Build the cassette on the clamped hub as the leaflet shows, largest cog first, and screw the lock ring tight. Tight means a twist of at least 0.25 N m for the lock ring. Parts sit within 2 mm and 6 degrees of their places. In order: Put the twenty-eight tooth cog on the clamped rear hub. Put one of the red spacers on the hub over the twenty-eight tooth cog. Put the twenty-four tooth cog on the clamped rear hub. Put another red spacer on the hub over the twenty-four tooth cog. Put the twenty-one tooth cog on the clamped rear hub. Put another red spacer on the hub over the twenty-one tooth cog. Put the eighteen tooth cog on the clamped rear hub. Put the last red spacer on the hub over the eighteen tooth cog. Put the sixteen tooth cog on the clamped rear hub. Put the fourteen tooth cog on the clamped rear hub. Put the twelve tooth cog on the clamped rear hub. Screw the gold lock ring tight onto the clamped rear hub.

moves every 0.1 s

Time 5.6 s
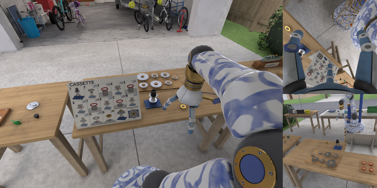C541 R543613343500600499418500443142t500418647i571541647m429541647e535540263

hold
R500497500
R500490500e500491500
R500482500e500482500
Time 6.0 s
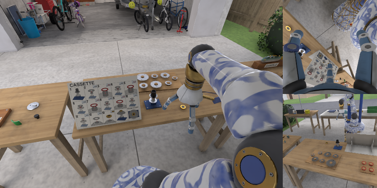C541 R543612343500600499418500443142t500418647i571541647m429541647e535542262

R500476500e500477500
R500475500e500478500
R500478500e500478500
R500486500e500480501
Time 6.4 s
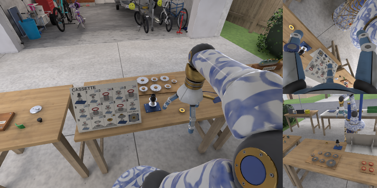C541 R543612343500600499418500443142t500418647i571541647m429541647e535541262

hold
hold
hold
hold
hold
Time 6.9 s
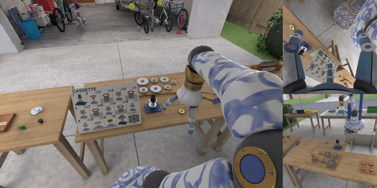C541 R543613343500600499418500443142t500418647i571541647m429541647e535540263

B501499499
B505496495
B512491489
B520486483
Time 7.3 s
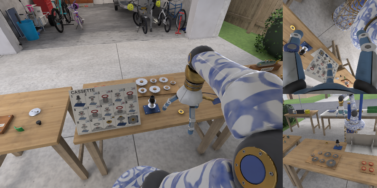C541 R543613343500600499418500443142t500418647i571541647m429541647e535540263

B528481477
B534476471
B539471466
B543468463
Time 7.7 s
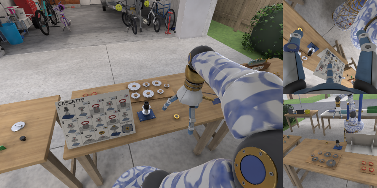C541 R543613343500600499418500443142t500418647i571541647m429541647e535540263

B546466460
B548464457
B549463456
B550463456
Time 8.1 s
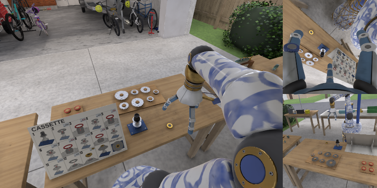C541 R543613343500600499418500443142t500418647i571541647m429541647e535540262

B549463457
B546466460
B543469463
B538472467
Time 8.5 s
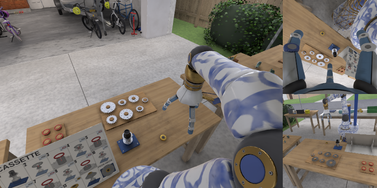C541 R543613342500600499418500443142t500418647i571541647m429541647e535540262

B533475471
B527480477
B521486482
B513491489
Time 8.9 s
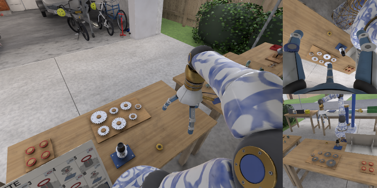C542 R543613342500600499418500443142t500418647i571541647m429541647e535540262

hold
hold
hold
hold
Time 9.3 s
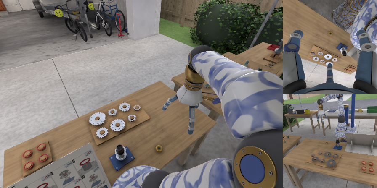C541 R543613343500600499418500443142t500418647i571541647m429541647e535540263

hold
hold
hold
B500502500
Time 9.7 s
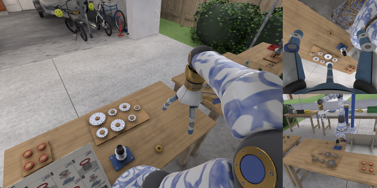C541 R543613343500600499418500443142t500418647i571541647m429541647e535540262

B500509500
B501518500
B501528500
B501537500
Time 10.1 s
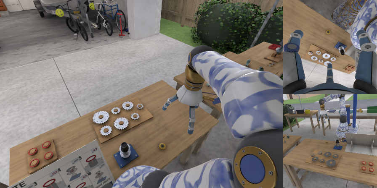C541 R543613342500600499418500443142t500418647i571541647m429541647e537540263

B501543501
B502548501
B502550500
B502552500
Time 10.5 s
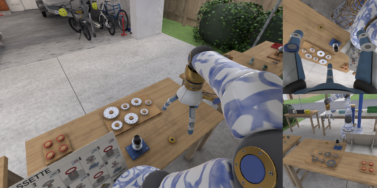C541 R543613343500600499418500443142t500418647i571541647m429541647e538540264

B502550501
B502546501
B502540500
B501534500
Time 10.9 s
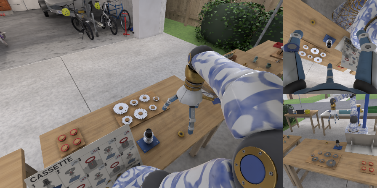C541 R543613343500600499418500443142t500418647i571541647m429541647e537540263

B501526500
B500516500
hold
hold
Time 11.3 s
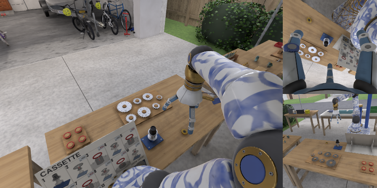C541 R543613343501600499418500443142t500418647i571541647m429541647e535540263

hold
hold
hold
hold
hold
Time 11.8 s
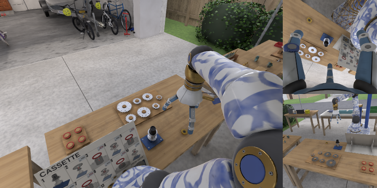C541 R543613343500600499418500443142t500418647i571541647m429541647e535540262

R500499501
R499497505501502499500
R498492511501505497500
R495488519502509494500
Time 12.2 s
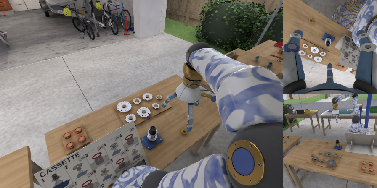C541 R542611346503600500415503447142t500418647i571541647m429541647e534540264

R492484528503512493500e476492521
R488482536505514492500e470492527
R482482544506515491500e466493534
R475484551507517491500e463496540
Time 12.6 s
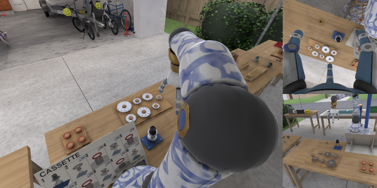C541 R537603362516599505407517466142t500418647i571541647m429541647e522536276

R468490557508518492500
R461498563509518493500
R453509566509518495500e462512556
R448521566508518497500e465518559
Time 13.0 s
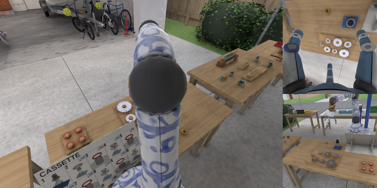C541 R523603385527596510404528491142t500418647i571541647m429541647e505539297

R445534565508518500500e469526561
R444546561507518503500e473532559
R444556555506518506500e478538558
R446563549505518509500e484542554
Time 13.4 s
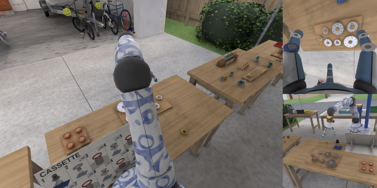C541 R497624413527596510406524522142t500418647i571541647m429541647e493552323

R449567541503519511500e489546549
R454568532501519512500e493547544
R460565525500519512500e497545537
R467559519500518512500e500541530
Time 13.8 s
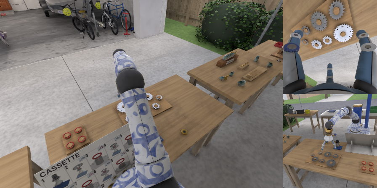C541 R478652425514599504413510548142t500418647i571541647m429541647e489572343

R473552514499517511500e503538524
R479542510499515510500e504532519
R484533506498512508500e504525513
R490523504499508506500
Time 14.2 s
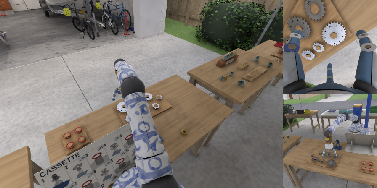C541 R470668428504600500423502563142t500418647i571541647m429541647e490587352

R494514502500505504500
hold
hold
R500499500
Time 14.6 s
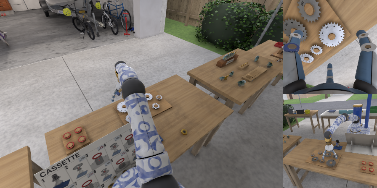C541 R468672429500600500425500567142t500418647i571541647m429541647e491589353

hold
R500501500t500502500i498499500m502499500
R500507500t500508500i493496500m507496500
R500515500t500512500i490494500m510494500
R500526501499500500500t500508500i495497500m505497500
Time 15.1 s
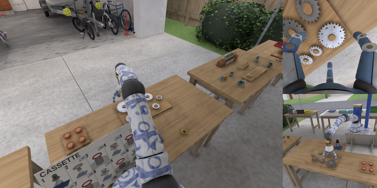C541 R468676429500600500425500567128t500428647i562536647m438536647e491591353

R500535500t500505501i492496502m508496502
R500534500t500496500i500500499m500500499
R500525500t500500499i498499499m502499499
R500513500t500502499
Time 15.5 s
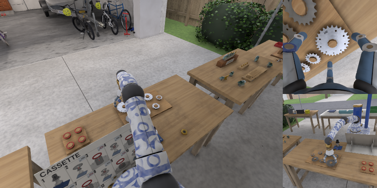C541 R468689429500600499425501566123t500428647i560535647m440535647e490598356

R500506500t500506501i494496501m506496501
Rt500516501i479488501m521488501
Rt500501500i501500500m499500500
R500499500
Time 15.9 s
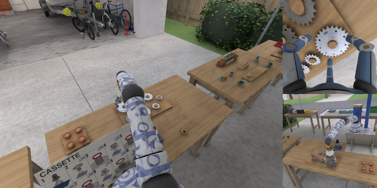C541 R468689429500600499425500566104t500437648i551529648m449529648e490599356

Rt500492499
Ri505503499m495503499
hold
hold
R497506503500501500500
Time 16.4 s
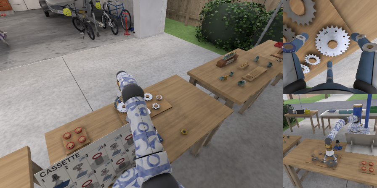C541 R468689429500600499425500566120t500431647i559534647m441534647e490599356

R494513505499502500500
R494518505
R497518503500501499500
R499512501
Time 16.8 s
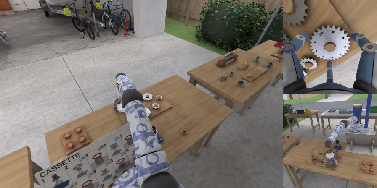C541 R466696431501600498427502568120t500431647i559534647m441534647e488608357

R500505500500501500500
hold
hold
hold
hold
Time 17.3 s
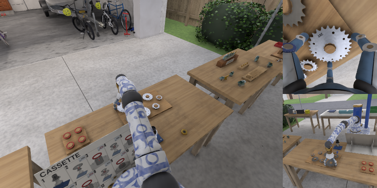C541 R466697431501600498427502569120t500431647i559534647m441534647e488609357

hold
Rt500506500i496498500m504498500
hold
Ri496498500m504498500
Rt500502500i496498500m504498500
Ri496498500m504498500
Rt500502500i496498500m504498500
Rt500499500i498499500m502499500
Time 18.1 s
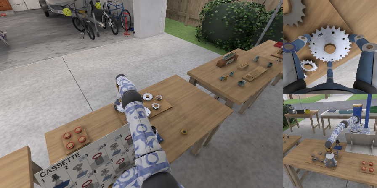C541 R466697431501600498427502569109t500437647i554531647m446531647e488609357

Rt500502501i495497501m505497501
hold
Rt500505500i494496500m506497500
Ri494497500m506497500
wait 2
R499499500
hold
R499497500
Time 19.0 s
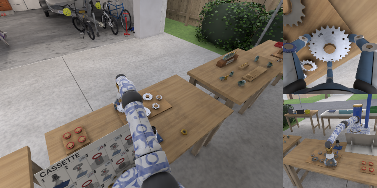C541 R466697431501600498427502569107t500437647i553530647m447530647e488609357

R500496501
R500495500
R500494500
R500488500
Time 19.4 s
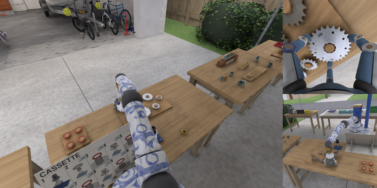C541 R466695431501600498427502569107t500437647i553530647m447530647e488608357

R501480498500499500500
R507472491500497500500
R514467482500496500500
R523470470500495500500
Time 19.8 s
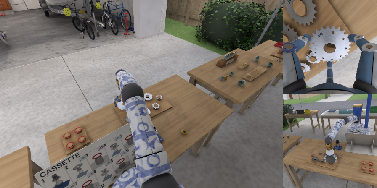C541 R469685427501600499425501566107t500437647i553531647m447530647e490594354

R530477460500495500500
R534481455500495500500
R534483454499494500500
R534484455499494500500
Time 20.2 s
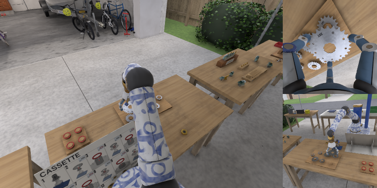C541 R482677410500600500420500560107t500437647i553531647m447530647e498570343

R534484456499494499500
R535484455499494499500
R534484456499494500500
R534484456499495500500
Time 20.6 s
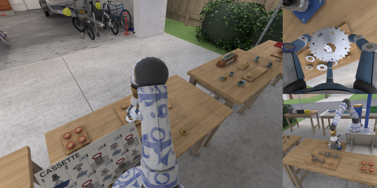C541 R494671394500600500416500554107t500437647i553531647m447530647e506555330

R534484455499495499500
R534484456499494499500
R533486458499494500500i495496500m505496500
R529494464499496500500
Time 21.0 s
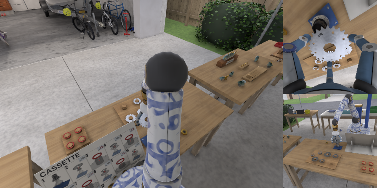C541 R508664375500600501412500547107t500437647i553531647m447530647e513544314

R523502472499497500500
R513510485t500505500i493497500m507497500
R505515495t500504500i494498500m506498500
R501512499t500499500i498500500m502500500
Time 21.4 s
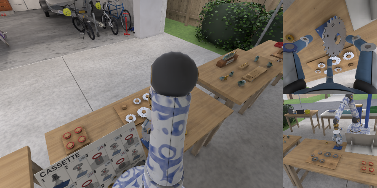C541 R516667365499600500410499544094t500442647i547527646m453527646e515543311

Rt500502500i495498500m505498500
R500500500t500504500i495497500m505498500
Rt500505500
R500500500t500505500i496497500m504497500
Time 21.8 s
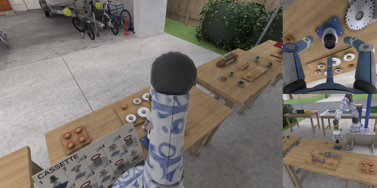C541 R516668365499600500410500544086t500445647i542525646m458525646e515544312

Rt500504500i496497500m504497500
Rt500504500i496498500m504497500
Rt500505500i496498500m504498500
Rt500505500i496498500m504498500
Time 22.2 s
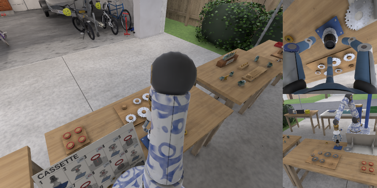C541 R516668365500600500410500544075t500451647i538522647m462522647e515544312

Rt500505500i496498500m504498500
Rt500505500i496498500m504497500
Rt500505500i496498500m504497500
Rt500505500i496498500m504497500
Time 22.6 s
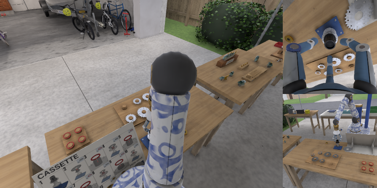C541 R516668365500600500410500544064t500457647i533519647m467519647e515544312

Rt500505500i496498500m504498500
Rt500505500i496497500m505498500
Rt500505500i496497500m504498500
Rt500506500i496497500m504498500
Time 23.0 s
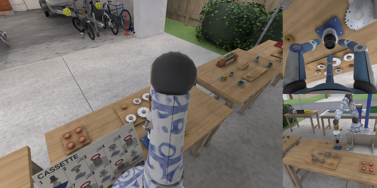C541 R516668365500600500410500544054t500462647i530517647m471517647e515544312

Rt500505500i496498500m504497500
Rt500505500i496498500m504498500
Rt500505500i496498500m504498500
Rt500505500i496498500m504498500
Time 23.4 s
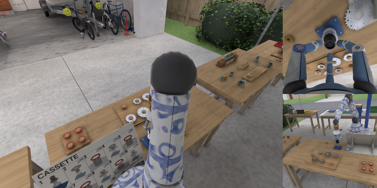C541 R516668365500600500410500544041t500470647i524514647m476514647e515544312

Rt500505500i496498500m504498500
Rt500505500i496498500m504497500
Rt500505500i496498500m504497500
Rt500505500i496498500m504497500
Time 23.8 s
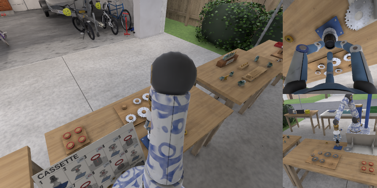C541 R516668365500600500410500544030t500476647i520512647m480511647e515544312

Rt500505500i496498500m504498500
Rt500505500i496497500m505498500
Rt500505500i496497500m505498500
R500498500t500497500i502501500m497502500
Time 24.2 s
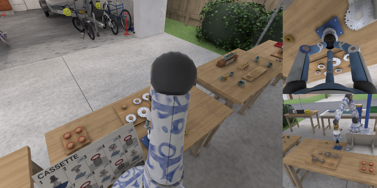C541 R516668365499600500410500544020t500482647i517510647m485509647e515543312

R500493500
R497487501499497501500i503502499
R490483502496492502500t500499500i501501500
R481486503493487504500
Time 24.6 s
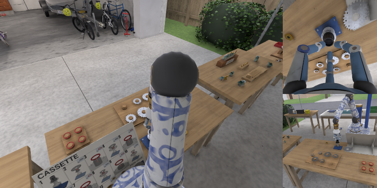C541 R514663366498600497408499539028t500478647i519511647m481511647e515542310

R473495505492485505500
R469503505491484505500
R467507504491483505500
R468511501492483505500
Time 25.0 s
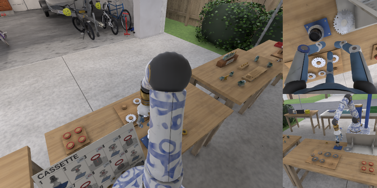C541 R502663367494598484402497517028t500478647i519511647m481511647e514546317

R472515495492484505500
R476519490491483505500
R481522486491483506500
R486525483492484506500
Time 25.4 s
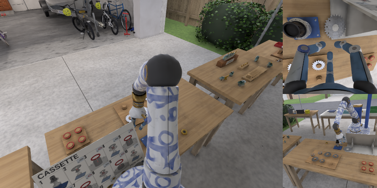C541 R492670364493596471400491496028t500478647i519511647m481511647e512552328

R490525480492484505500
R493525479491483505500
R494525479491483505500
R495525480492485504500
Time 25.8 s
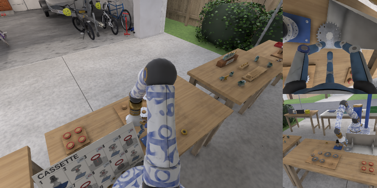C541 R488681354495590456406480472028t500478647i519511647m481511647e512560336

R495525480494488504500
R496522482496492503500
R497516486
R498509490
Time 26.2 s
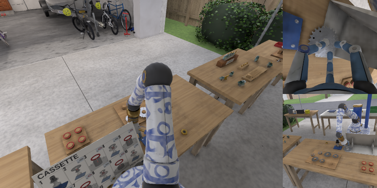C541 R486690347497586450411475462028t500478647i519511647m481511647e511566342

R499504495
hold
R500500500
hold
hold
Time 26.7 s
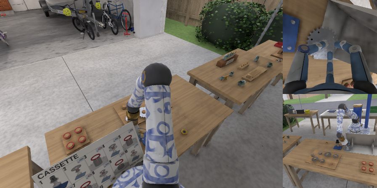C541 R486692345497587450411475462028t500478647i519511647m481511647e511567342

R500500500
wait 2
R500501500t500503500i498498500m502499500
R500503500t500506500i495497500m504497500
R500505500m504497500
R500506500t500506500i495497500m505497500
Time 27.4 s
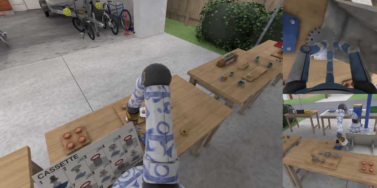C541 R486692345497586450411475462022t500482647i517510647m483510647e511568343

R500507499t500506500i495497500m505497500
R500508499t500505500i495497500m505497500
R501508500t500506500i495497500m505497500
R501508500t500506500i494497500m505497500
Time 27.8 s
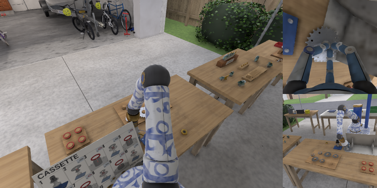C541 R486696345497586450411475462007t500489647i511506647m489506647e511570345

R500507500t500506500i494497500m505497500
R500506500i494497499m505497499
R500504500t500503499i496497498m504498498
Rt500506497i493496496m507496496
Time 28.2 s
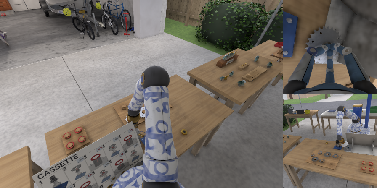C541 R486698345497586450411475462000t500493648i507504648m492504648e510572346

R500501500i493496496
hold
hold
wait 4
R500501500i494496496m506497497
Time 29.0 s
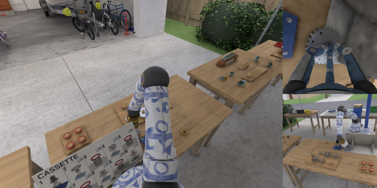C541 R486699345497587450411475462000t500494647i506504648m493504647e510572346

R500502500
R500502500t500505497
hold
R500501501t500504498i494496497
R501501503t500505497i493495496m507496496
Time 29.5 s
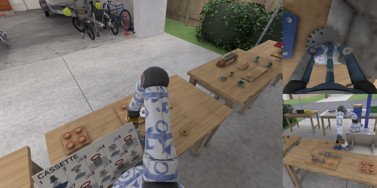C541 R486700345497586450411475462000t500494647i506505647m493505647e510572347

R501501505t500507497i491494495m508495495
R500501506
R498500508m508494495
R496500511
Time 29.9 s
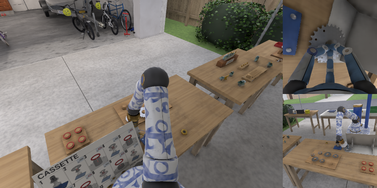C541 R486700348497586450411475462000t500495647i506505647m493505647e510573347

R494501512
R492501514
R491501514
R490501514
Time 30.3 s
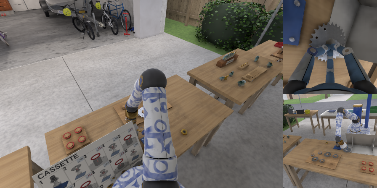C541 R483700353497586450411475462000t500495647i506505648m494505647e509576349

R490500513
R491501512
R493501510t500505498i494495497m505496498
R495501508t500506497i492494495m506495496
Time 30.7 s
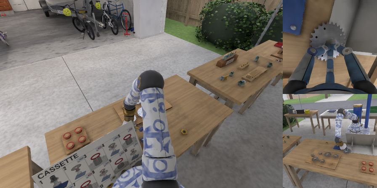C541 R480699358497586450411475462000t500494647i507505648m494505647e507578350

R496501506t500507497i491494495m508494496
R497501504i490494494
hold
Rt500507496
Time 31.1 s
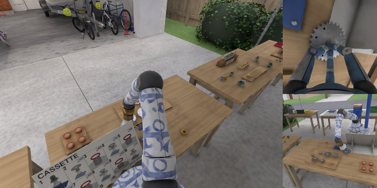C541 R479699359497587450411475462000t500494647i507505648m494505647e507579351

hold
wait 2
R499501501
R498502503
R497502504
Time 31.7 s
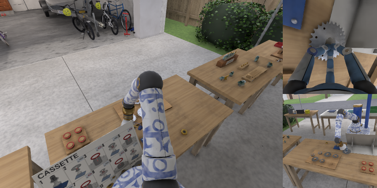C541 R478700360497586450411475462000t500494647i507505648m495505647e506579351

R496503505
R494503507
R492503509
R490503511
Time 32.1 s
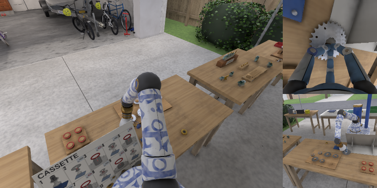C541 R475700363497586450411475462000t500495647i507504648m495505647e505581352

R488503511
R486503511
R485502512
R485502511
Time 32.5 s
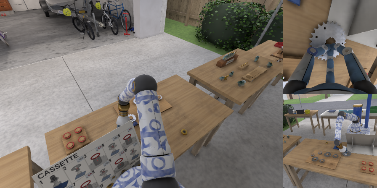C541 R471700367497586450411475462000t500494647i507504648m495505647e502585353

R485502510
R486502509
R489502507
R491502505
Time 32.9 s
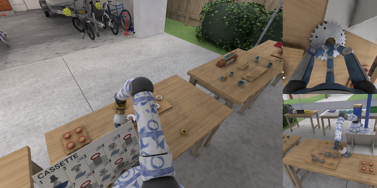C541 R465700371497586450411475462000t500494647i507504648m495505647e499588354

R494502503
R496502502
hold
hold
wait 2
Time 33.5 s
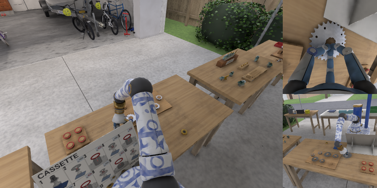C541 R464700372497587450411475462000t500494647i507504648m495505647e498589355

R499501502
R497501503
R496501504
R496500504
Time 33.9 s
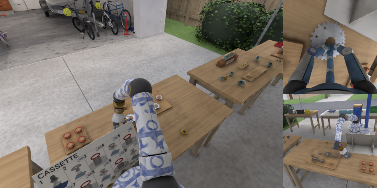C541 R463700373497587450411475462000t500494647i507504648m495505647e497590355

R497497503
R499494501
R500490500
R500488499
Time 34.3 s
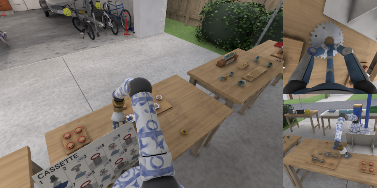C541 R462697374497587450411475462000t500494647i507504648m494505647e497589354

R497489499501502499500t500505498i493496497m505496497
R495491500503506498500
R495493500506510497500
R496494499508513496500t500505497i494496496m504497497
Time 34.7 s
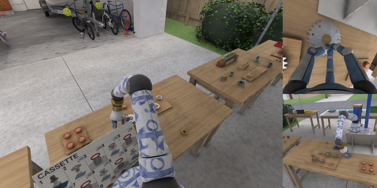C541 R461694374495590456407480470000t500494648i507504648m494504647e497584352

R496494498509515496500
R495493499509516496500
R495493499509516495500m505497497
R495494499508516495500
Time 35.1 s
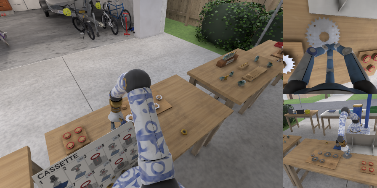C541 R458692374493595470401489490000t500494647i507504648m494505647e495574346

R495494498509516496500
R495494499509515496500
R495494499509515495500
R495494499509515495500
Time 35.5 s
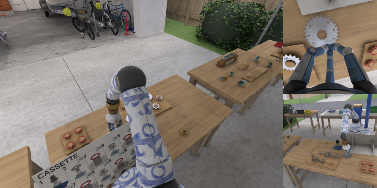C541 R457690374493598482400495508000t500494647i507504648m494505647e491567339

R495494498509515495500
R495494498508516495500i494497496
R494495499508515496500t500504497
R495495499508513496500
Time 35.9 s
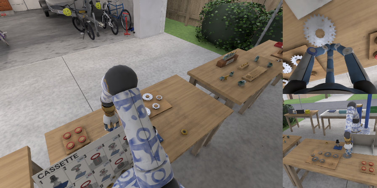C541 R455687374498600495405499530000t500494647i507505647m494505647e484562332

R497497499505508497500t500504498i494497497
hold
hold
hold
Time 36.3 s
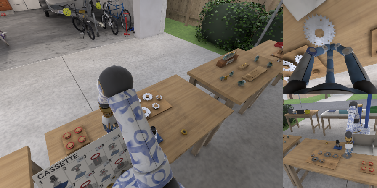C541 R454687373500600500407500537000t500493647i507505647m494505647e481561329

Rt500504498i495497497m504498498
Rt500492503i504503502m495503502
Rt500467508i522513507m478513507
Rt500447506i546527506m455526506
Rt500440499i556532499m446531500
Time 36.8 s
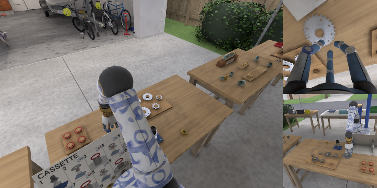C541 R454687373500600500407500537048t500464655i526516654m475516654e481561329

Rt500460495i544525493m458524495
Rt500478494i526515492m474515493
Rt500487495i512506495m487507495
Rm493503497
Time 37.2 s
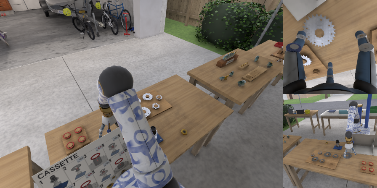C541 R454687373500600500407500537139t500424649i568540648m434540649e481561329

Rt500496498i501500499m497500498
R501502500t500513499i495497499m504497499
R501507500i490494500m510494500
R501510500t500512499i491495499m509495499
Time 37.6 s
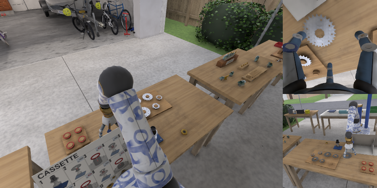C541 R454688374500600500407500537132t500428647i565538647m435538647e481562329

R501511500t500507499i491495499m509495499
R501509500t500505500i491495499m509495499
R500505500t500505500i490494500m510494500
Rt500505500i489493500m511494500
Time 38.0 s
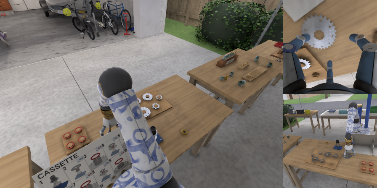C541 R454692374500600500407500536109t500436646i554531646m446531646e480564331

Rt500506500i489493500m511494500
Rt500507500i489494500m511494500
Rt500508500i489494498m511494498
R500500500t500508500i489494494m511494494
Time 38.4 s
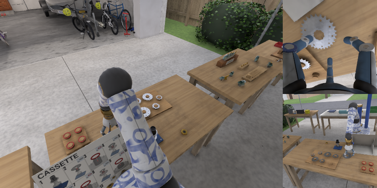C541 R454692374500600500407500536087t500443646i542524646m457525646e480564331

Rt500508500i490494490m510494490
Rt500508500i495497494m505497494
Rt500511495i496498494m504498494
Rt500512491m502499497
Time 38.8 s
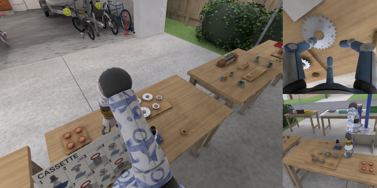C541 R454692374500600500407500536061t500455645i531518637m469518637e480564331

hold
Rt500505494
Rt500503498m500499500
Rt500501502i496498498m504497498
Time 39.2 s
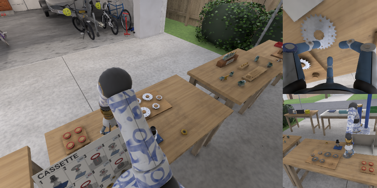C541 R454692374500600500407500536053t500465637i529517635m471517635e480564331

Rt500499501i501500500m500500499
Rt500500498m499501500
Ri502501501
R500501500t500501498
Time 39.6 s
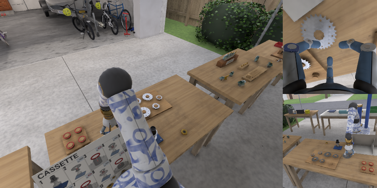C541 R454692374500600500407500536052t500465636i529517635m471517635e480564331

R500506500
R500512500
R500518500
R500521500
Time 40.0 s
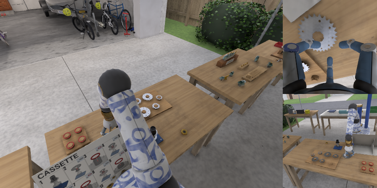C541 R454696374500600500407500536052t500466635i529517635m470517635e479567333

R500519500
R500514500
R500507500
hold
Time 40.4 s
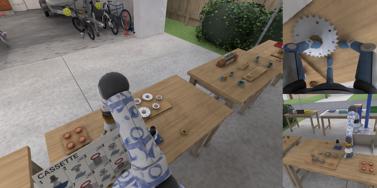C541 R454703373500600500407500536052t500466635i529517635m470517635e477571336

hold
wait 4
R500501500
R500502500
R500503500
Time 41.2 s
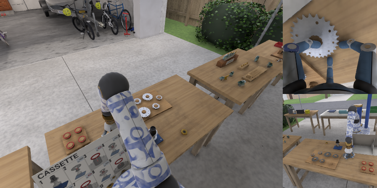C541 R454703373500600500407500536052t500466635i529517635m470517635e477571336

R500504500
R500503500
R500502500
R500502500
R500502500
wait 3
R500504500t500502499i499499500m501499500
Rt500503499i496497498m505497498
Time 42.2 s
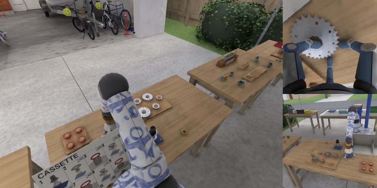C541 R454704374500600500407500536052t500466634i529517635m470517635e476572337

R500504500t500504499i494497498m506497498
Rt500503499m505497498
Rt500503498i495498497m504497497
Rt500500499i501500499m499500499
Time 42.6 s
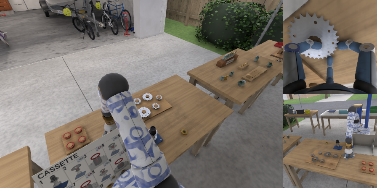C541 R454705374500600500407500536045t500469633i526515633m474515633e476572337

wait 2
Rt500502500i499499500m501500500
Rt500504499i496497498m505497498
Rt500507498i492495496m509495496
Rt500509497i489494495m511494495
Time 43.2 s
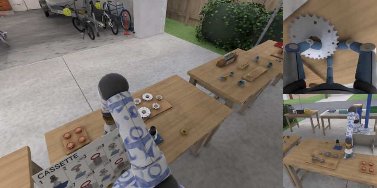C541 R454705374500600500407500536045t500469632i526515632m474515632e476573337

hold
Rm510493495
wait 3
R500500500
R500498500
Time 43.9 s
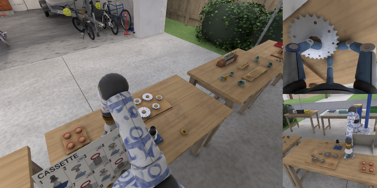C541 R454705374500600500407500536045t500469632i526516632m474516632e476573337

R500497500
R501495499
R501494499i491492495
R500492500
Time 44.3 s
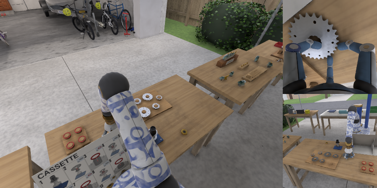C541 R454703373500600500407500536044t500468633i525516632m475515632e477571336

R500491500
R500490500
R500491500
R500494500
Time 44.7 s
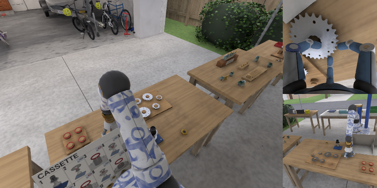C541 R454699374500600500407500536044t500468634i525515632m475515632e478569335

Rt500510494m508493496
hold
hold
hold
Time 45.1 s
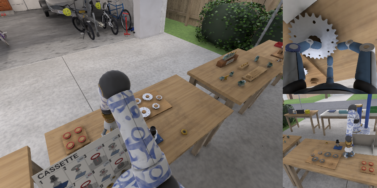C541 R454699373500600500407500536044t500468634i525515632m475515632e478568334

R500496500
R500491500
R500485500500499500500
R500480500500497500500t500511494i492492496m507493496
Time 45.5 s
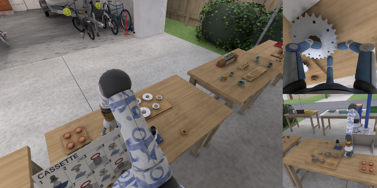C541 R454695374500600500406500535044t500468633i525515632m475515632e479566333

R501476502500494500500
R500474507500491500500
R501477517500490499500
R501484526500489499500
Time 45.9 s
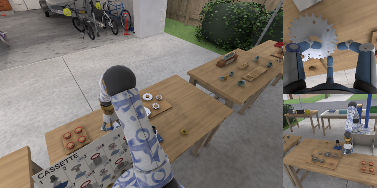C541 R454685378500600500403500523044t500468634i525515632m475515632e483562331

R501491532500489500500
R501496535500488500500
R502498537500488500500
R501499537500488500500
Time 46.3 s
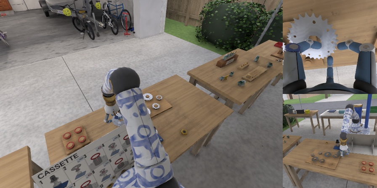C541 R455684393500600499400500506044t500468634i525515632m475515632e486568337

R502500536501489500500
R501500535501489500500
R501499536501489500500i493492496m506492497
R501499536501488500500
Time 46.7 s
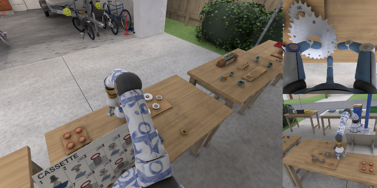C541 R455684408500600500401500490044t500468634i525515632m475515632e487577345

R502500537501488500500
R502502536500488500500
R501506534500489500500
R501511531501490500500
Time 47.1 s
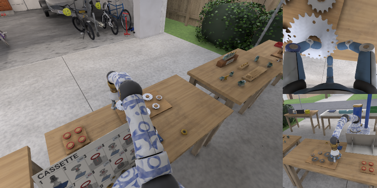C541 R456685421500600499403500475044t500468634i525515632m475515633e488592353

R501515522502493500500
R501517512t500511493i494491496
R500514505
R499511502
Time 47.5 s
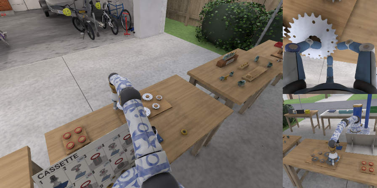C541 R456692427500600500405500469044t500467633i525514632m475515633e487604356

R499506500
hold
hold
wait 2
Ri495492496m505492496
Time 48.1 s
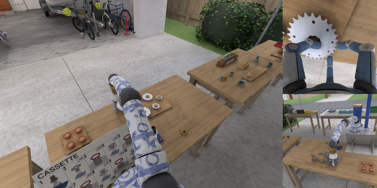C541 R456693427500600500405500469044t500467633i525514632m475514633e487604356

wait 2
R500502500
R500504500
R501505500i495492497m504492497
R501504500
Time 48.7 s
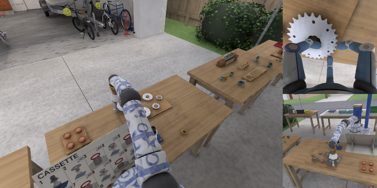C541 R456695427500600500405500469044t500467633i525514632m475514633e487605356

R500503500
R500502500
R500501500
R500501500
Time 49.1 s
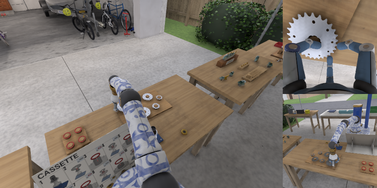C541 R456696427500600500405500469044t500467633i525514633m475514633e487606356

hold
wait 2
Rt500506497i498496499m502496499
Rt500499500i499500500m501500500
Rt500499501i501500500m499500500
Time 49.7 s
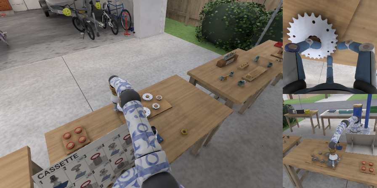C541 R456696427500600500405500469044t500467633i525514633m475514633e486606356

Rt500498503i502501500m498501500
Rt500499501i505503502m495503502
Rt500499501
hold
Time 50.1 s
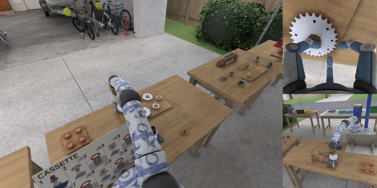C541 R456696427501600500405501469050t500467634i529516634m472516634e486606356

Ri501501501
Rt500499500
hold
Rt500498500
R501500500500500501500
hold
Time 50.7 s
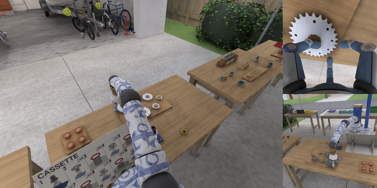C541 R456696427500600500405500469052t500466633i530517635m471517635e487606356

Rt500499500
hold
R500496500t500499499
R500489500
R500482500t500500501
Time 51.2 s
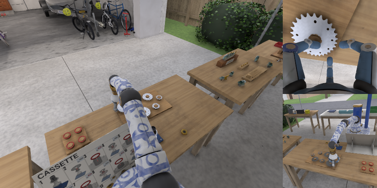C541 R456694427500600501405500469052t500465633i530517635m471517635e487605356

R500480500
R500485500t500501502
R500492500
hold
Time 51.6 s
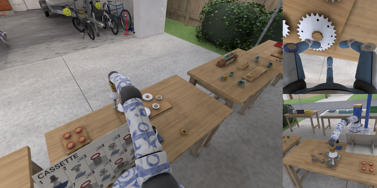C541 R456688427500600501405500469052t500466634i530517635m471517635e487601356

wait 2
Rt500498502i501501502m498501502
Rt500487509i510506509m489506509
Rt500471513i525515513m474515513
Rt500463510i535520509m465521510
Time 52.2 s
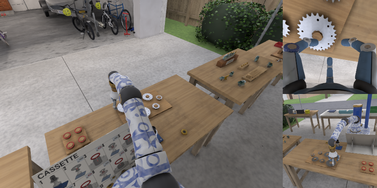C541 R456688427500600500405500469077t500453644i540523644m459523643e487601356

Rt500467503i531518503m470518503
Rt500479499
hold
Rt500496499
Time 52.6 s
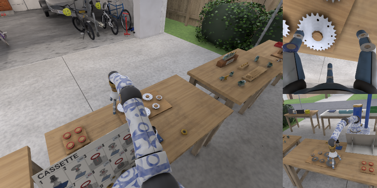C541 R456688427500600500405500469142t500419647i571541647m430541647e487601356

Rt500498500
R500499500t500505500i497498500m502498500
R500494499t500513500i492495500m507496500
R500489499500498500500i490494500m510494500
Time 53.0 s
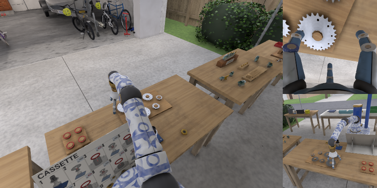C541 R456687427500600500405500469139t500424647i568539647m433539647e487601355

R501484500500488500500t500506500i496497500m504498500
R503484501500477500500t500500501i496498502m505497502
R507487503500469500500t500496500i500500499m501499500
R512491504500466499500t500500499i498499499m503498499
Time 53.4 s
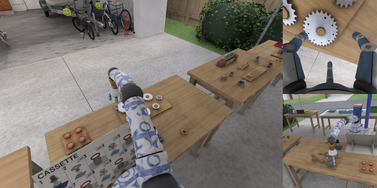C541 R457682427499600500414500448126t500429648i562536648m439535648e489598355

R514498505500464500500t500503499
R515504505501464500500t500502500i499499500m501500500
R514509505501463500500t500508501i490494502m509495502
R512511504500465500500t500501500i497499500m502499500
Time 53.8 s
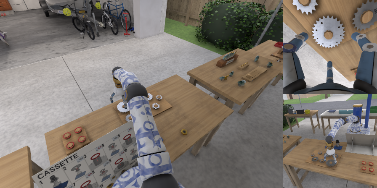C541 R463682430500600500457500410119t500432647i559534647m442533647e494599357

R510516503500472499500t500505501i492496501m508495501
R507518503501482500500t500497499i504503499m495503499
R504517501501491500500
R502514500500497500500
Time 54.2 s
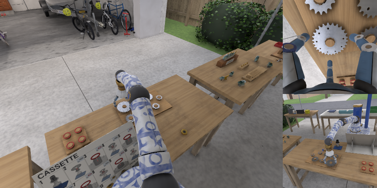C541 R466689431500600500485500401113t500433647i555532648m445532648e496603358

R500509500
hold
hold
R500500500
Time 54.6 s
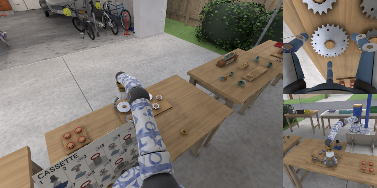C541 R467692431500600500486500401120t500431646i559534647m441534647e496605359

hold
hold
hold
R500501500500516500500
R500502500500532500500
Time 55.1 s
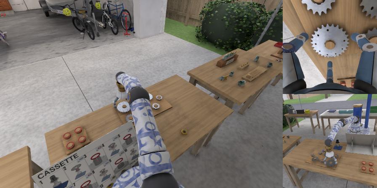C541 R466692431500600500478500402121t500431646i559534647m441534647e495605359

R500503500500540500500
R501503500500540500500
R501503500500540500500
R500503500499540500500
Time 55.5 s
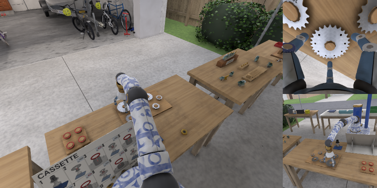C541 R467693431500600500428501430121t500431646i559534647m441534647e494605358

R500503500499540499500
R500504500500540499500
R500503500500540500500
R500503499500538500500
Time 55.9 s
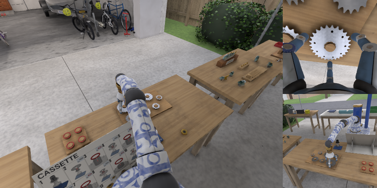C541 R467695431501600500402501481121t500431646i559534647m441534647e491606358

R500505500500524500500
R500506500500509500500
R500505500
R500503500500500500500
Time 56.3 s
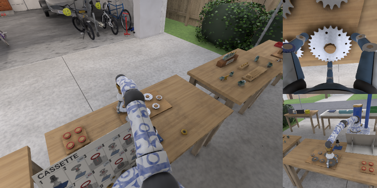C541 R467697431501600500400501503121t500431646i559534647m441534647e490608358

hold
hold
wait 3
R500499499
R500498499
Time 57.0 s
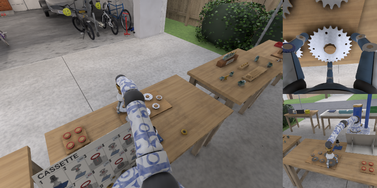C541 R467697431501600500400501503121t500431646i559534647m441534647e490608358

hold
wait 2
Rt500508500i497498500m503498500
hold
Ri497498500m504498500
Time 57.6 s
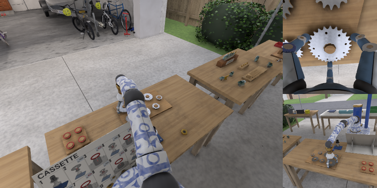C541 R467697431501600500400501503114t500437646i557533647m443533647e490607358

Rt500498500i497498500m504498500
Rt500495500i496498500m504498500
Ri496498500m499500500
Rt500499500i500499500m500499500
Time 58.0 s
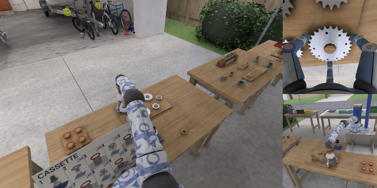C541 R467697431501600500400501503112t500434646i554532647m445532647e490607358

Rt500505501i496497501m505497501
Ri496497501m506497501
Rt500505500i495497500m507497500
Ri495498500
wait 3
R500499500
R499498500
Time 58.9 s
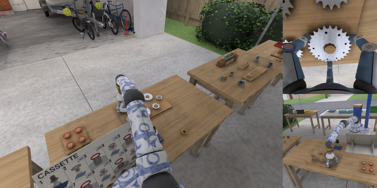C541 R467697431501600500400501503108t500437647i553530647m447531647e490607358

R499497500
R500496500
R500495500
R500494500
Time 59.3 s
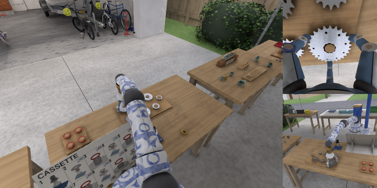C541 R466695431501600500400501503108t500437647i553530647m447531647e490607358

R500491500
R501486499500501500500
R504478499500505500500
R510474499500511500500
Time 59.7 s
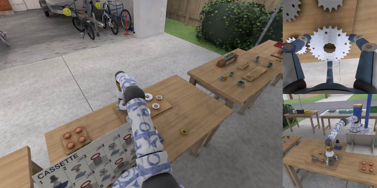C541 R467689430501600500400501508108t500437647i553530647m447531647e491602357

R521475499500516500500
R532481497500518500500
R539487497500519500500
R541491497499520500500
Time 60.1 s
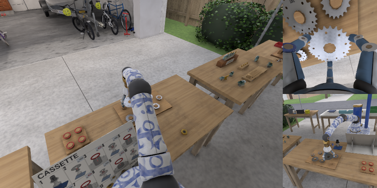C541 R481682430501600500406501534108t500437647i553530647m447531647e497592355

R542493497499520500500
R542493496500520500500
R542493496500520500500
R541493497500520500500
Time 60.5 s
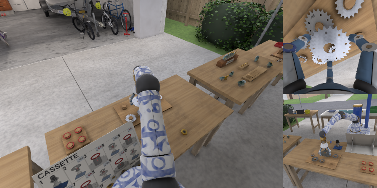C541 R498679428501600500420501560108t500437647i553530647m447531647e505585354

R541494497500519500500
R541494496500519500500
R541494496499520500500
R542494497499520500500
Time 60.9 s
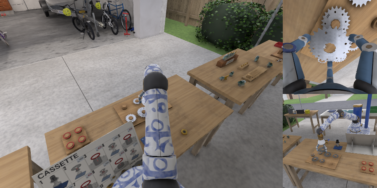C541 R515677427500600499440501580108t500437647i553530647m447531647e512582352

R542494497500520500500m505496500
R541493496500519500500
R541493496500519500500
R542494497500520499500
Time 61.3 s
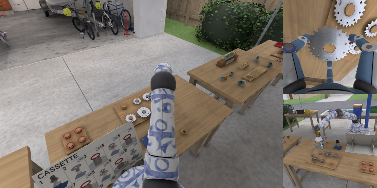C541 R533674425500600499465501594108t500437647i553530647m446530646e519580351

R542494497500520499500
R541494497500519500500
R541493497500520500500m505498501
R541494496500520500500
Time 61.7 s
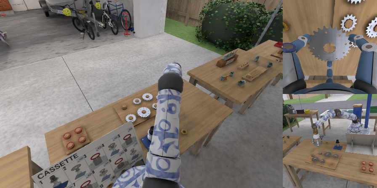C541 R550672424500600499493501600108t500437647i553530647m446530647e526581351

R541494497501520500500
R542494496501520500500
R542493496500519500500
R541494497500519500500
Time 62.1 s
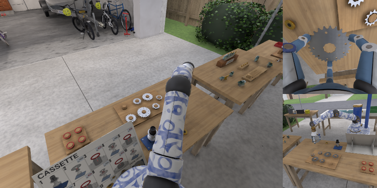C541 R567670422500600500522500598108t500437646i553530647m446530647e534585351

R541497497500519500500
R540499497500519500500
R534506497500514500500
R525512498501507500500
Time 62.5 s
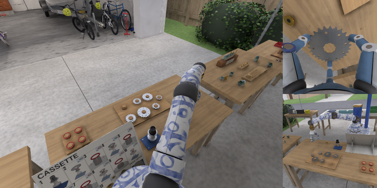C541 R582671421500600499544501590108t500437646i553530647m446531647e542593351

R513513499501503499500
R505511500
hold
R500502500
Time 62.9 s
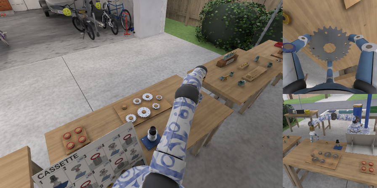C541 R585675421501600500545500589108t500437646i553530647m446531647e545596351

hold
hold
R500501499505500504500
R501503499511500508500
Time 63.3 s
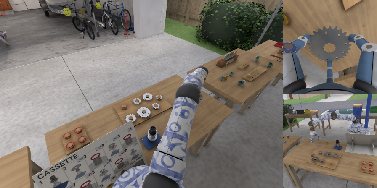C541 R585676421497600505545497589108t500437646i553530647m446531647e545594351

R502503498515500510500
R501503498516500510500
R501504498517500511500e518483482
R502504498517500511500e521489481
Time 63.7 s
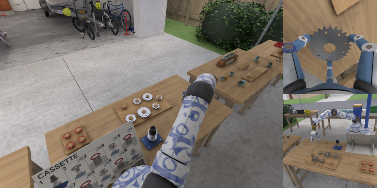C541 R585678421482594528547483587108t500437646i553530647m446531647e552586344

R502505498517500511500
R501505498516500511500
R501506498516500511500
R502506498517500511500
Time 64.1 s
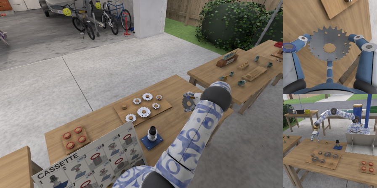C541 R584680421468582548550471582108t500437646i553530647m446531647e562585335

R502506498517500511500
R502506498517499511500
R501507499517499511500
R502506499517500511500
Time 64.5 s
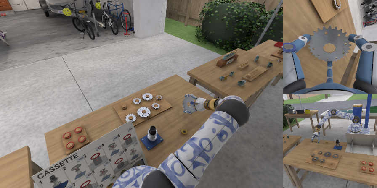C541 R584682421457562565555461574108t500437646i553530647m446531647e575592327

R501506498516500511500
R501506498517500511500
R502507499517500511500
R502507499517500511500
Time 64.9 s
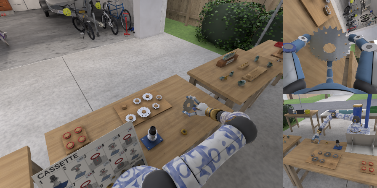C541 R585684421449538577562453563108t500437646i553530647m446530647e584605319

R501507499517500511500
R501507499516500511500
R500507499515500510500
R500507499512500508500
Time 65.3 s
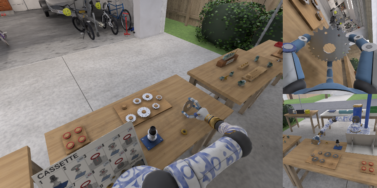C541 R585686421445512583569450553108t500437646i553530647m446530647e588623316

R500507499507500505500
R500507500
R499504500501501500500
R499502500
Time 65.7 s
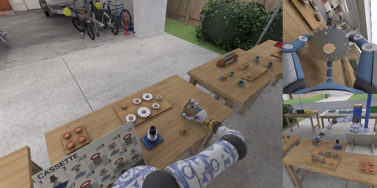C541 R585688421445507583570450551108t500437646i553530647m446530647e587630316

hold
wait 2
R500500500
R500501500
hold
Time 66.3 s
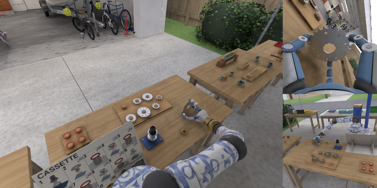C541 R585689421446507584571450550108t500437646i553530647m446530647e587631316

hold
hold
R500500500
R500501500
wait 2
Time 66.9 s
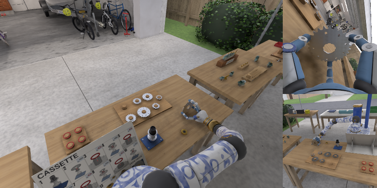C541 R585689421446507584571450550108t500437646i553530647m446530647e587631316

hold
R500500500
R500501500i497497500m506498500
hold
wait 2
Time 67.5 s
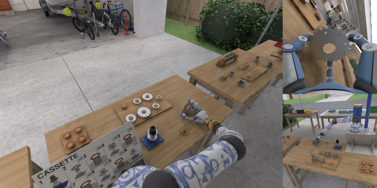C541 R585690421445507584570450550108t500437646i553529647m447531647e587632316

hold
R500500500
Rt500504501i496499501
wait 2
Rt500498500i500499500m497502500
Rt500497500
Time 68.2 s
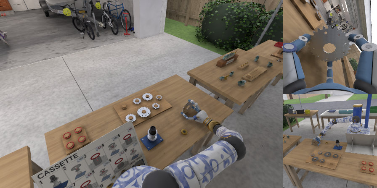C541 R585690421446507584571450550110t500436647i554530647m445532647e587632316

Rt500496499m497502499
Rm497501500
Rt500498500m498501500
Rt500500501
hold
Rt500499500m499500500
hold
Rt500498500
Rm500501500
hold
Rt500499500
Rt500498500m499500500
R500500499
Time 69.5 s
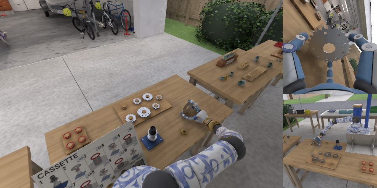C541 R585690421446507584571450550116t500430647i554529647m442534646e587632316

R501500497
R503500495t500498500
R504500494i499500500
R504500493
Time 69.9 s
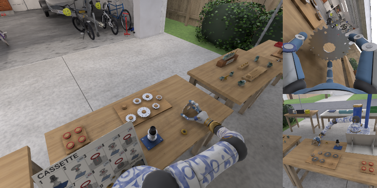C541 R586690419446507584571450550119t500427647i554529647m441534646e587631315

R504500493t500498500
R505500494
R505500494t500498500
R504501494t500498500
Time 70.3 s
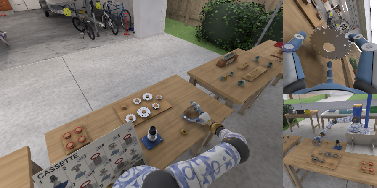C541 R587690417446507584571450550120t500425647i554529647m441534646e588631313

R503501493
R504500493t500498500
R504500494
R504500494
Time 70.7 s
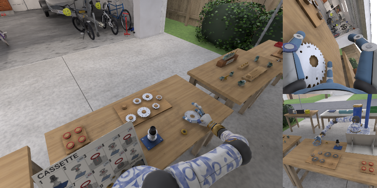C541 R589690414446507584571450550121t500423647i553529647m441534646e589631312

hold
R501500499
hold
R500500500
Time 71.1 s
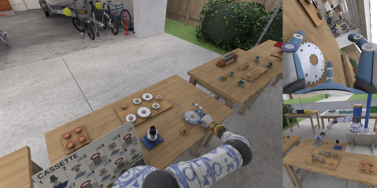C541 R590690413446507584571450550122t500422647i553529647m441534646e589631311

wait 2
R501499498t500507500i508506500m498502500
R503499495
R506498492
R507498489m499500500
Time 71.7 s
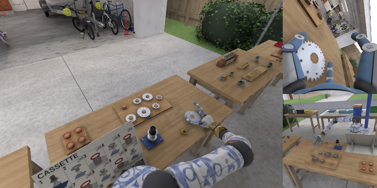C541 R591690411446507584571450550124t500429647i561535647m439535647e590630310

R508498487
R509498486
R509498486
R509497486
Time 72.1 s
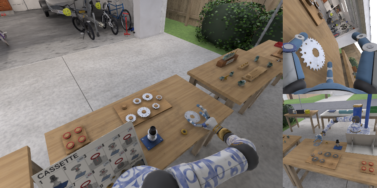C541 R595689406446507584571450550125t500429647i561535647m439535647e591629306

R509497486
R508496487
R507493490
R505489493
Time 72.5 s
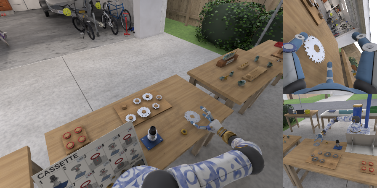C541 R598688401446507584571450550125t500429647i561535647m439535647e593627303

R502486496
R500484498
R500482500
R500483500
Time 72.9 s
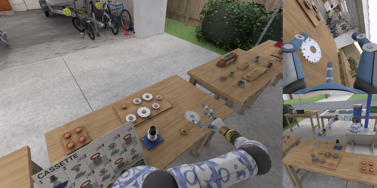C541 R599681399446507584571450550125t500429647i561535647m439535647e594621301

R500483500
R500483500
R499484500
R500485500
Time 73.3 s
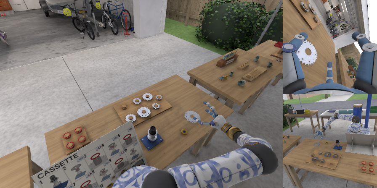C541 R599674399446507584571450550125t500429647i561535647m439535647e594615300

R500489500500499500500
R500492500
R500496500
hold
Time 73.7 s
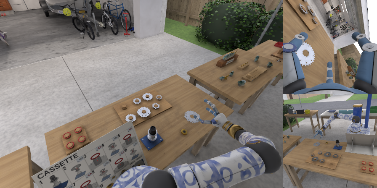C541 R599671399445507583570450551125t500429647i561535647m439535647e594613299

hold
hold
R496500505492500495500t500505500i496498500m505498500
R491501511484500490500
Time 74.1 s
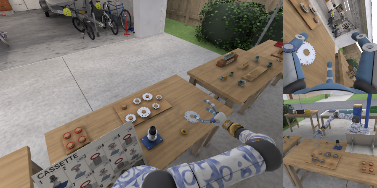C541 R598671401446515582568451554120t500432647i559534647m441534647e593610300

R486502518476500484500m505498500
R483503522470500481500t500502500i496498500m503498500
R482503523467500479500
R482502523468500479500t500502500
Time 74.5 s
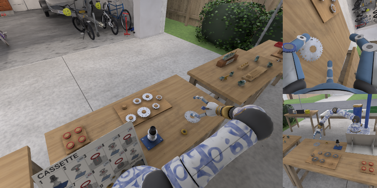C541 R592674408456561566556461573112t500435647i555532647m445532646e582589313

R485502520473500481500t500499500m502498500
R489501516479500485500t500503501i495497501m507496501
R494501509487501492500t500500499i500500499m501500500
Rt500504500i495497500m504498501
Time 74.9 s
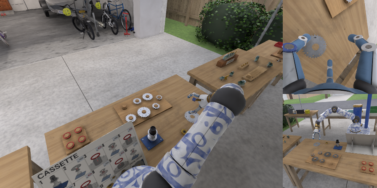C541 R589675413468582548550471582107t500437647i553531647m448530647e567580328

R500500500499500499500t500500499i502501499m497502499
Ri502501500m497501500
R499500500
R497499502500494497500
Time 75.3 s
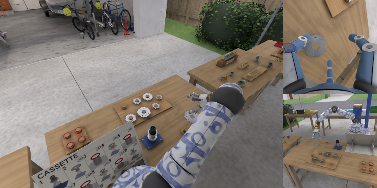C541 R588675413469582548549471582109t500437646i554531647m445531647e566580328

R494496506499481491500
R489492510498465482500
R487487511495451475500
R490482510492445471500
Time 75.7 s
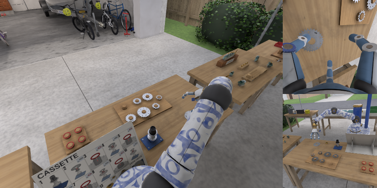C541 R585672416470590531501468595110t500437646i554531647m445531647e561583335

R495477508489446470500
R498474507488454472500
R500475505489466478500
R501484503492481487500
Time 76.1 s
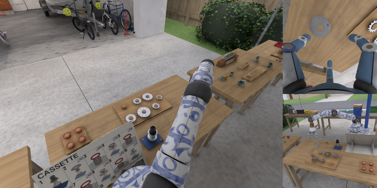C541 R585661418498600502432497573110t500437646i554531647m445531647e550587345

R501494501496493495500
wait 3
Rt500499501i502501500m499501500
Rt500494502i506503501m494504501
Rt500489502i512507501m490506501
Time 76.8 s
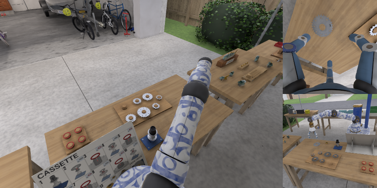C541 R585661419500600500430500571114t500435647i557533647m443532647e549588346

Rt500484499i512507500m489506500
Rt500490499i507504500m494504500
Ri505503499m494503499
Rt500498500m495503499
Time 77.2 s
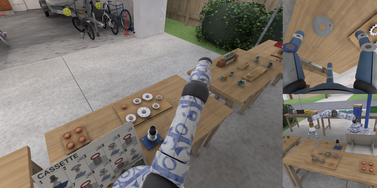C541 R585661419500600500430500571141t500420647i569539647m432539647e549588346

hold
Rt500501500i499500500m501500500
R500503500t500510500i494497500m507496500
R500509500t500512500i490494500m511494500
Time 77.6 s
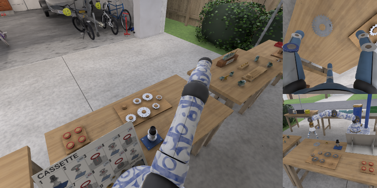C541 R585661419500600500430500571142t500420647i569540647m430540647e549588346

R500519500t500510500i491494500m510495500
R501528500t500507499i491495499m509495499
R502537499t500505500i491495500m510494500
R503544499500501499500t500504500i490495500m510494500
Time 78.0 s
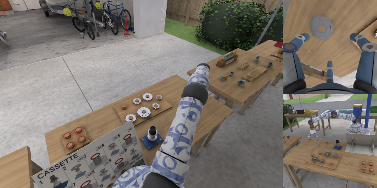C541 R586672418500600500430500571113t500435647i556532647m445532646e550592348

R502544499t500505500i490494500m511494500
R502539500501501500500t500507500i490494500m510494500
R502529500t500508500i490494500m510494500
R501520499t500508500i490494498m510494497
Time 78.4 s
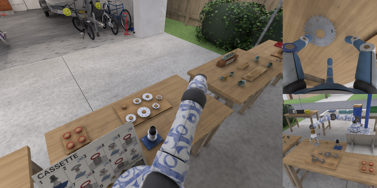C541 R587688418500600500431500572090t500442647i544525647m457525647e551599349

R500511500t500508500i490494494m510494493
R500505500t500509499i490494490m510494489
Rt500509499i495497494m505497494
Rt500511495i496498494m503498495
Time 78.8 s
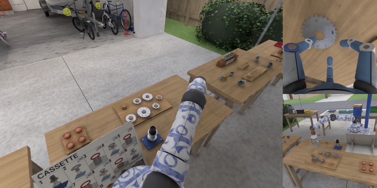C541 R587692418500600500431500572064t500453646i532518638m469518637e551601350

Rt500511491
Rt500508493i498499497m501499498
Rt500505494
Rt500503497m501500500
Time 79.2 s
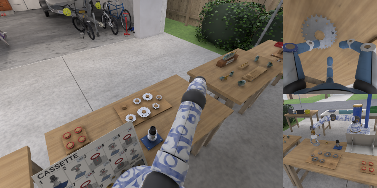C541 R587691418500600500431500572054t500463638i530517635m470517635e551601350

Rt500501501i496498498m504498498
Rt500499501i500500499m500500499
Rt500500499i501501501m499501501
R500503500i502501501m498501501
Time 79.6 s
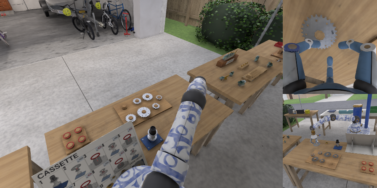C541 R587691418500600500431500572051t500465637i528517634m472516634e551601350

R500508500t500501498
R500515500
R500521500t500501499
R500520500
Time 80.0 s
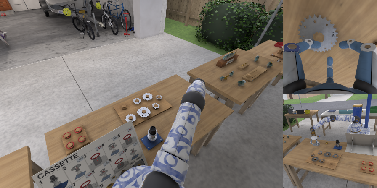C541 R587697418500600500431500572052t500466635i529517635m471517635e552605350

R500517500
R500510500
hold
hold
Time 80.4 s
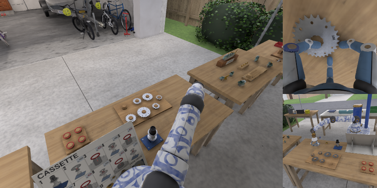C541 R587702418500600500431500572051t500466635i529517635m471517635e552608351

R500500500
hold
hold
hold
R499501501
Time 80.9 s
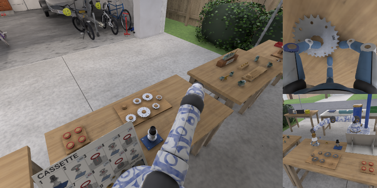C541 R587702418500600500431500572051t500466635i529517635m471517635e552608351

R498503502
R499504501
R500504500
R500504500
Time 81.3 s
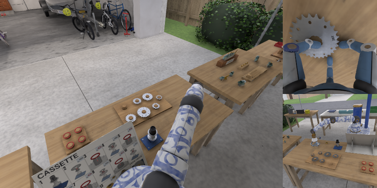C541 R586704419500600500431500572051t500466635i529517635m471517635e552610351

hold
R500502500
hold
Rt500499501
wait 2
R500503500t500501500i499499500m501500500
R500504500t500503499i496497498m504498498
Rt500504499i494497498m506497498
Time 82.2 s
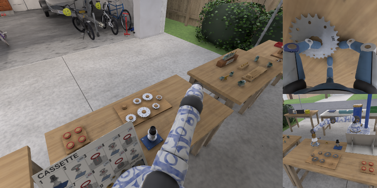C541 R587704419500600500431500572050t500467634i529516634m471517634e552611352

Ri495497498
R499503500t500503499i496498498m504497498
Rt500500499i501500499m499500499
hold
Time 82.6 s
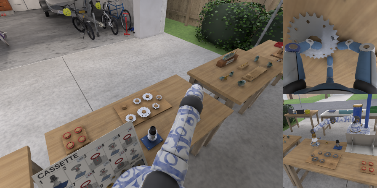C541 R586705419500600500431500572045t500468633i526515633m474515633e552611352

hold
Rt500502500i500499500m501500500
Rt500504499i496498499m504498498
Rt500507498i492495497m508495496
Rt500509497i489494495m511493495
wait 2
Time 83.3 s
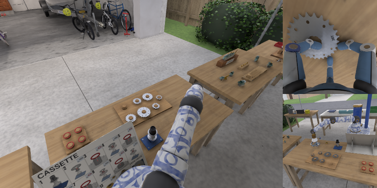C541 R586705419500600500431500572045t500469632i526515632m474516632e552611352

Ri490493495
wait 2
R500500500
hold
R500498500
R500497500
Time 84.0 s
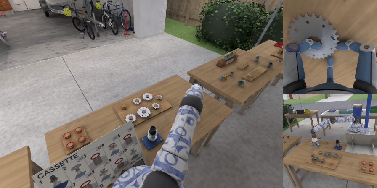C541 R586705419500600500431500572045t500469632i526515632m474516633e552611351

R500495500
R500494500
R500492500
R499491499
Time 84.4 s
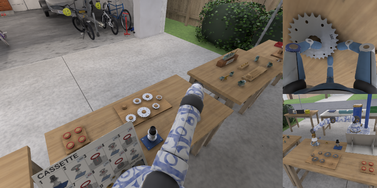C541 R586702419500600500431500572044t500468634i525515632m475516632e552609351

R500490499t500511494i492493495m508493495
R500490500
R500494500
Rm507492495
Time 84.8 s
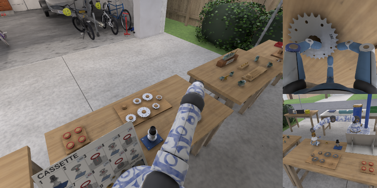C541 R586699418500600500431500572044t500468634i525515632m476516632e552606351

hold
Ri493492496
hold
hold
R500495500i493492496m506492496
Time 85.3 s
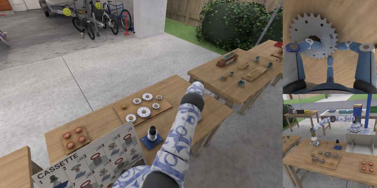C541 R586699418500600500431500572044t500468634i525515632m476515632e552606351

R500491500
R500484500500499499500
R499478500500497499500
R496473500499494500500
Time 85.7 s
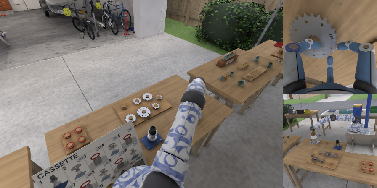C541 R586693419501600501429500571044t500467634i525515632m476515632e551602350

R491472500499492500500
R480478501500492500500
R470485501500491500500i494492496m505492496
R464492502500490500500
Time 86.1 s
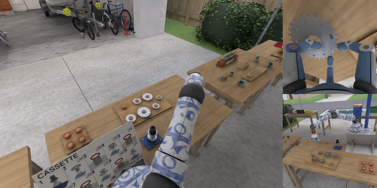C541 R577684419500600501420500560044t500467634i525515632m476515632e547592349

R462496502499490500500
R461499502499491500500
R461499502500491500500t500512493m504491497
R462499502500490500500
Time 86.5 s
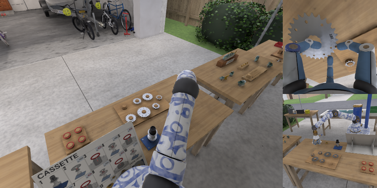C541 R561683420500600501413500549044t500467634i525515632m475515632e540586349

R462499502500490500500
R461499502499491500500i495491497m504492497
R461499502500491500500
R462499502500490500500
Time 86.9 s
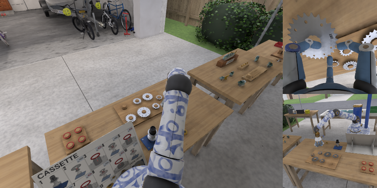C541 R545683421500600501407500536044t500467634i525514633m475514632e533582350

R462500502500490501500
R461500503500490501500
R462499502500490500500
R462499502500491499500
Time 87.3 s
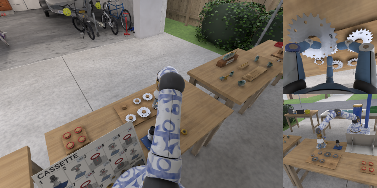C541 R529683422500600501403500522044t500467634i525514633m475514632e526581350

R461499502500491500500
R461499502500490500500
R462499502500490500500
R462500502500490500500
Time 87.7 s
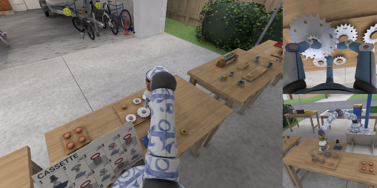C541 R513683423500600501400500509044t500467634i525514633m475514633e519580351

R462500502500490500500
R461499502500490500500
R462499502500491500500
R462500502500491500500
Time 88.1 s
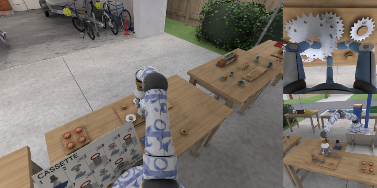C541 R497683424500600500400500495044t500467634i525514633m475514633e512582353

R462500502500491500500
R461499502500490500500
R461499502500490500500
R462499502500490500500
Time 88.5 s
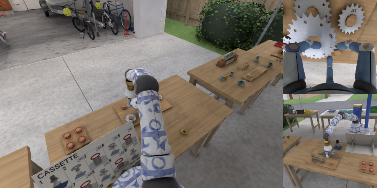C541 R481683425500600500402500481044t500467634i525514633m475514633e504586354

R463499502501491500500
R462500502500491500500
R462501502500490500500
R463506502500490500500
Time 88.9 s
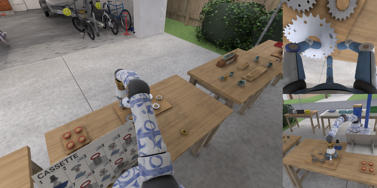C541 R467684426500600500405500469044t500467634i525514633m475514633e495592355

R467510501501491500500
R477516501501494501500
R487519501
R495516501500499500500
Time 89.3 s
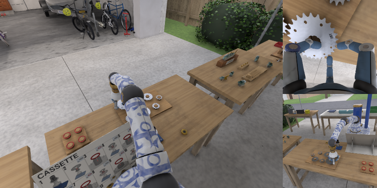C541 R456691426499600500408500460044t500467634i525514633m475514633e489600356

R499511500
R500506499m504494498
R501502500
hold
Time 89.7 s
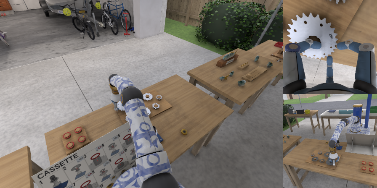C541 R456693426500600500409500460044t500467633i525514633m474514633e489603356

R500500500
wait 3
R500501500
R501503500
R501505500
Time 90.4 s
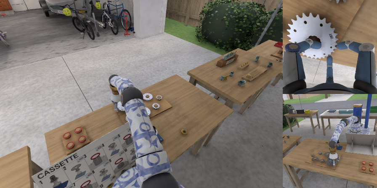C541 R457694426500600500408500460044t500467633i525514633m475514633e489603356

R501505500
R500504500
R500502500
R500501500
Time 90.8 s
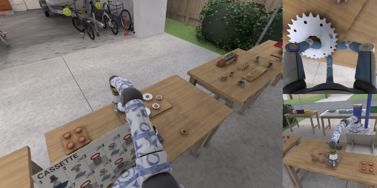C541 R457696426500600500408500460044t500467633i525514633m475514633e489605357

hold
hold
hold
hold
R500501500t500506497i497495498m502497499
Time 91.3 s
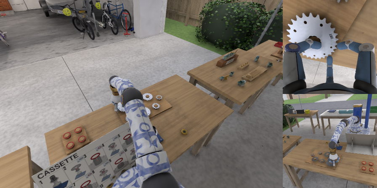C541 R457696426500600500408500460044t500468633i525514633m475514633e489605357

Rt500500499i499500500m501500500
Rt500499501i501500500m499500500
Rt500498503i502501500m498501500
Ri503502500m497502500
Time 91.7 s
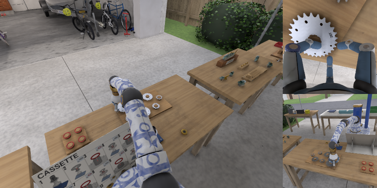C541 R456696426500600501408500460046t500468634i526515633m474515633e488605357

hold
Rt500497502
Rt500496502
Rt500495502
Rt500495501
Rt500497500
Rt500498499
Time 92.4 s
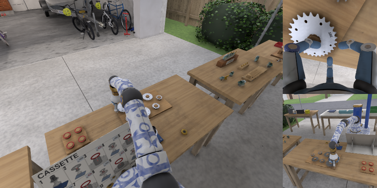C541 R456696426500600501409500460050t500466634i528516633m472516633e488605357

Rt500498498
R501496500
R501488500t500498500
R500482499t500501502i502501502m498501502
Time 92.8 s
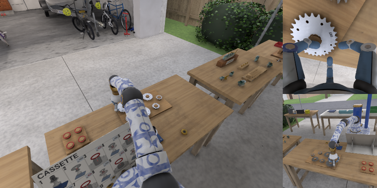C541 R457694426500600500408500460051t500464632i528516633m472516633e489603356

R500481499t500502502
R500485500t500502502
R500492500
hold
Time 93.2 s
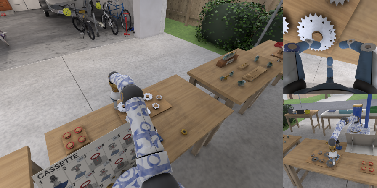C541 R457688426500600500408500460052t500466634i530517635m470517635e489600356

hold
Rm501500500
Rt500498502i502501502m499501502
Rt500488508i511506508m490506508
Rt500471513i525515513m474515513
Rt500463511i535521510m465520510
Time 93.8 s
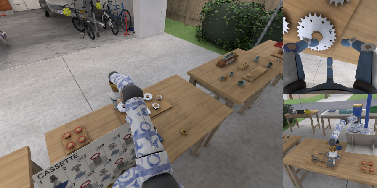C541 R457688426500600500408500460066t500459640i536520640m465520640e489600356

Rt500466504i531518503m469518503
hold
Rt500490498
hold
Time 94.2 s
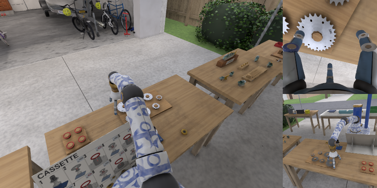C541 R457688426500600500408500460142t500420647i571541647m430541647e489600356

hold
R500494500t500506500i497498500m503498500
R500488500500502500500t500513500i492495500m508495500
R501485500500512500500i489494500m510494500
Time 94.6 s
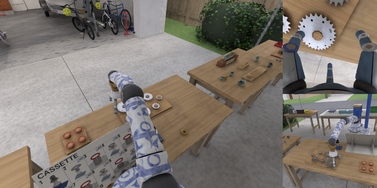C541 R457686426500600500408500461137t500425647i567539647m433539647e489598355

R501487500500523500500t500500501i497499501m502499501
R503488501499532500500t500503501i492496502m507496502
R505490502499537500500t500499500i498499500m503498500
R508493504500539500500t500501499i498499499m501499499
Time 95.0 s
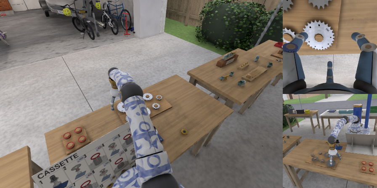C541 R458681427500600500400500502121t500430648i559534648m441534648e488596354

R510497504500539500500t500501498i501500498m500500498
R510501505499539501500t500504500i496497500m504498500
R510504505499539501500t500501500i500500499m500500499
R510506504500538500500t500501500i501500500
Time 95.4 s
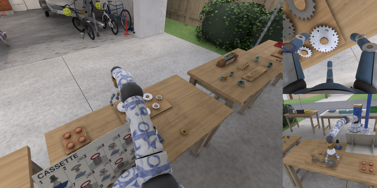C541 R462681429500600500417500555117t500432647i557533647m442533647e489597355

R510507504500538500500t500499500
R508508504500539500500
R507510504499537500500
R505512502500529500500
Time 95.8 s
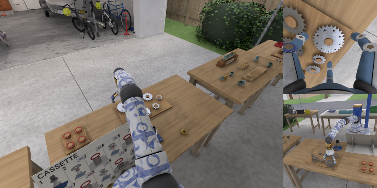C541 R465684430500600500453500588121t500431647i560534647m440534646e488599355

R505514502500519500500
R503515501500509500500
R502515501500503500500
R501510500
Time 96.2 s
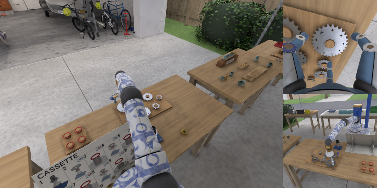C541 R467691431500600500475500597122t500431647i560534647m440534646e488603356

R500504500
hold
hold
R500500500
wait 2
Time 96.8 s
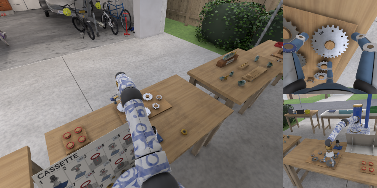C541 R467692431500600500475500597122t500431647i560534647m440534646e488604356

R500504500
R500508500
R500511501499499500500
R500510501
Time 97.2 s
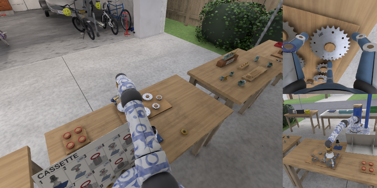C541 R466695431500600499474501597122t500431647i560534647m440534646e488606357

R500507501
hold
hold
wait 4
Rt500506499i495498500m505497500
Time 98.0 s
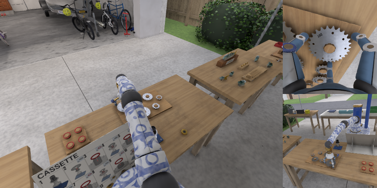C541 R466697431500600499474501597121t500431647i560534647m440534646e488608357

hold
Rt500505500m505497501
Ri496497500m505497500
Rt500499500i496497500m505497500
R500500500t500497500i496497500m501500500
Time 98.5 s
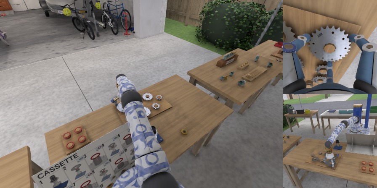C541 R466697431500600499474501597110t500436647i554531647m446531646e488608357

Rt500501500i498499500m502499500
Rt500504501i494497501m506497501
hold
Rt500505500i493497500m507496500
Ri493497500
Rm507496500
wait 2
R501499501
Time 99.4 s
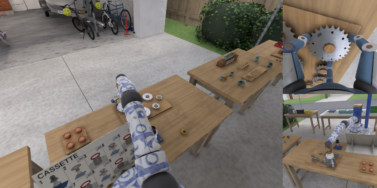C541 R466697431500600499474501597107t500436646i553530646m447530646e488608357

R501498501
R501497501
R500496500
R500495500
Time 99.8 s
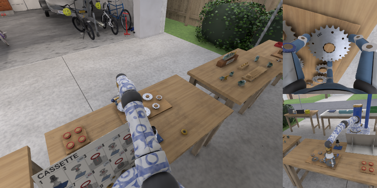C541 R467696431500600499474501597107t500436646i553530646m447530646e488608357

R500490500
R500484499
R503475495500496499500
R508466487500491499500
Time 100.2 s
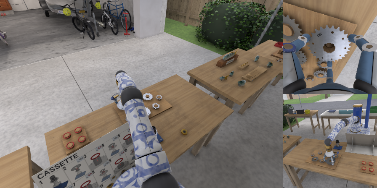C541 R468688430501600499470501596107t500436646i553530646m447530646e488603356

R516463476500487500500
R525467465500485500500
R530472458500485500500
R532475455500484500500
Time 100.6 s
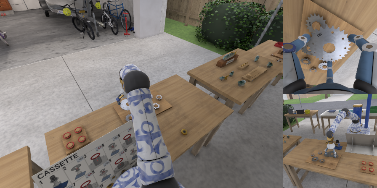C541 R478675416500600501451500587107t500436646i553530646m447530646e494577347

R533478454499484500500
R533480454499484499500
R534482454499484499500
R534485453499484500500i494496501m507497501
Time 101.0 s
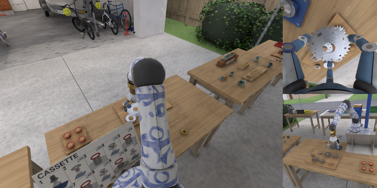C541 R490668399500600501434499576107t500436646i553530646m447530646e504558333

R535487453499484500500
R535489453499484499500
R535491453499484499500
R535492453499484499500
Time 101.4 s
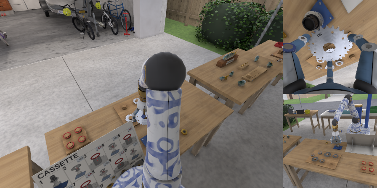C541 R506663377500600501417499556107t500436646i553529647m447531647e512546318

R532496458499486500500
R526504466499489500500
R518512477498493499500
R508516490
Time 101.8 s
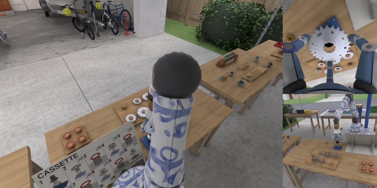C541 R515665364500600500410500544107t500436646i553529647m448531647e516542309

R502514498
R500508500500500500500
hold
Ri493498500
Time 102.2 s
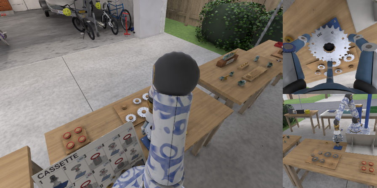C541 R515669364500600500410500544107t500436646i553530647m447531647e516543312

hold
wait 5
R500501500
R500503500
R500503500
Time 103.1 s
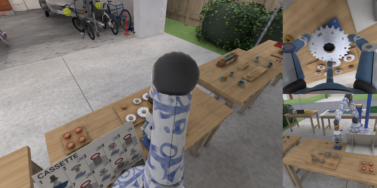C541 R515669364500600500410500544107t500436646i553530647m447531647e516543312

hold
hold
R500501500
hold
hold
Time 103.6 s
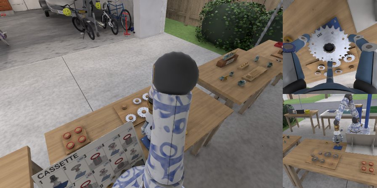C541 R515670364500600500410500544107t500436646i553530647m447531647e516544313

hold
hold
hold
R501500499
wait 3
R500500500
Ri494496500
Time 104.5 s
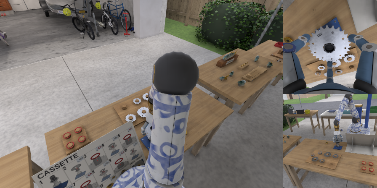C541 R516670364500600500410500544107t500436646i553530647m447531647e516544313

hold
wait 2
R500501500
R500503500
R500505500
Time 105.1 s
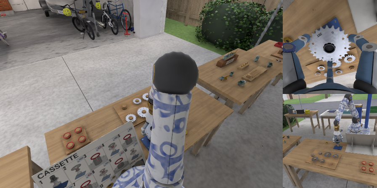C541 R516671364500600500410500544107t500436646i553530646m447531647e516544313

R500507500
R500510500
R500512500
R500511500
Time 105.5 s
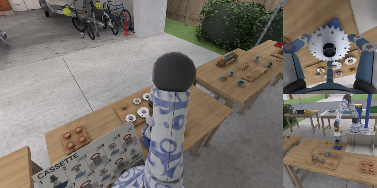C541 R516676364500600500410500544107t500436646i553530646m447531647e517546317

R500508500
R500504500
R500502500
hold
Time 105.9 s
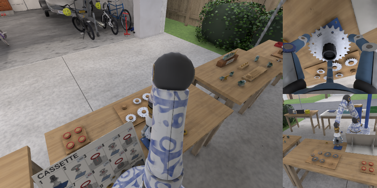C541 R516678364500600500410500544107t500436646i553530646m447531647e517547319

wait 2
Rt500502500i497499500m503498500
Rt500501500i500500501m500500501
Rt500499500i501500500m499501500
Rt500498500i501501500m499501500
Rt500497500i502501500m498501500
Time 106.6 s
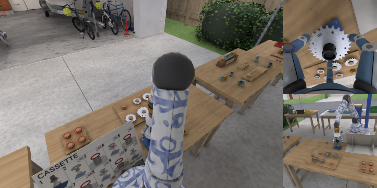C541 R516678364500600500410500544112t500434646i555531647m446532647e517547319

Rt500497500i502501500m498501500
Ri503502500m497501500
hold
Rt500501500
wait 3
R500493500t500507500i495498500m504498500
R500485500t500513500i490495500m509495500
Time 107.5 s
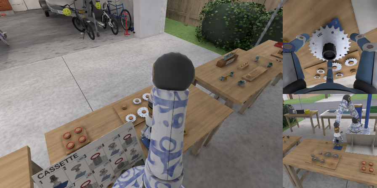C541 R516677364500600500410500544116t500434646i557533647m443533647e517546318

R500474500i489494500m510495500
R499466501t500508500i490494500m510495500
R492469508i490494500m510494500
R484477517t500503500i490494500m510494500
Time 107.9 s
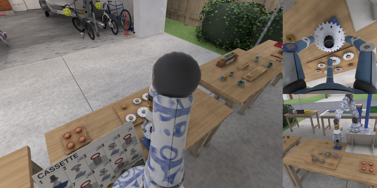C541 R515666365500600501410500544090t500447646i546526647m454527647e515542309

R474491529t500505500i490494500m510494500
R466502536500499500500t500507500i490494500m510494500
R460508537t500510500i491495500m510494500
R456509533500499501500t500512500i495498500m505497500
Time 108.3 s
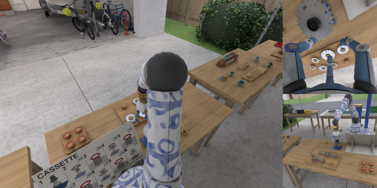C541 R502664378501600500410501543065t500454646i533519647m467519647e511547318

R452509526t500512500i496498500m504498500
R448509519t500502500i495497499m505497499
R446510512t500501499i493496498m507496498
R445510507t500501500i500499500m501499500
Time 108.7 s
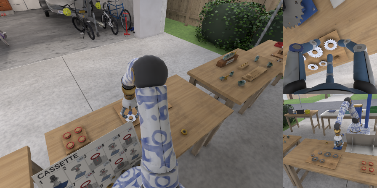C541 R483667387500600499410501543052t500463646i528516646m472516647e503553328

R445510503t500505499i498499499m503498499
R445510500t500501501i503502501m497502501
R444510498501499501500t500502501
R444509496
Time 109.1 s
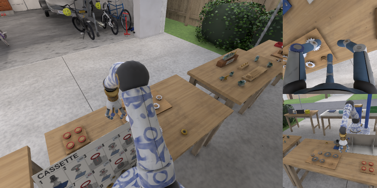C541 R457672388500600500409500542049t500465647i528516646m473516646e491560332

R445509494
R445509493500499500500
R446509492
R446509492
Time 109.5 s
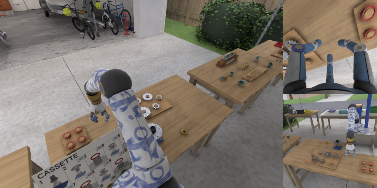C541 R434676385501600500409501541050t500467647i528517646m472517647e478568333

R446509492500500501500
R446510493
R445511493
R447512492500499501500
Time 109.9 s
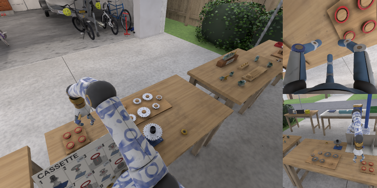C541 R414679383501600500409501541050t500467647i528517646m472517647e464580334

R453516493
R463519495
R477520498
R490517499
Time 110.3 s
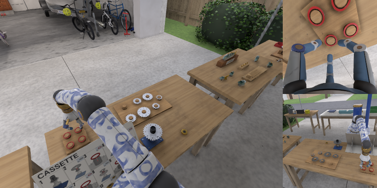C541 R396687380501600500409501540050t500467647i528517646m472517647e455594333

R498510500
R500503500
hold
hold
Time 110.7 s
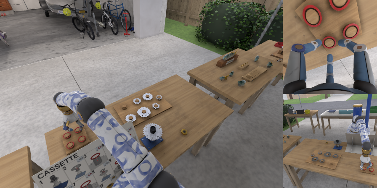C541 R395690380500600500409500540050t500467647i528517646m472517647e454596333

hold
R500500500
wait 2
R501505498
R502510497
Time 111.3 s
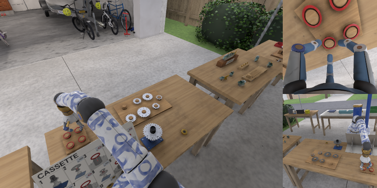C541 R395692379500600500409500540050t500467647i528517646m472517647e454596333

R501514497
R500514499
R500509500
R500503500
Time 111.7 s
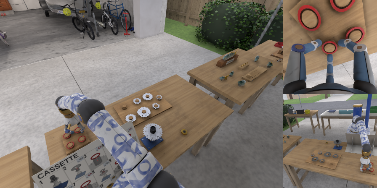C541 R395696379500600500409500540050t500467647i528517646m472517647e453598334

hold
R500500500
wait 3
Rt500506500i496498500m504497500
hold
Rt500506500i496497500m505497500
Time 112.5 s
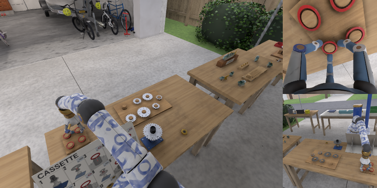C541 R395696379500600500409500540044t500471647i526515646m474515647e453599334

Rt500506500i496497500m505497500
Rt500506500i496497500m505497500
Rt500502499i499500500m501499499
Rt500505498i495497498m505497498
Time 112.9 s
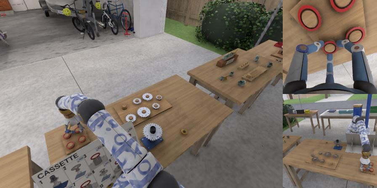C541 R395696379500600500409500540038t500474648i524514647m477513647e453599334

Rt500506497i494497497m506497497
hold
Ri495497498
Rt500505498
hold
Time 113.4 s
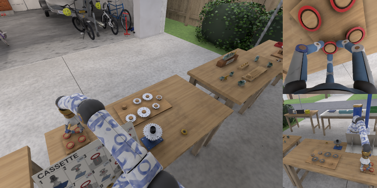C541 R395696379500600500409500540037t500474647i524514646m477514646e453599334

hold
R501499500
R502499500
R502498500
R501497500
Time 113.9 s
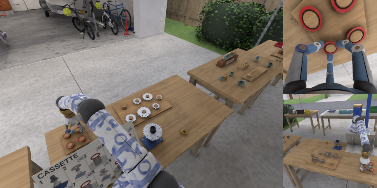C541 R396696379500600500409500540037t500474647i524514646m477514646e454598334

R500495500
R500493500
R500488500
R501482500
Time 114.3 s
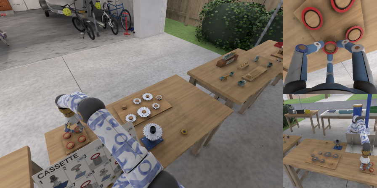C541 R396693379500600500409500540037t500474647i524514646m477514646e454596333

R509473500
R519465500
R534464501
R545468502
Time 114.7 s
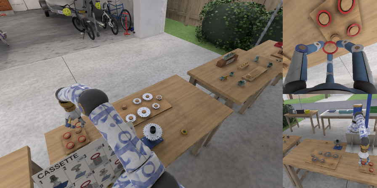C541 R403680379500600500409500540037t500474647i524514646m477514646e460583332

R550472502500501499500
R552474502
R553474502
R552474502
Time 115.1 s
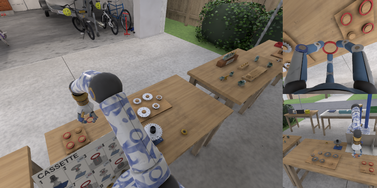C541 R422670380500600501409500541037t500474647i524514646m477514646e475565329

R552475502
R553475502
R554476501
R554478500500501499500
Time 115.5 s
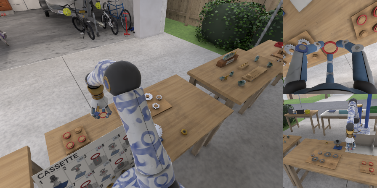C541 R443660380500600500409500541037t500474647i524514646m477514646e488554324

R554481499
R555483497
R556486495
R557489494
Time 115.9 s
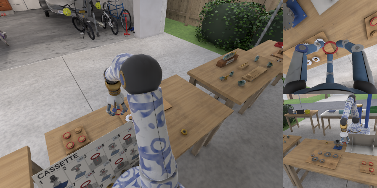C541 R469651379500600501409500542037t500474647i524514646m477514646e500546316

R557495491
R556501488
R553508485500501499500
R552514482t500504499i494497498m505495498
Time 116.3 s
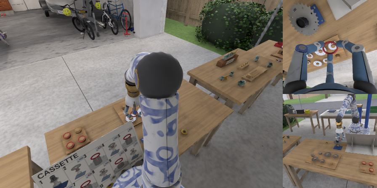C541 R492651374500600501409499542037t500474647i524514646m477514646e508542308

R550518480
R549521479
R541525482
R530527487500501499500
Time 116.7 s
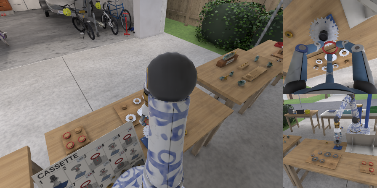C541 R512660366500600501410499543037t500474647i523514646m476513646e513541307

R517525494t500505498i495497498m506497498
R506519498
R501511499
hold
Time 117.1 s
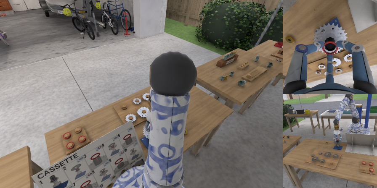C541 R516669364500600500410500544037t500474647i523514646m477513646e514543311

R500500500500500500500
R499500501
hold
hold
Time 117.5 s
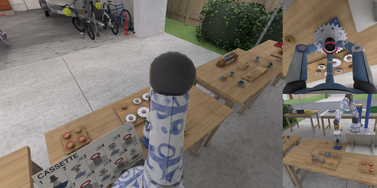C541 R516669364500600500410500544037t500474647i523514646m477513646e514543312

hold
R500501500i495496499m506497498
R500502500
R500502500
R500502500
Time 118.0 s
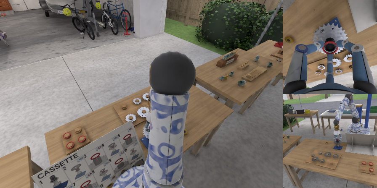C541 R516669364500600500410500544037t500474647i524514647m477514646e514543312

R500503500
R500504500
R500506500
R500509500
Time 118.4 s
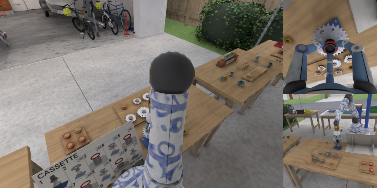C541 R516672364500600500410500544037t500474647i524514647m477514646e514544314

R500510500
R500509500
R500506500
R500503500
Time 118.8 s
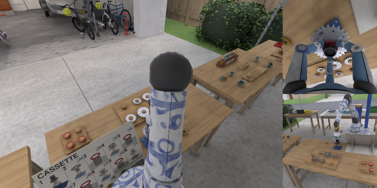C541 R516675364500600500410500544037t500474647i524514647m477514646e515546317

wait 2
Rt500502499i497498499m503498499
Rt500501500i500500501m501500500
Rt500499500i501501500m499501500
Rt500498500i502501500m499501500
Rt500498500i503501500m498501500
Rt500497500i503502500m498501500
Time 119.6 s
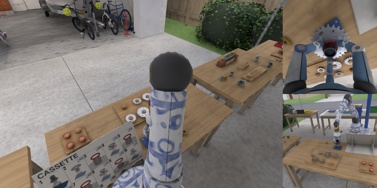C541 R516675364500600500410500544041t500472647i525514647m475515647e515546317

Rt500496500i504502500m498501500
Ri504502500
Ri503502500
hold
Rt500499500
hold
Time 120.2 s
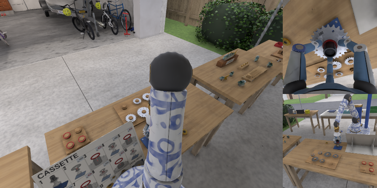C541 R516675364500600500410500544047t500468647i529516646m474516647e515546317

Ri501501501
Rt500501500
hold
R500497500t500494500i506504500m494503500
R500491500t500488500i513507500m489506500
R500481500t500484500i515508500m485508500
R500471501500501500500t500483500i514508500m484509500
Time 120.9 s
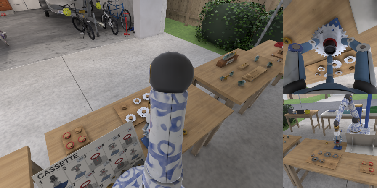C541 R516671364500600500410500544069t500458647i539522647m464520647e514544313

R498470509500503500500t500482500i514508500m483510500
R495479523500503500500t500486500
R492492537499503500500t500492500
R490503547499503500500
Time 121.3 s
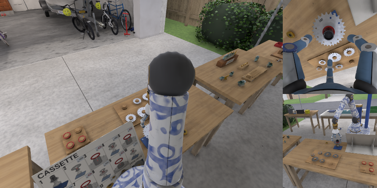C541 R515662370500600500411500546102t500440647i551529647m449529647e514544313

R489512551500503500500
R489517552501503501500
R490521550501504501500
R490524549501504500500
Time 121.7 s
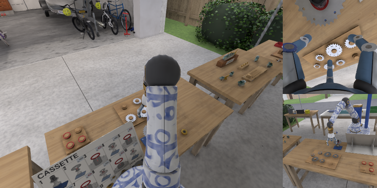C541 R510669394500600499414501551105t500439647i552530647m448530647e512555331

R490528547501504500500
R490531546502504500500
R491533541502503500500
R493533532501502500500
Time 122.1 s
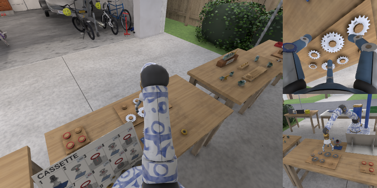C541 R506681412501600499417501556105t500439647i553530647m448530647e509571346

R495530522501502501500
R498524511
R500515503
R500507500
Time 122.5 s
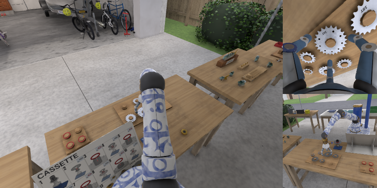C541 R505691418500600499418500557105t500439647i553530647m448530647e509581352

R500502500
hold
hold
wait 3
R499504497500501499500
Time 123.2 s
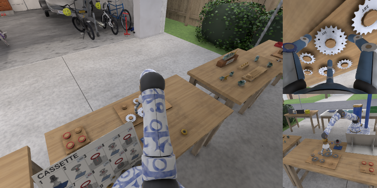C541 R505692418500600500418500557105t500439647i553530647m448530647e509581352

R497507496499502499500
R498511497
R499512499500501500500
R500508499500501500500
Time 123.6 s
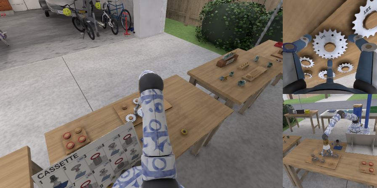C541 R504695417501600499419501559105t500439647i553530647m448530647e508583353

R500503499
hold
hold
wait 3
Rt500507500i497498500m503498500
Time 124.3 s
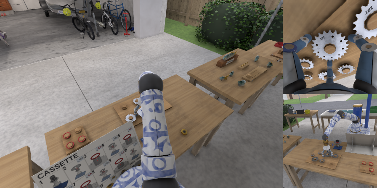C541 R504697417501600499419501559105t500439647i553530647m448530647e508584353

hold
Ri497498500m503498500
Ri496498500m504498500
hold
Ri496498500m504498500
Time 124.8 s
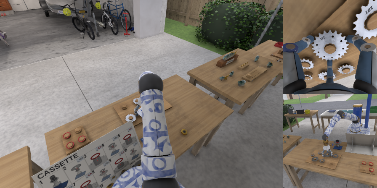C541 R504697417501600499419501559095t500445647i549528647m451528647e508584353

Rt500502500i500501500m499500500
Rt500499500i497499500m503498500
Rt500501500i496498500m504498500
Rt500502500i495497500m505497500
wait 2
R500499500
hold
R500498501
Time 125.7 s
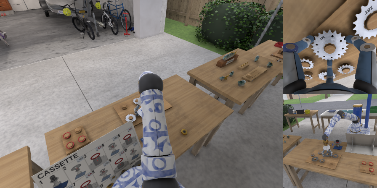C541 R504696417501600499419501559093t500445647i547527647m452527647e508583353

R500496500
R500495500
R500493500
R500488500
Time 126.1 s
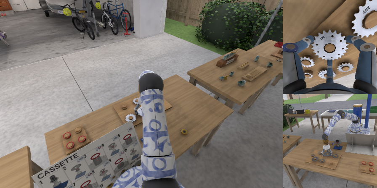C541 R504694417501600499419501559093t500445647i547527647m452527647e508583353

R500481498
R502470491500498500500
R504461482500497500500
R507460469500496500500
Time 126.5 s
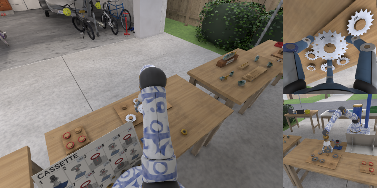C541 R505683413501600500418501557093t500445647i547527647m452527647e508573347

R509463459500495500500
R511468453500495500500
R512471449499495500500
R512476447499495500500
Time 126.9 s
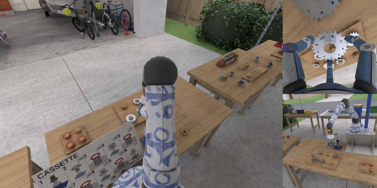C541 R510668392500600501414500551093t500445647i547527647m452527647e511555331

R512480445499495500500
R513484445499495500500
R513489447499496500500
R510499456499496500500
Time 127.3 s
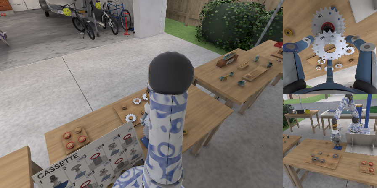C541 R515663370500600501411499545093t500445647i547527647m452527647e514544313

R507508467
R504515482
R502516494
R500511499
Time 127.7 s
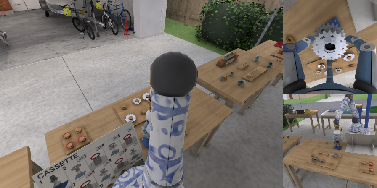C541 R516668364500600500410500544093t500445647i547527647m452527647e515543310

R500505500
hold
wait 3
R500500500
R500501501
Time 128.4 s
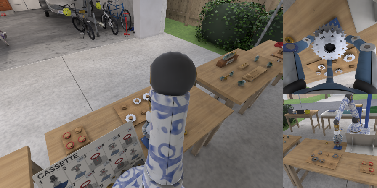C541 R516669364500600500410500544093t500445647i547527647m452527647e515543312

R499502500
hold
R500501500
hold
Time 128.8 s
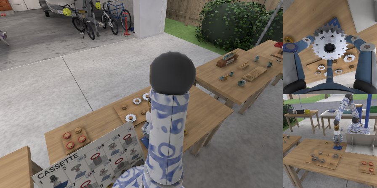C541 R516670364500600500410500544093t500445647i547527647m452527647e515544312

hold
hold
hold
R500500500
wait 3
R500501500
R500503500
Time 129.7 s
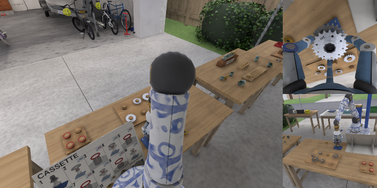C541 R516670364500600500410500544093t500445647i547527647m452527647e515544313

R500506500
R500508500
R500509500
R500509500
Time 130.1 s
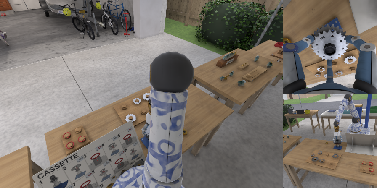C541 R516674364500600500410500544093t500445647i547527647m452527647e515545315

R500506500
R500503500
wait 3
Rt500501500i498499500m502499500
Rt500501500i499500500m500500501
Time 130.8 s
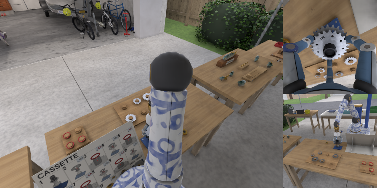C541 R516675364500600500410500544093t500445647i547527647m452527647e515546317

Rt500499500i501501500m499501500
Rt500498500i502501500m499501500
Rt500497500i502501500m498501500
Rt500496500i503501500m497502500
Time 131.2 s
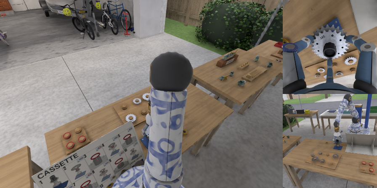C541 R516675364500600500410500544098t500443647i549528647m451528647e515546317

Ri503502500
hold
hold
Rt500499500i501501500
hold
hold
Rm499501500
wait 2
R500493500t500506500i496498500m504498500
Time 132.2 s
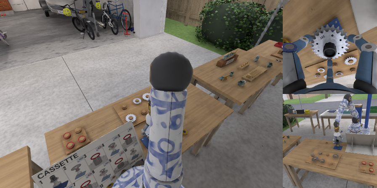C541 R516675364500600500410500544104t500440647i552530647m448530647e515546317

R500485500t500512500i491495500m509495500
R499474500i491495500
R497468503500499500500t500508500i490494500m509495500
R487474512i490494500m510494500
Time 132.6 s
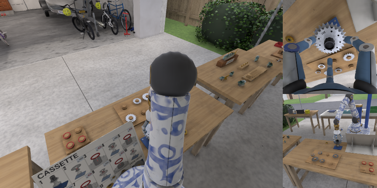C541 R515666365500600501410500544083t500451647i543525647m457525647e514542309

R476486523t500503500i490494500m510494500
R467497533t500507499i489494499m510494499
R462504537t500512499i495497499m505497499
R458507537t500512500i495497500m505497500
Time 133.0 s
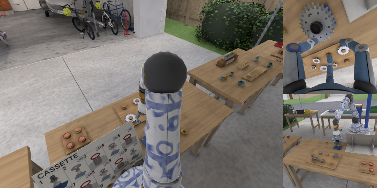C541 R503663377500600500410500543060t500459646i531518646m468519647e510545316

R454508533t500501500i496498499m504497499
R450508526501499501500t500500499i493496499m507496499
R447509518t500501500i499500500m501500500
R445509510t500506499i498499499m503499499
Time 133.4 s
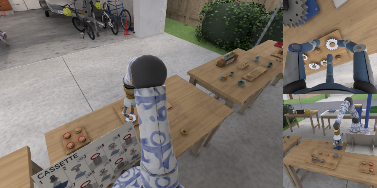C541 R483666388500600500409500542050t500463646i527515646m473516646e502553327

R444509503t500500501i503501501m498501501
R444509499t500499500i501500500m500499500
R444509495t500500501i502501501m498501501
R445509492500499501500
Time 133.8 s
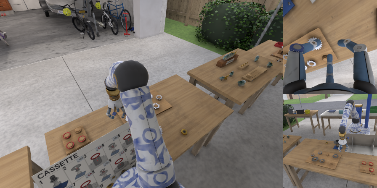C541 R460670388501600500409500542051t500465646i528516646m472516646e490558330

R445509490
R445509488
R445509487
R447509486
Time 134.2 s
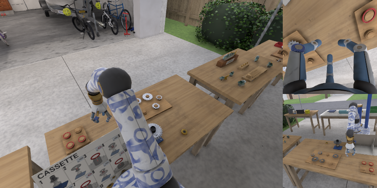C541 R437674384500600500409500542051t500466647i529516647m471517647e478565331

R447509485
R446509485500499501500
R446508485
R447508485
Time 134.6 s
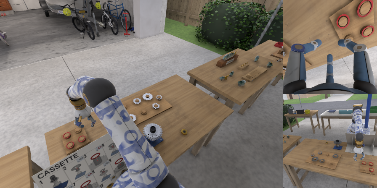C541 R414678378500600500409500541051t500466647i529516647m471517647e465574330

R446509485
R446510485
R447512486
R454516488
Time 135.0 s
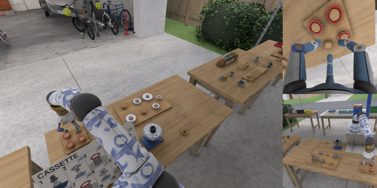C541 R392682371500600500409500541051t500466647i529516647m471517647e452588327

R464520491
R479521494
R491518498
R498510500
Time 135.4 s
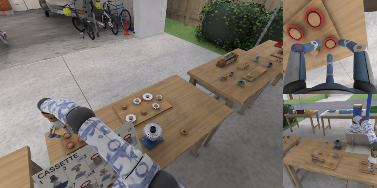C541 R381690369500600501409500541051t500466647i529516647m471517647e446602326

R500504501
R501501500499499500500
hold
R500500500500500500500
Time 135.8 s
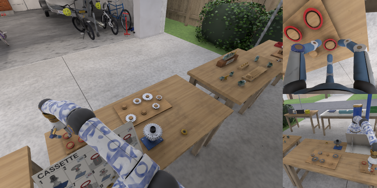C541 R381692368500600500408500540051t500466647i529516647m471517647e446603326

hold
R500499500
hold
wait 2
R500504500
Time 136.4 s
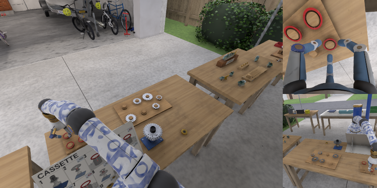C541 R381691369500600500409500540051t500466647i529516647m471517647e446602326

R500508501
R500511501
R500510501
R500507500
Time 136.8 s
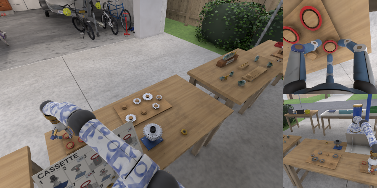C541 R381695369500600500408500540051t500466647i529516647m471517647e445605326

R499503500
hold
hold
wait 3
Rt500506500i496498500m505497500
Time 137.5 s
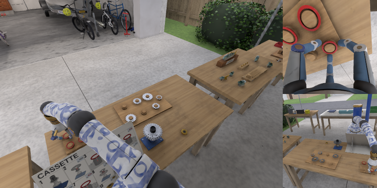C541 R381696369500600500408500540051t500466647i529516647m471517647e445606326

hold
Rt500506500i496498500m505497500
Rt500506500i496497500m505497500
Rt500506500i496497500m505497500
Rt500501500i499500500m501499500
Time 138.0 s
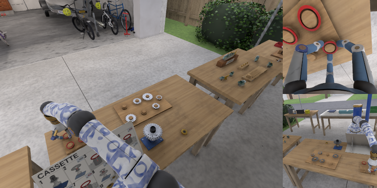C541 R381696369500600500408500540038t500474647i524514647m477514647e445606326

Rt500504498i495498498m505497498
Rt500505497i494497497m506496497
hold
Ri495497498
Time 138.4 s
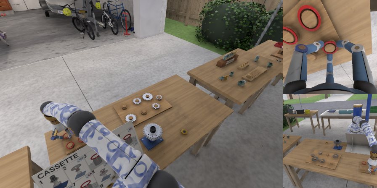C541 R381696369500600500408500540037t500474646i524514646m477513647e445606326

Rm506497498
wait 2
R501499500
R501498500
R501497500
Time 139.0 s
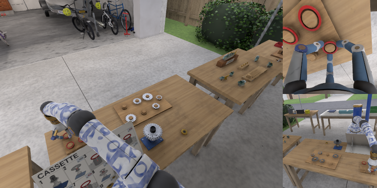C541 R381696369500600500408500540037t500474646i524514646m477513647e445606326

R500497500
R500496500
R500494500
R500488500
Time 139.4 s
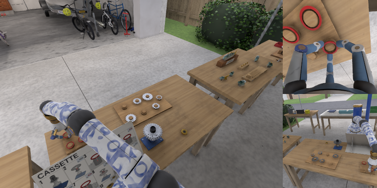C541 R381694369500600500408500540037t500474646i524514646m477513647e445605326

R502481500
R511472502
R522466504
R535466506
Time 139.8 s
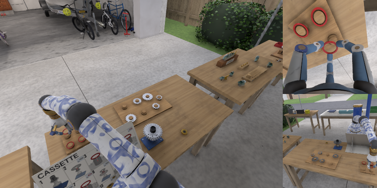C541 R385684370500600501409499540037t500474646i524514646m477513647e449593326

R545471508
R552474509
R553475509500501499500
R553476509
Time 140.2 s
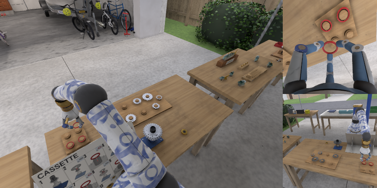C541 R405672373499600501409499541037t500474646i524514646m477513647e462573326

R553476509
R553477510
R553477510
R554477509
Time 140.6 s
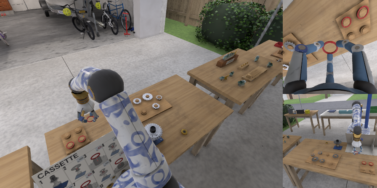C541 R428663377499600501409499541037t500474646i524514646m477513647e477560324

R554478507
R554480506
R555482505500501499500
R556485504
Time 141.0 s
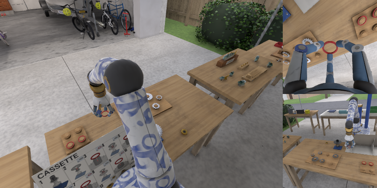C541 R447655379499600501409499542037t500474646i524514646m477513647e489551320

R557487501
R557490498
R558494496
R557499492
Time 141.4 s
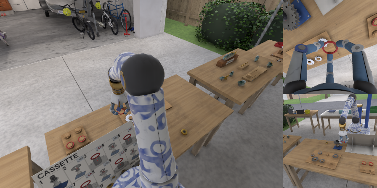C541 R471650379499600501409499542037t500474646i524514646m477513647e500545314

R556504488500501499500
R554510484
R552515481
R551518479
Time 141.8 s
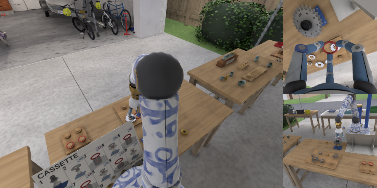C541 R497654372499600501410499543037t500474646i524514646m477513647e508542308

R549519479
R542522482
R533525486
R518524492
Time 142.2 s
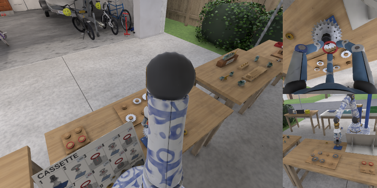C541 R514663365499600501410499543037t500474646i524514646m477513647e513542308

R506519497500501499500
R501512500
hold
hold
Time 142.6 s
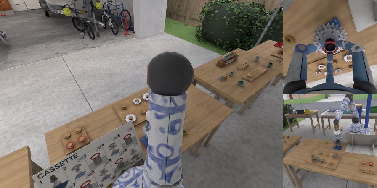C541 R516669364500600500410500544037t500474646i524514646m477513647e513543312

hold
hold
R500501500
R500502500
R500503500t500504499i495496498m506496497
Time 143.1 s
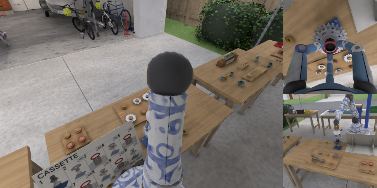C541 R516669364500600501410500544037t500474646i524514646m477513647e513543312

R500502500
R500503500
R500503500
R500505500
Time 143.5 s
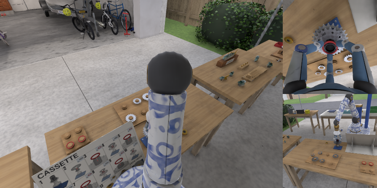C541 R516670364500600501410500544037t500473647i524513646m478513646e513544313

R500507500
R500508500
R500507500
R500504500i495498498m504496498
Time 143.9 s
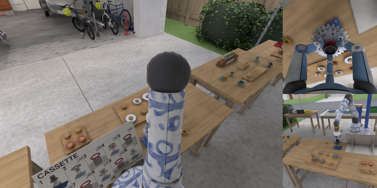C541 R516673364500600501410500544037t500473647i524513646m478513646e513545315

R500502500
hold
hold
Rt500502499i498498499m503498499
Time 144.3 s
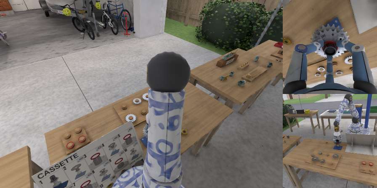C541 R516674364500600501410500544037t500473647i524514646m477512646e513545316

Rt500499500i500499500m501500500
Ri501500500m499501500
Rt500498500i501501500m498501500
Rt500497500i502501500m498501500
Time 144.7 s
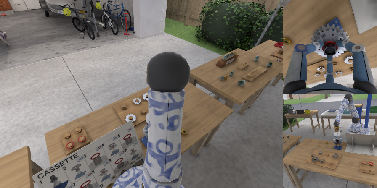C541 R516674364500600501410500544040t500472646i525514646m476514646e513545316

Rt500496500i503502500m498501500
Rt500496500i503502500m498501500
Rt500496501
Ri502501500
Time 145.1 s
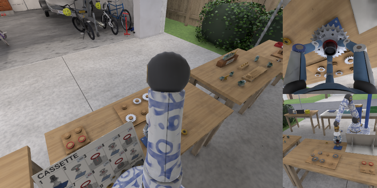C541 R516674364500600501410500544046t500469646i528516646m474515646e513545316

hold
hold
R500495500t500492500i505503500m495503500
R500487500t500485499i510506500m490506500
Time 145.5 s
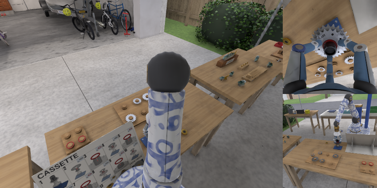C541 R516674364500600501410500544048t500468647i529516646m473515646e513545315

R500477500t500483499i514508500m485509500
R500472500t500484500i516509501m484510500
R500475500m487508500
R500482500
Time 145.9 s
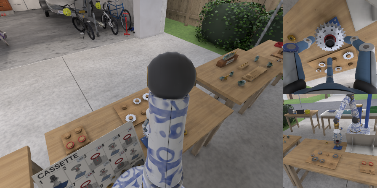C541 R516663364500600501410500544089t500446647i546526647m456526647e513541307

R500490500
hold
hold
hold
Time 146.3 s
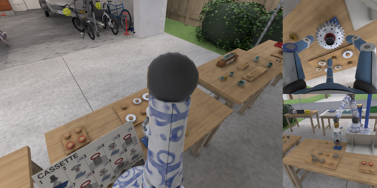C541 R516661364500600501410500544094t500445647i548527647m452528647e513541305

B500497500
B500489500
B500478500
B501466500
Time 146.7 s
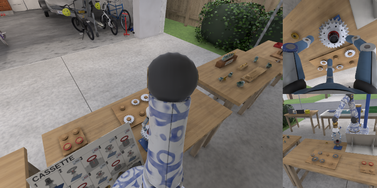C541 R516661364500600501410500544094t500445647i548527647m452528647e513541306

B501457500
B501452501
B500451501
B501452500
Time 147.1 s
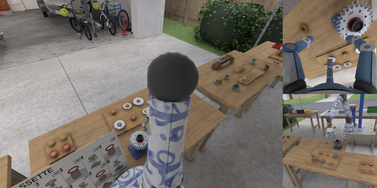C541 R516661364500600501410500544094t500445647i548527647m452528647e511541304

B501456500
B501464500
B500475500
B500486500
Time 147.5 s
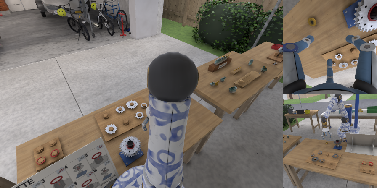C541 R516661364500600501410500544094t500445647i548527647m452528647e512541305

hold
hold
hold
hold
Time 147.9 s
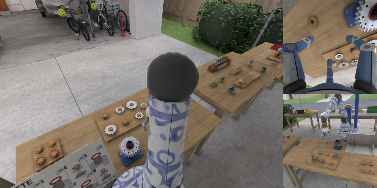C541 R516661364500600501410500544094t500445647i548527647m452528647e513541306

R500500501
R497502506
R493504513500501500500
R487508525500505500500
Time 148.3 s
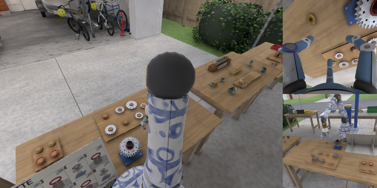C541 R514662368500600501411500545094t500445647i548527647m452528647e512542308

R482511535500509500500
R478514543500513501500
R476515548500515501500
R474515550500516501500
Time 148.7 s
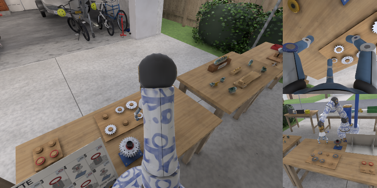C541 R505668386500600499421500561094t500445647i548527647m452528647e508550323

R474516550501516500500
R474516550501516500500
R474516551501516501500
R474516551501516501500
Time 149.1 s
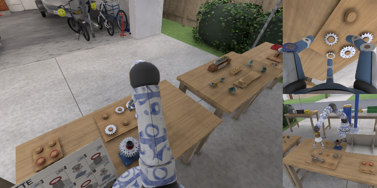C541 R494675407500600499437501578094t500445647i548527647m452528647e501564339

R475516550501516501500
R476516550501516500500
R476518550501515500500
R478522544501513501500
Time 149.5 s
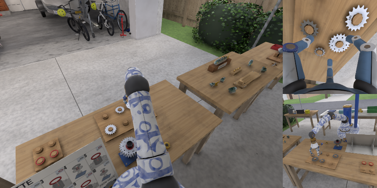C541 R484682428501600499455501590094t500445647i548527647m452528647e495585352

R483525535501510501500
R490523521502506501500
R496520510
R499511503
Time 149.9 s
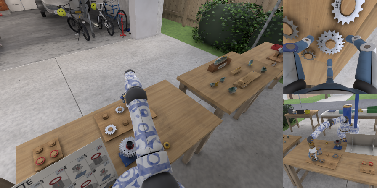C541 R480691435500600500462500593094t500445647i548527647m452528647e493605358

hold
R500500500
R500500500500500500500
hold
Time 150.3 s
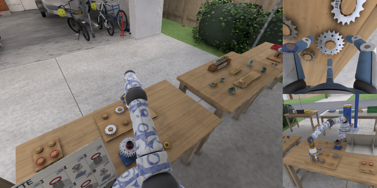C541 R480692435500600500462500593094t500445647i548527647m452528647e493605358

hold
hold
R500504500500501500500
R500509501499502500500
R500512501499502499500
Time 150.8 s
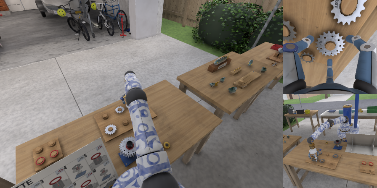C541 R480693435500600500463500593094t500445647i548527647m452528647e493608359

R500512501499502499500
R500507500
R500503500
hold
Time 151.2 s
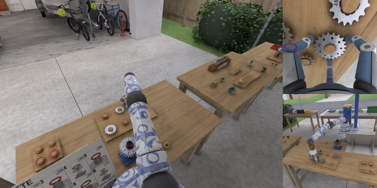C541 R480697436501600499465501594094t500445647i548527647m452528647e493612359

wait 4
Rt500505500i496498500m504498500
hold
Rt500505500m504498500
Rt500504500i496498500m504497500
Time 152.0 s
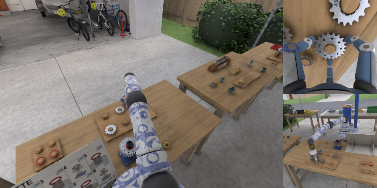C541 R480697435501600499465501594085t500450647i545525647m456526647e493612359

Rt500504500i496498500m504497500
Rt500504500i496498500m504497500
Rt500501500i498499500m502499500
Rt500503499i496498499m505498499
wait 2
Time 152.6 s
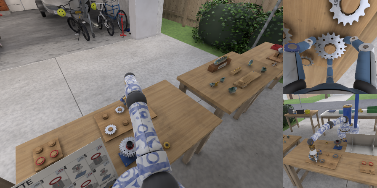C541 R480697435501600499465501594081t500452646i543525647m458524646e493612359

Rm503498500
hold
hold
hold
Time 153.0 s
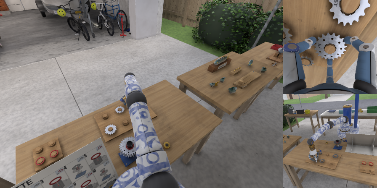C541 R480697435501600499465501594081t500452646i543525647m458525646e493612359

R500498500
R500497500
R500496500
R501496500
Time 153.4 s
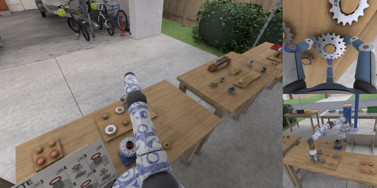C541 R480696435501600499465501594081t500452646i543525647m458525646e493611359

R501494500
R500488500
R500480498
R500472489
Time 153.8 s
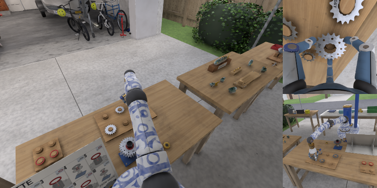C541 R480690435501600499465501594081t500452646i543525647m458525646e493607358

R500467476500499500500
R501471461
R502478449500499500500
R503483443
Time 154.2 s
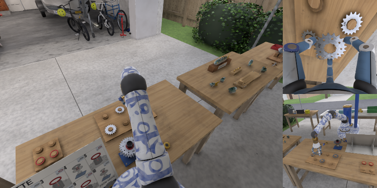C541 R481679418500600500464500593081t500452646i543525647m458525646e492581349

R502485441499499500500
R502486442499499500500
R502486442499499500500
R503486442499499500500
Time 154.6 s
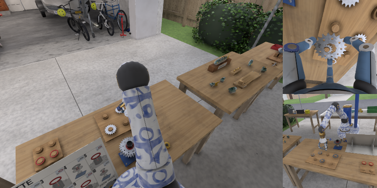C541 R482674397500600501463499593081t500452646i543525647m458524646e493561333

R503486442
R503486443499499499500
R502486443
R502487442499499500500
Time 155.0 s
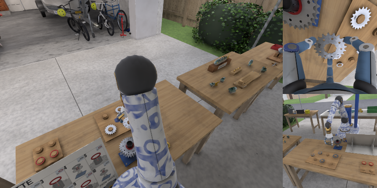C541 R483668370500600501461499592081t500452646i543525646m458524646e496547316

R503487443498499500500
R503486444
R503488447499499500500
R502497456
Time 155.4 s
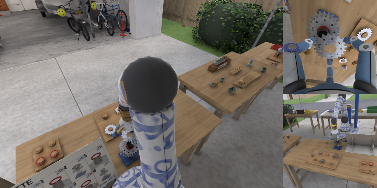C541 R484663347499600501460499592081t500452646i543525646m458524646e502539298

R501507467499499500500
R500514483
R500515494
R500510500
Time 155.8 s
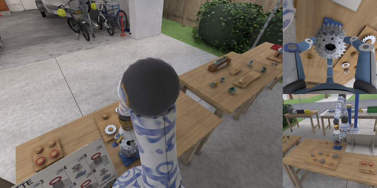C541 R484668340500600500459500591081t500452646i543525646m458524646e502539296

R500505500t500503500i497497500m504497500
hold
hold
hold
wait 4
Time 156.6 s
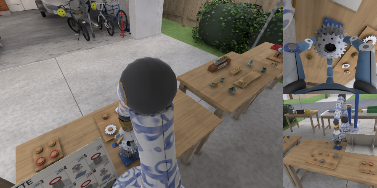C541 R484669340499600500459500591081t500451646i543524647m458524647e502539297

R500501501
R500503502
R500503501
R500502500
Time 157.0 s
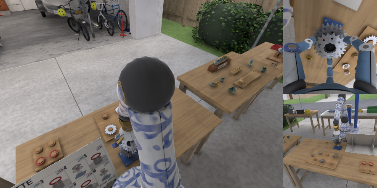C541 R484670341499600500459500591081t500451646i543524647m458524647e501539298

hold
R500501500
hold
hold
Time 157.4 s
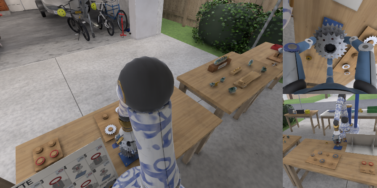C541 R484670341499600500459500591080t500452646i542523647m458524647e501540299

hold
hold
hold
hold
R499500500i498500500
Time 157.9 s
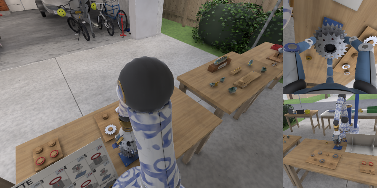C541 R484670341499600500459500591080t500452646i541523647m458524647e501540299

R499500500500500498500
R499500500500500497500
R499500500499500496500
R500500500499500496500
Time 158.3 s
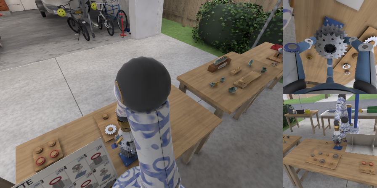C541 R484671341502600500459501591079t500452646i541523647m458524647e499540299

R500501500499500496500
R500501500500500496500
hold
R499499500500500499500
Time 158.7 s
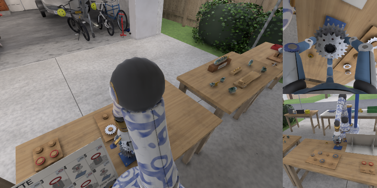C541 R484671341508600499459504591079t500452646i541523647m458524647e497540300

R500499500
hold
hold
R500500500
R500501500
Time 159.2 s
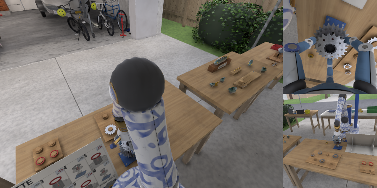C541 R484671341509600499459505591079t500452646i541523647m458524647e497540300

hold
R500501500t500503500i500499500m503496500
R500501500
R500501500
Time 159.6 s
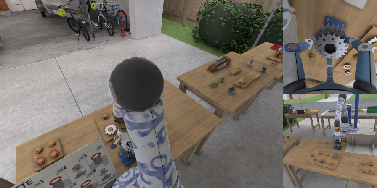C541 R484671341509600499459505591079t500452647i541523647m458524647e497541301

hold
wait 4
R500501500
R500502500
R500503500
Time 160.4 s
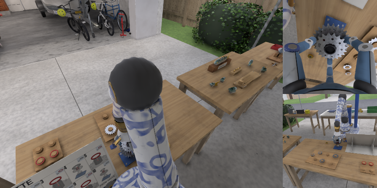C541 R484672341509600499459505591079t500452647i541523647m458523647e496541301

R500502500
R500501500
Rt500505500i497499500m505497499
hold
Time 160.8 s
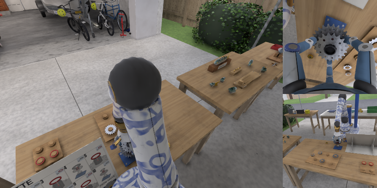C541 R484673341508600499459505591077t500453647i541523647m460522647e496541302

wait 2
Rt500503500i498498500m502500500
Rt500501500i499499500m501500500
Rt500499500i501500500m499500500
Rt500499500i501501500m498501500
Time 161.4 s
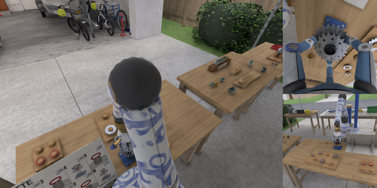C541 R484673341508600499459504591076t500452647i541523647m461521646e496541302

Rt500498500i502502500m497501500
Rt500498500i503502500m497502500
Rt500497500i504502500m497502500
Ri504502500
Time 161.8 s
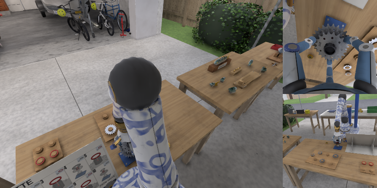C541 R484673341508600499459504591082t500450647i543525647m458523646e496541302

Ri502501500
hold
Ri499500500m498501500
Rm499502500
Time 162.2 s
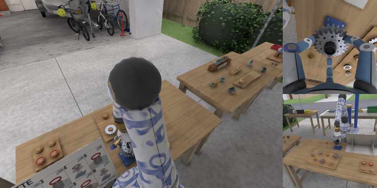C541 R484673341509600499459505591086t500448647i545526647m456524646e496541302

hold
hold
R501493500t500505500i495497500m505497501
R500485500t500511500i490495500m510494501
R498474501500498501500t500512499i490494500m511494500
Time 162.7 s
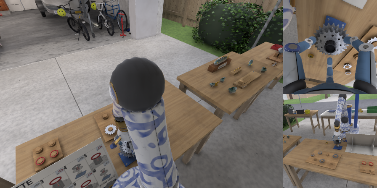C541 R484670341508600499459504591077t500453647i541523647m460523647e498540299

R493466505500495501500t500512500i490494500m511494500
R481463513499492501500t500503499i497498499m503498499
R469466520499491500500t500504499i495497499m505497499
R461471525500491501500t500504500i497498500m503499500
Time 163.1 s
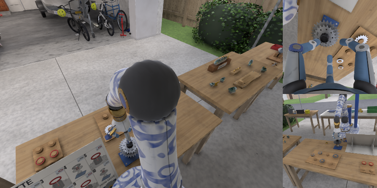C541 R477656346507600499451504587058t500462646i533519646m469518646e501538293

R457475524500491501500t500503500i497498500m503498500
R452483519499491501500t500503500i497498500m504498500
R448493513499491501500t500501500i499500500m501500500
R445503506500491502500t500503499i496498499m504498499
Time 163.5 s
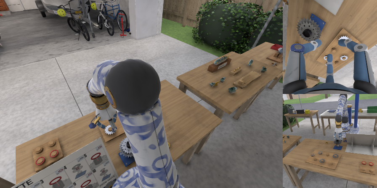C541 R458648354507600499440505580050t500466646i529517646m473516646e494541299

R445510501500491502500t500500501i500500501m498501500
R447515497500491502500
R447518494500491502500t500499501i501501501
R448520492501491502500
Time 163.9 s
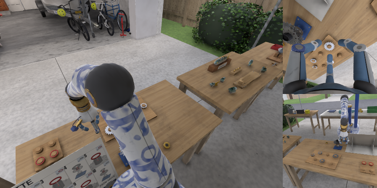C541 R435654353505600499430504571051t500467647i529517647m471516646e482547306

R449522490501491502500
R451524490500491502500
R452525489500491502500
R452525489500491502500e467526504
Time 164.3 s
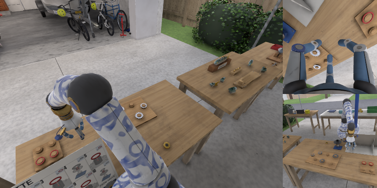C541 R414663349504600500421503561051t500467647i529517647m471517646e468556310

R451525488500491502500
R451526488500491502500
R452526488500491502500
R452527488500491502500
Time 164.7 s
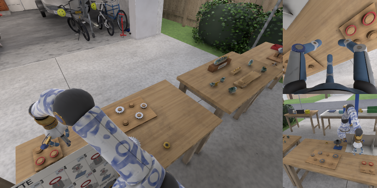C541 R394674344503600500414502551051t500467647i529517647m471517646e454569312

R454527489500492503500
R461530491500493503500
R470530494500494502500
R482526496
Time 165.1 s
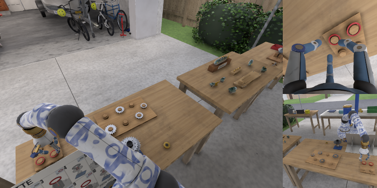C541 R377685341501600499409501541051t500467647i529517647m471517646e444586312

R493520498
R499511500
hold
hold
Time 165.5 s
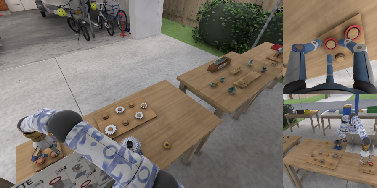C541 R375691340500600500409500540051t500467647i529517647m471517646e442590312

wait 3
R500500500
hold
hold
R500505500
R499509500
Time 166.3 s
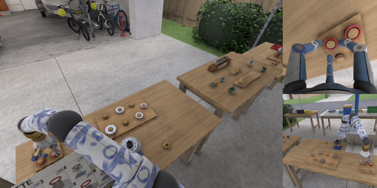C541 R375692340500600500409500540051t500467647i529517647m471517646e442590313

R498511500
R498511499
R499508499
hold
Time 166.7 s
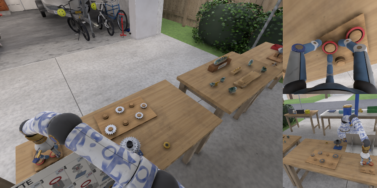C541 R375696340500600500409500540051t500467647i529517647m471517646e441594313

hold
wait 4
Rt500506500i495497500m504498501
hold
Rt500506499i495497499m504498500
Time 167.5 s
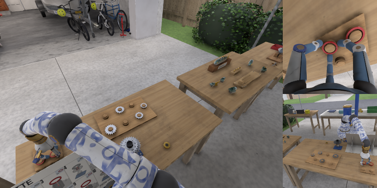C541 R375696340500600500409500540046t500469647i527516647m472516647e441593313

Rt500506500i495497500m505497500
Rt500506500i495497500m505497500
Rt500501500i499499500m501499500
Rt500503498i495497498m505497498
Rt500504498i494496497m506496497
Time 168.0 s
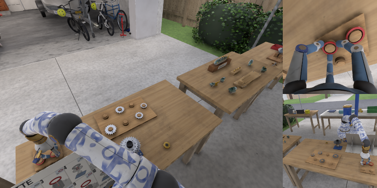C541 R375696340500600500409500540038t500474647i523513647m476514647e441593313

Rt500505498m506497497
hold
Ri495497498
hold
hold
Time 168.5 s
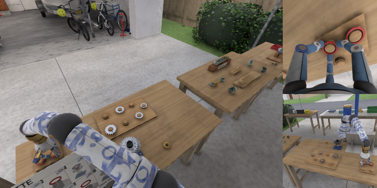C541 R375696340500600500409500540037t500474647i523513647m476514646e441594313

hold
R500499500
R500498499
R500496499
R500495500
R500494500
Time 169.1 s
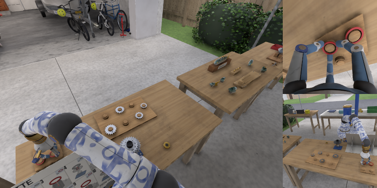C541 R375695340500600500409500540037t500474647i523513647m476514646e441593313

R500488500
R502481501
R510471503i494497498m504497499
R521464506
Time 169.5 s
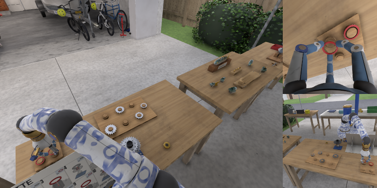C541 R375689340500600500409500540037t500474647i523513647m476514646e443587312

R534463510
R544467512
R549470513500501499500
R551471514
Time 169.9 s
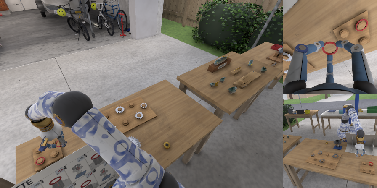C541 R390675344499600500409499541037t500474647i523514647m476514647e456569313

R551472514
R551472514
R551473513
R552473513500501499500
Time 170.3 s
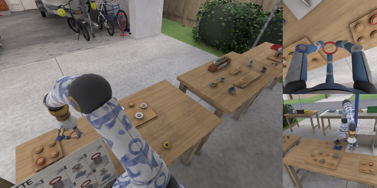C541 R414662350499600500409499541037t500474647i523514647m475514647e471555311

R553476512
R554478510
R556481507
R557484503
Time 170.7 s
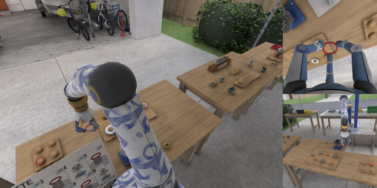C541 R436652354499600500409499542037t500474647i523514647m475514647e486546306

R558491499500501499500
R558497494
R556506488
R555513483
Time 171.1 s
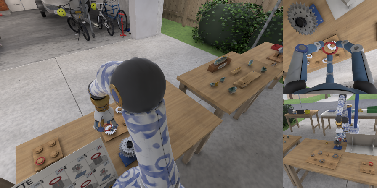C541 R457650352499600500410499543037t500474647i523514647m475514647e499540298

R552518480
R550521478500501499500
R542526480
R531528485
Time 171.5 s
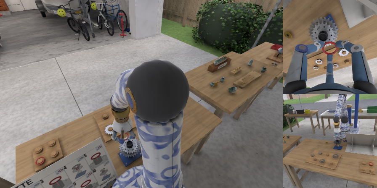C541 R479660343499600500410499544037t500474647i523514647m475514647e505538293

R517525492
R506520498
R501512500
hold
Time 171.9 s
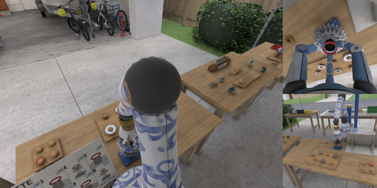C541 R484668341499600500410499544037t500474647i523514647m475514647e503539297

R500500500
hold
hold
R500501500
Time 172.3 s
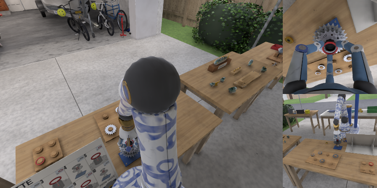C541 R484668341499600500410500544037t500474647i523514647m475514647e503539298

R500502499
R500503499
R500502500
R500503500
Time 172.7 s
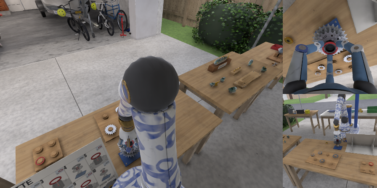C541 R484669340500600500410500544037t500474647i523514647m475514647e503539298

R500504500
R500506500
R500507500
R500505500
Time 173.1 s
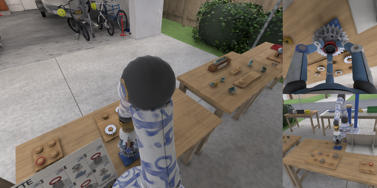C541 R484672341500600500410500544037t500474647i523514647m475514647e501540301

hold
Ri495495497m505498498
R500501500
hold
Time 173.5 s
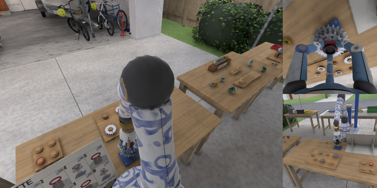C541 R484672341500600500410500544037t500474647i523513646m476514647e501540301

hold
Rt500503499i496497499m504498499
Rt500501500i499499500m501499500
Rt500499500i501500500m499500500
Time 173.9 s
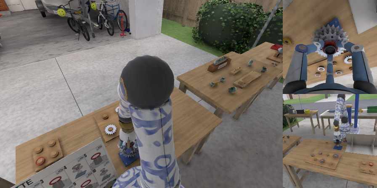C541 R484672341500600500410500544038t500474646i524513646m476515646e501540301

Rt500498500i501501500m499501500
Rt500497500i501501500m498501500
Rt500497500i502501500m498501500
Rt500496500i503502500m496502500
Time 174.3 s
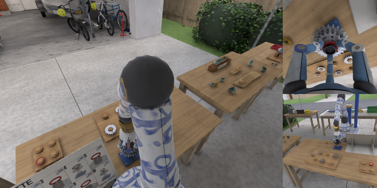C541 R484672341500600500410500544041t500472646i525514646m474515646e501540301

Rt500496501i504502500
Rt500496501m496502500
hold
hold
Rt500497500m501500500
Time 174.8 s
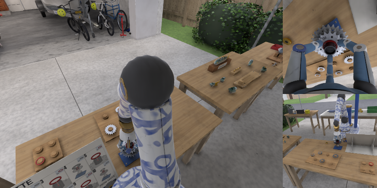C541 R484672341500600500410500544048t500470646i528516646m470517646e501540301

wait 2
Rt500498501
R500499500t500494500i504503500m498501500
R500493500t500487500i510506500m492504500
R500485500t500482500i513508500m488506500
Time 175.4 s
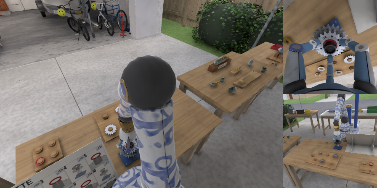C541 R484671340500600500410500544057t500463646i532518646m469518646e502540300

R497476503i512507500m488507500
R492473509500499500500t500493500i507504500
R480482522t500499500m496502500
R470497533500498500500i501501500
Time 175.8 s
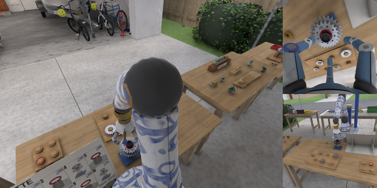C541 R478662347500600500410500543082t500450646i542524646m458525646e503538296

R464510540m499500500
R462517542500498500500
R463522541
R464527540500498501500
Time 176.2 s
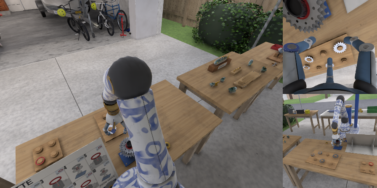C541 R463670364500600499409501540083t500450646i543525646m457525646e492546313

R465531538501498501500
R467533536
R471536531501499501500
R478536524
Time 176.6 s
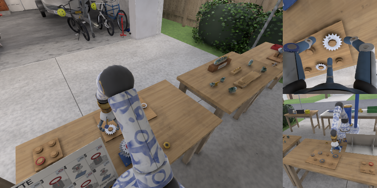C541 R451684377500600499408501538083t500450646i543525646m457525646e482560328

R487530514501499501500
R495522505
R499512501
R500505500
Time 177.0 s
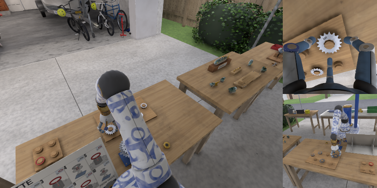C541 R448691380500600500407500538083t500450646i543525646m457525646e478568334

hold
hold
hold
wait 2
R501504500
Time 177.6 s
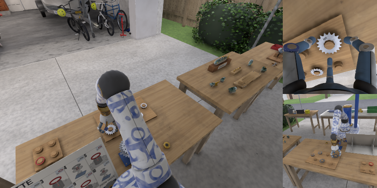C541 R448692380500600500407500538083t500450646i543525646m457525646e478568334

R501508500500500499500
R501510500
R501510500
R501507500499500500500
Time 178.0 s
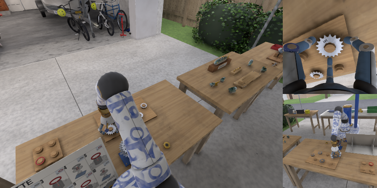C541 R449696380501600500407501538083t500450646i543525646m457525646e477570335

hold
hold
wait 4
Rt500505500i496497500m504498500
hold
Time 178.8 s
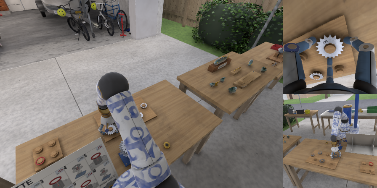C541 R449696380501600499407501538079t500453647i541524646m459524646e477571336

Rt500505500i496497500m504498500
Rt500505500i496498500m504498500
Rt500505500i496498500m504498500
Rt500505500i496498500m504497500
Rt500502500m503498500
Rt500503499i495497499m504497499
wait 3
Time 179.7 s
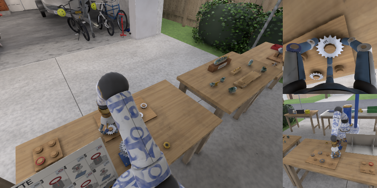C541 R449696380501600499407501538070t500457646i537521646m462522646e477571336

R501499500
R501497499
R500496499
R500496500
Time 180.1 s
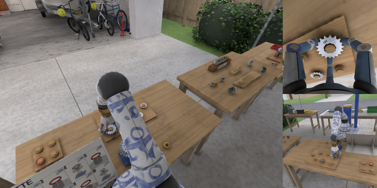C541 R449695379501600499407501538070t500457646i537521646m462521646e477570335

R500494501
R500488500
R501481499
R505471494500501500500
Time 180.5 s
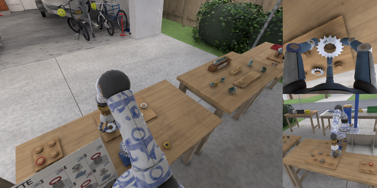C541 R450689379501600499407501538070t500457646i537521646m462521646e478568334

R511463488i497497500m505499500
R520461478500501500500
R527463470500501500500
R532468465500502500500
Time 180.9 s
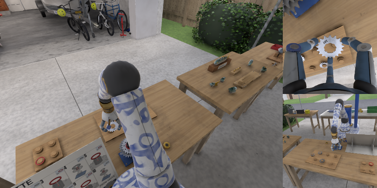C541 R458674370500600500408500540070t500457646i538521647m463523647e486554323

R535471463
R536476461500502499500i495498499m503497499
R536480460
R537485460
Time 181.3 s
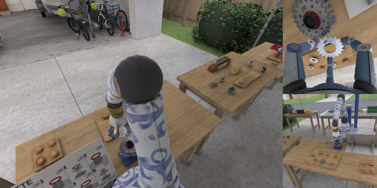C541 R471665355500600501409499542070t500457646i538521647m463522646e497542306

R536489461499501500500
R530499468499502500500
R522508477
R512515488
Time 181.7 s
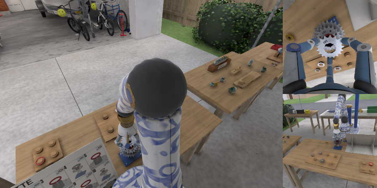C541 R483664342499600501410499543070t500457646i538521647m462522646e504538295

R504516496
R501511499
R500505500
hold
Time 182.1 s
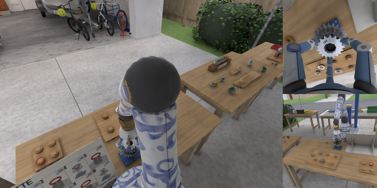C541 R484669341500600500410500543070t500457646i538521647m462522646e503539298

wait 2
R500500500
R500501500
R500502500
hold
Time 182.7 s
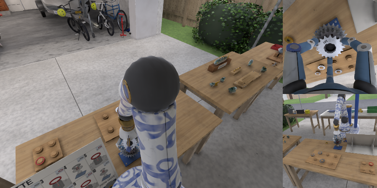C541 R484669341500600500410500543070t500457646i538521647m462522646e503539298

R500501500
hold
R500501500
hold
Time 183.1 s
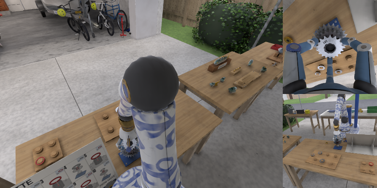C541 R484670341500600500410500543070t500457646i537521646m462522646e503539299

hold
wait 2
R499500500
hold
hold
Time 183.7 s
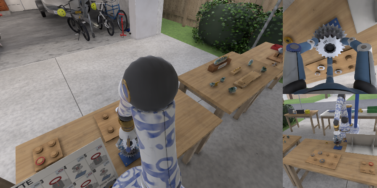C541 R484670341500600500410500543070t500457646i537521646m462522646e503539299

hold
R500500500
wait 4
R500501500
R500503500
R500505499
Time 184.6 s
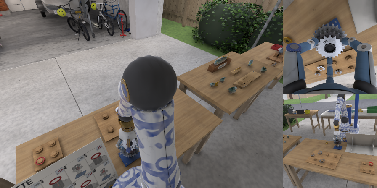C541 R484671341500600500410500543070t500457646i537521646m462522646e502540300

R500506500
R500504500
R500502500
hold
hold
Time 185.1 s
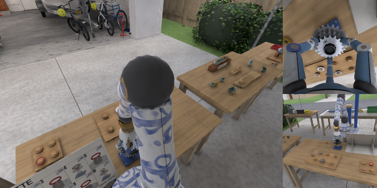C541 R484672341500600500410500543070t500457646i537521646m462522646e501540301

R500500500
hold
Rt500502500i497498500m503498500
Rt500501500i499499500m501499500
Rt500499500i501500500m499500500
Rt500499500i501501500m499501500
Rt500498500i502501500m498501500
Rt500497500i502501500m498502500
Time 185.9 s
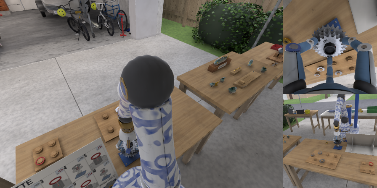C541 R484672341500600500410500543074t500455646i539522647m461523646e501540302

Rt500496500i503502500m497502500
hold
hold
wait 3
R500493500t500506500i495497500m505497500
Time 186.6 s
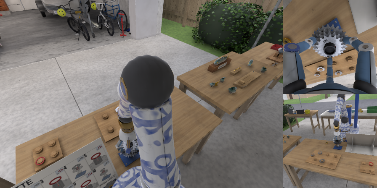C541 R484672341500600500410500543080t500452646i541524647m458524646e501540301

R500485500t500511500i490495500m510494500
R497476503t500512500i489494500m510494500
R493471508t500504500i497499500m503498500
R481477521t500504499i495497499m505497499
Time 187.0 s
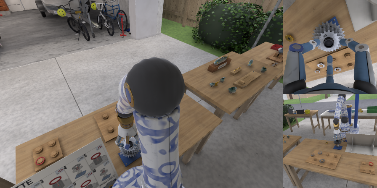C541 R482664342500600500410500543059t500463647i532519647m467519647e504538295

R471488532t500502500i498499500m502499500
R463497539t500501500i498499500
R459500539t500503500i496498500m504498500
R454503531500499501500t500499500i500499500m500500501
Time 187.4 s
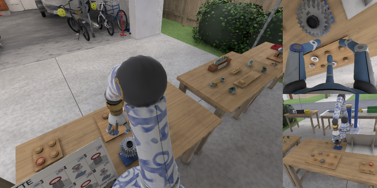C541 R468661357500600500410501543054t500465646i530518646m469518646e497542305

R449505521t500503499i496497499m504498499
R446507510t500501500i500500501m501500500
R444509501t500503500i496498499m504498499e468515510
R443511493t500502500m504498499
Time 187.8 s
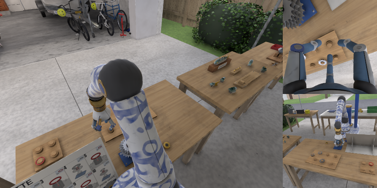C541 R447663362500600499409501542049t500467646i528516647m472517646e485549313

R444511488t500500501i501501500m499500500
R446511485m498501501
R447512483500499501500
R447512480
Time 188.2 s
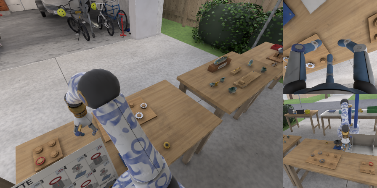C541 R424668357500600500409500542050t500467647i528517646m472517647e472556314

R448512479
R449512478
R449512478
R449512477
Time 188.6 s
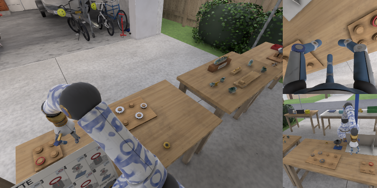C541 R402673348500600500409501542050t500467647i529517646m471517647e459565312

R449512477500499501500
R449512477
R449512478
R449512478
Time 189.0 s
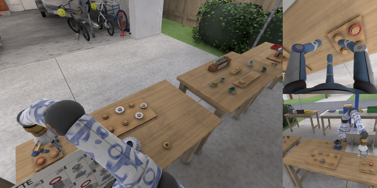C541 R381679339501600500409501541050t500467647i529517646m471517647e447578309

R451514478
R457519481
R465523485
R479522492
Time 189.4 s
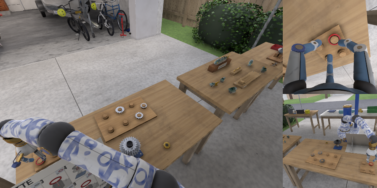C541 R364685331501600500409500541050t500467647i529517646m471517647e436598305

R491518497
R498510500
hold
R500501500
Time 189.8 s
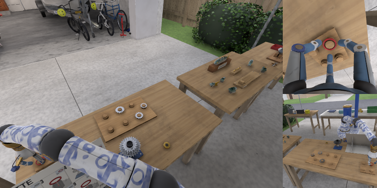C541 R360691330500600500409500541050t500467647i529517646m471517647e434604305

hold
hold
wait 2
R501504501
R500508501
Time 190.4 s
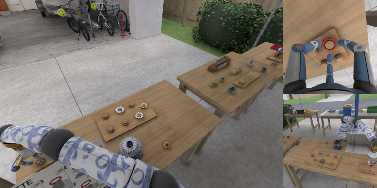C541 R360691330500600500409500541050t500467647i529517646m471517647e434604305

R500511500
R500511500
R500507500
hold
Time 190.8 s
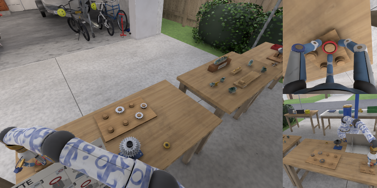C541 R360696330500600500409500541050t500467647i529517646m471517647e434607305

hold
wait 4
R500501500
hold
hold
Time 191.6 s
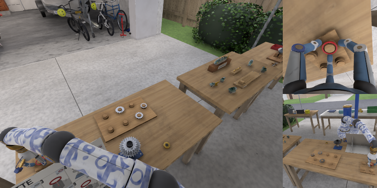C541 R360696330500600500409500541050t500467647i529517646m471517647e434608305

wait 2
Rt500506500i496498500m505497500
R501500500
Rt500506500i496497500m505497500
Rt500506500i496497500m505497500
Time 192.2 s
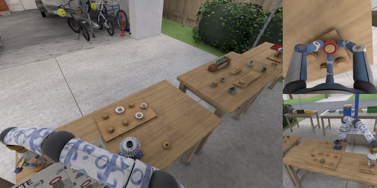C541 R360697330500600500409500541041t500472647i525515646m476514647e434607305

Rt500506500i496497500m505497500
Rt500502499i499499499m502499499
Rt500505498i494497498m506496497
hold
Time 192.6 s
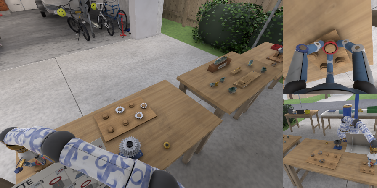C541 R360697330500600500409500541038t500474647i525514647m477514647e434607305

Rt500505498i494497498
hold
hold
R500499500
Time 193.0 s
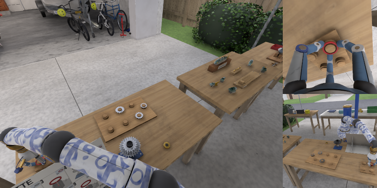C541 R360697330500600500409500541037t500475647i524514646m477513647e434607305

R501498500
R501497500
R501497500
R500496500
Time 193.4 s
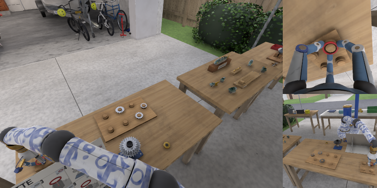C541 R361696330500600500409500541037t500475647i524514646m477513647e434606305

R500494500
R500488500
R501482500
R508473503
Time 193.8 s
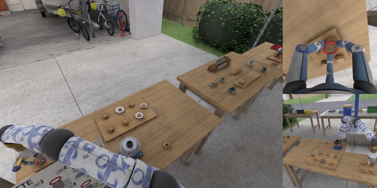C541 R361692330499600500409499541037t500475647i524514646m477513647e435603305

R517466507
R530465512
R539469516
R545473519
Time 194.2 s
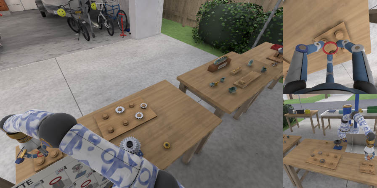C541 R369679333499600500409499541037t500475647i524514646m477513647e443584307

R547475519
R548476519i494496498m506498498
R548476520
R548476520500501499500
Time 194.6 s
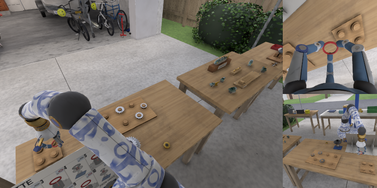C541 R391668342499600500409499541037t500475647i524514646m477514647e456566309

R548476520
R549476519
R549478519
R550480517
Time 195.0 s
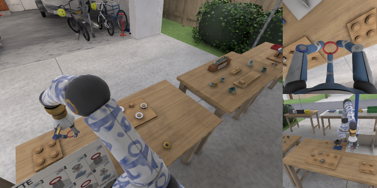C541 R411658350499600500409499542037t500475647i524514647m478514647e470554309

R551481515
R552483512500501499500
R554486509
R555491505i494497498m505496498
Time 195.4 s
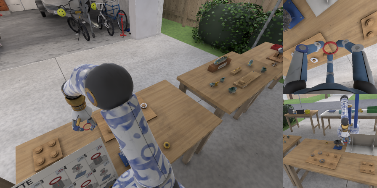C541 R433651355499600500409499542037t500475647i524514647m478514647e484546306

R556495501
R555501496
R554506490
R551511484500501498500
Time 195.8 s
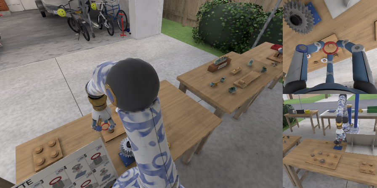C541 R453651354498600500409499542037t500475647i524514646m477514647e496540299

R550515481
R549517479
R547519479
R539523482
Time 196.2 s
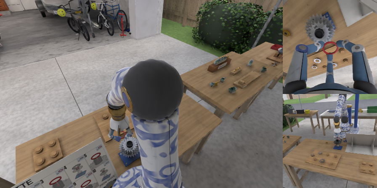C541 R477658344499600500410499543037t500475647i524514646m477513647e504538293

R528526488
R515524494
R505519498
R500511500
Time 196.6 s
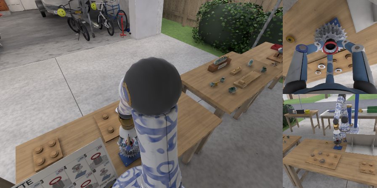C541 R484668341500600500410500543037t500475647i524514646m477513647e503539297

hold
hold
R500500500
hold
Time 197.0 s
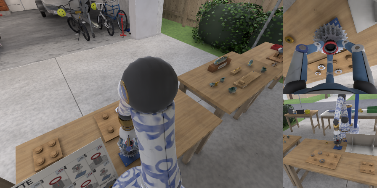C541 R484669341500600500410500543037t500475647i524514646m477513647e502539298

hold
hold
R500501500
R500502500
R500503500
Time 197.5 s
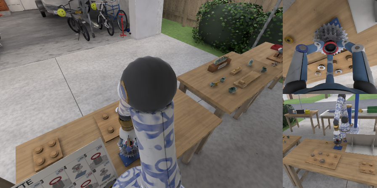C541 R484670341500600500410500543037t500475647i524514646m477513647e502539299

R500503500
R500503500
R500502500
R500502500
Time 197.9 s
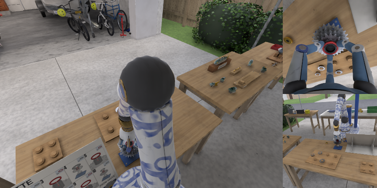C541 R484671341500600500410500543037t500475647i524514646m477513647e501540300

R500502500
hold
hold
Rt500503499i495498498m504498498
Rt500501500i498499500m501499500
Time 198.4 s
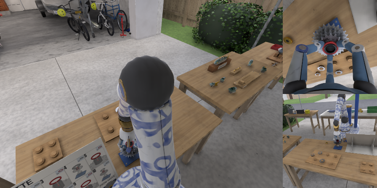C541 R484671341500600500410500543037t500475647i524514646m477514647e501540300

Rt500499500i501500500m499500500
Rt500498500i501500500m499501500
Rt500498500i502501500m498501500
Rt500497500i502501500m498501500
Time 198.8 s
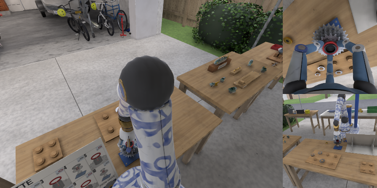C541 R484671341500600500410500543041t500473647i526515647m475514647e501540300

Rt500496500i504502500m497502500
Rt500496500m497502500
Rt500497500i503502500m497502500
Ri502501500
Ri502501500
hold
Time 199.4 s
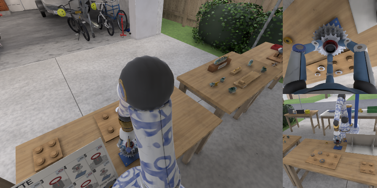C541 R484671341500600500410500543049t500469646i529517646m472516646e501540300

Rt500499500i499500500
Rt500502499i497498499m503498499
Rt500505499i494496499m506496499
R500499500t500504499i495497499
R500494500t500498500i501500500m499500500
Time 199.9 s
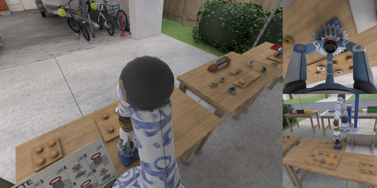C541 R484671341500600500410500543039t500473645i525514646m477513646e501540300

R500487501t500488501i509505501m490506501
R499479505t500483501i514508501m484509501
R496475512500499500500t500486501i512507501m486508501
R492483526500498500500
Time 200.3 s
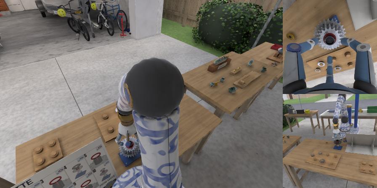C541 R484663343500600500410500543068t500457647i536521647m464521647e504538295

R487494541500497500500
R484503550500497500500
R484506552500497500500
R484508552501497500500
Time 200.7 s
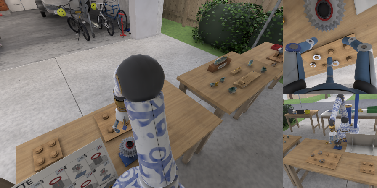C541 R477663365500600499408501538075t500455647i539522647m460523647e498543308

R484510552501497501500
R484512552501497501500e483525538
R484514552501497501500
R484516551501496500500
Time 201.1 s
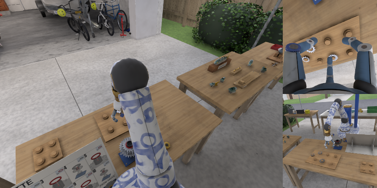C541 R471668384500600499406500535075t500455647i539522647m460523647e491553324

R484518551501496500500
R485519550501497500500
R485520550502497501500
R485522549502497501500
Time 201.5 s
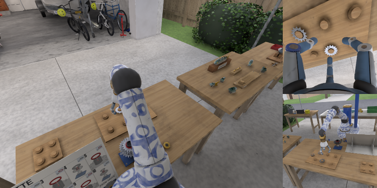C541 R465675405500600499405501530075t500455647i539522647m460523647e487569340

R486523547501497501500
R488526540
R491528531501498500500
R494525518
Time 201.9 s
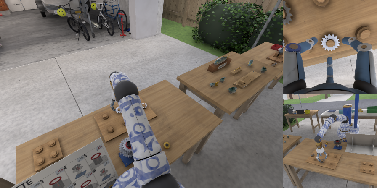C541 R460687422501600498403501526075t500455647i539522647m460523647e484591351

R497519508
R499511502
hold
R500501500
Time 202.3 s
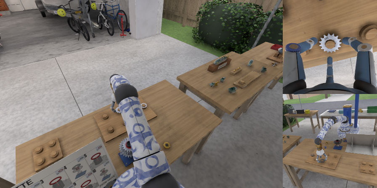C541 R459691423500600499403500526075t500455647i539522647m460523647e483596353

hold
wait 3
R500504500
R500509499
R500512499
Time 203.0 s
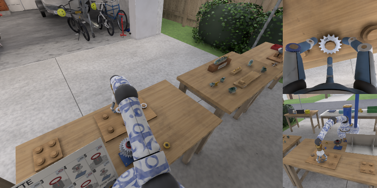C541 R459693423500600499403500526075t500455647i539522647m460523647e483597353

R500512499500500499500
R500507499
R500503500
hold
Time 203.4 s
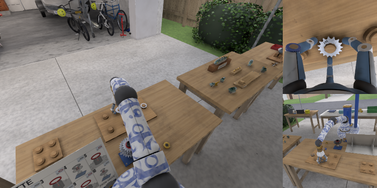C541 R459697423501600499403501526075t500455647i539522647m460523647e483599353

R500500500
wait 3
Rt500505500i495498500m505497500
hold
Rt500505500i495497500
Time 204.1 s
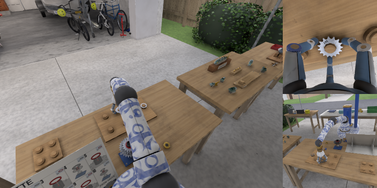C541 R459697423501600500403501526068t500458647i536521647m463521647e483599353

Rt500506500i495497500m505497500
Rt500506500i495497500m505497500
Rt500502499i498499499m502499499
Rt500503499i495497499m505497499
Ri495497498m505497498
Ri495497499
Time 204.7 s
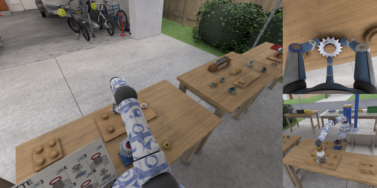C541 R459697423501600499403501526063t500461647i534520647m466520647e483599353

hold
hold
R499499499
hold
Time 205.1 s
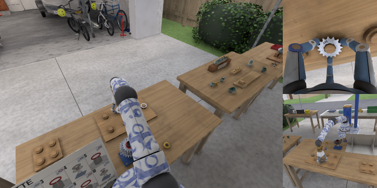C541 R459697423501600499403501526062t500461647i534520647m466520646e483599353

R499498499
R500497500
R500495500
R500493500
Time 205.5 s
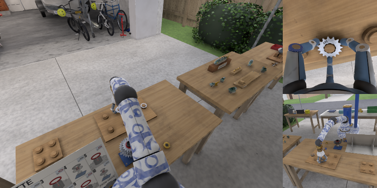C541 R459695423501600500403501526062t500461647i534520647m466520646e483598353

R500489500
R501483499
R503473492500501500500
R506466484500502500500
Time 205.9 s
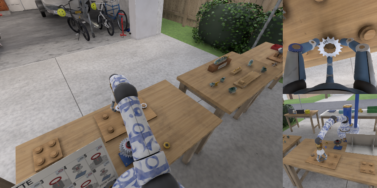C541 R459689421501600500404501527062t500461647i534520647m466520646e483592351

R509467471500503500500
R512472459499503500500
R514475452499503500500
R516477451499503500500
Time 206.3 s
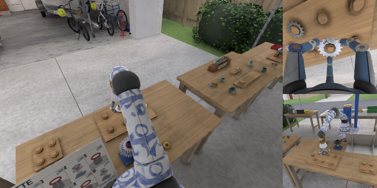C541 R464676406500600500405500531062t500461647i534520647m466520646e486571341

R516480451499503500500
R516482450499503500500
R516484448499503499500
R516486448499503499500
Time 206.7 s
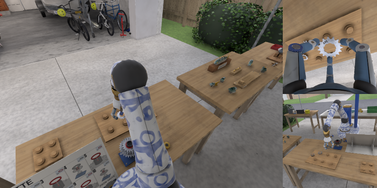C541 R469669388500600501406500534062t500461647i534520647m466519646e491554326

R516488448499504499500
R517489448499504500500
R516490448499503500500
R516492448499503500500
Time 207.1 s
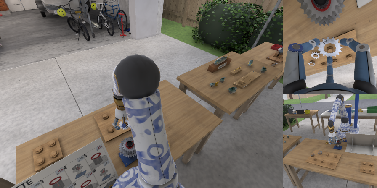C541 R477664364500600501408499539062t500461647i534520647m466519646e497544309

R516493449499503499500
R516495451499503499500
R512503460499502500500
R509513473t500504499m504498500
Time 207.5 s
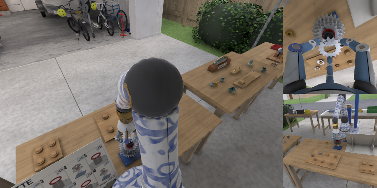C541 R482662346500600501410499543062t500461647i534520647m466519646e504538295

R504517487
R501516496
R500510499
hold
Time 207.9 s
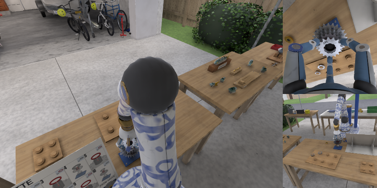C541 R484669341500600500410500543062t500461647i534520647m465520647e502539298

hold
R500500500
hold
hold
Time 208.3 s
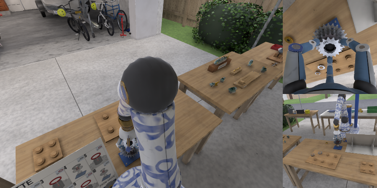C541 R484669341500600500410500543062t500461647i534520647m465520647e502539298

hold
R500501500
R500502500
R500502500
hold
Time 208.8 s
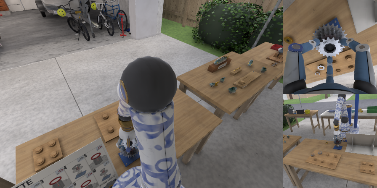C541 R484670341500600500410500543062t500461647i534520647m465520647e502539298

R500501500
hold
hold
hold
R500500500
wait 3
R501501500
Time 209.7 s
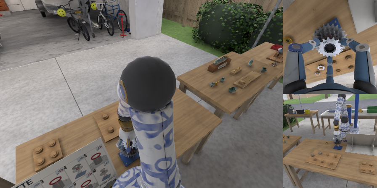C541 R484670341500600500410500543062t500461647i534520647m465520647e501539299

R501503500
R500503500
R500502500
R500501500
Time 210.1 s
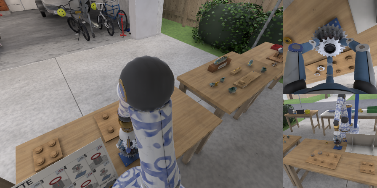C541 R484671341500600500410500543062t500461647i534520647m465520647e501540300

hold
hold
Rt500502499i497498499m504499499
Rt500501500i499499500m501500500
Rt500499500i501500500m499500500
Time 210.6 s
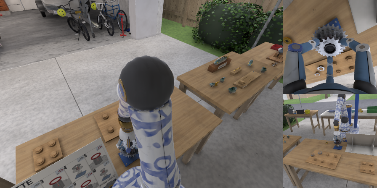C541 R484671341500600500410500543063t500461646i534520647m466520647e501540300

Rt500499500i501501500m498500500
Rt500498500i502501500m498501500
Rt500497500i502501500m498501500
Rt500497500i503502500m498502500
Ri502501500m498501500
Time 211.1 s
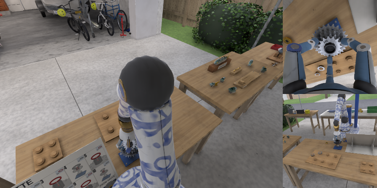C541 R484671341500600500410500543070t500457647i537522647m463522647e501540300

hold
Rt500499500
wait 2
R500493500t500502500i497498500m503498500
R500485501t500504500i495497499m505497499
R501477507500499500500t500502500i498499500m503499500
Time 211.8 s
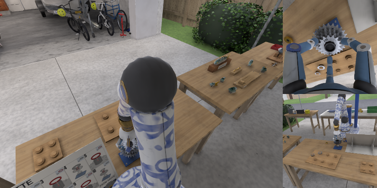C541 R484668341500600500410500543067t500458647i535521647m464521647e502539297

R503475516500497500500i501501500m500501500
R506485533500495500500t500499500m498501500
R508498547500494500500
R509508556500494500500i501500500
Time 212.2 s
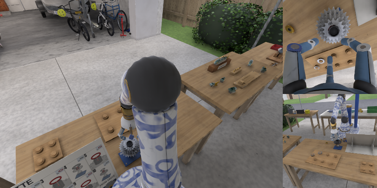C541 R486662353499600500407499537067t500458647i536521647m464521647e503540301

R510511557500493500500
R510514556501493500500
R510518556501493500500e492524545
R510522555501494500500e494528544
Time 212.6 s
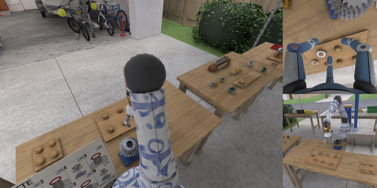C541 R490668377499600499404500528068t500458647i536521647m464521647e500548319

R509524554501494500500
R509526553501493500500
R508527550502493500500
R507530544502494500500
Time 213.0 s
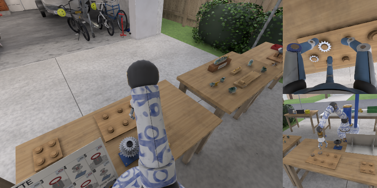C541 R494678398500600499402500519068t500458647i536521647m463521647e500562337

R506531536502496500500
R504528523501498500500
R501521510
R500512502
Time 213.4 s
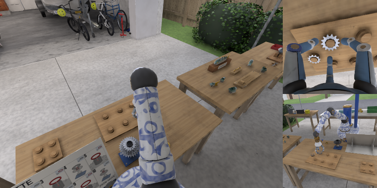C541 R496690408500600499401500515068t500458647i536521647m463521647e501574347

hold
R500501500
hold
hold
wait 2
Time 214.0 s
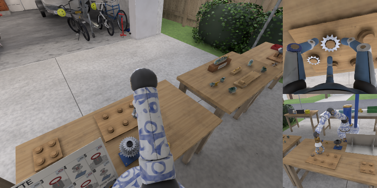C541 R496691409500600500401500515068t500458647i536521647m463521647e501575347

R500504499
R500509499500500499500
R500511499499500499500
R499510499
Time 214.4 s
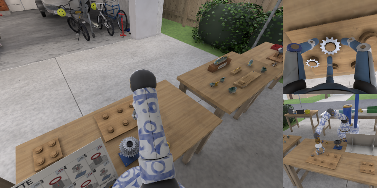C541 R496694408501600499401501515068t500458647i536521647m463521647e500576348

R499507500
hold
hold
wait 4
Rt500505500i496498500m504498500
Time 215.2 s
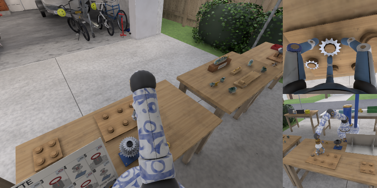C541 R496696408501600499401501515068t500458647i536521647m464521647e500578349

hold
Rt500505500i496498500m504498500
Rt500505500i496498500m504498500
Rt500505500i496498500m504498500
Rt500505500i496497500m504498500
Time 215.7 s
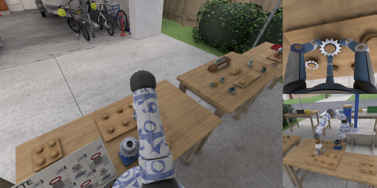C541 R496696408501600499401501515055t500466647i532518647m469518647e500578349

Rt500502499i498498499m502499499
Rt500503499i495497499m505497499
hold
Rm504497499
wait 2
R501499499
hold
R501498500
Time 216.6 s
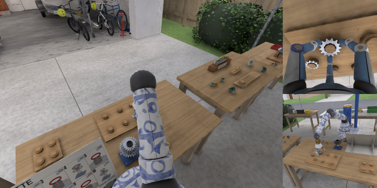C541 R496695408501600499401501515055t500465647i531518647m469518647e500577349

R500497500
R500495500
R500494500
R500489500
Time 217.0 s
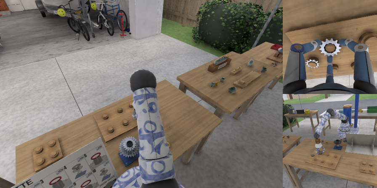C541 R496694408501600499401501515055t500465647i531518647m469518647e500576348

R499481498
R498471490500502500500
R496465479500505500500
R494465466500507500500
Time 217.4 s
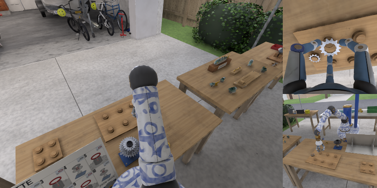C541 R495683404500600499402501518055t500465647i531518647m469518647e500568342

R492469456500507500500
R492472450499507500500
R492475448499507500500
R491479447499507500500
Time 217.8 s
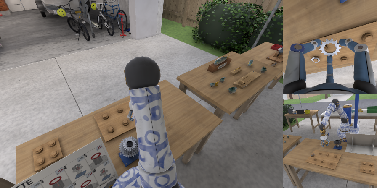C541 R492671385500600500404500528055t500465647i531518647m469518647e499552326

R490481445499507500500
R491484444499508500500
R491487444499508500500
R491489444499507500500
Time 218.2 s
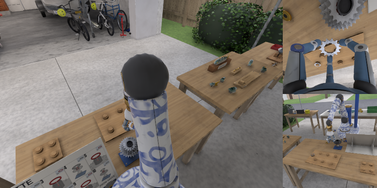C541 R488664362500600501408500539055t500465647i531518647m469518647e501542307

R491492446499506500500
R492499453499506500500
R494507464499504500500
R496513479498502500500
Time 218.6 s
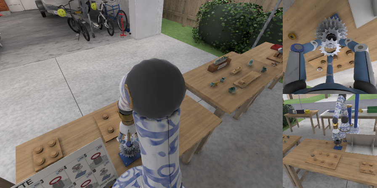C541 R485663344500600501411499546055t500465647i531518647m469518647e504538294

R498515492
R500511499
hold
R500500500
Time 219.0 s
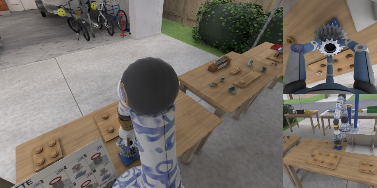C541 R484668341500600500411500546055t500465647i531518647m469518647e502539297

hold
hold
hold
R500501500
R500503501
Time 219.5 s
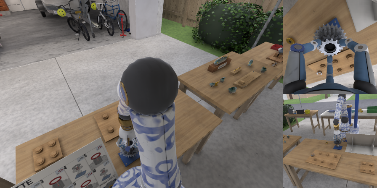C541 R484668341500600500411500546055t500465647i531518647m469518647e502539297

R500504501
R500503500
hold
R500501500
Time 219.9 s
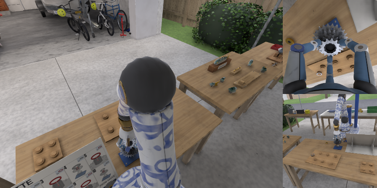C541 R484669341500600500411500546055t500465647i531518647m469518647e501539298

R500501500
R500501500
hold
hold
R500500500
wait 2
Rt500502499i498498499m502499499
Rt500501500i499500500m501500500
Rt500499500i501501500m499500500
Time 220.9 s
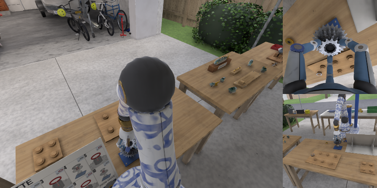C541 R484670341500600500411500546056t500465647i532518647m468518647e501539299

Rt500498500i502501500m498501500
Rt500497500i502501500m498501500
Rt500497500i503501500m497502500
Rt500497500i502501500m498501500
hold
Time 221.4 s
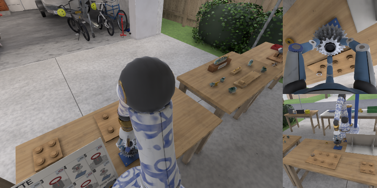C541 R484670341500600500411500546062t500461647i534520647m466520647e501539299

hold
hold
R500493500i499500500m501500500
R500486502t500504499i495497499m505497499
R502481509500498500500t500501500i499499500m501499500
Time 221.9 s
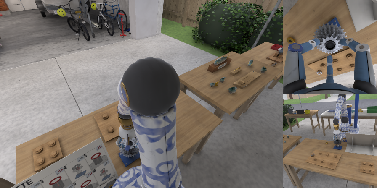C541 R484666341500600500411500546059t500462646i532519646m467519646e502539296

R504482519500496500500t500504499i496497499m504498499
R508493533500494500500t500499500i501501500m499501500
R510505546500494500500i501501500
R511512553500493500500
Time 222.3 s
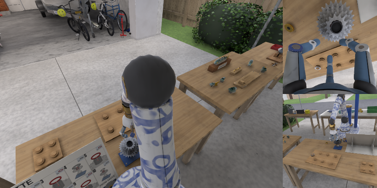C541 R487664356500600499408500539059t500462646i532519646m468519646e502540302

R512513554501492500500
R512513554501492500500
R512513556501493500500
R511514555501493500500
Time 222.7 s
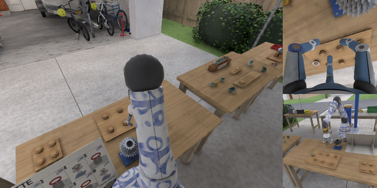C541 R492669376500600499404500529060t500462646i533519646m467519646e500549320

R512514555501492500500
R512513555502492500500
R512513555502492500500
R511513555501492500500
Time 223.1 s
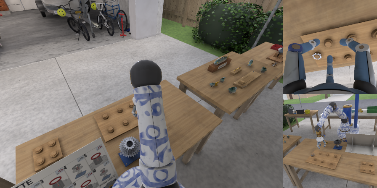C541 R498675402500600499401500517060t500462646i533519646m467519646e502561336

R511514555501492500500
R512515556501493500500e504543532
R512516553502493500500
R509519547502494500500
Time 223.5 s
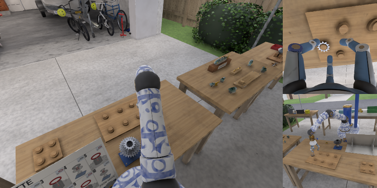C541 R502681422500600499400500507060t500462646i533519646m467519646e504579351

R508522538501495500500
R505522524
R501519511
R500511504
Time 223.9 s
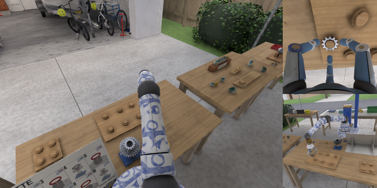C541 R504690432500600499400500503060t500462646i533519646m467519646e506596358

hold
R500501500
hold
hold
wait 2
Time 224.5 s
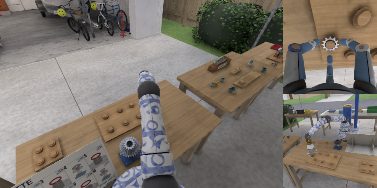C541 R504691433500600500400500503060t500462646i533519646m467519646e506596358

R500504500
R500508499
R500511499500500499500
R499510499
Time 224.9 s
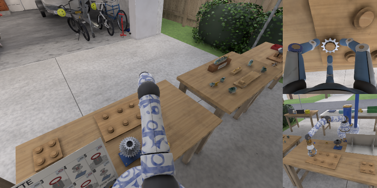C541 R504694432501600499400501503060t500462646i533519646m467519646e506598358

R499507500
R500503500499500500500
hold
hold
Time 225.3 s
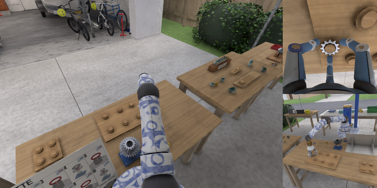C541 R504696432501600499400501503060t500462646i533519646m467519646e506600359

R500500500
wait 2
Rt500504500i496498500m504498500
hold
Ri496498500
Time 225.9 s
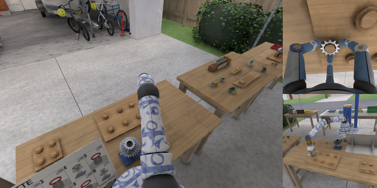C541 R504696433501600499400501503055t500464646i531518646m469518646e506600359

Rt500504500i496498500m503498500
Ri496498500m503498500
Rt500504500i496498500m503498500
Rt500499500i500499500m500500501
Rt500502500i496497499m504498499
hold
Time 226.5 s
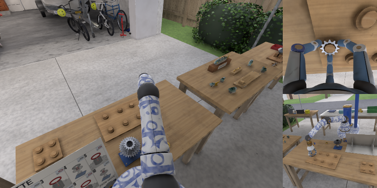C541 R504696433501600499400501503049t500467646i528516647m472516647e506600359

Rt500504499
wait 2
R500499500i496498499m504498499
R499498499
hold
R499497500
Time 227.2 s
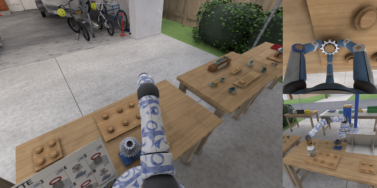C541 R504695432501600499400501503047t500468646i527516647m472516646e506599359

R500496500
R500494500
R501488500
R500482498
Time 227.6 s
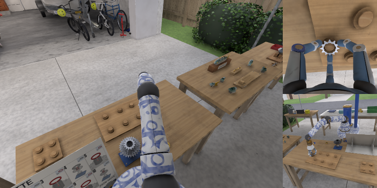C541 R504693432501600499400501503047t500468646i527516647m472516646e506598358

R498474488500502500500
R495470476500504500500
R492473461500505500500
R489480451500506500500
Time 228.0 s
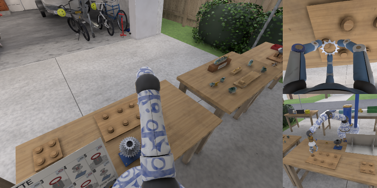C541 R502682423501600499400501508047t500468646i527516647m472516646e504581352

R488484446500506500500
R487486445499506500500
R488486445499506500500
R488486445499506500500
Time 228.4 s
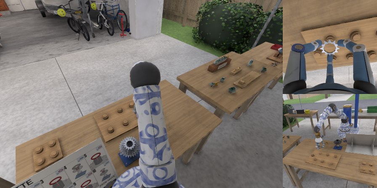C541 R497676401501600500401501516047t500468646i527516647m472516646e501562337

R488486445499506500500
R487487445499506500500
R487487445499506500500i495499499m503497499
R488487445498507500500
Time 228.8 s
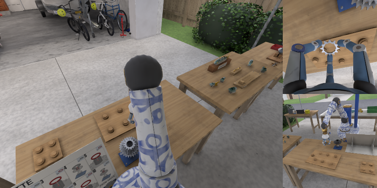C541 R492670378501600501403500525047t500468646i527516647m472516646e500549321

R488486445498507501500
R488486445499506501500
R488486445499506500500
R489488448499506500500i497497499m504498499
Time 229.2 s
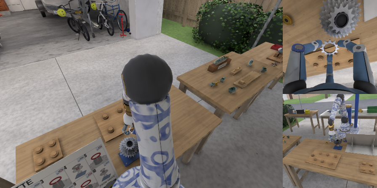C541 R487664355500600501406500534047t500468646i526517647m472515646e502540303

R490496456499505500500
R492504466499503500500
R495512481
R498514493
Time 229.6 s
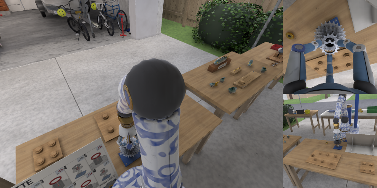C541 R484665341500600501408500539047t500468646i527516647m472516646e503538295

R500510499
R500504500
R500501500
hold
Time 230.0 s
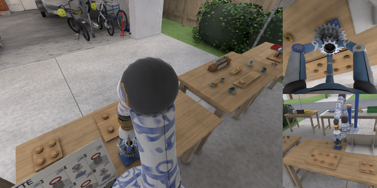C541 R484668341500600500408500539047t500468646i527516647m472516646e502539297

hold
hold
R500500500
R500501500
R500502500
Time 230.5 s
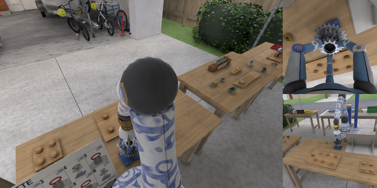C541 R484668341500600500408500538047t500468646i527516647m472516646e502539297

R500502500m505499499
hold
hold
R500500500
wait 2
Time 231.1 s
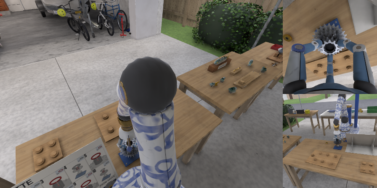C541 R484669341500600500408500538047t500468646i527516647m472517646e502539298

Rt500501500i498499500m502499500
Rt500499500i499500500m500499500
Ri501500500m499500500
Rt500498500i501501500m499501500
Rt500498500i502501500m498502500
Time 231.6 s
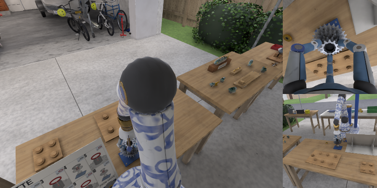C541 R484669341500600500408500538051t500466646i528517647m471517647e502539298

Rt500497500i503502500m497502500
Ri504502500
Rt500498500
hold
Rm499500500
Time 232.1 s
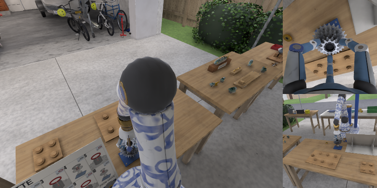C541 R484669341500600500408500538057t500463646i532519647m468519647e502539298

hold
hold
R500493500t500501500i498499499m502499499
R502486500500499500500t500503499i494497498m505497498
R513482503500492500500t500502500i498499500m502499500
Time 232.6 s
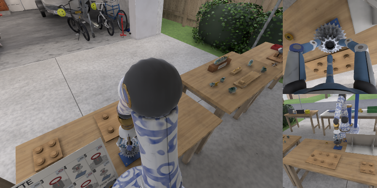C541 R484665341500600500407500537053t500465646i529517646m471517646e503538295

R526485507500483500500t500502500i498498500m502499500
R540494512500475500500t500503500i497498500m503498500
R549505514500471499500t500501500i499499500m501499500
R554515515500468499500i501501500m499501500
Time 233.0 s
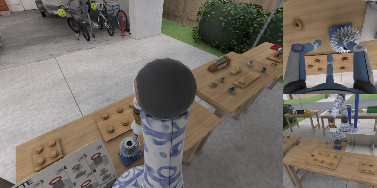C541 R499663345499600500400499507048t500467646i528516646m472516646e508538294

R554520515501467499500m498501501
R553524514501468499500
R551527513501468499500
R550532513500468498500
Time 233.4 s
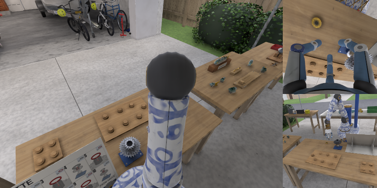C541 R520673351499600500408499461052t500466646i529517646m470517647e513541307

R546534513500468498500
R537537510501472499500
R526538507501479499500e533524532
R513532503501488499500e526520524
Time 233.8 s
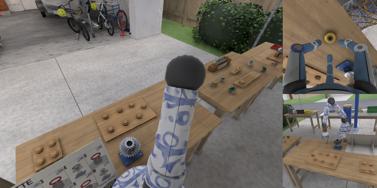C541 R537690355500600499431499427052t500466646i530517646m470517647e525551323

R504522502e516515516
R500511500501499500500
R499505500
hold
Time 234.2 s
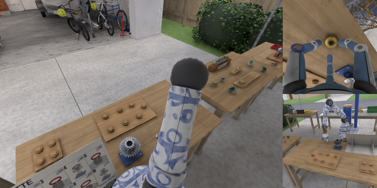C541 R537694355500600500433500426052t500466646i530517646m470517647e530555327

hold
hold
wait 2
R503503497
R504507495
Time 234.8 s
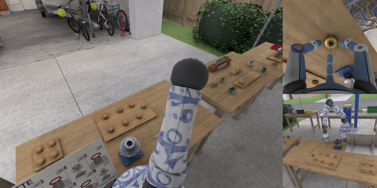C541 R538695354500600500433500426052t500466646i530517646m470517647e530555328

R504511496
R501512498
R500509500
hold
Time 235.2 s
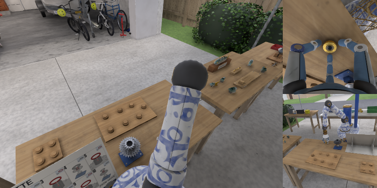C541 R538699353500600500433500426052t500466646i530517646m470517647e532558331

hold
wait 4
Rt500504500i496498500m505497499
Rm505497499
Rt500504500i496498500m505497500
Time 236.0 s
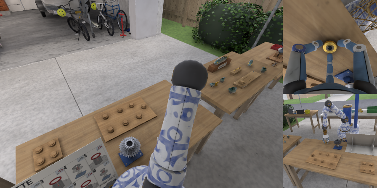C541 R538699353500600500433500426044t500470646i527516646m474515646e532558331

Rt500504500i496498500m504498500
Rt500504500i496498500m503498500
Rt500504500i496498500m504498500
Rt500504500i496498500m504498500
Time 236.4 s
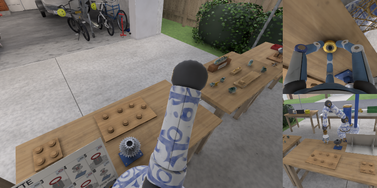C541 R538699353500600500433500426036t500474646i523513647m478513647e532558331

Rt500504500i496497500m504498500
Rt500501500i498498499m503498499
Rt500504498i494496497m507496497
Rt500506497i492495496m508495496
hold
Rt500503499i495498498m504497498
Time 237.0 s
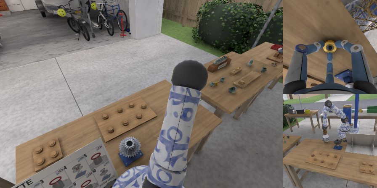C541 R538699353500600500433500426033t500475646i522512646m479512646e532558331

hold
hold
R500493500m505498498
R500484500500499500500
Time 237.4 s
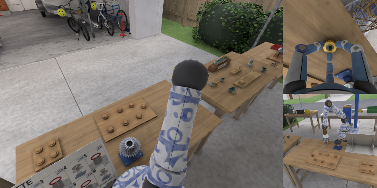C541 R538697353500600500433500426034t500475646i521513646m478512646e532557330

R498470499500494500500
R493460498500488500500
R481456495500483500500e488472459
R467458492499481500500t500505499i494496498m506497498e482474458
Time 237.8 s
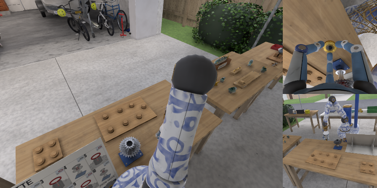C541 R533681352500600500447500415034t500475646i522513646m478512646e528547317

R457463490499481500500t500505498m507496497e477479462
R451468488499481500500t500506498i493496497m508496497
R448473488500480500500
R446477488500480501500t500505498
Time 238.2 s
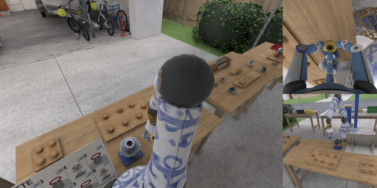C541 R513668348501600501473501404033t500475646i521513646m479512646e518539301

R444482487499481501500
R443485487499481501500
R446489488499483501500
R453494489499486501500
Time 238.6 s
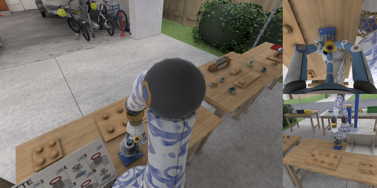C541 R491662342501600500498500400033t500475646i521512646m479512646e511537294

R467502493
R481509496
R492509499t500504499i494497498m506497498
R497505500500499501500t500503499i496498499m504498499
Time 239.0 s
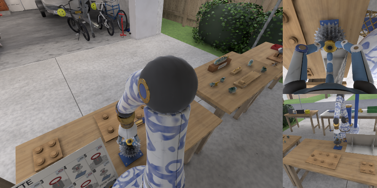C541 R484665341501600500502500400033t500475646i521513646m479512646e509538297

hold
R500500500500500501500
Ri495497498
hold
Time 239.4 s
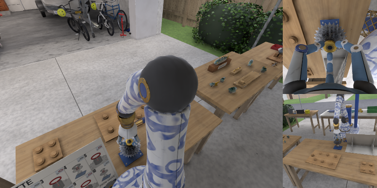C541 R484665341500600500503500400034t500475646i522513646m478512646e510538297

hold
R500501499
R500502499
R500503500
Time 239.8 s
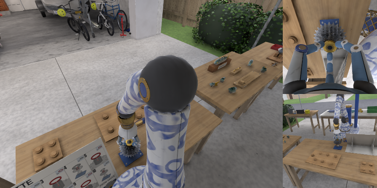C541 R484666341500600500503500400034t500475646i522513646m478512646e510538298

R500503501
R500502500
R500501500
R500501500m505497498
hold
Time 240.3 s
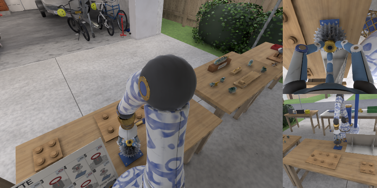C541 R484666341500600500503500400034t500475646i522513646m478512646e510539299

hold
R500500500500508500500t500505498i494496497m507497497
R500500500500518500500i493496497m507496497
R500501500500534500500t500504499i494497498m506497498
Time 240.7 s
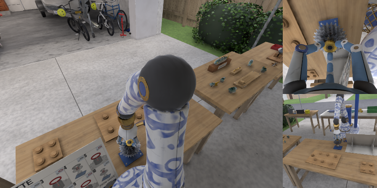C541 R484666341500600500491500400033t500475646i522512646m479513646e509539299

R501501500500547500500t500503499i495499499m503497499
R501500500499554500500m504497499
R500500500499556500500t500504499i493498498m505496498
R500501500500556501500t500505498i493497497m506495497
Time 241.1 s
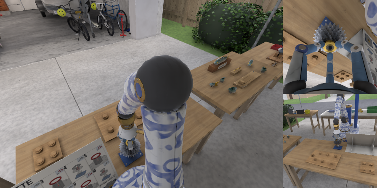C541 R484666341500600500421500439033t500475646i522512646m479513646e508539298

R500501500500556501500i492497497m507495497
R500500500499557500500m506495497
R500500500499556500500
R500500500500556500500
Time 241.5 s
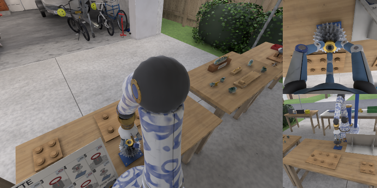C541 R484666341500600500401500516033t500475646i521512646m479512646e507539297

R500500500500556501500
R500501500500556501500
R500500500500556500500
R500500500499556500500
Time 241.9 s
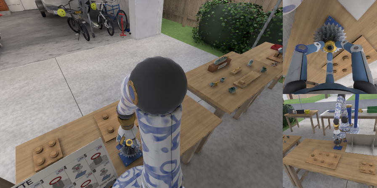C541 R484666341500600500443500582033t500475646i521512646m479512646e505538297

R500500500499556501500
R500500500500556501500t500504499i495498498m505497498
R500500500500556500500
R500501500500556500500
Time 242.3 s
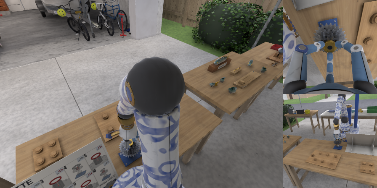C541 R484666341500600500520500598033t500475646i521512646m479512646e504538296

R500501500500556501500
R500500500500556501500
R500500500500556500500
R499500500499556500500
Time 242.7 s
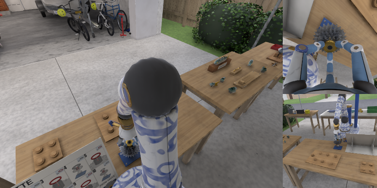C541 R484666341500600500585500553033t500475646i522512646m479512646e503538296

R500500500500556501500
R500501500500556501500
R500501500500555500500
R500500500499556500500
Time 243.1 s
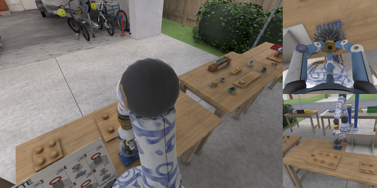C541 R484667341500600500599500486033t500475646i522512646m479512646e502538295

R500500500499552500500
R500501500500534500500
R500501500500513500500i494499498m504495498
R500500500
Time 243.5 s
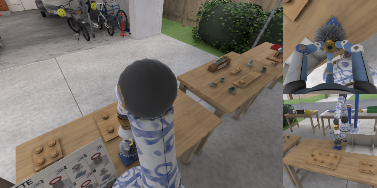C541 R484666341500600500580500440033t500475646i521512646m479512646e501539295

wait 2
Rt500502499i497499499m502498499
Rt500499500i500499500m500501500
Ri501500500m499501500
Rt500498500i502501500m499501500
Rt500498500m498501500
Rt500497500i502502500m497501500
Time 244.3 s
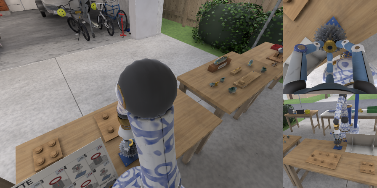C541 R484667341500600500580500440037t500473646i523513646m477513646e501539295

R501500500m498501500
Rm498501500
R500500500500496500500t500499500i502500500
R500500500500489500500i502500501m499501501
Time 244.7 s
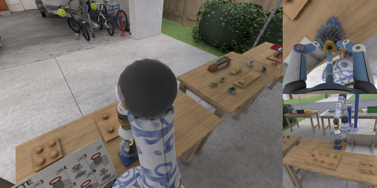C541 R484667341500600500582500443042t500471646i525515646m475514646e501539295

R500500500500475500500t500499501
R500500500501459500500
R500500500501449500500m499501500
R500500500500445499500
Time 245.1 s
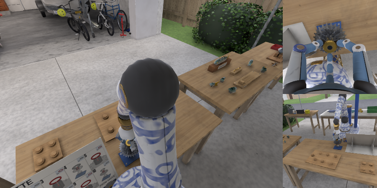C541 R484667341500600500600500500044t500470647i526515647m474515647e502538295

R500500500500445499500
R500500500500444500500
R500500500500444500500
R500500500501445500500
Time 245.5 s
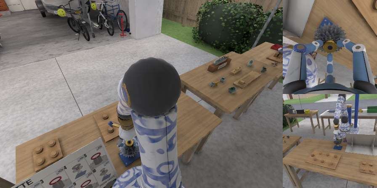C541 R484667341500600500569500572045t500470647i526515647m473516647e503538296

R500500501501444500500
R500499500500444500500
R500499500500444499500
R500500500500445499500
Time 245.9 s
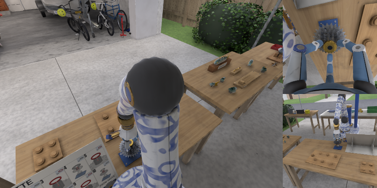C541 R484667341500600500496500600045t500470647i526515647m473516647e504538296

R500500500500445500500
R500500501500444500500
R500500500500444500500
R500500500500445499500
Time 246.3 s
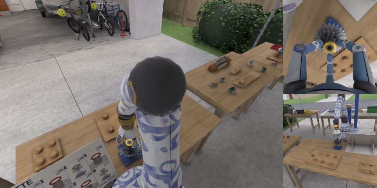C541 R484667341500600500425500567045t500470647i526515647m473516647e505538297

R500500500501445499500
R500500500500444500500
R500500500500444500500
R500500500500445500500e506500503
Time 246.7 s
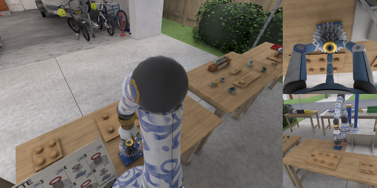C541 R484667341500600500400500493045t500470647i526515647m473516647e506539298

R500500500501445500500
R501499500501444500500
R500499500500444499500
R500500500500445499500
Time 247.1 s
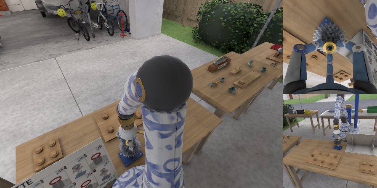C541 R484667341500600500436500423045t500470647i526515647m473516647e508539298

R500500500500445500500
R500500500500444500500
R500500500501451500500
R500500500501463500500
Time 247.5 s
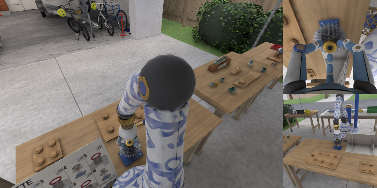C541 R484667341500600500497500400045t500470647i526515647m473516647e509539299

R500500500500476500500
R500500500500486500500
R500500500500493500500
R500499500500497500500
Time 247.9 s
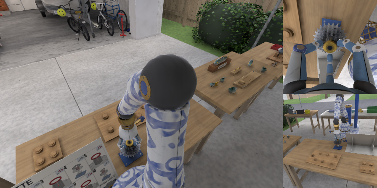C541 R484667341500600500523500403045t500470647i526515647m473516647e510539299

hold
R500500500
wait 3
Rt500506500i495497500m504497500
hold
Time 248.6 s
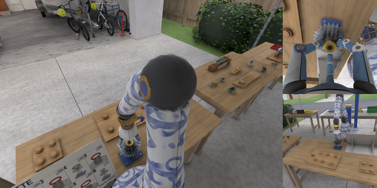C541 R484667341500600500523500403043t500471647i526514647m474515647e510539299

Rt500506500i495497500m504497500
Rt500501500i498499500m505498500
R501500499i499500499m505498500
Rt500503499i497499499m502499500
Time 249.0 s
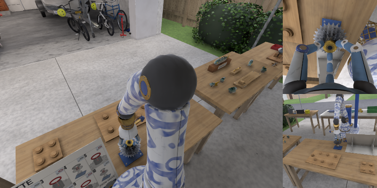C541 R484667341500600500523500403036t500474648i523513647m478513647e510539299

Rt500508497i493496497m505497497
R500500500t500511496i489494496m509495496
Rt500512496i488493495m511494495
Rt500510496i490494496m509495496
R500500500500504500500
R500500500500512500500t500510496i489493495m510494495
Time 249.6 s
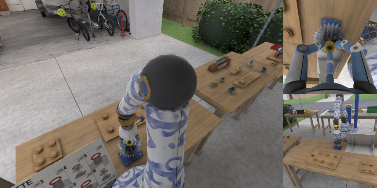C541 R484667341500600500521500402033t500476647i522512646m479512646e510539299

R500500499500525500500
R500499499500540500500i489494496
R500499500500550500500
R500500500500553500500
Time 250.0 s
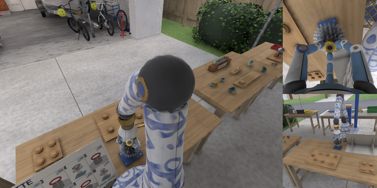C541 R484667341500600500470500404033t500475647i522512647m479512646e509539299

R500500500499554501500
R500499500499554501500
R500499499500554500500
R500500499500554500500
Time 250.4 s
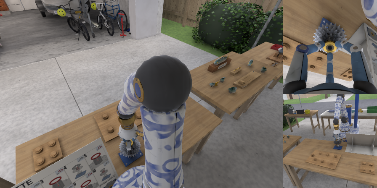C541 R484667341500600500417500444033t500476647i522512647m479512646e507539298

R500500500500554500500
R500500500499554501500
R500500500500554501500
R500500500500554500500
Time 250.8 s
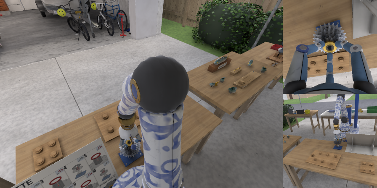C541 R484667341500600500404500528033t500476647i522512647m479512646e506539297

R500499500499554500500
R500500500499554501500
R500500500500553501500i488493495m510493496
R500499500500554500500
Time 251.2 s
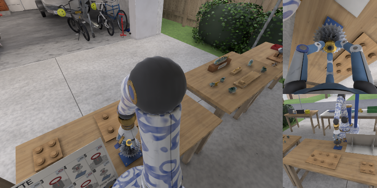C541 R484667341499600500443500582033t500476647i522512647m479512646e505538297

R500499500500554500500
R500500500500554500500
R500500500500554500500
R500500500499555501500
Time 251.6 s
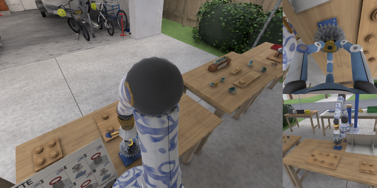C541 R484667341500600500526500596033t500476647i522512647m479512646e504538296

R501500500500555501500
R501500500500554500500m509492496
R500500499500554500500
R500500499499553501500
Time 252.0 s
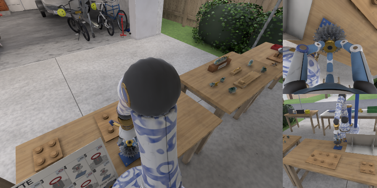C541 R484667341500600500587500550033t500476647i522511647m479512646e503538296

R500499499500554501500
R500500500500554500500
R500500500499554500500
R500500500499554500500
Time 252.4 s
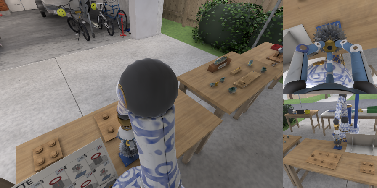C541 R484667341500600500597500475033t500476647i522511647m479512646e501539295

R501500499500542500500
R500500499500522500500
hold
hold
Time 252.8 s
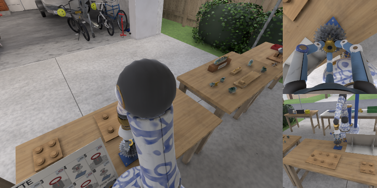C541 R484667341500600500580500440033t500475647i522511647m479511646e501539295

Rt500508497i491496496m507494497
Rt500503499i497499499m502498499
Rt500499500i501500500m499500500
Rt500499500i501500500m499501500
Rt500498500i501501500m498501500
Rt500498500i502501500m498501500
Rt500496500i504503500m496502500
Rm497502500
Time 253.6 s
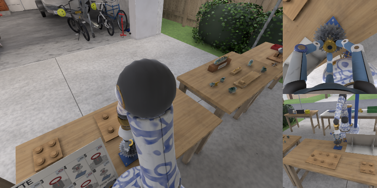C541 R484667341500600500580500440039t500472647i525513647m476513646e501539295

Ri502502499
Rm499501500
R500499500500499500500i499501499
R500499500500492500500i499501500
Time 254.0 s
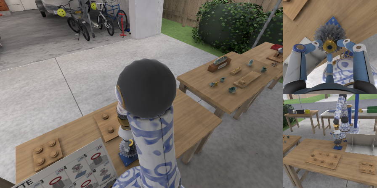C541 R484667341500600500581500442045t500469647i527515646m474515646e501539295

R500500500500483500500
R501500500501467500500
R500500500501453500500
R500500500500446500500
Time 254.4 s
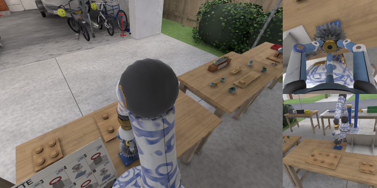C541 R484667341500600500600500490045t500469647i526516646m474515646e502538295

R500500501500444499500
R500500501500444500500
R500500500500444500500
R500500500500445500500
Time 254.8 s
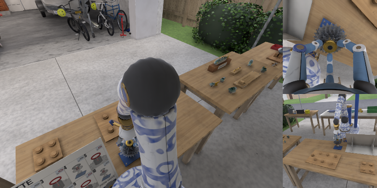C541 R484667341500600500576500565045t500469647i526516646m474515646e502539296

R500500500501445500500
R500500500501444500500
R500500500500444500500
R500499500500444499500
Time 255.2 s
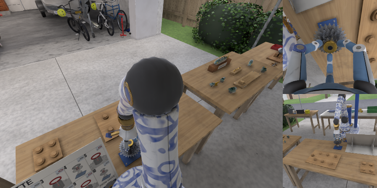C541 R484667341500600500506500600045t500469647i526516646m474515646e504538296

R500499500500444499500
R500500500500445500500
R500500500500445500500
R501500500501445500500
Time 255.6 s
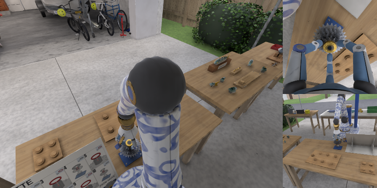C541 R484667341500600500433500574045t500469647i526516646m474515646e505539297

R500500500501444500500e506500503
R500500500500444499500
R500500501500445499500
R500500500500445500500
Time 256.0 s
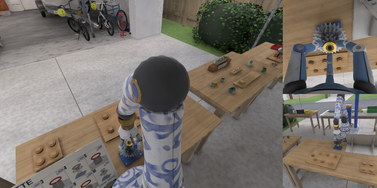C541 R484667341500600500400500503045t500469647i526516646m474515646e507539298

R500499500500444500500
R500499500501444500500
R500500500501444499500
R500500500500445499500
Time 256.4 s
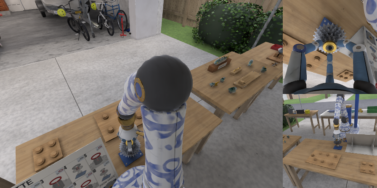C541 R484667341500600500429500430045t500469647i526516646m474515646e508539298

R500500500500444500500
R500500500500444500500
R500500500501447500500
R500500500500457500500
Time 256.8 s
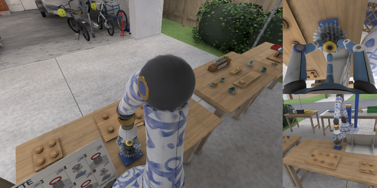C541 R484667341500600500498500400045t500469647i526516646m474515646e509539299

R500500500500469500500
R500500500500482500500
R500500500500490500500
R501500500500495500500
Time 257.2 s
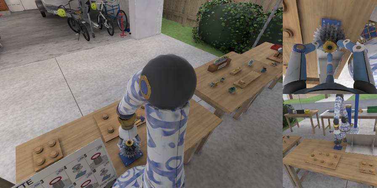C541 R484667341500600500521500402045t500469647i526516646m474515646e510539300

hold
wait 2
Rt500506499i496498500m504498500
hold
Rt500506499i496497500m504498500
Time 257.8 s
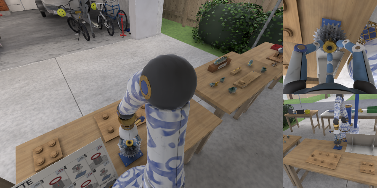C541 R484667341500600500523500403039t500473646i524514646m476514646e510539300

Rt500505500i496497500m504498500
Rt500499500m501500500
Rt500501500i499499500m502499500
Rt500504498i495497498m506497498
Rt500509497i492495496m510494496
Rt500510496i490494495m511493495
Rt500509497
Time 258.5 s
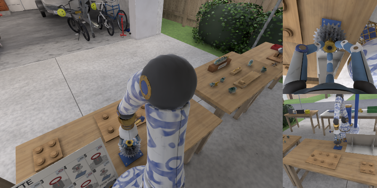C541 R484667341500600500523500403033t500475646i521512646m478512646e510539300

R500499500500504500500
R500499500500512500500
R500500500500525500500
R500500500500540500500
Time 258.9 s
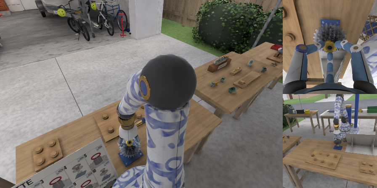C541 R484667341500600500505500400033t500476646i521512646m479513646e510539299

R500500500500550500500
R500500500500553500500
R501500500499554500500
R501500500499554501500
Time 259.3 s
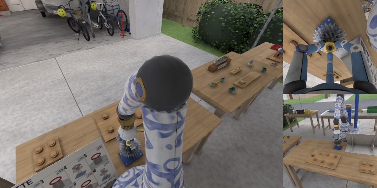C541 R484667341500600500436500423033t500476646i521512646m479513646e508539299

R500500500500554501500
R500499500500554500500
R500500500499554500500m509492495
R501500500499554500500
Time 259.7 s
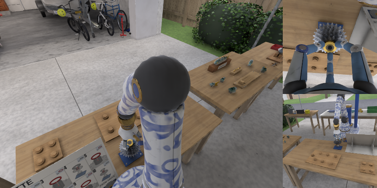C541 R484667341500600500401500490032t500476646i521512646m479513646e507539298

R501500500500554500500t500505498i494497498m505493497
R500500500500554500500t500504498m504494498
R500500500500554501500
R501500500500554501500
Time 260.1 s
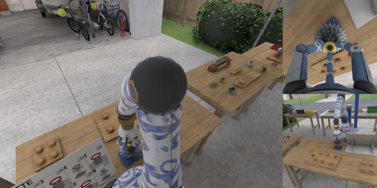C541 R484667341500600500422500563033t500475646i521512646m479512646e505539297

R501500500500554500500
R500500500499554500500i494497498
R500500500499554501500
R501500500500554501500
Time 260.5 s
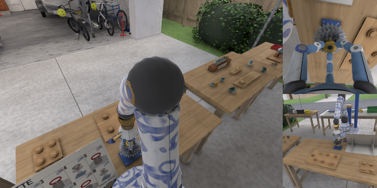C541 R484667341500600500489500599033t500476646i522512646m479512646e504539297

R501500500500554500500
R500500500499554500500
R500500500499554500500
R500501500500554500500
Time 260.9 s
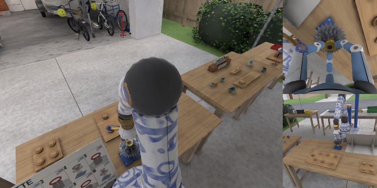C541 R484667341500600500561500579032t500476646i521511646m479510646e503539296

R500501499500554500500
R500501500500554500500t500504499i494499498m504498499
R500501500500554500500
R500501500500554501500
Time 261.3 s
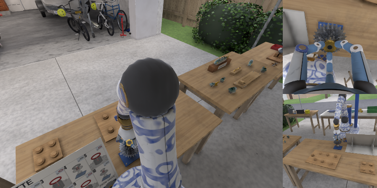C541 R484667341500600500597500522031t500476646i521511646m479510646e502539296

R501501500500553501500
R501501500500554500500
R500501500499542500500
R500501500500522500500
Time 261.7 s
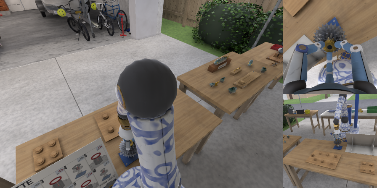C541 R484667341500600500586500449031t500476646i520512646m479510646e501539295

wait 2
Ri496498499m505498498
Rt500502499i498499499m503499499
Rt500499500i500500501m500500501
Ri501501500m499501500
Rt500498500i501501500m498501500
Rt500498500i502502500m498501500
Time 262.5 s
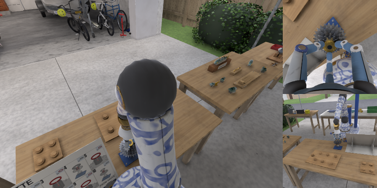C541 R484667341500600500580500439033t500475646i521512646m478511646e501538295

Rt500497500i503502500m497502500
Rt500497500i503502500m497502500
hold
Ri502501500
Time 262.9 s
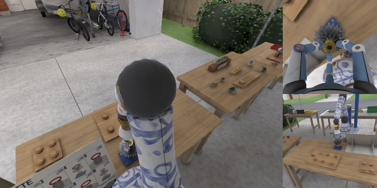C541 R484667341500600500580500440041t500471646i524514646m475513646e501539295

Rt500499500m499502500
R500499500500496500500t500499501i502501501
R500499500500488500500t500499501
R500500500500475500500
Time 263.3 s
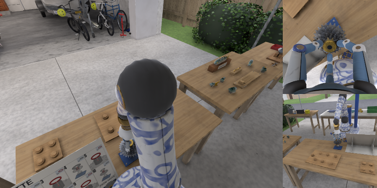C541 R484667341500600500586500450044t500470647i526515647m474515646e501539295

R500500500500461500500
R500500500500451499500
R500500500500448499500
R500500500500448500500
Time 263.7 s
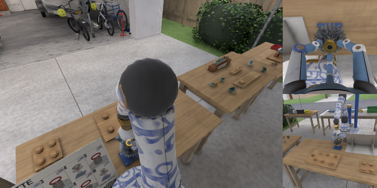C541 R484667341501600500600499507044t500470647i526515647m474515646e502539296

R500500500500447500500
R501500500500448500500
R500500500500447500500
R500499500500448500500
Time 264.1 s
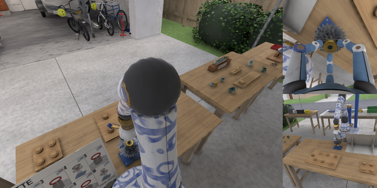C541 R484667341500600500560500580044t500470647i526515647m474515646e503539296

R500499500501447500500
R500500500501447500500
R500500500500447500500
R500500501500447499500
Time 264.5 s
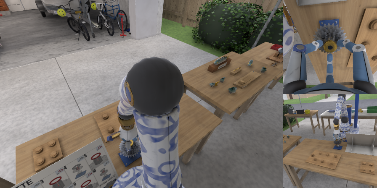C541 R484667341500600500489500599044t500470647i526515647m474515646e504538296

R500500501500448499500
R500500500500447500500
R500500500500447500500
R500500500500448500500e506500502
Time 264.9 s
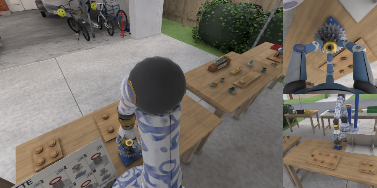C541 R484667341500600500423500564044t500470647i526515647m474515646e505539297

R500500500501448499500
R500500500501447499500
R500499500500448500500
R500500500500447500500
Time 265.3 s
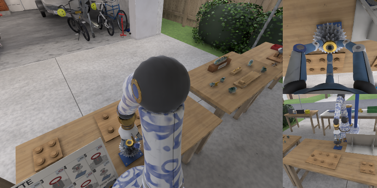C541 R484667341500600500400500494044t500470647i526515647m474515646e507539298

R500500500500447500500
R500500500500454499500
R500499500500465499500
R500500500500476500500
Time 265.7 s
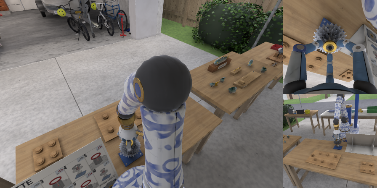C541 R484667341500600500421500438044t500470647i526515647m474515646e508539298

R500500500500486500500
R500500500500493500500
hold
hold
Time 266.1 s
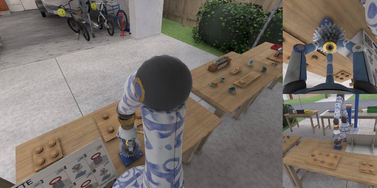C541 R484667341500600500428500431044t500470647i526515647m474515646e508539298

hold
Rt500505500i496497500m504498500
hold
Rt500505500i495497500
Rt500505500i495497500m504498500
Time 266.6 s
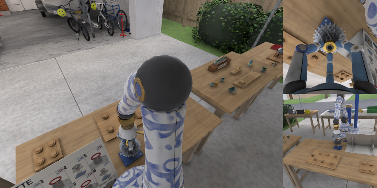C541 R484667341500600500427500431035t500475647i522513647m477513646e508539298

Rt500501500i495497500m504498500
Rt500502499i498499499m501500500
Rt500511495i487493493m512493494
Rt500521491i476486486m523487487
Rt500524488i471483481m528484482
Rt500518492i478488488m520488489
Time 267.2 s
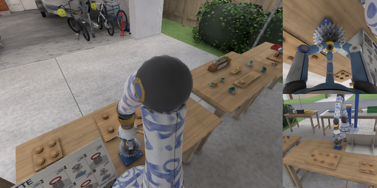C541 R484666341500600500427500431024t500482645i518510645m481511645e508539298

R500502500500503500500i478488487m521488488
R500502500500508500500t500515492i477487486m522488487
R500503500500514500500t500516491i476487485m523487486
R500504501500517500500t500517491i475486484m524487485
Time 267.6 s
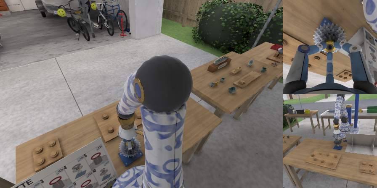C541 R484666341500600500421500439024t500482645i518510645m481510645e508539298

R500505501500519501500t500518491i474486484m525486485
R500506500500520501500t500519490i473485483m526485484
R500506500500525500500i473485482m527485483
R500506501500534500500
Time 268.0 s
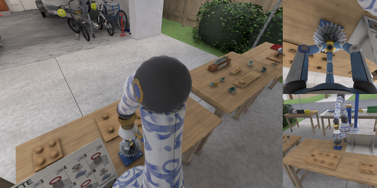C541 R484666341500600500406500465024t500482644i518510645m481511645e507538298

R500506501499542500500
R500506500499545500500
R500506500500545500500
R500506500500546501500t500520489i472485481m527484482
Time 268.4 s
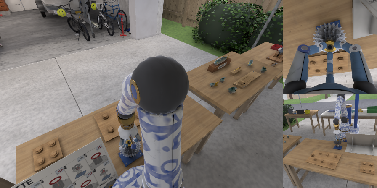C541 R484666341500600500402500517024t500482644i519510645m482511645e506538297

R500506500500546501500
R500506500499546500500
R500506500499545500500
R500506500500545501500
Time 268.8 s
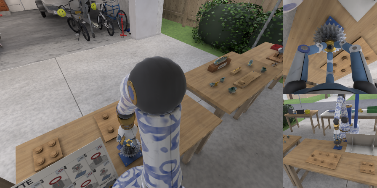C541 R484666341500600500438500579024t500482644i519510645m481511645e505538297

R500506500500545501500
R500506500499545501500
R500506500499545500500
R500506500500545500500
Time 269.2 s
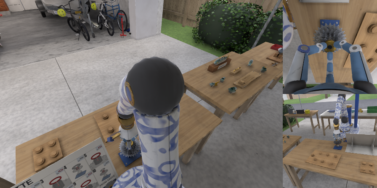C541 R484666341500600500497500600024t500482644i519509645m482511645e504538296

R500506499500542501500
R500506500500537501500
R500506500499532500500
R500506500499530500500
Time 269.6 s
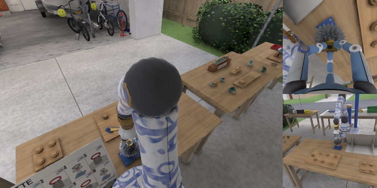C541 R484666341500600500548500588024t500482644i519509645m482511645e503538296

R500506500500531501500
R500506499500531501500
R500506500500531500500
R499506500499531500500
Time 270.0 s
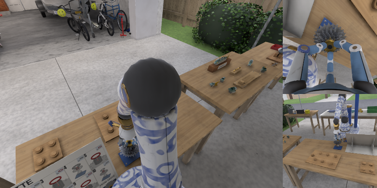C541 R484666341500600501580500560024t500482644i520509645m483512645e502538296

R499506500499531500500
R499506500499531500500
R499506500500525500500
R500506500500514500500
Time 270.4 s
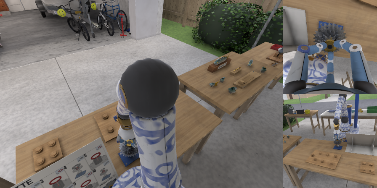C541 R484666341500600500596500527024t500482644i521508645m483512644e502538295

hold
hold
R499506501499509500500
R499506501499517500500
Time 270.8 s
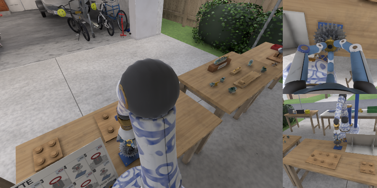C541 R484666341500600501599500517025t500482644i521508645m484513644e502538295

R499506501499520500500
R500507501499519500500
R500507501499513500500
hold
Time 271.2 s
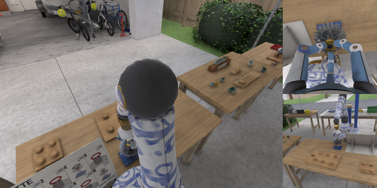C541 R484666341500600501600500494025t500482644i522507645m485513644e501538295

R500507502499503500500
hold
hold
R500505502t500516491i473488484m520485486
R500503502t500500498i489498495m504494496
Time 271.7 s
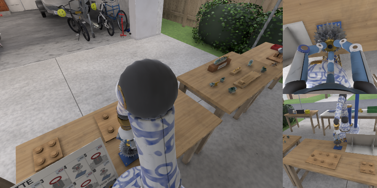C541 R484666341500600501600500493025t500482644i522507645m485513644e501538295

R500500501t500480502i510510501m484506502
R500497501t500477503i519515502m476510503
R499491500t500471502i522517502m474511502
R500485499t500486501i513510501m486507501
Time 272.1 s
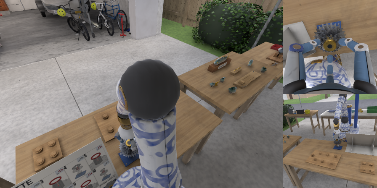C541 R484665341500600500600500492065t500459647i536519647m465520647e502538293

R502476497t500495500i504504500m495502500
R503470493
R506469487
R508473483t500501500
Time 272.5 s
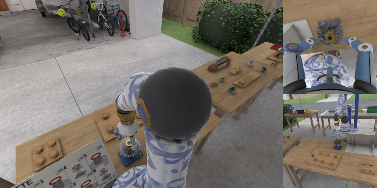C541 R485653338500600500600500491076t500454647i540523647m460523647e511536283

R507481485
R505488489
R502494495
R501497498
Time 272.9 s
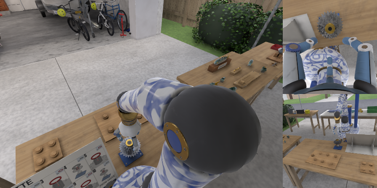C541 R487647333500600500600500491075t500454647i540523647m460523647e517536275

hold
hold
hold
hold
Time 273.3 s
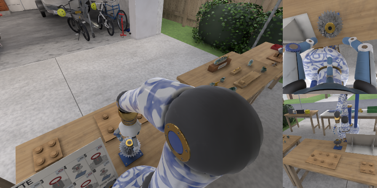C541 R487647333500600500600500491075t500454647i540523647m460523647e518536275

hold
hold
hold
hold
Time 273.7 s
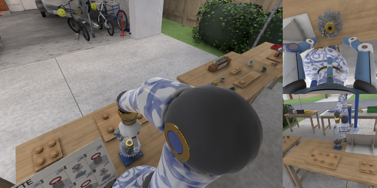C541 R487647333500600500600500491075t500454647i540523647m460523647e518536275

done
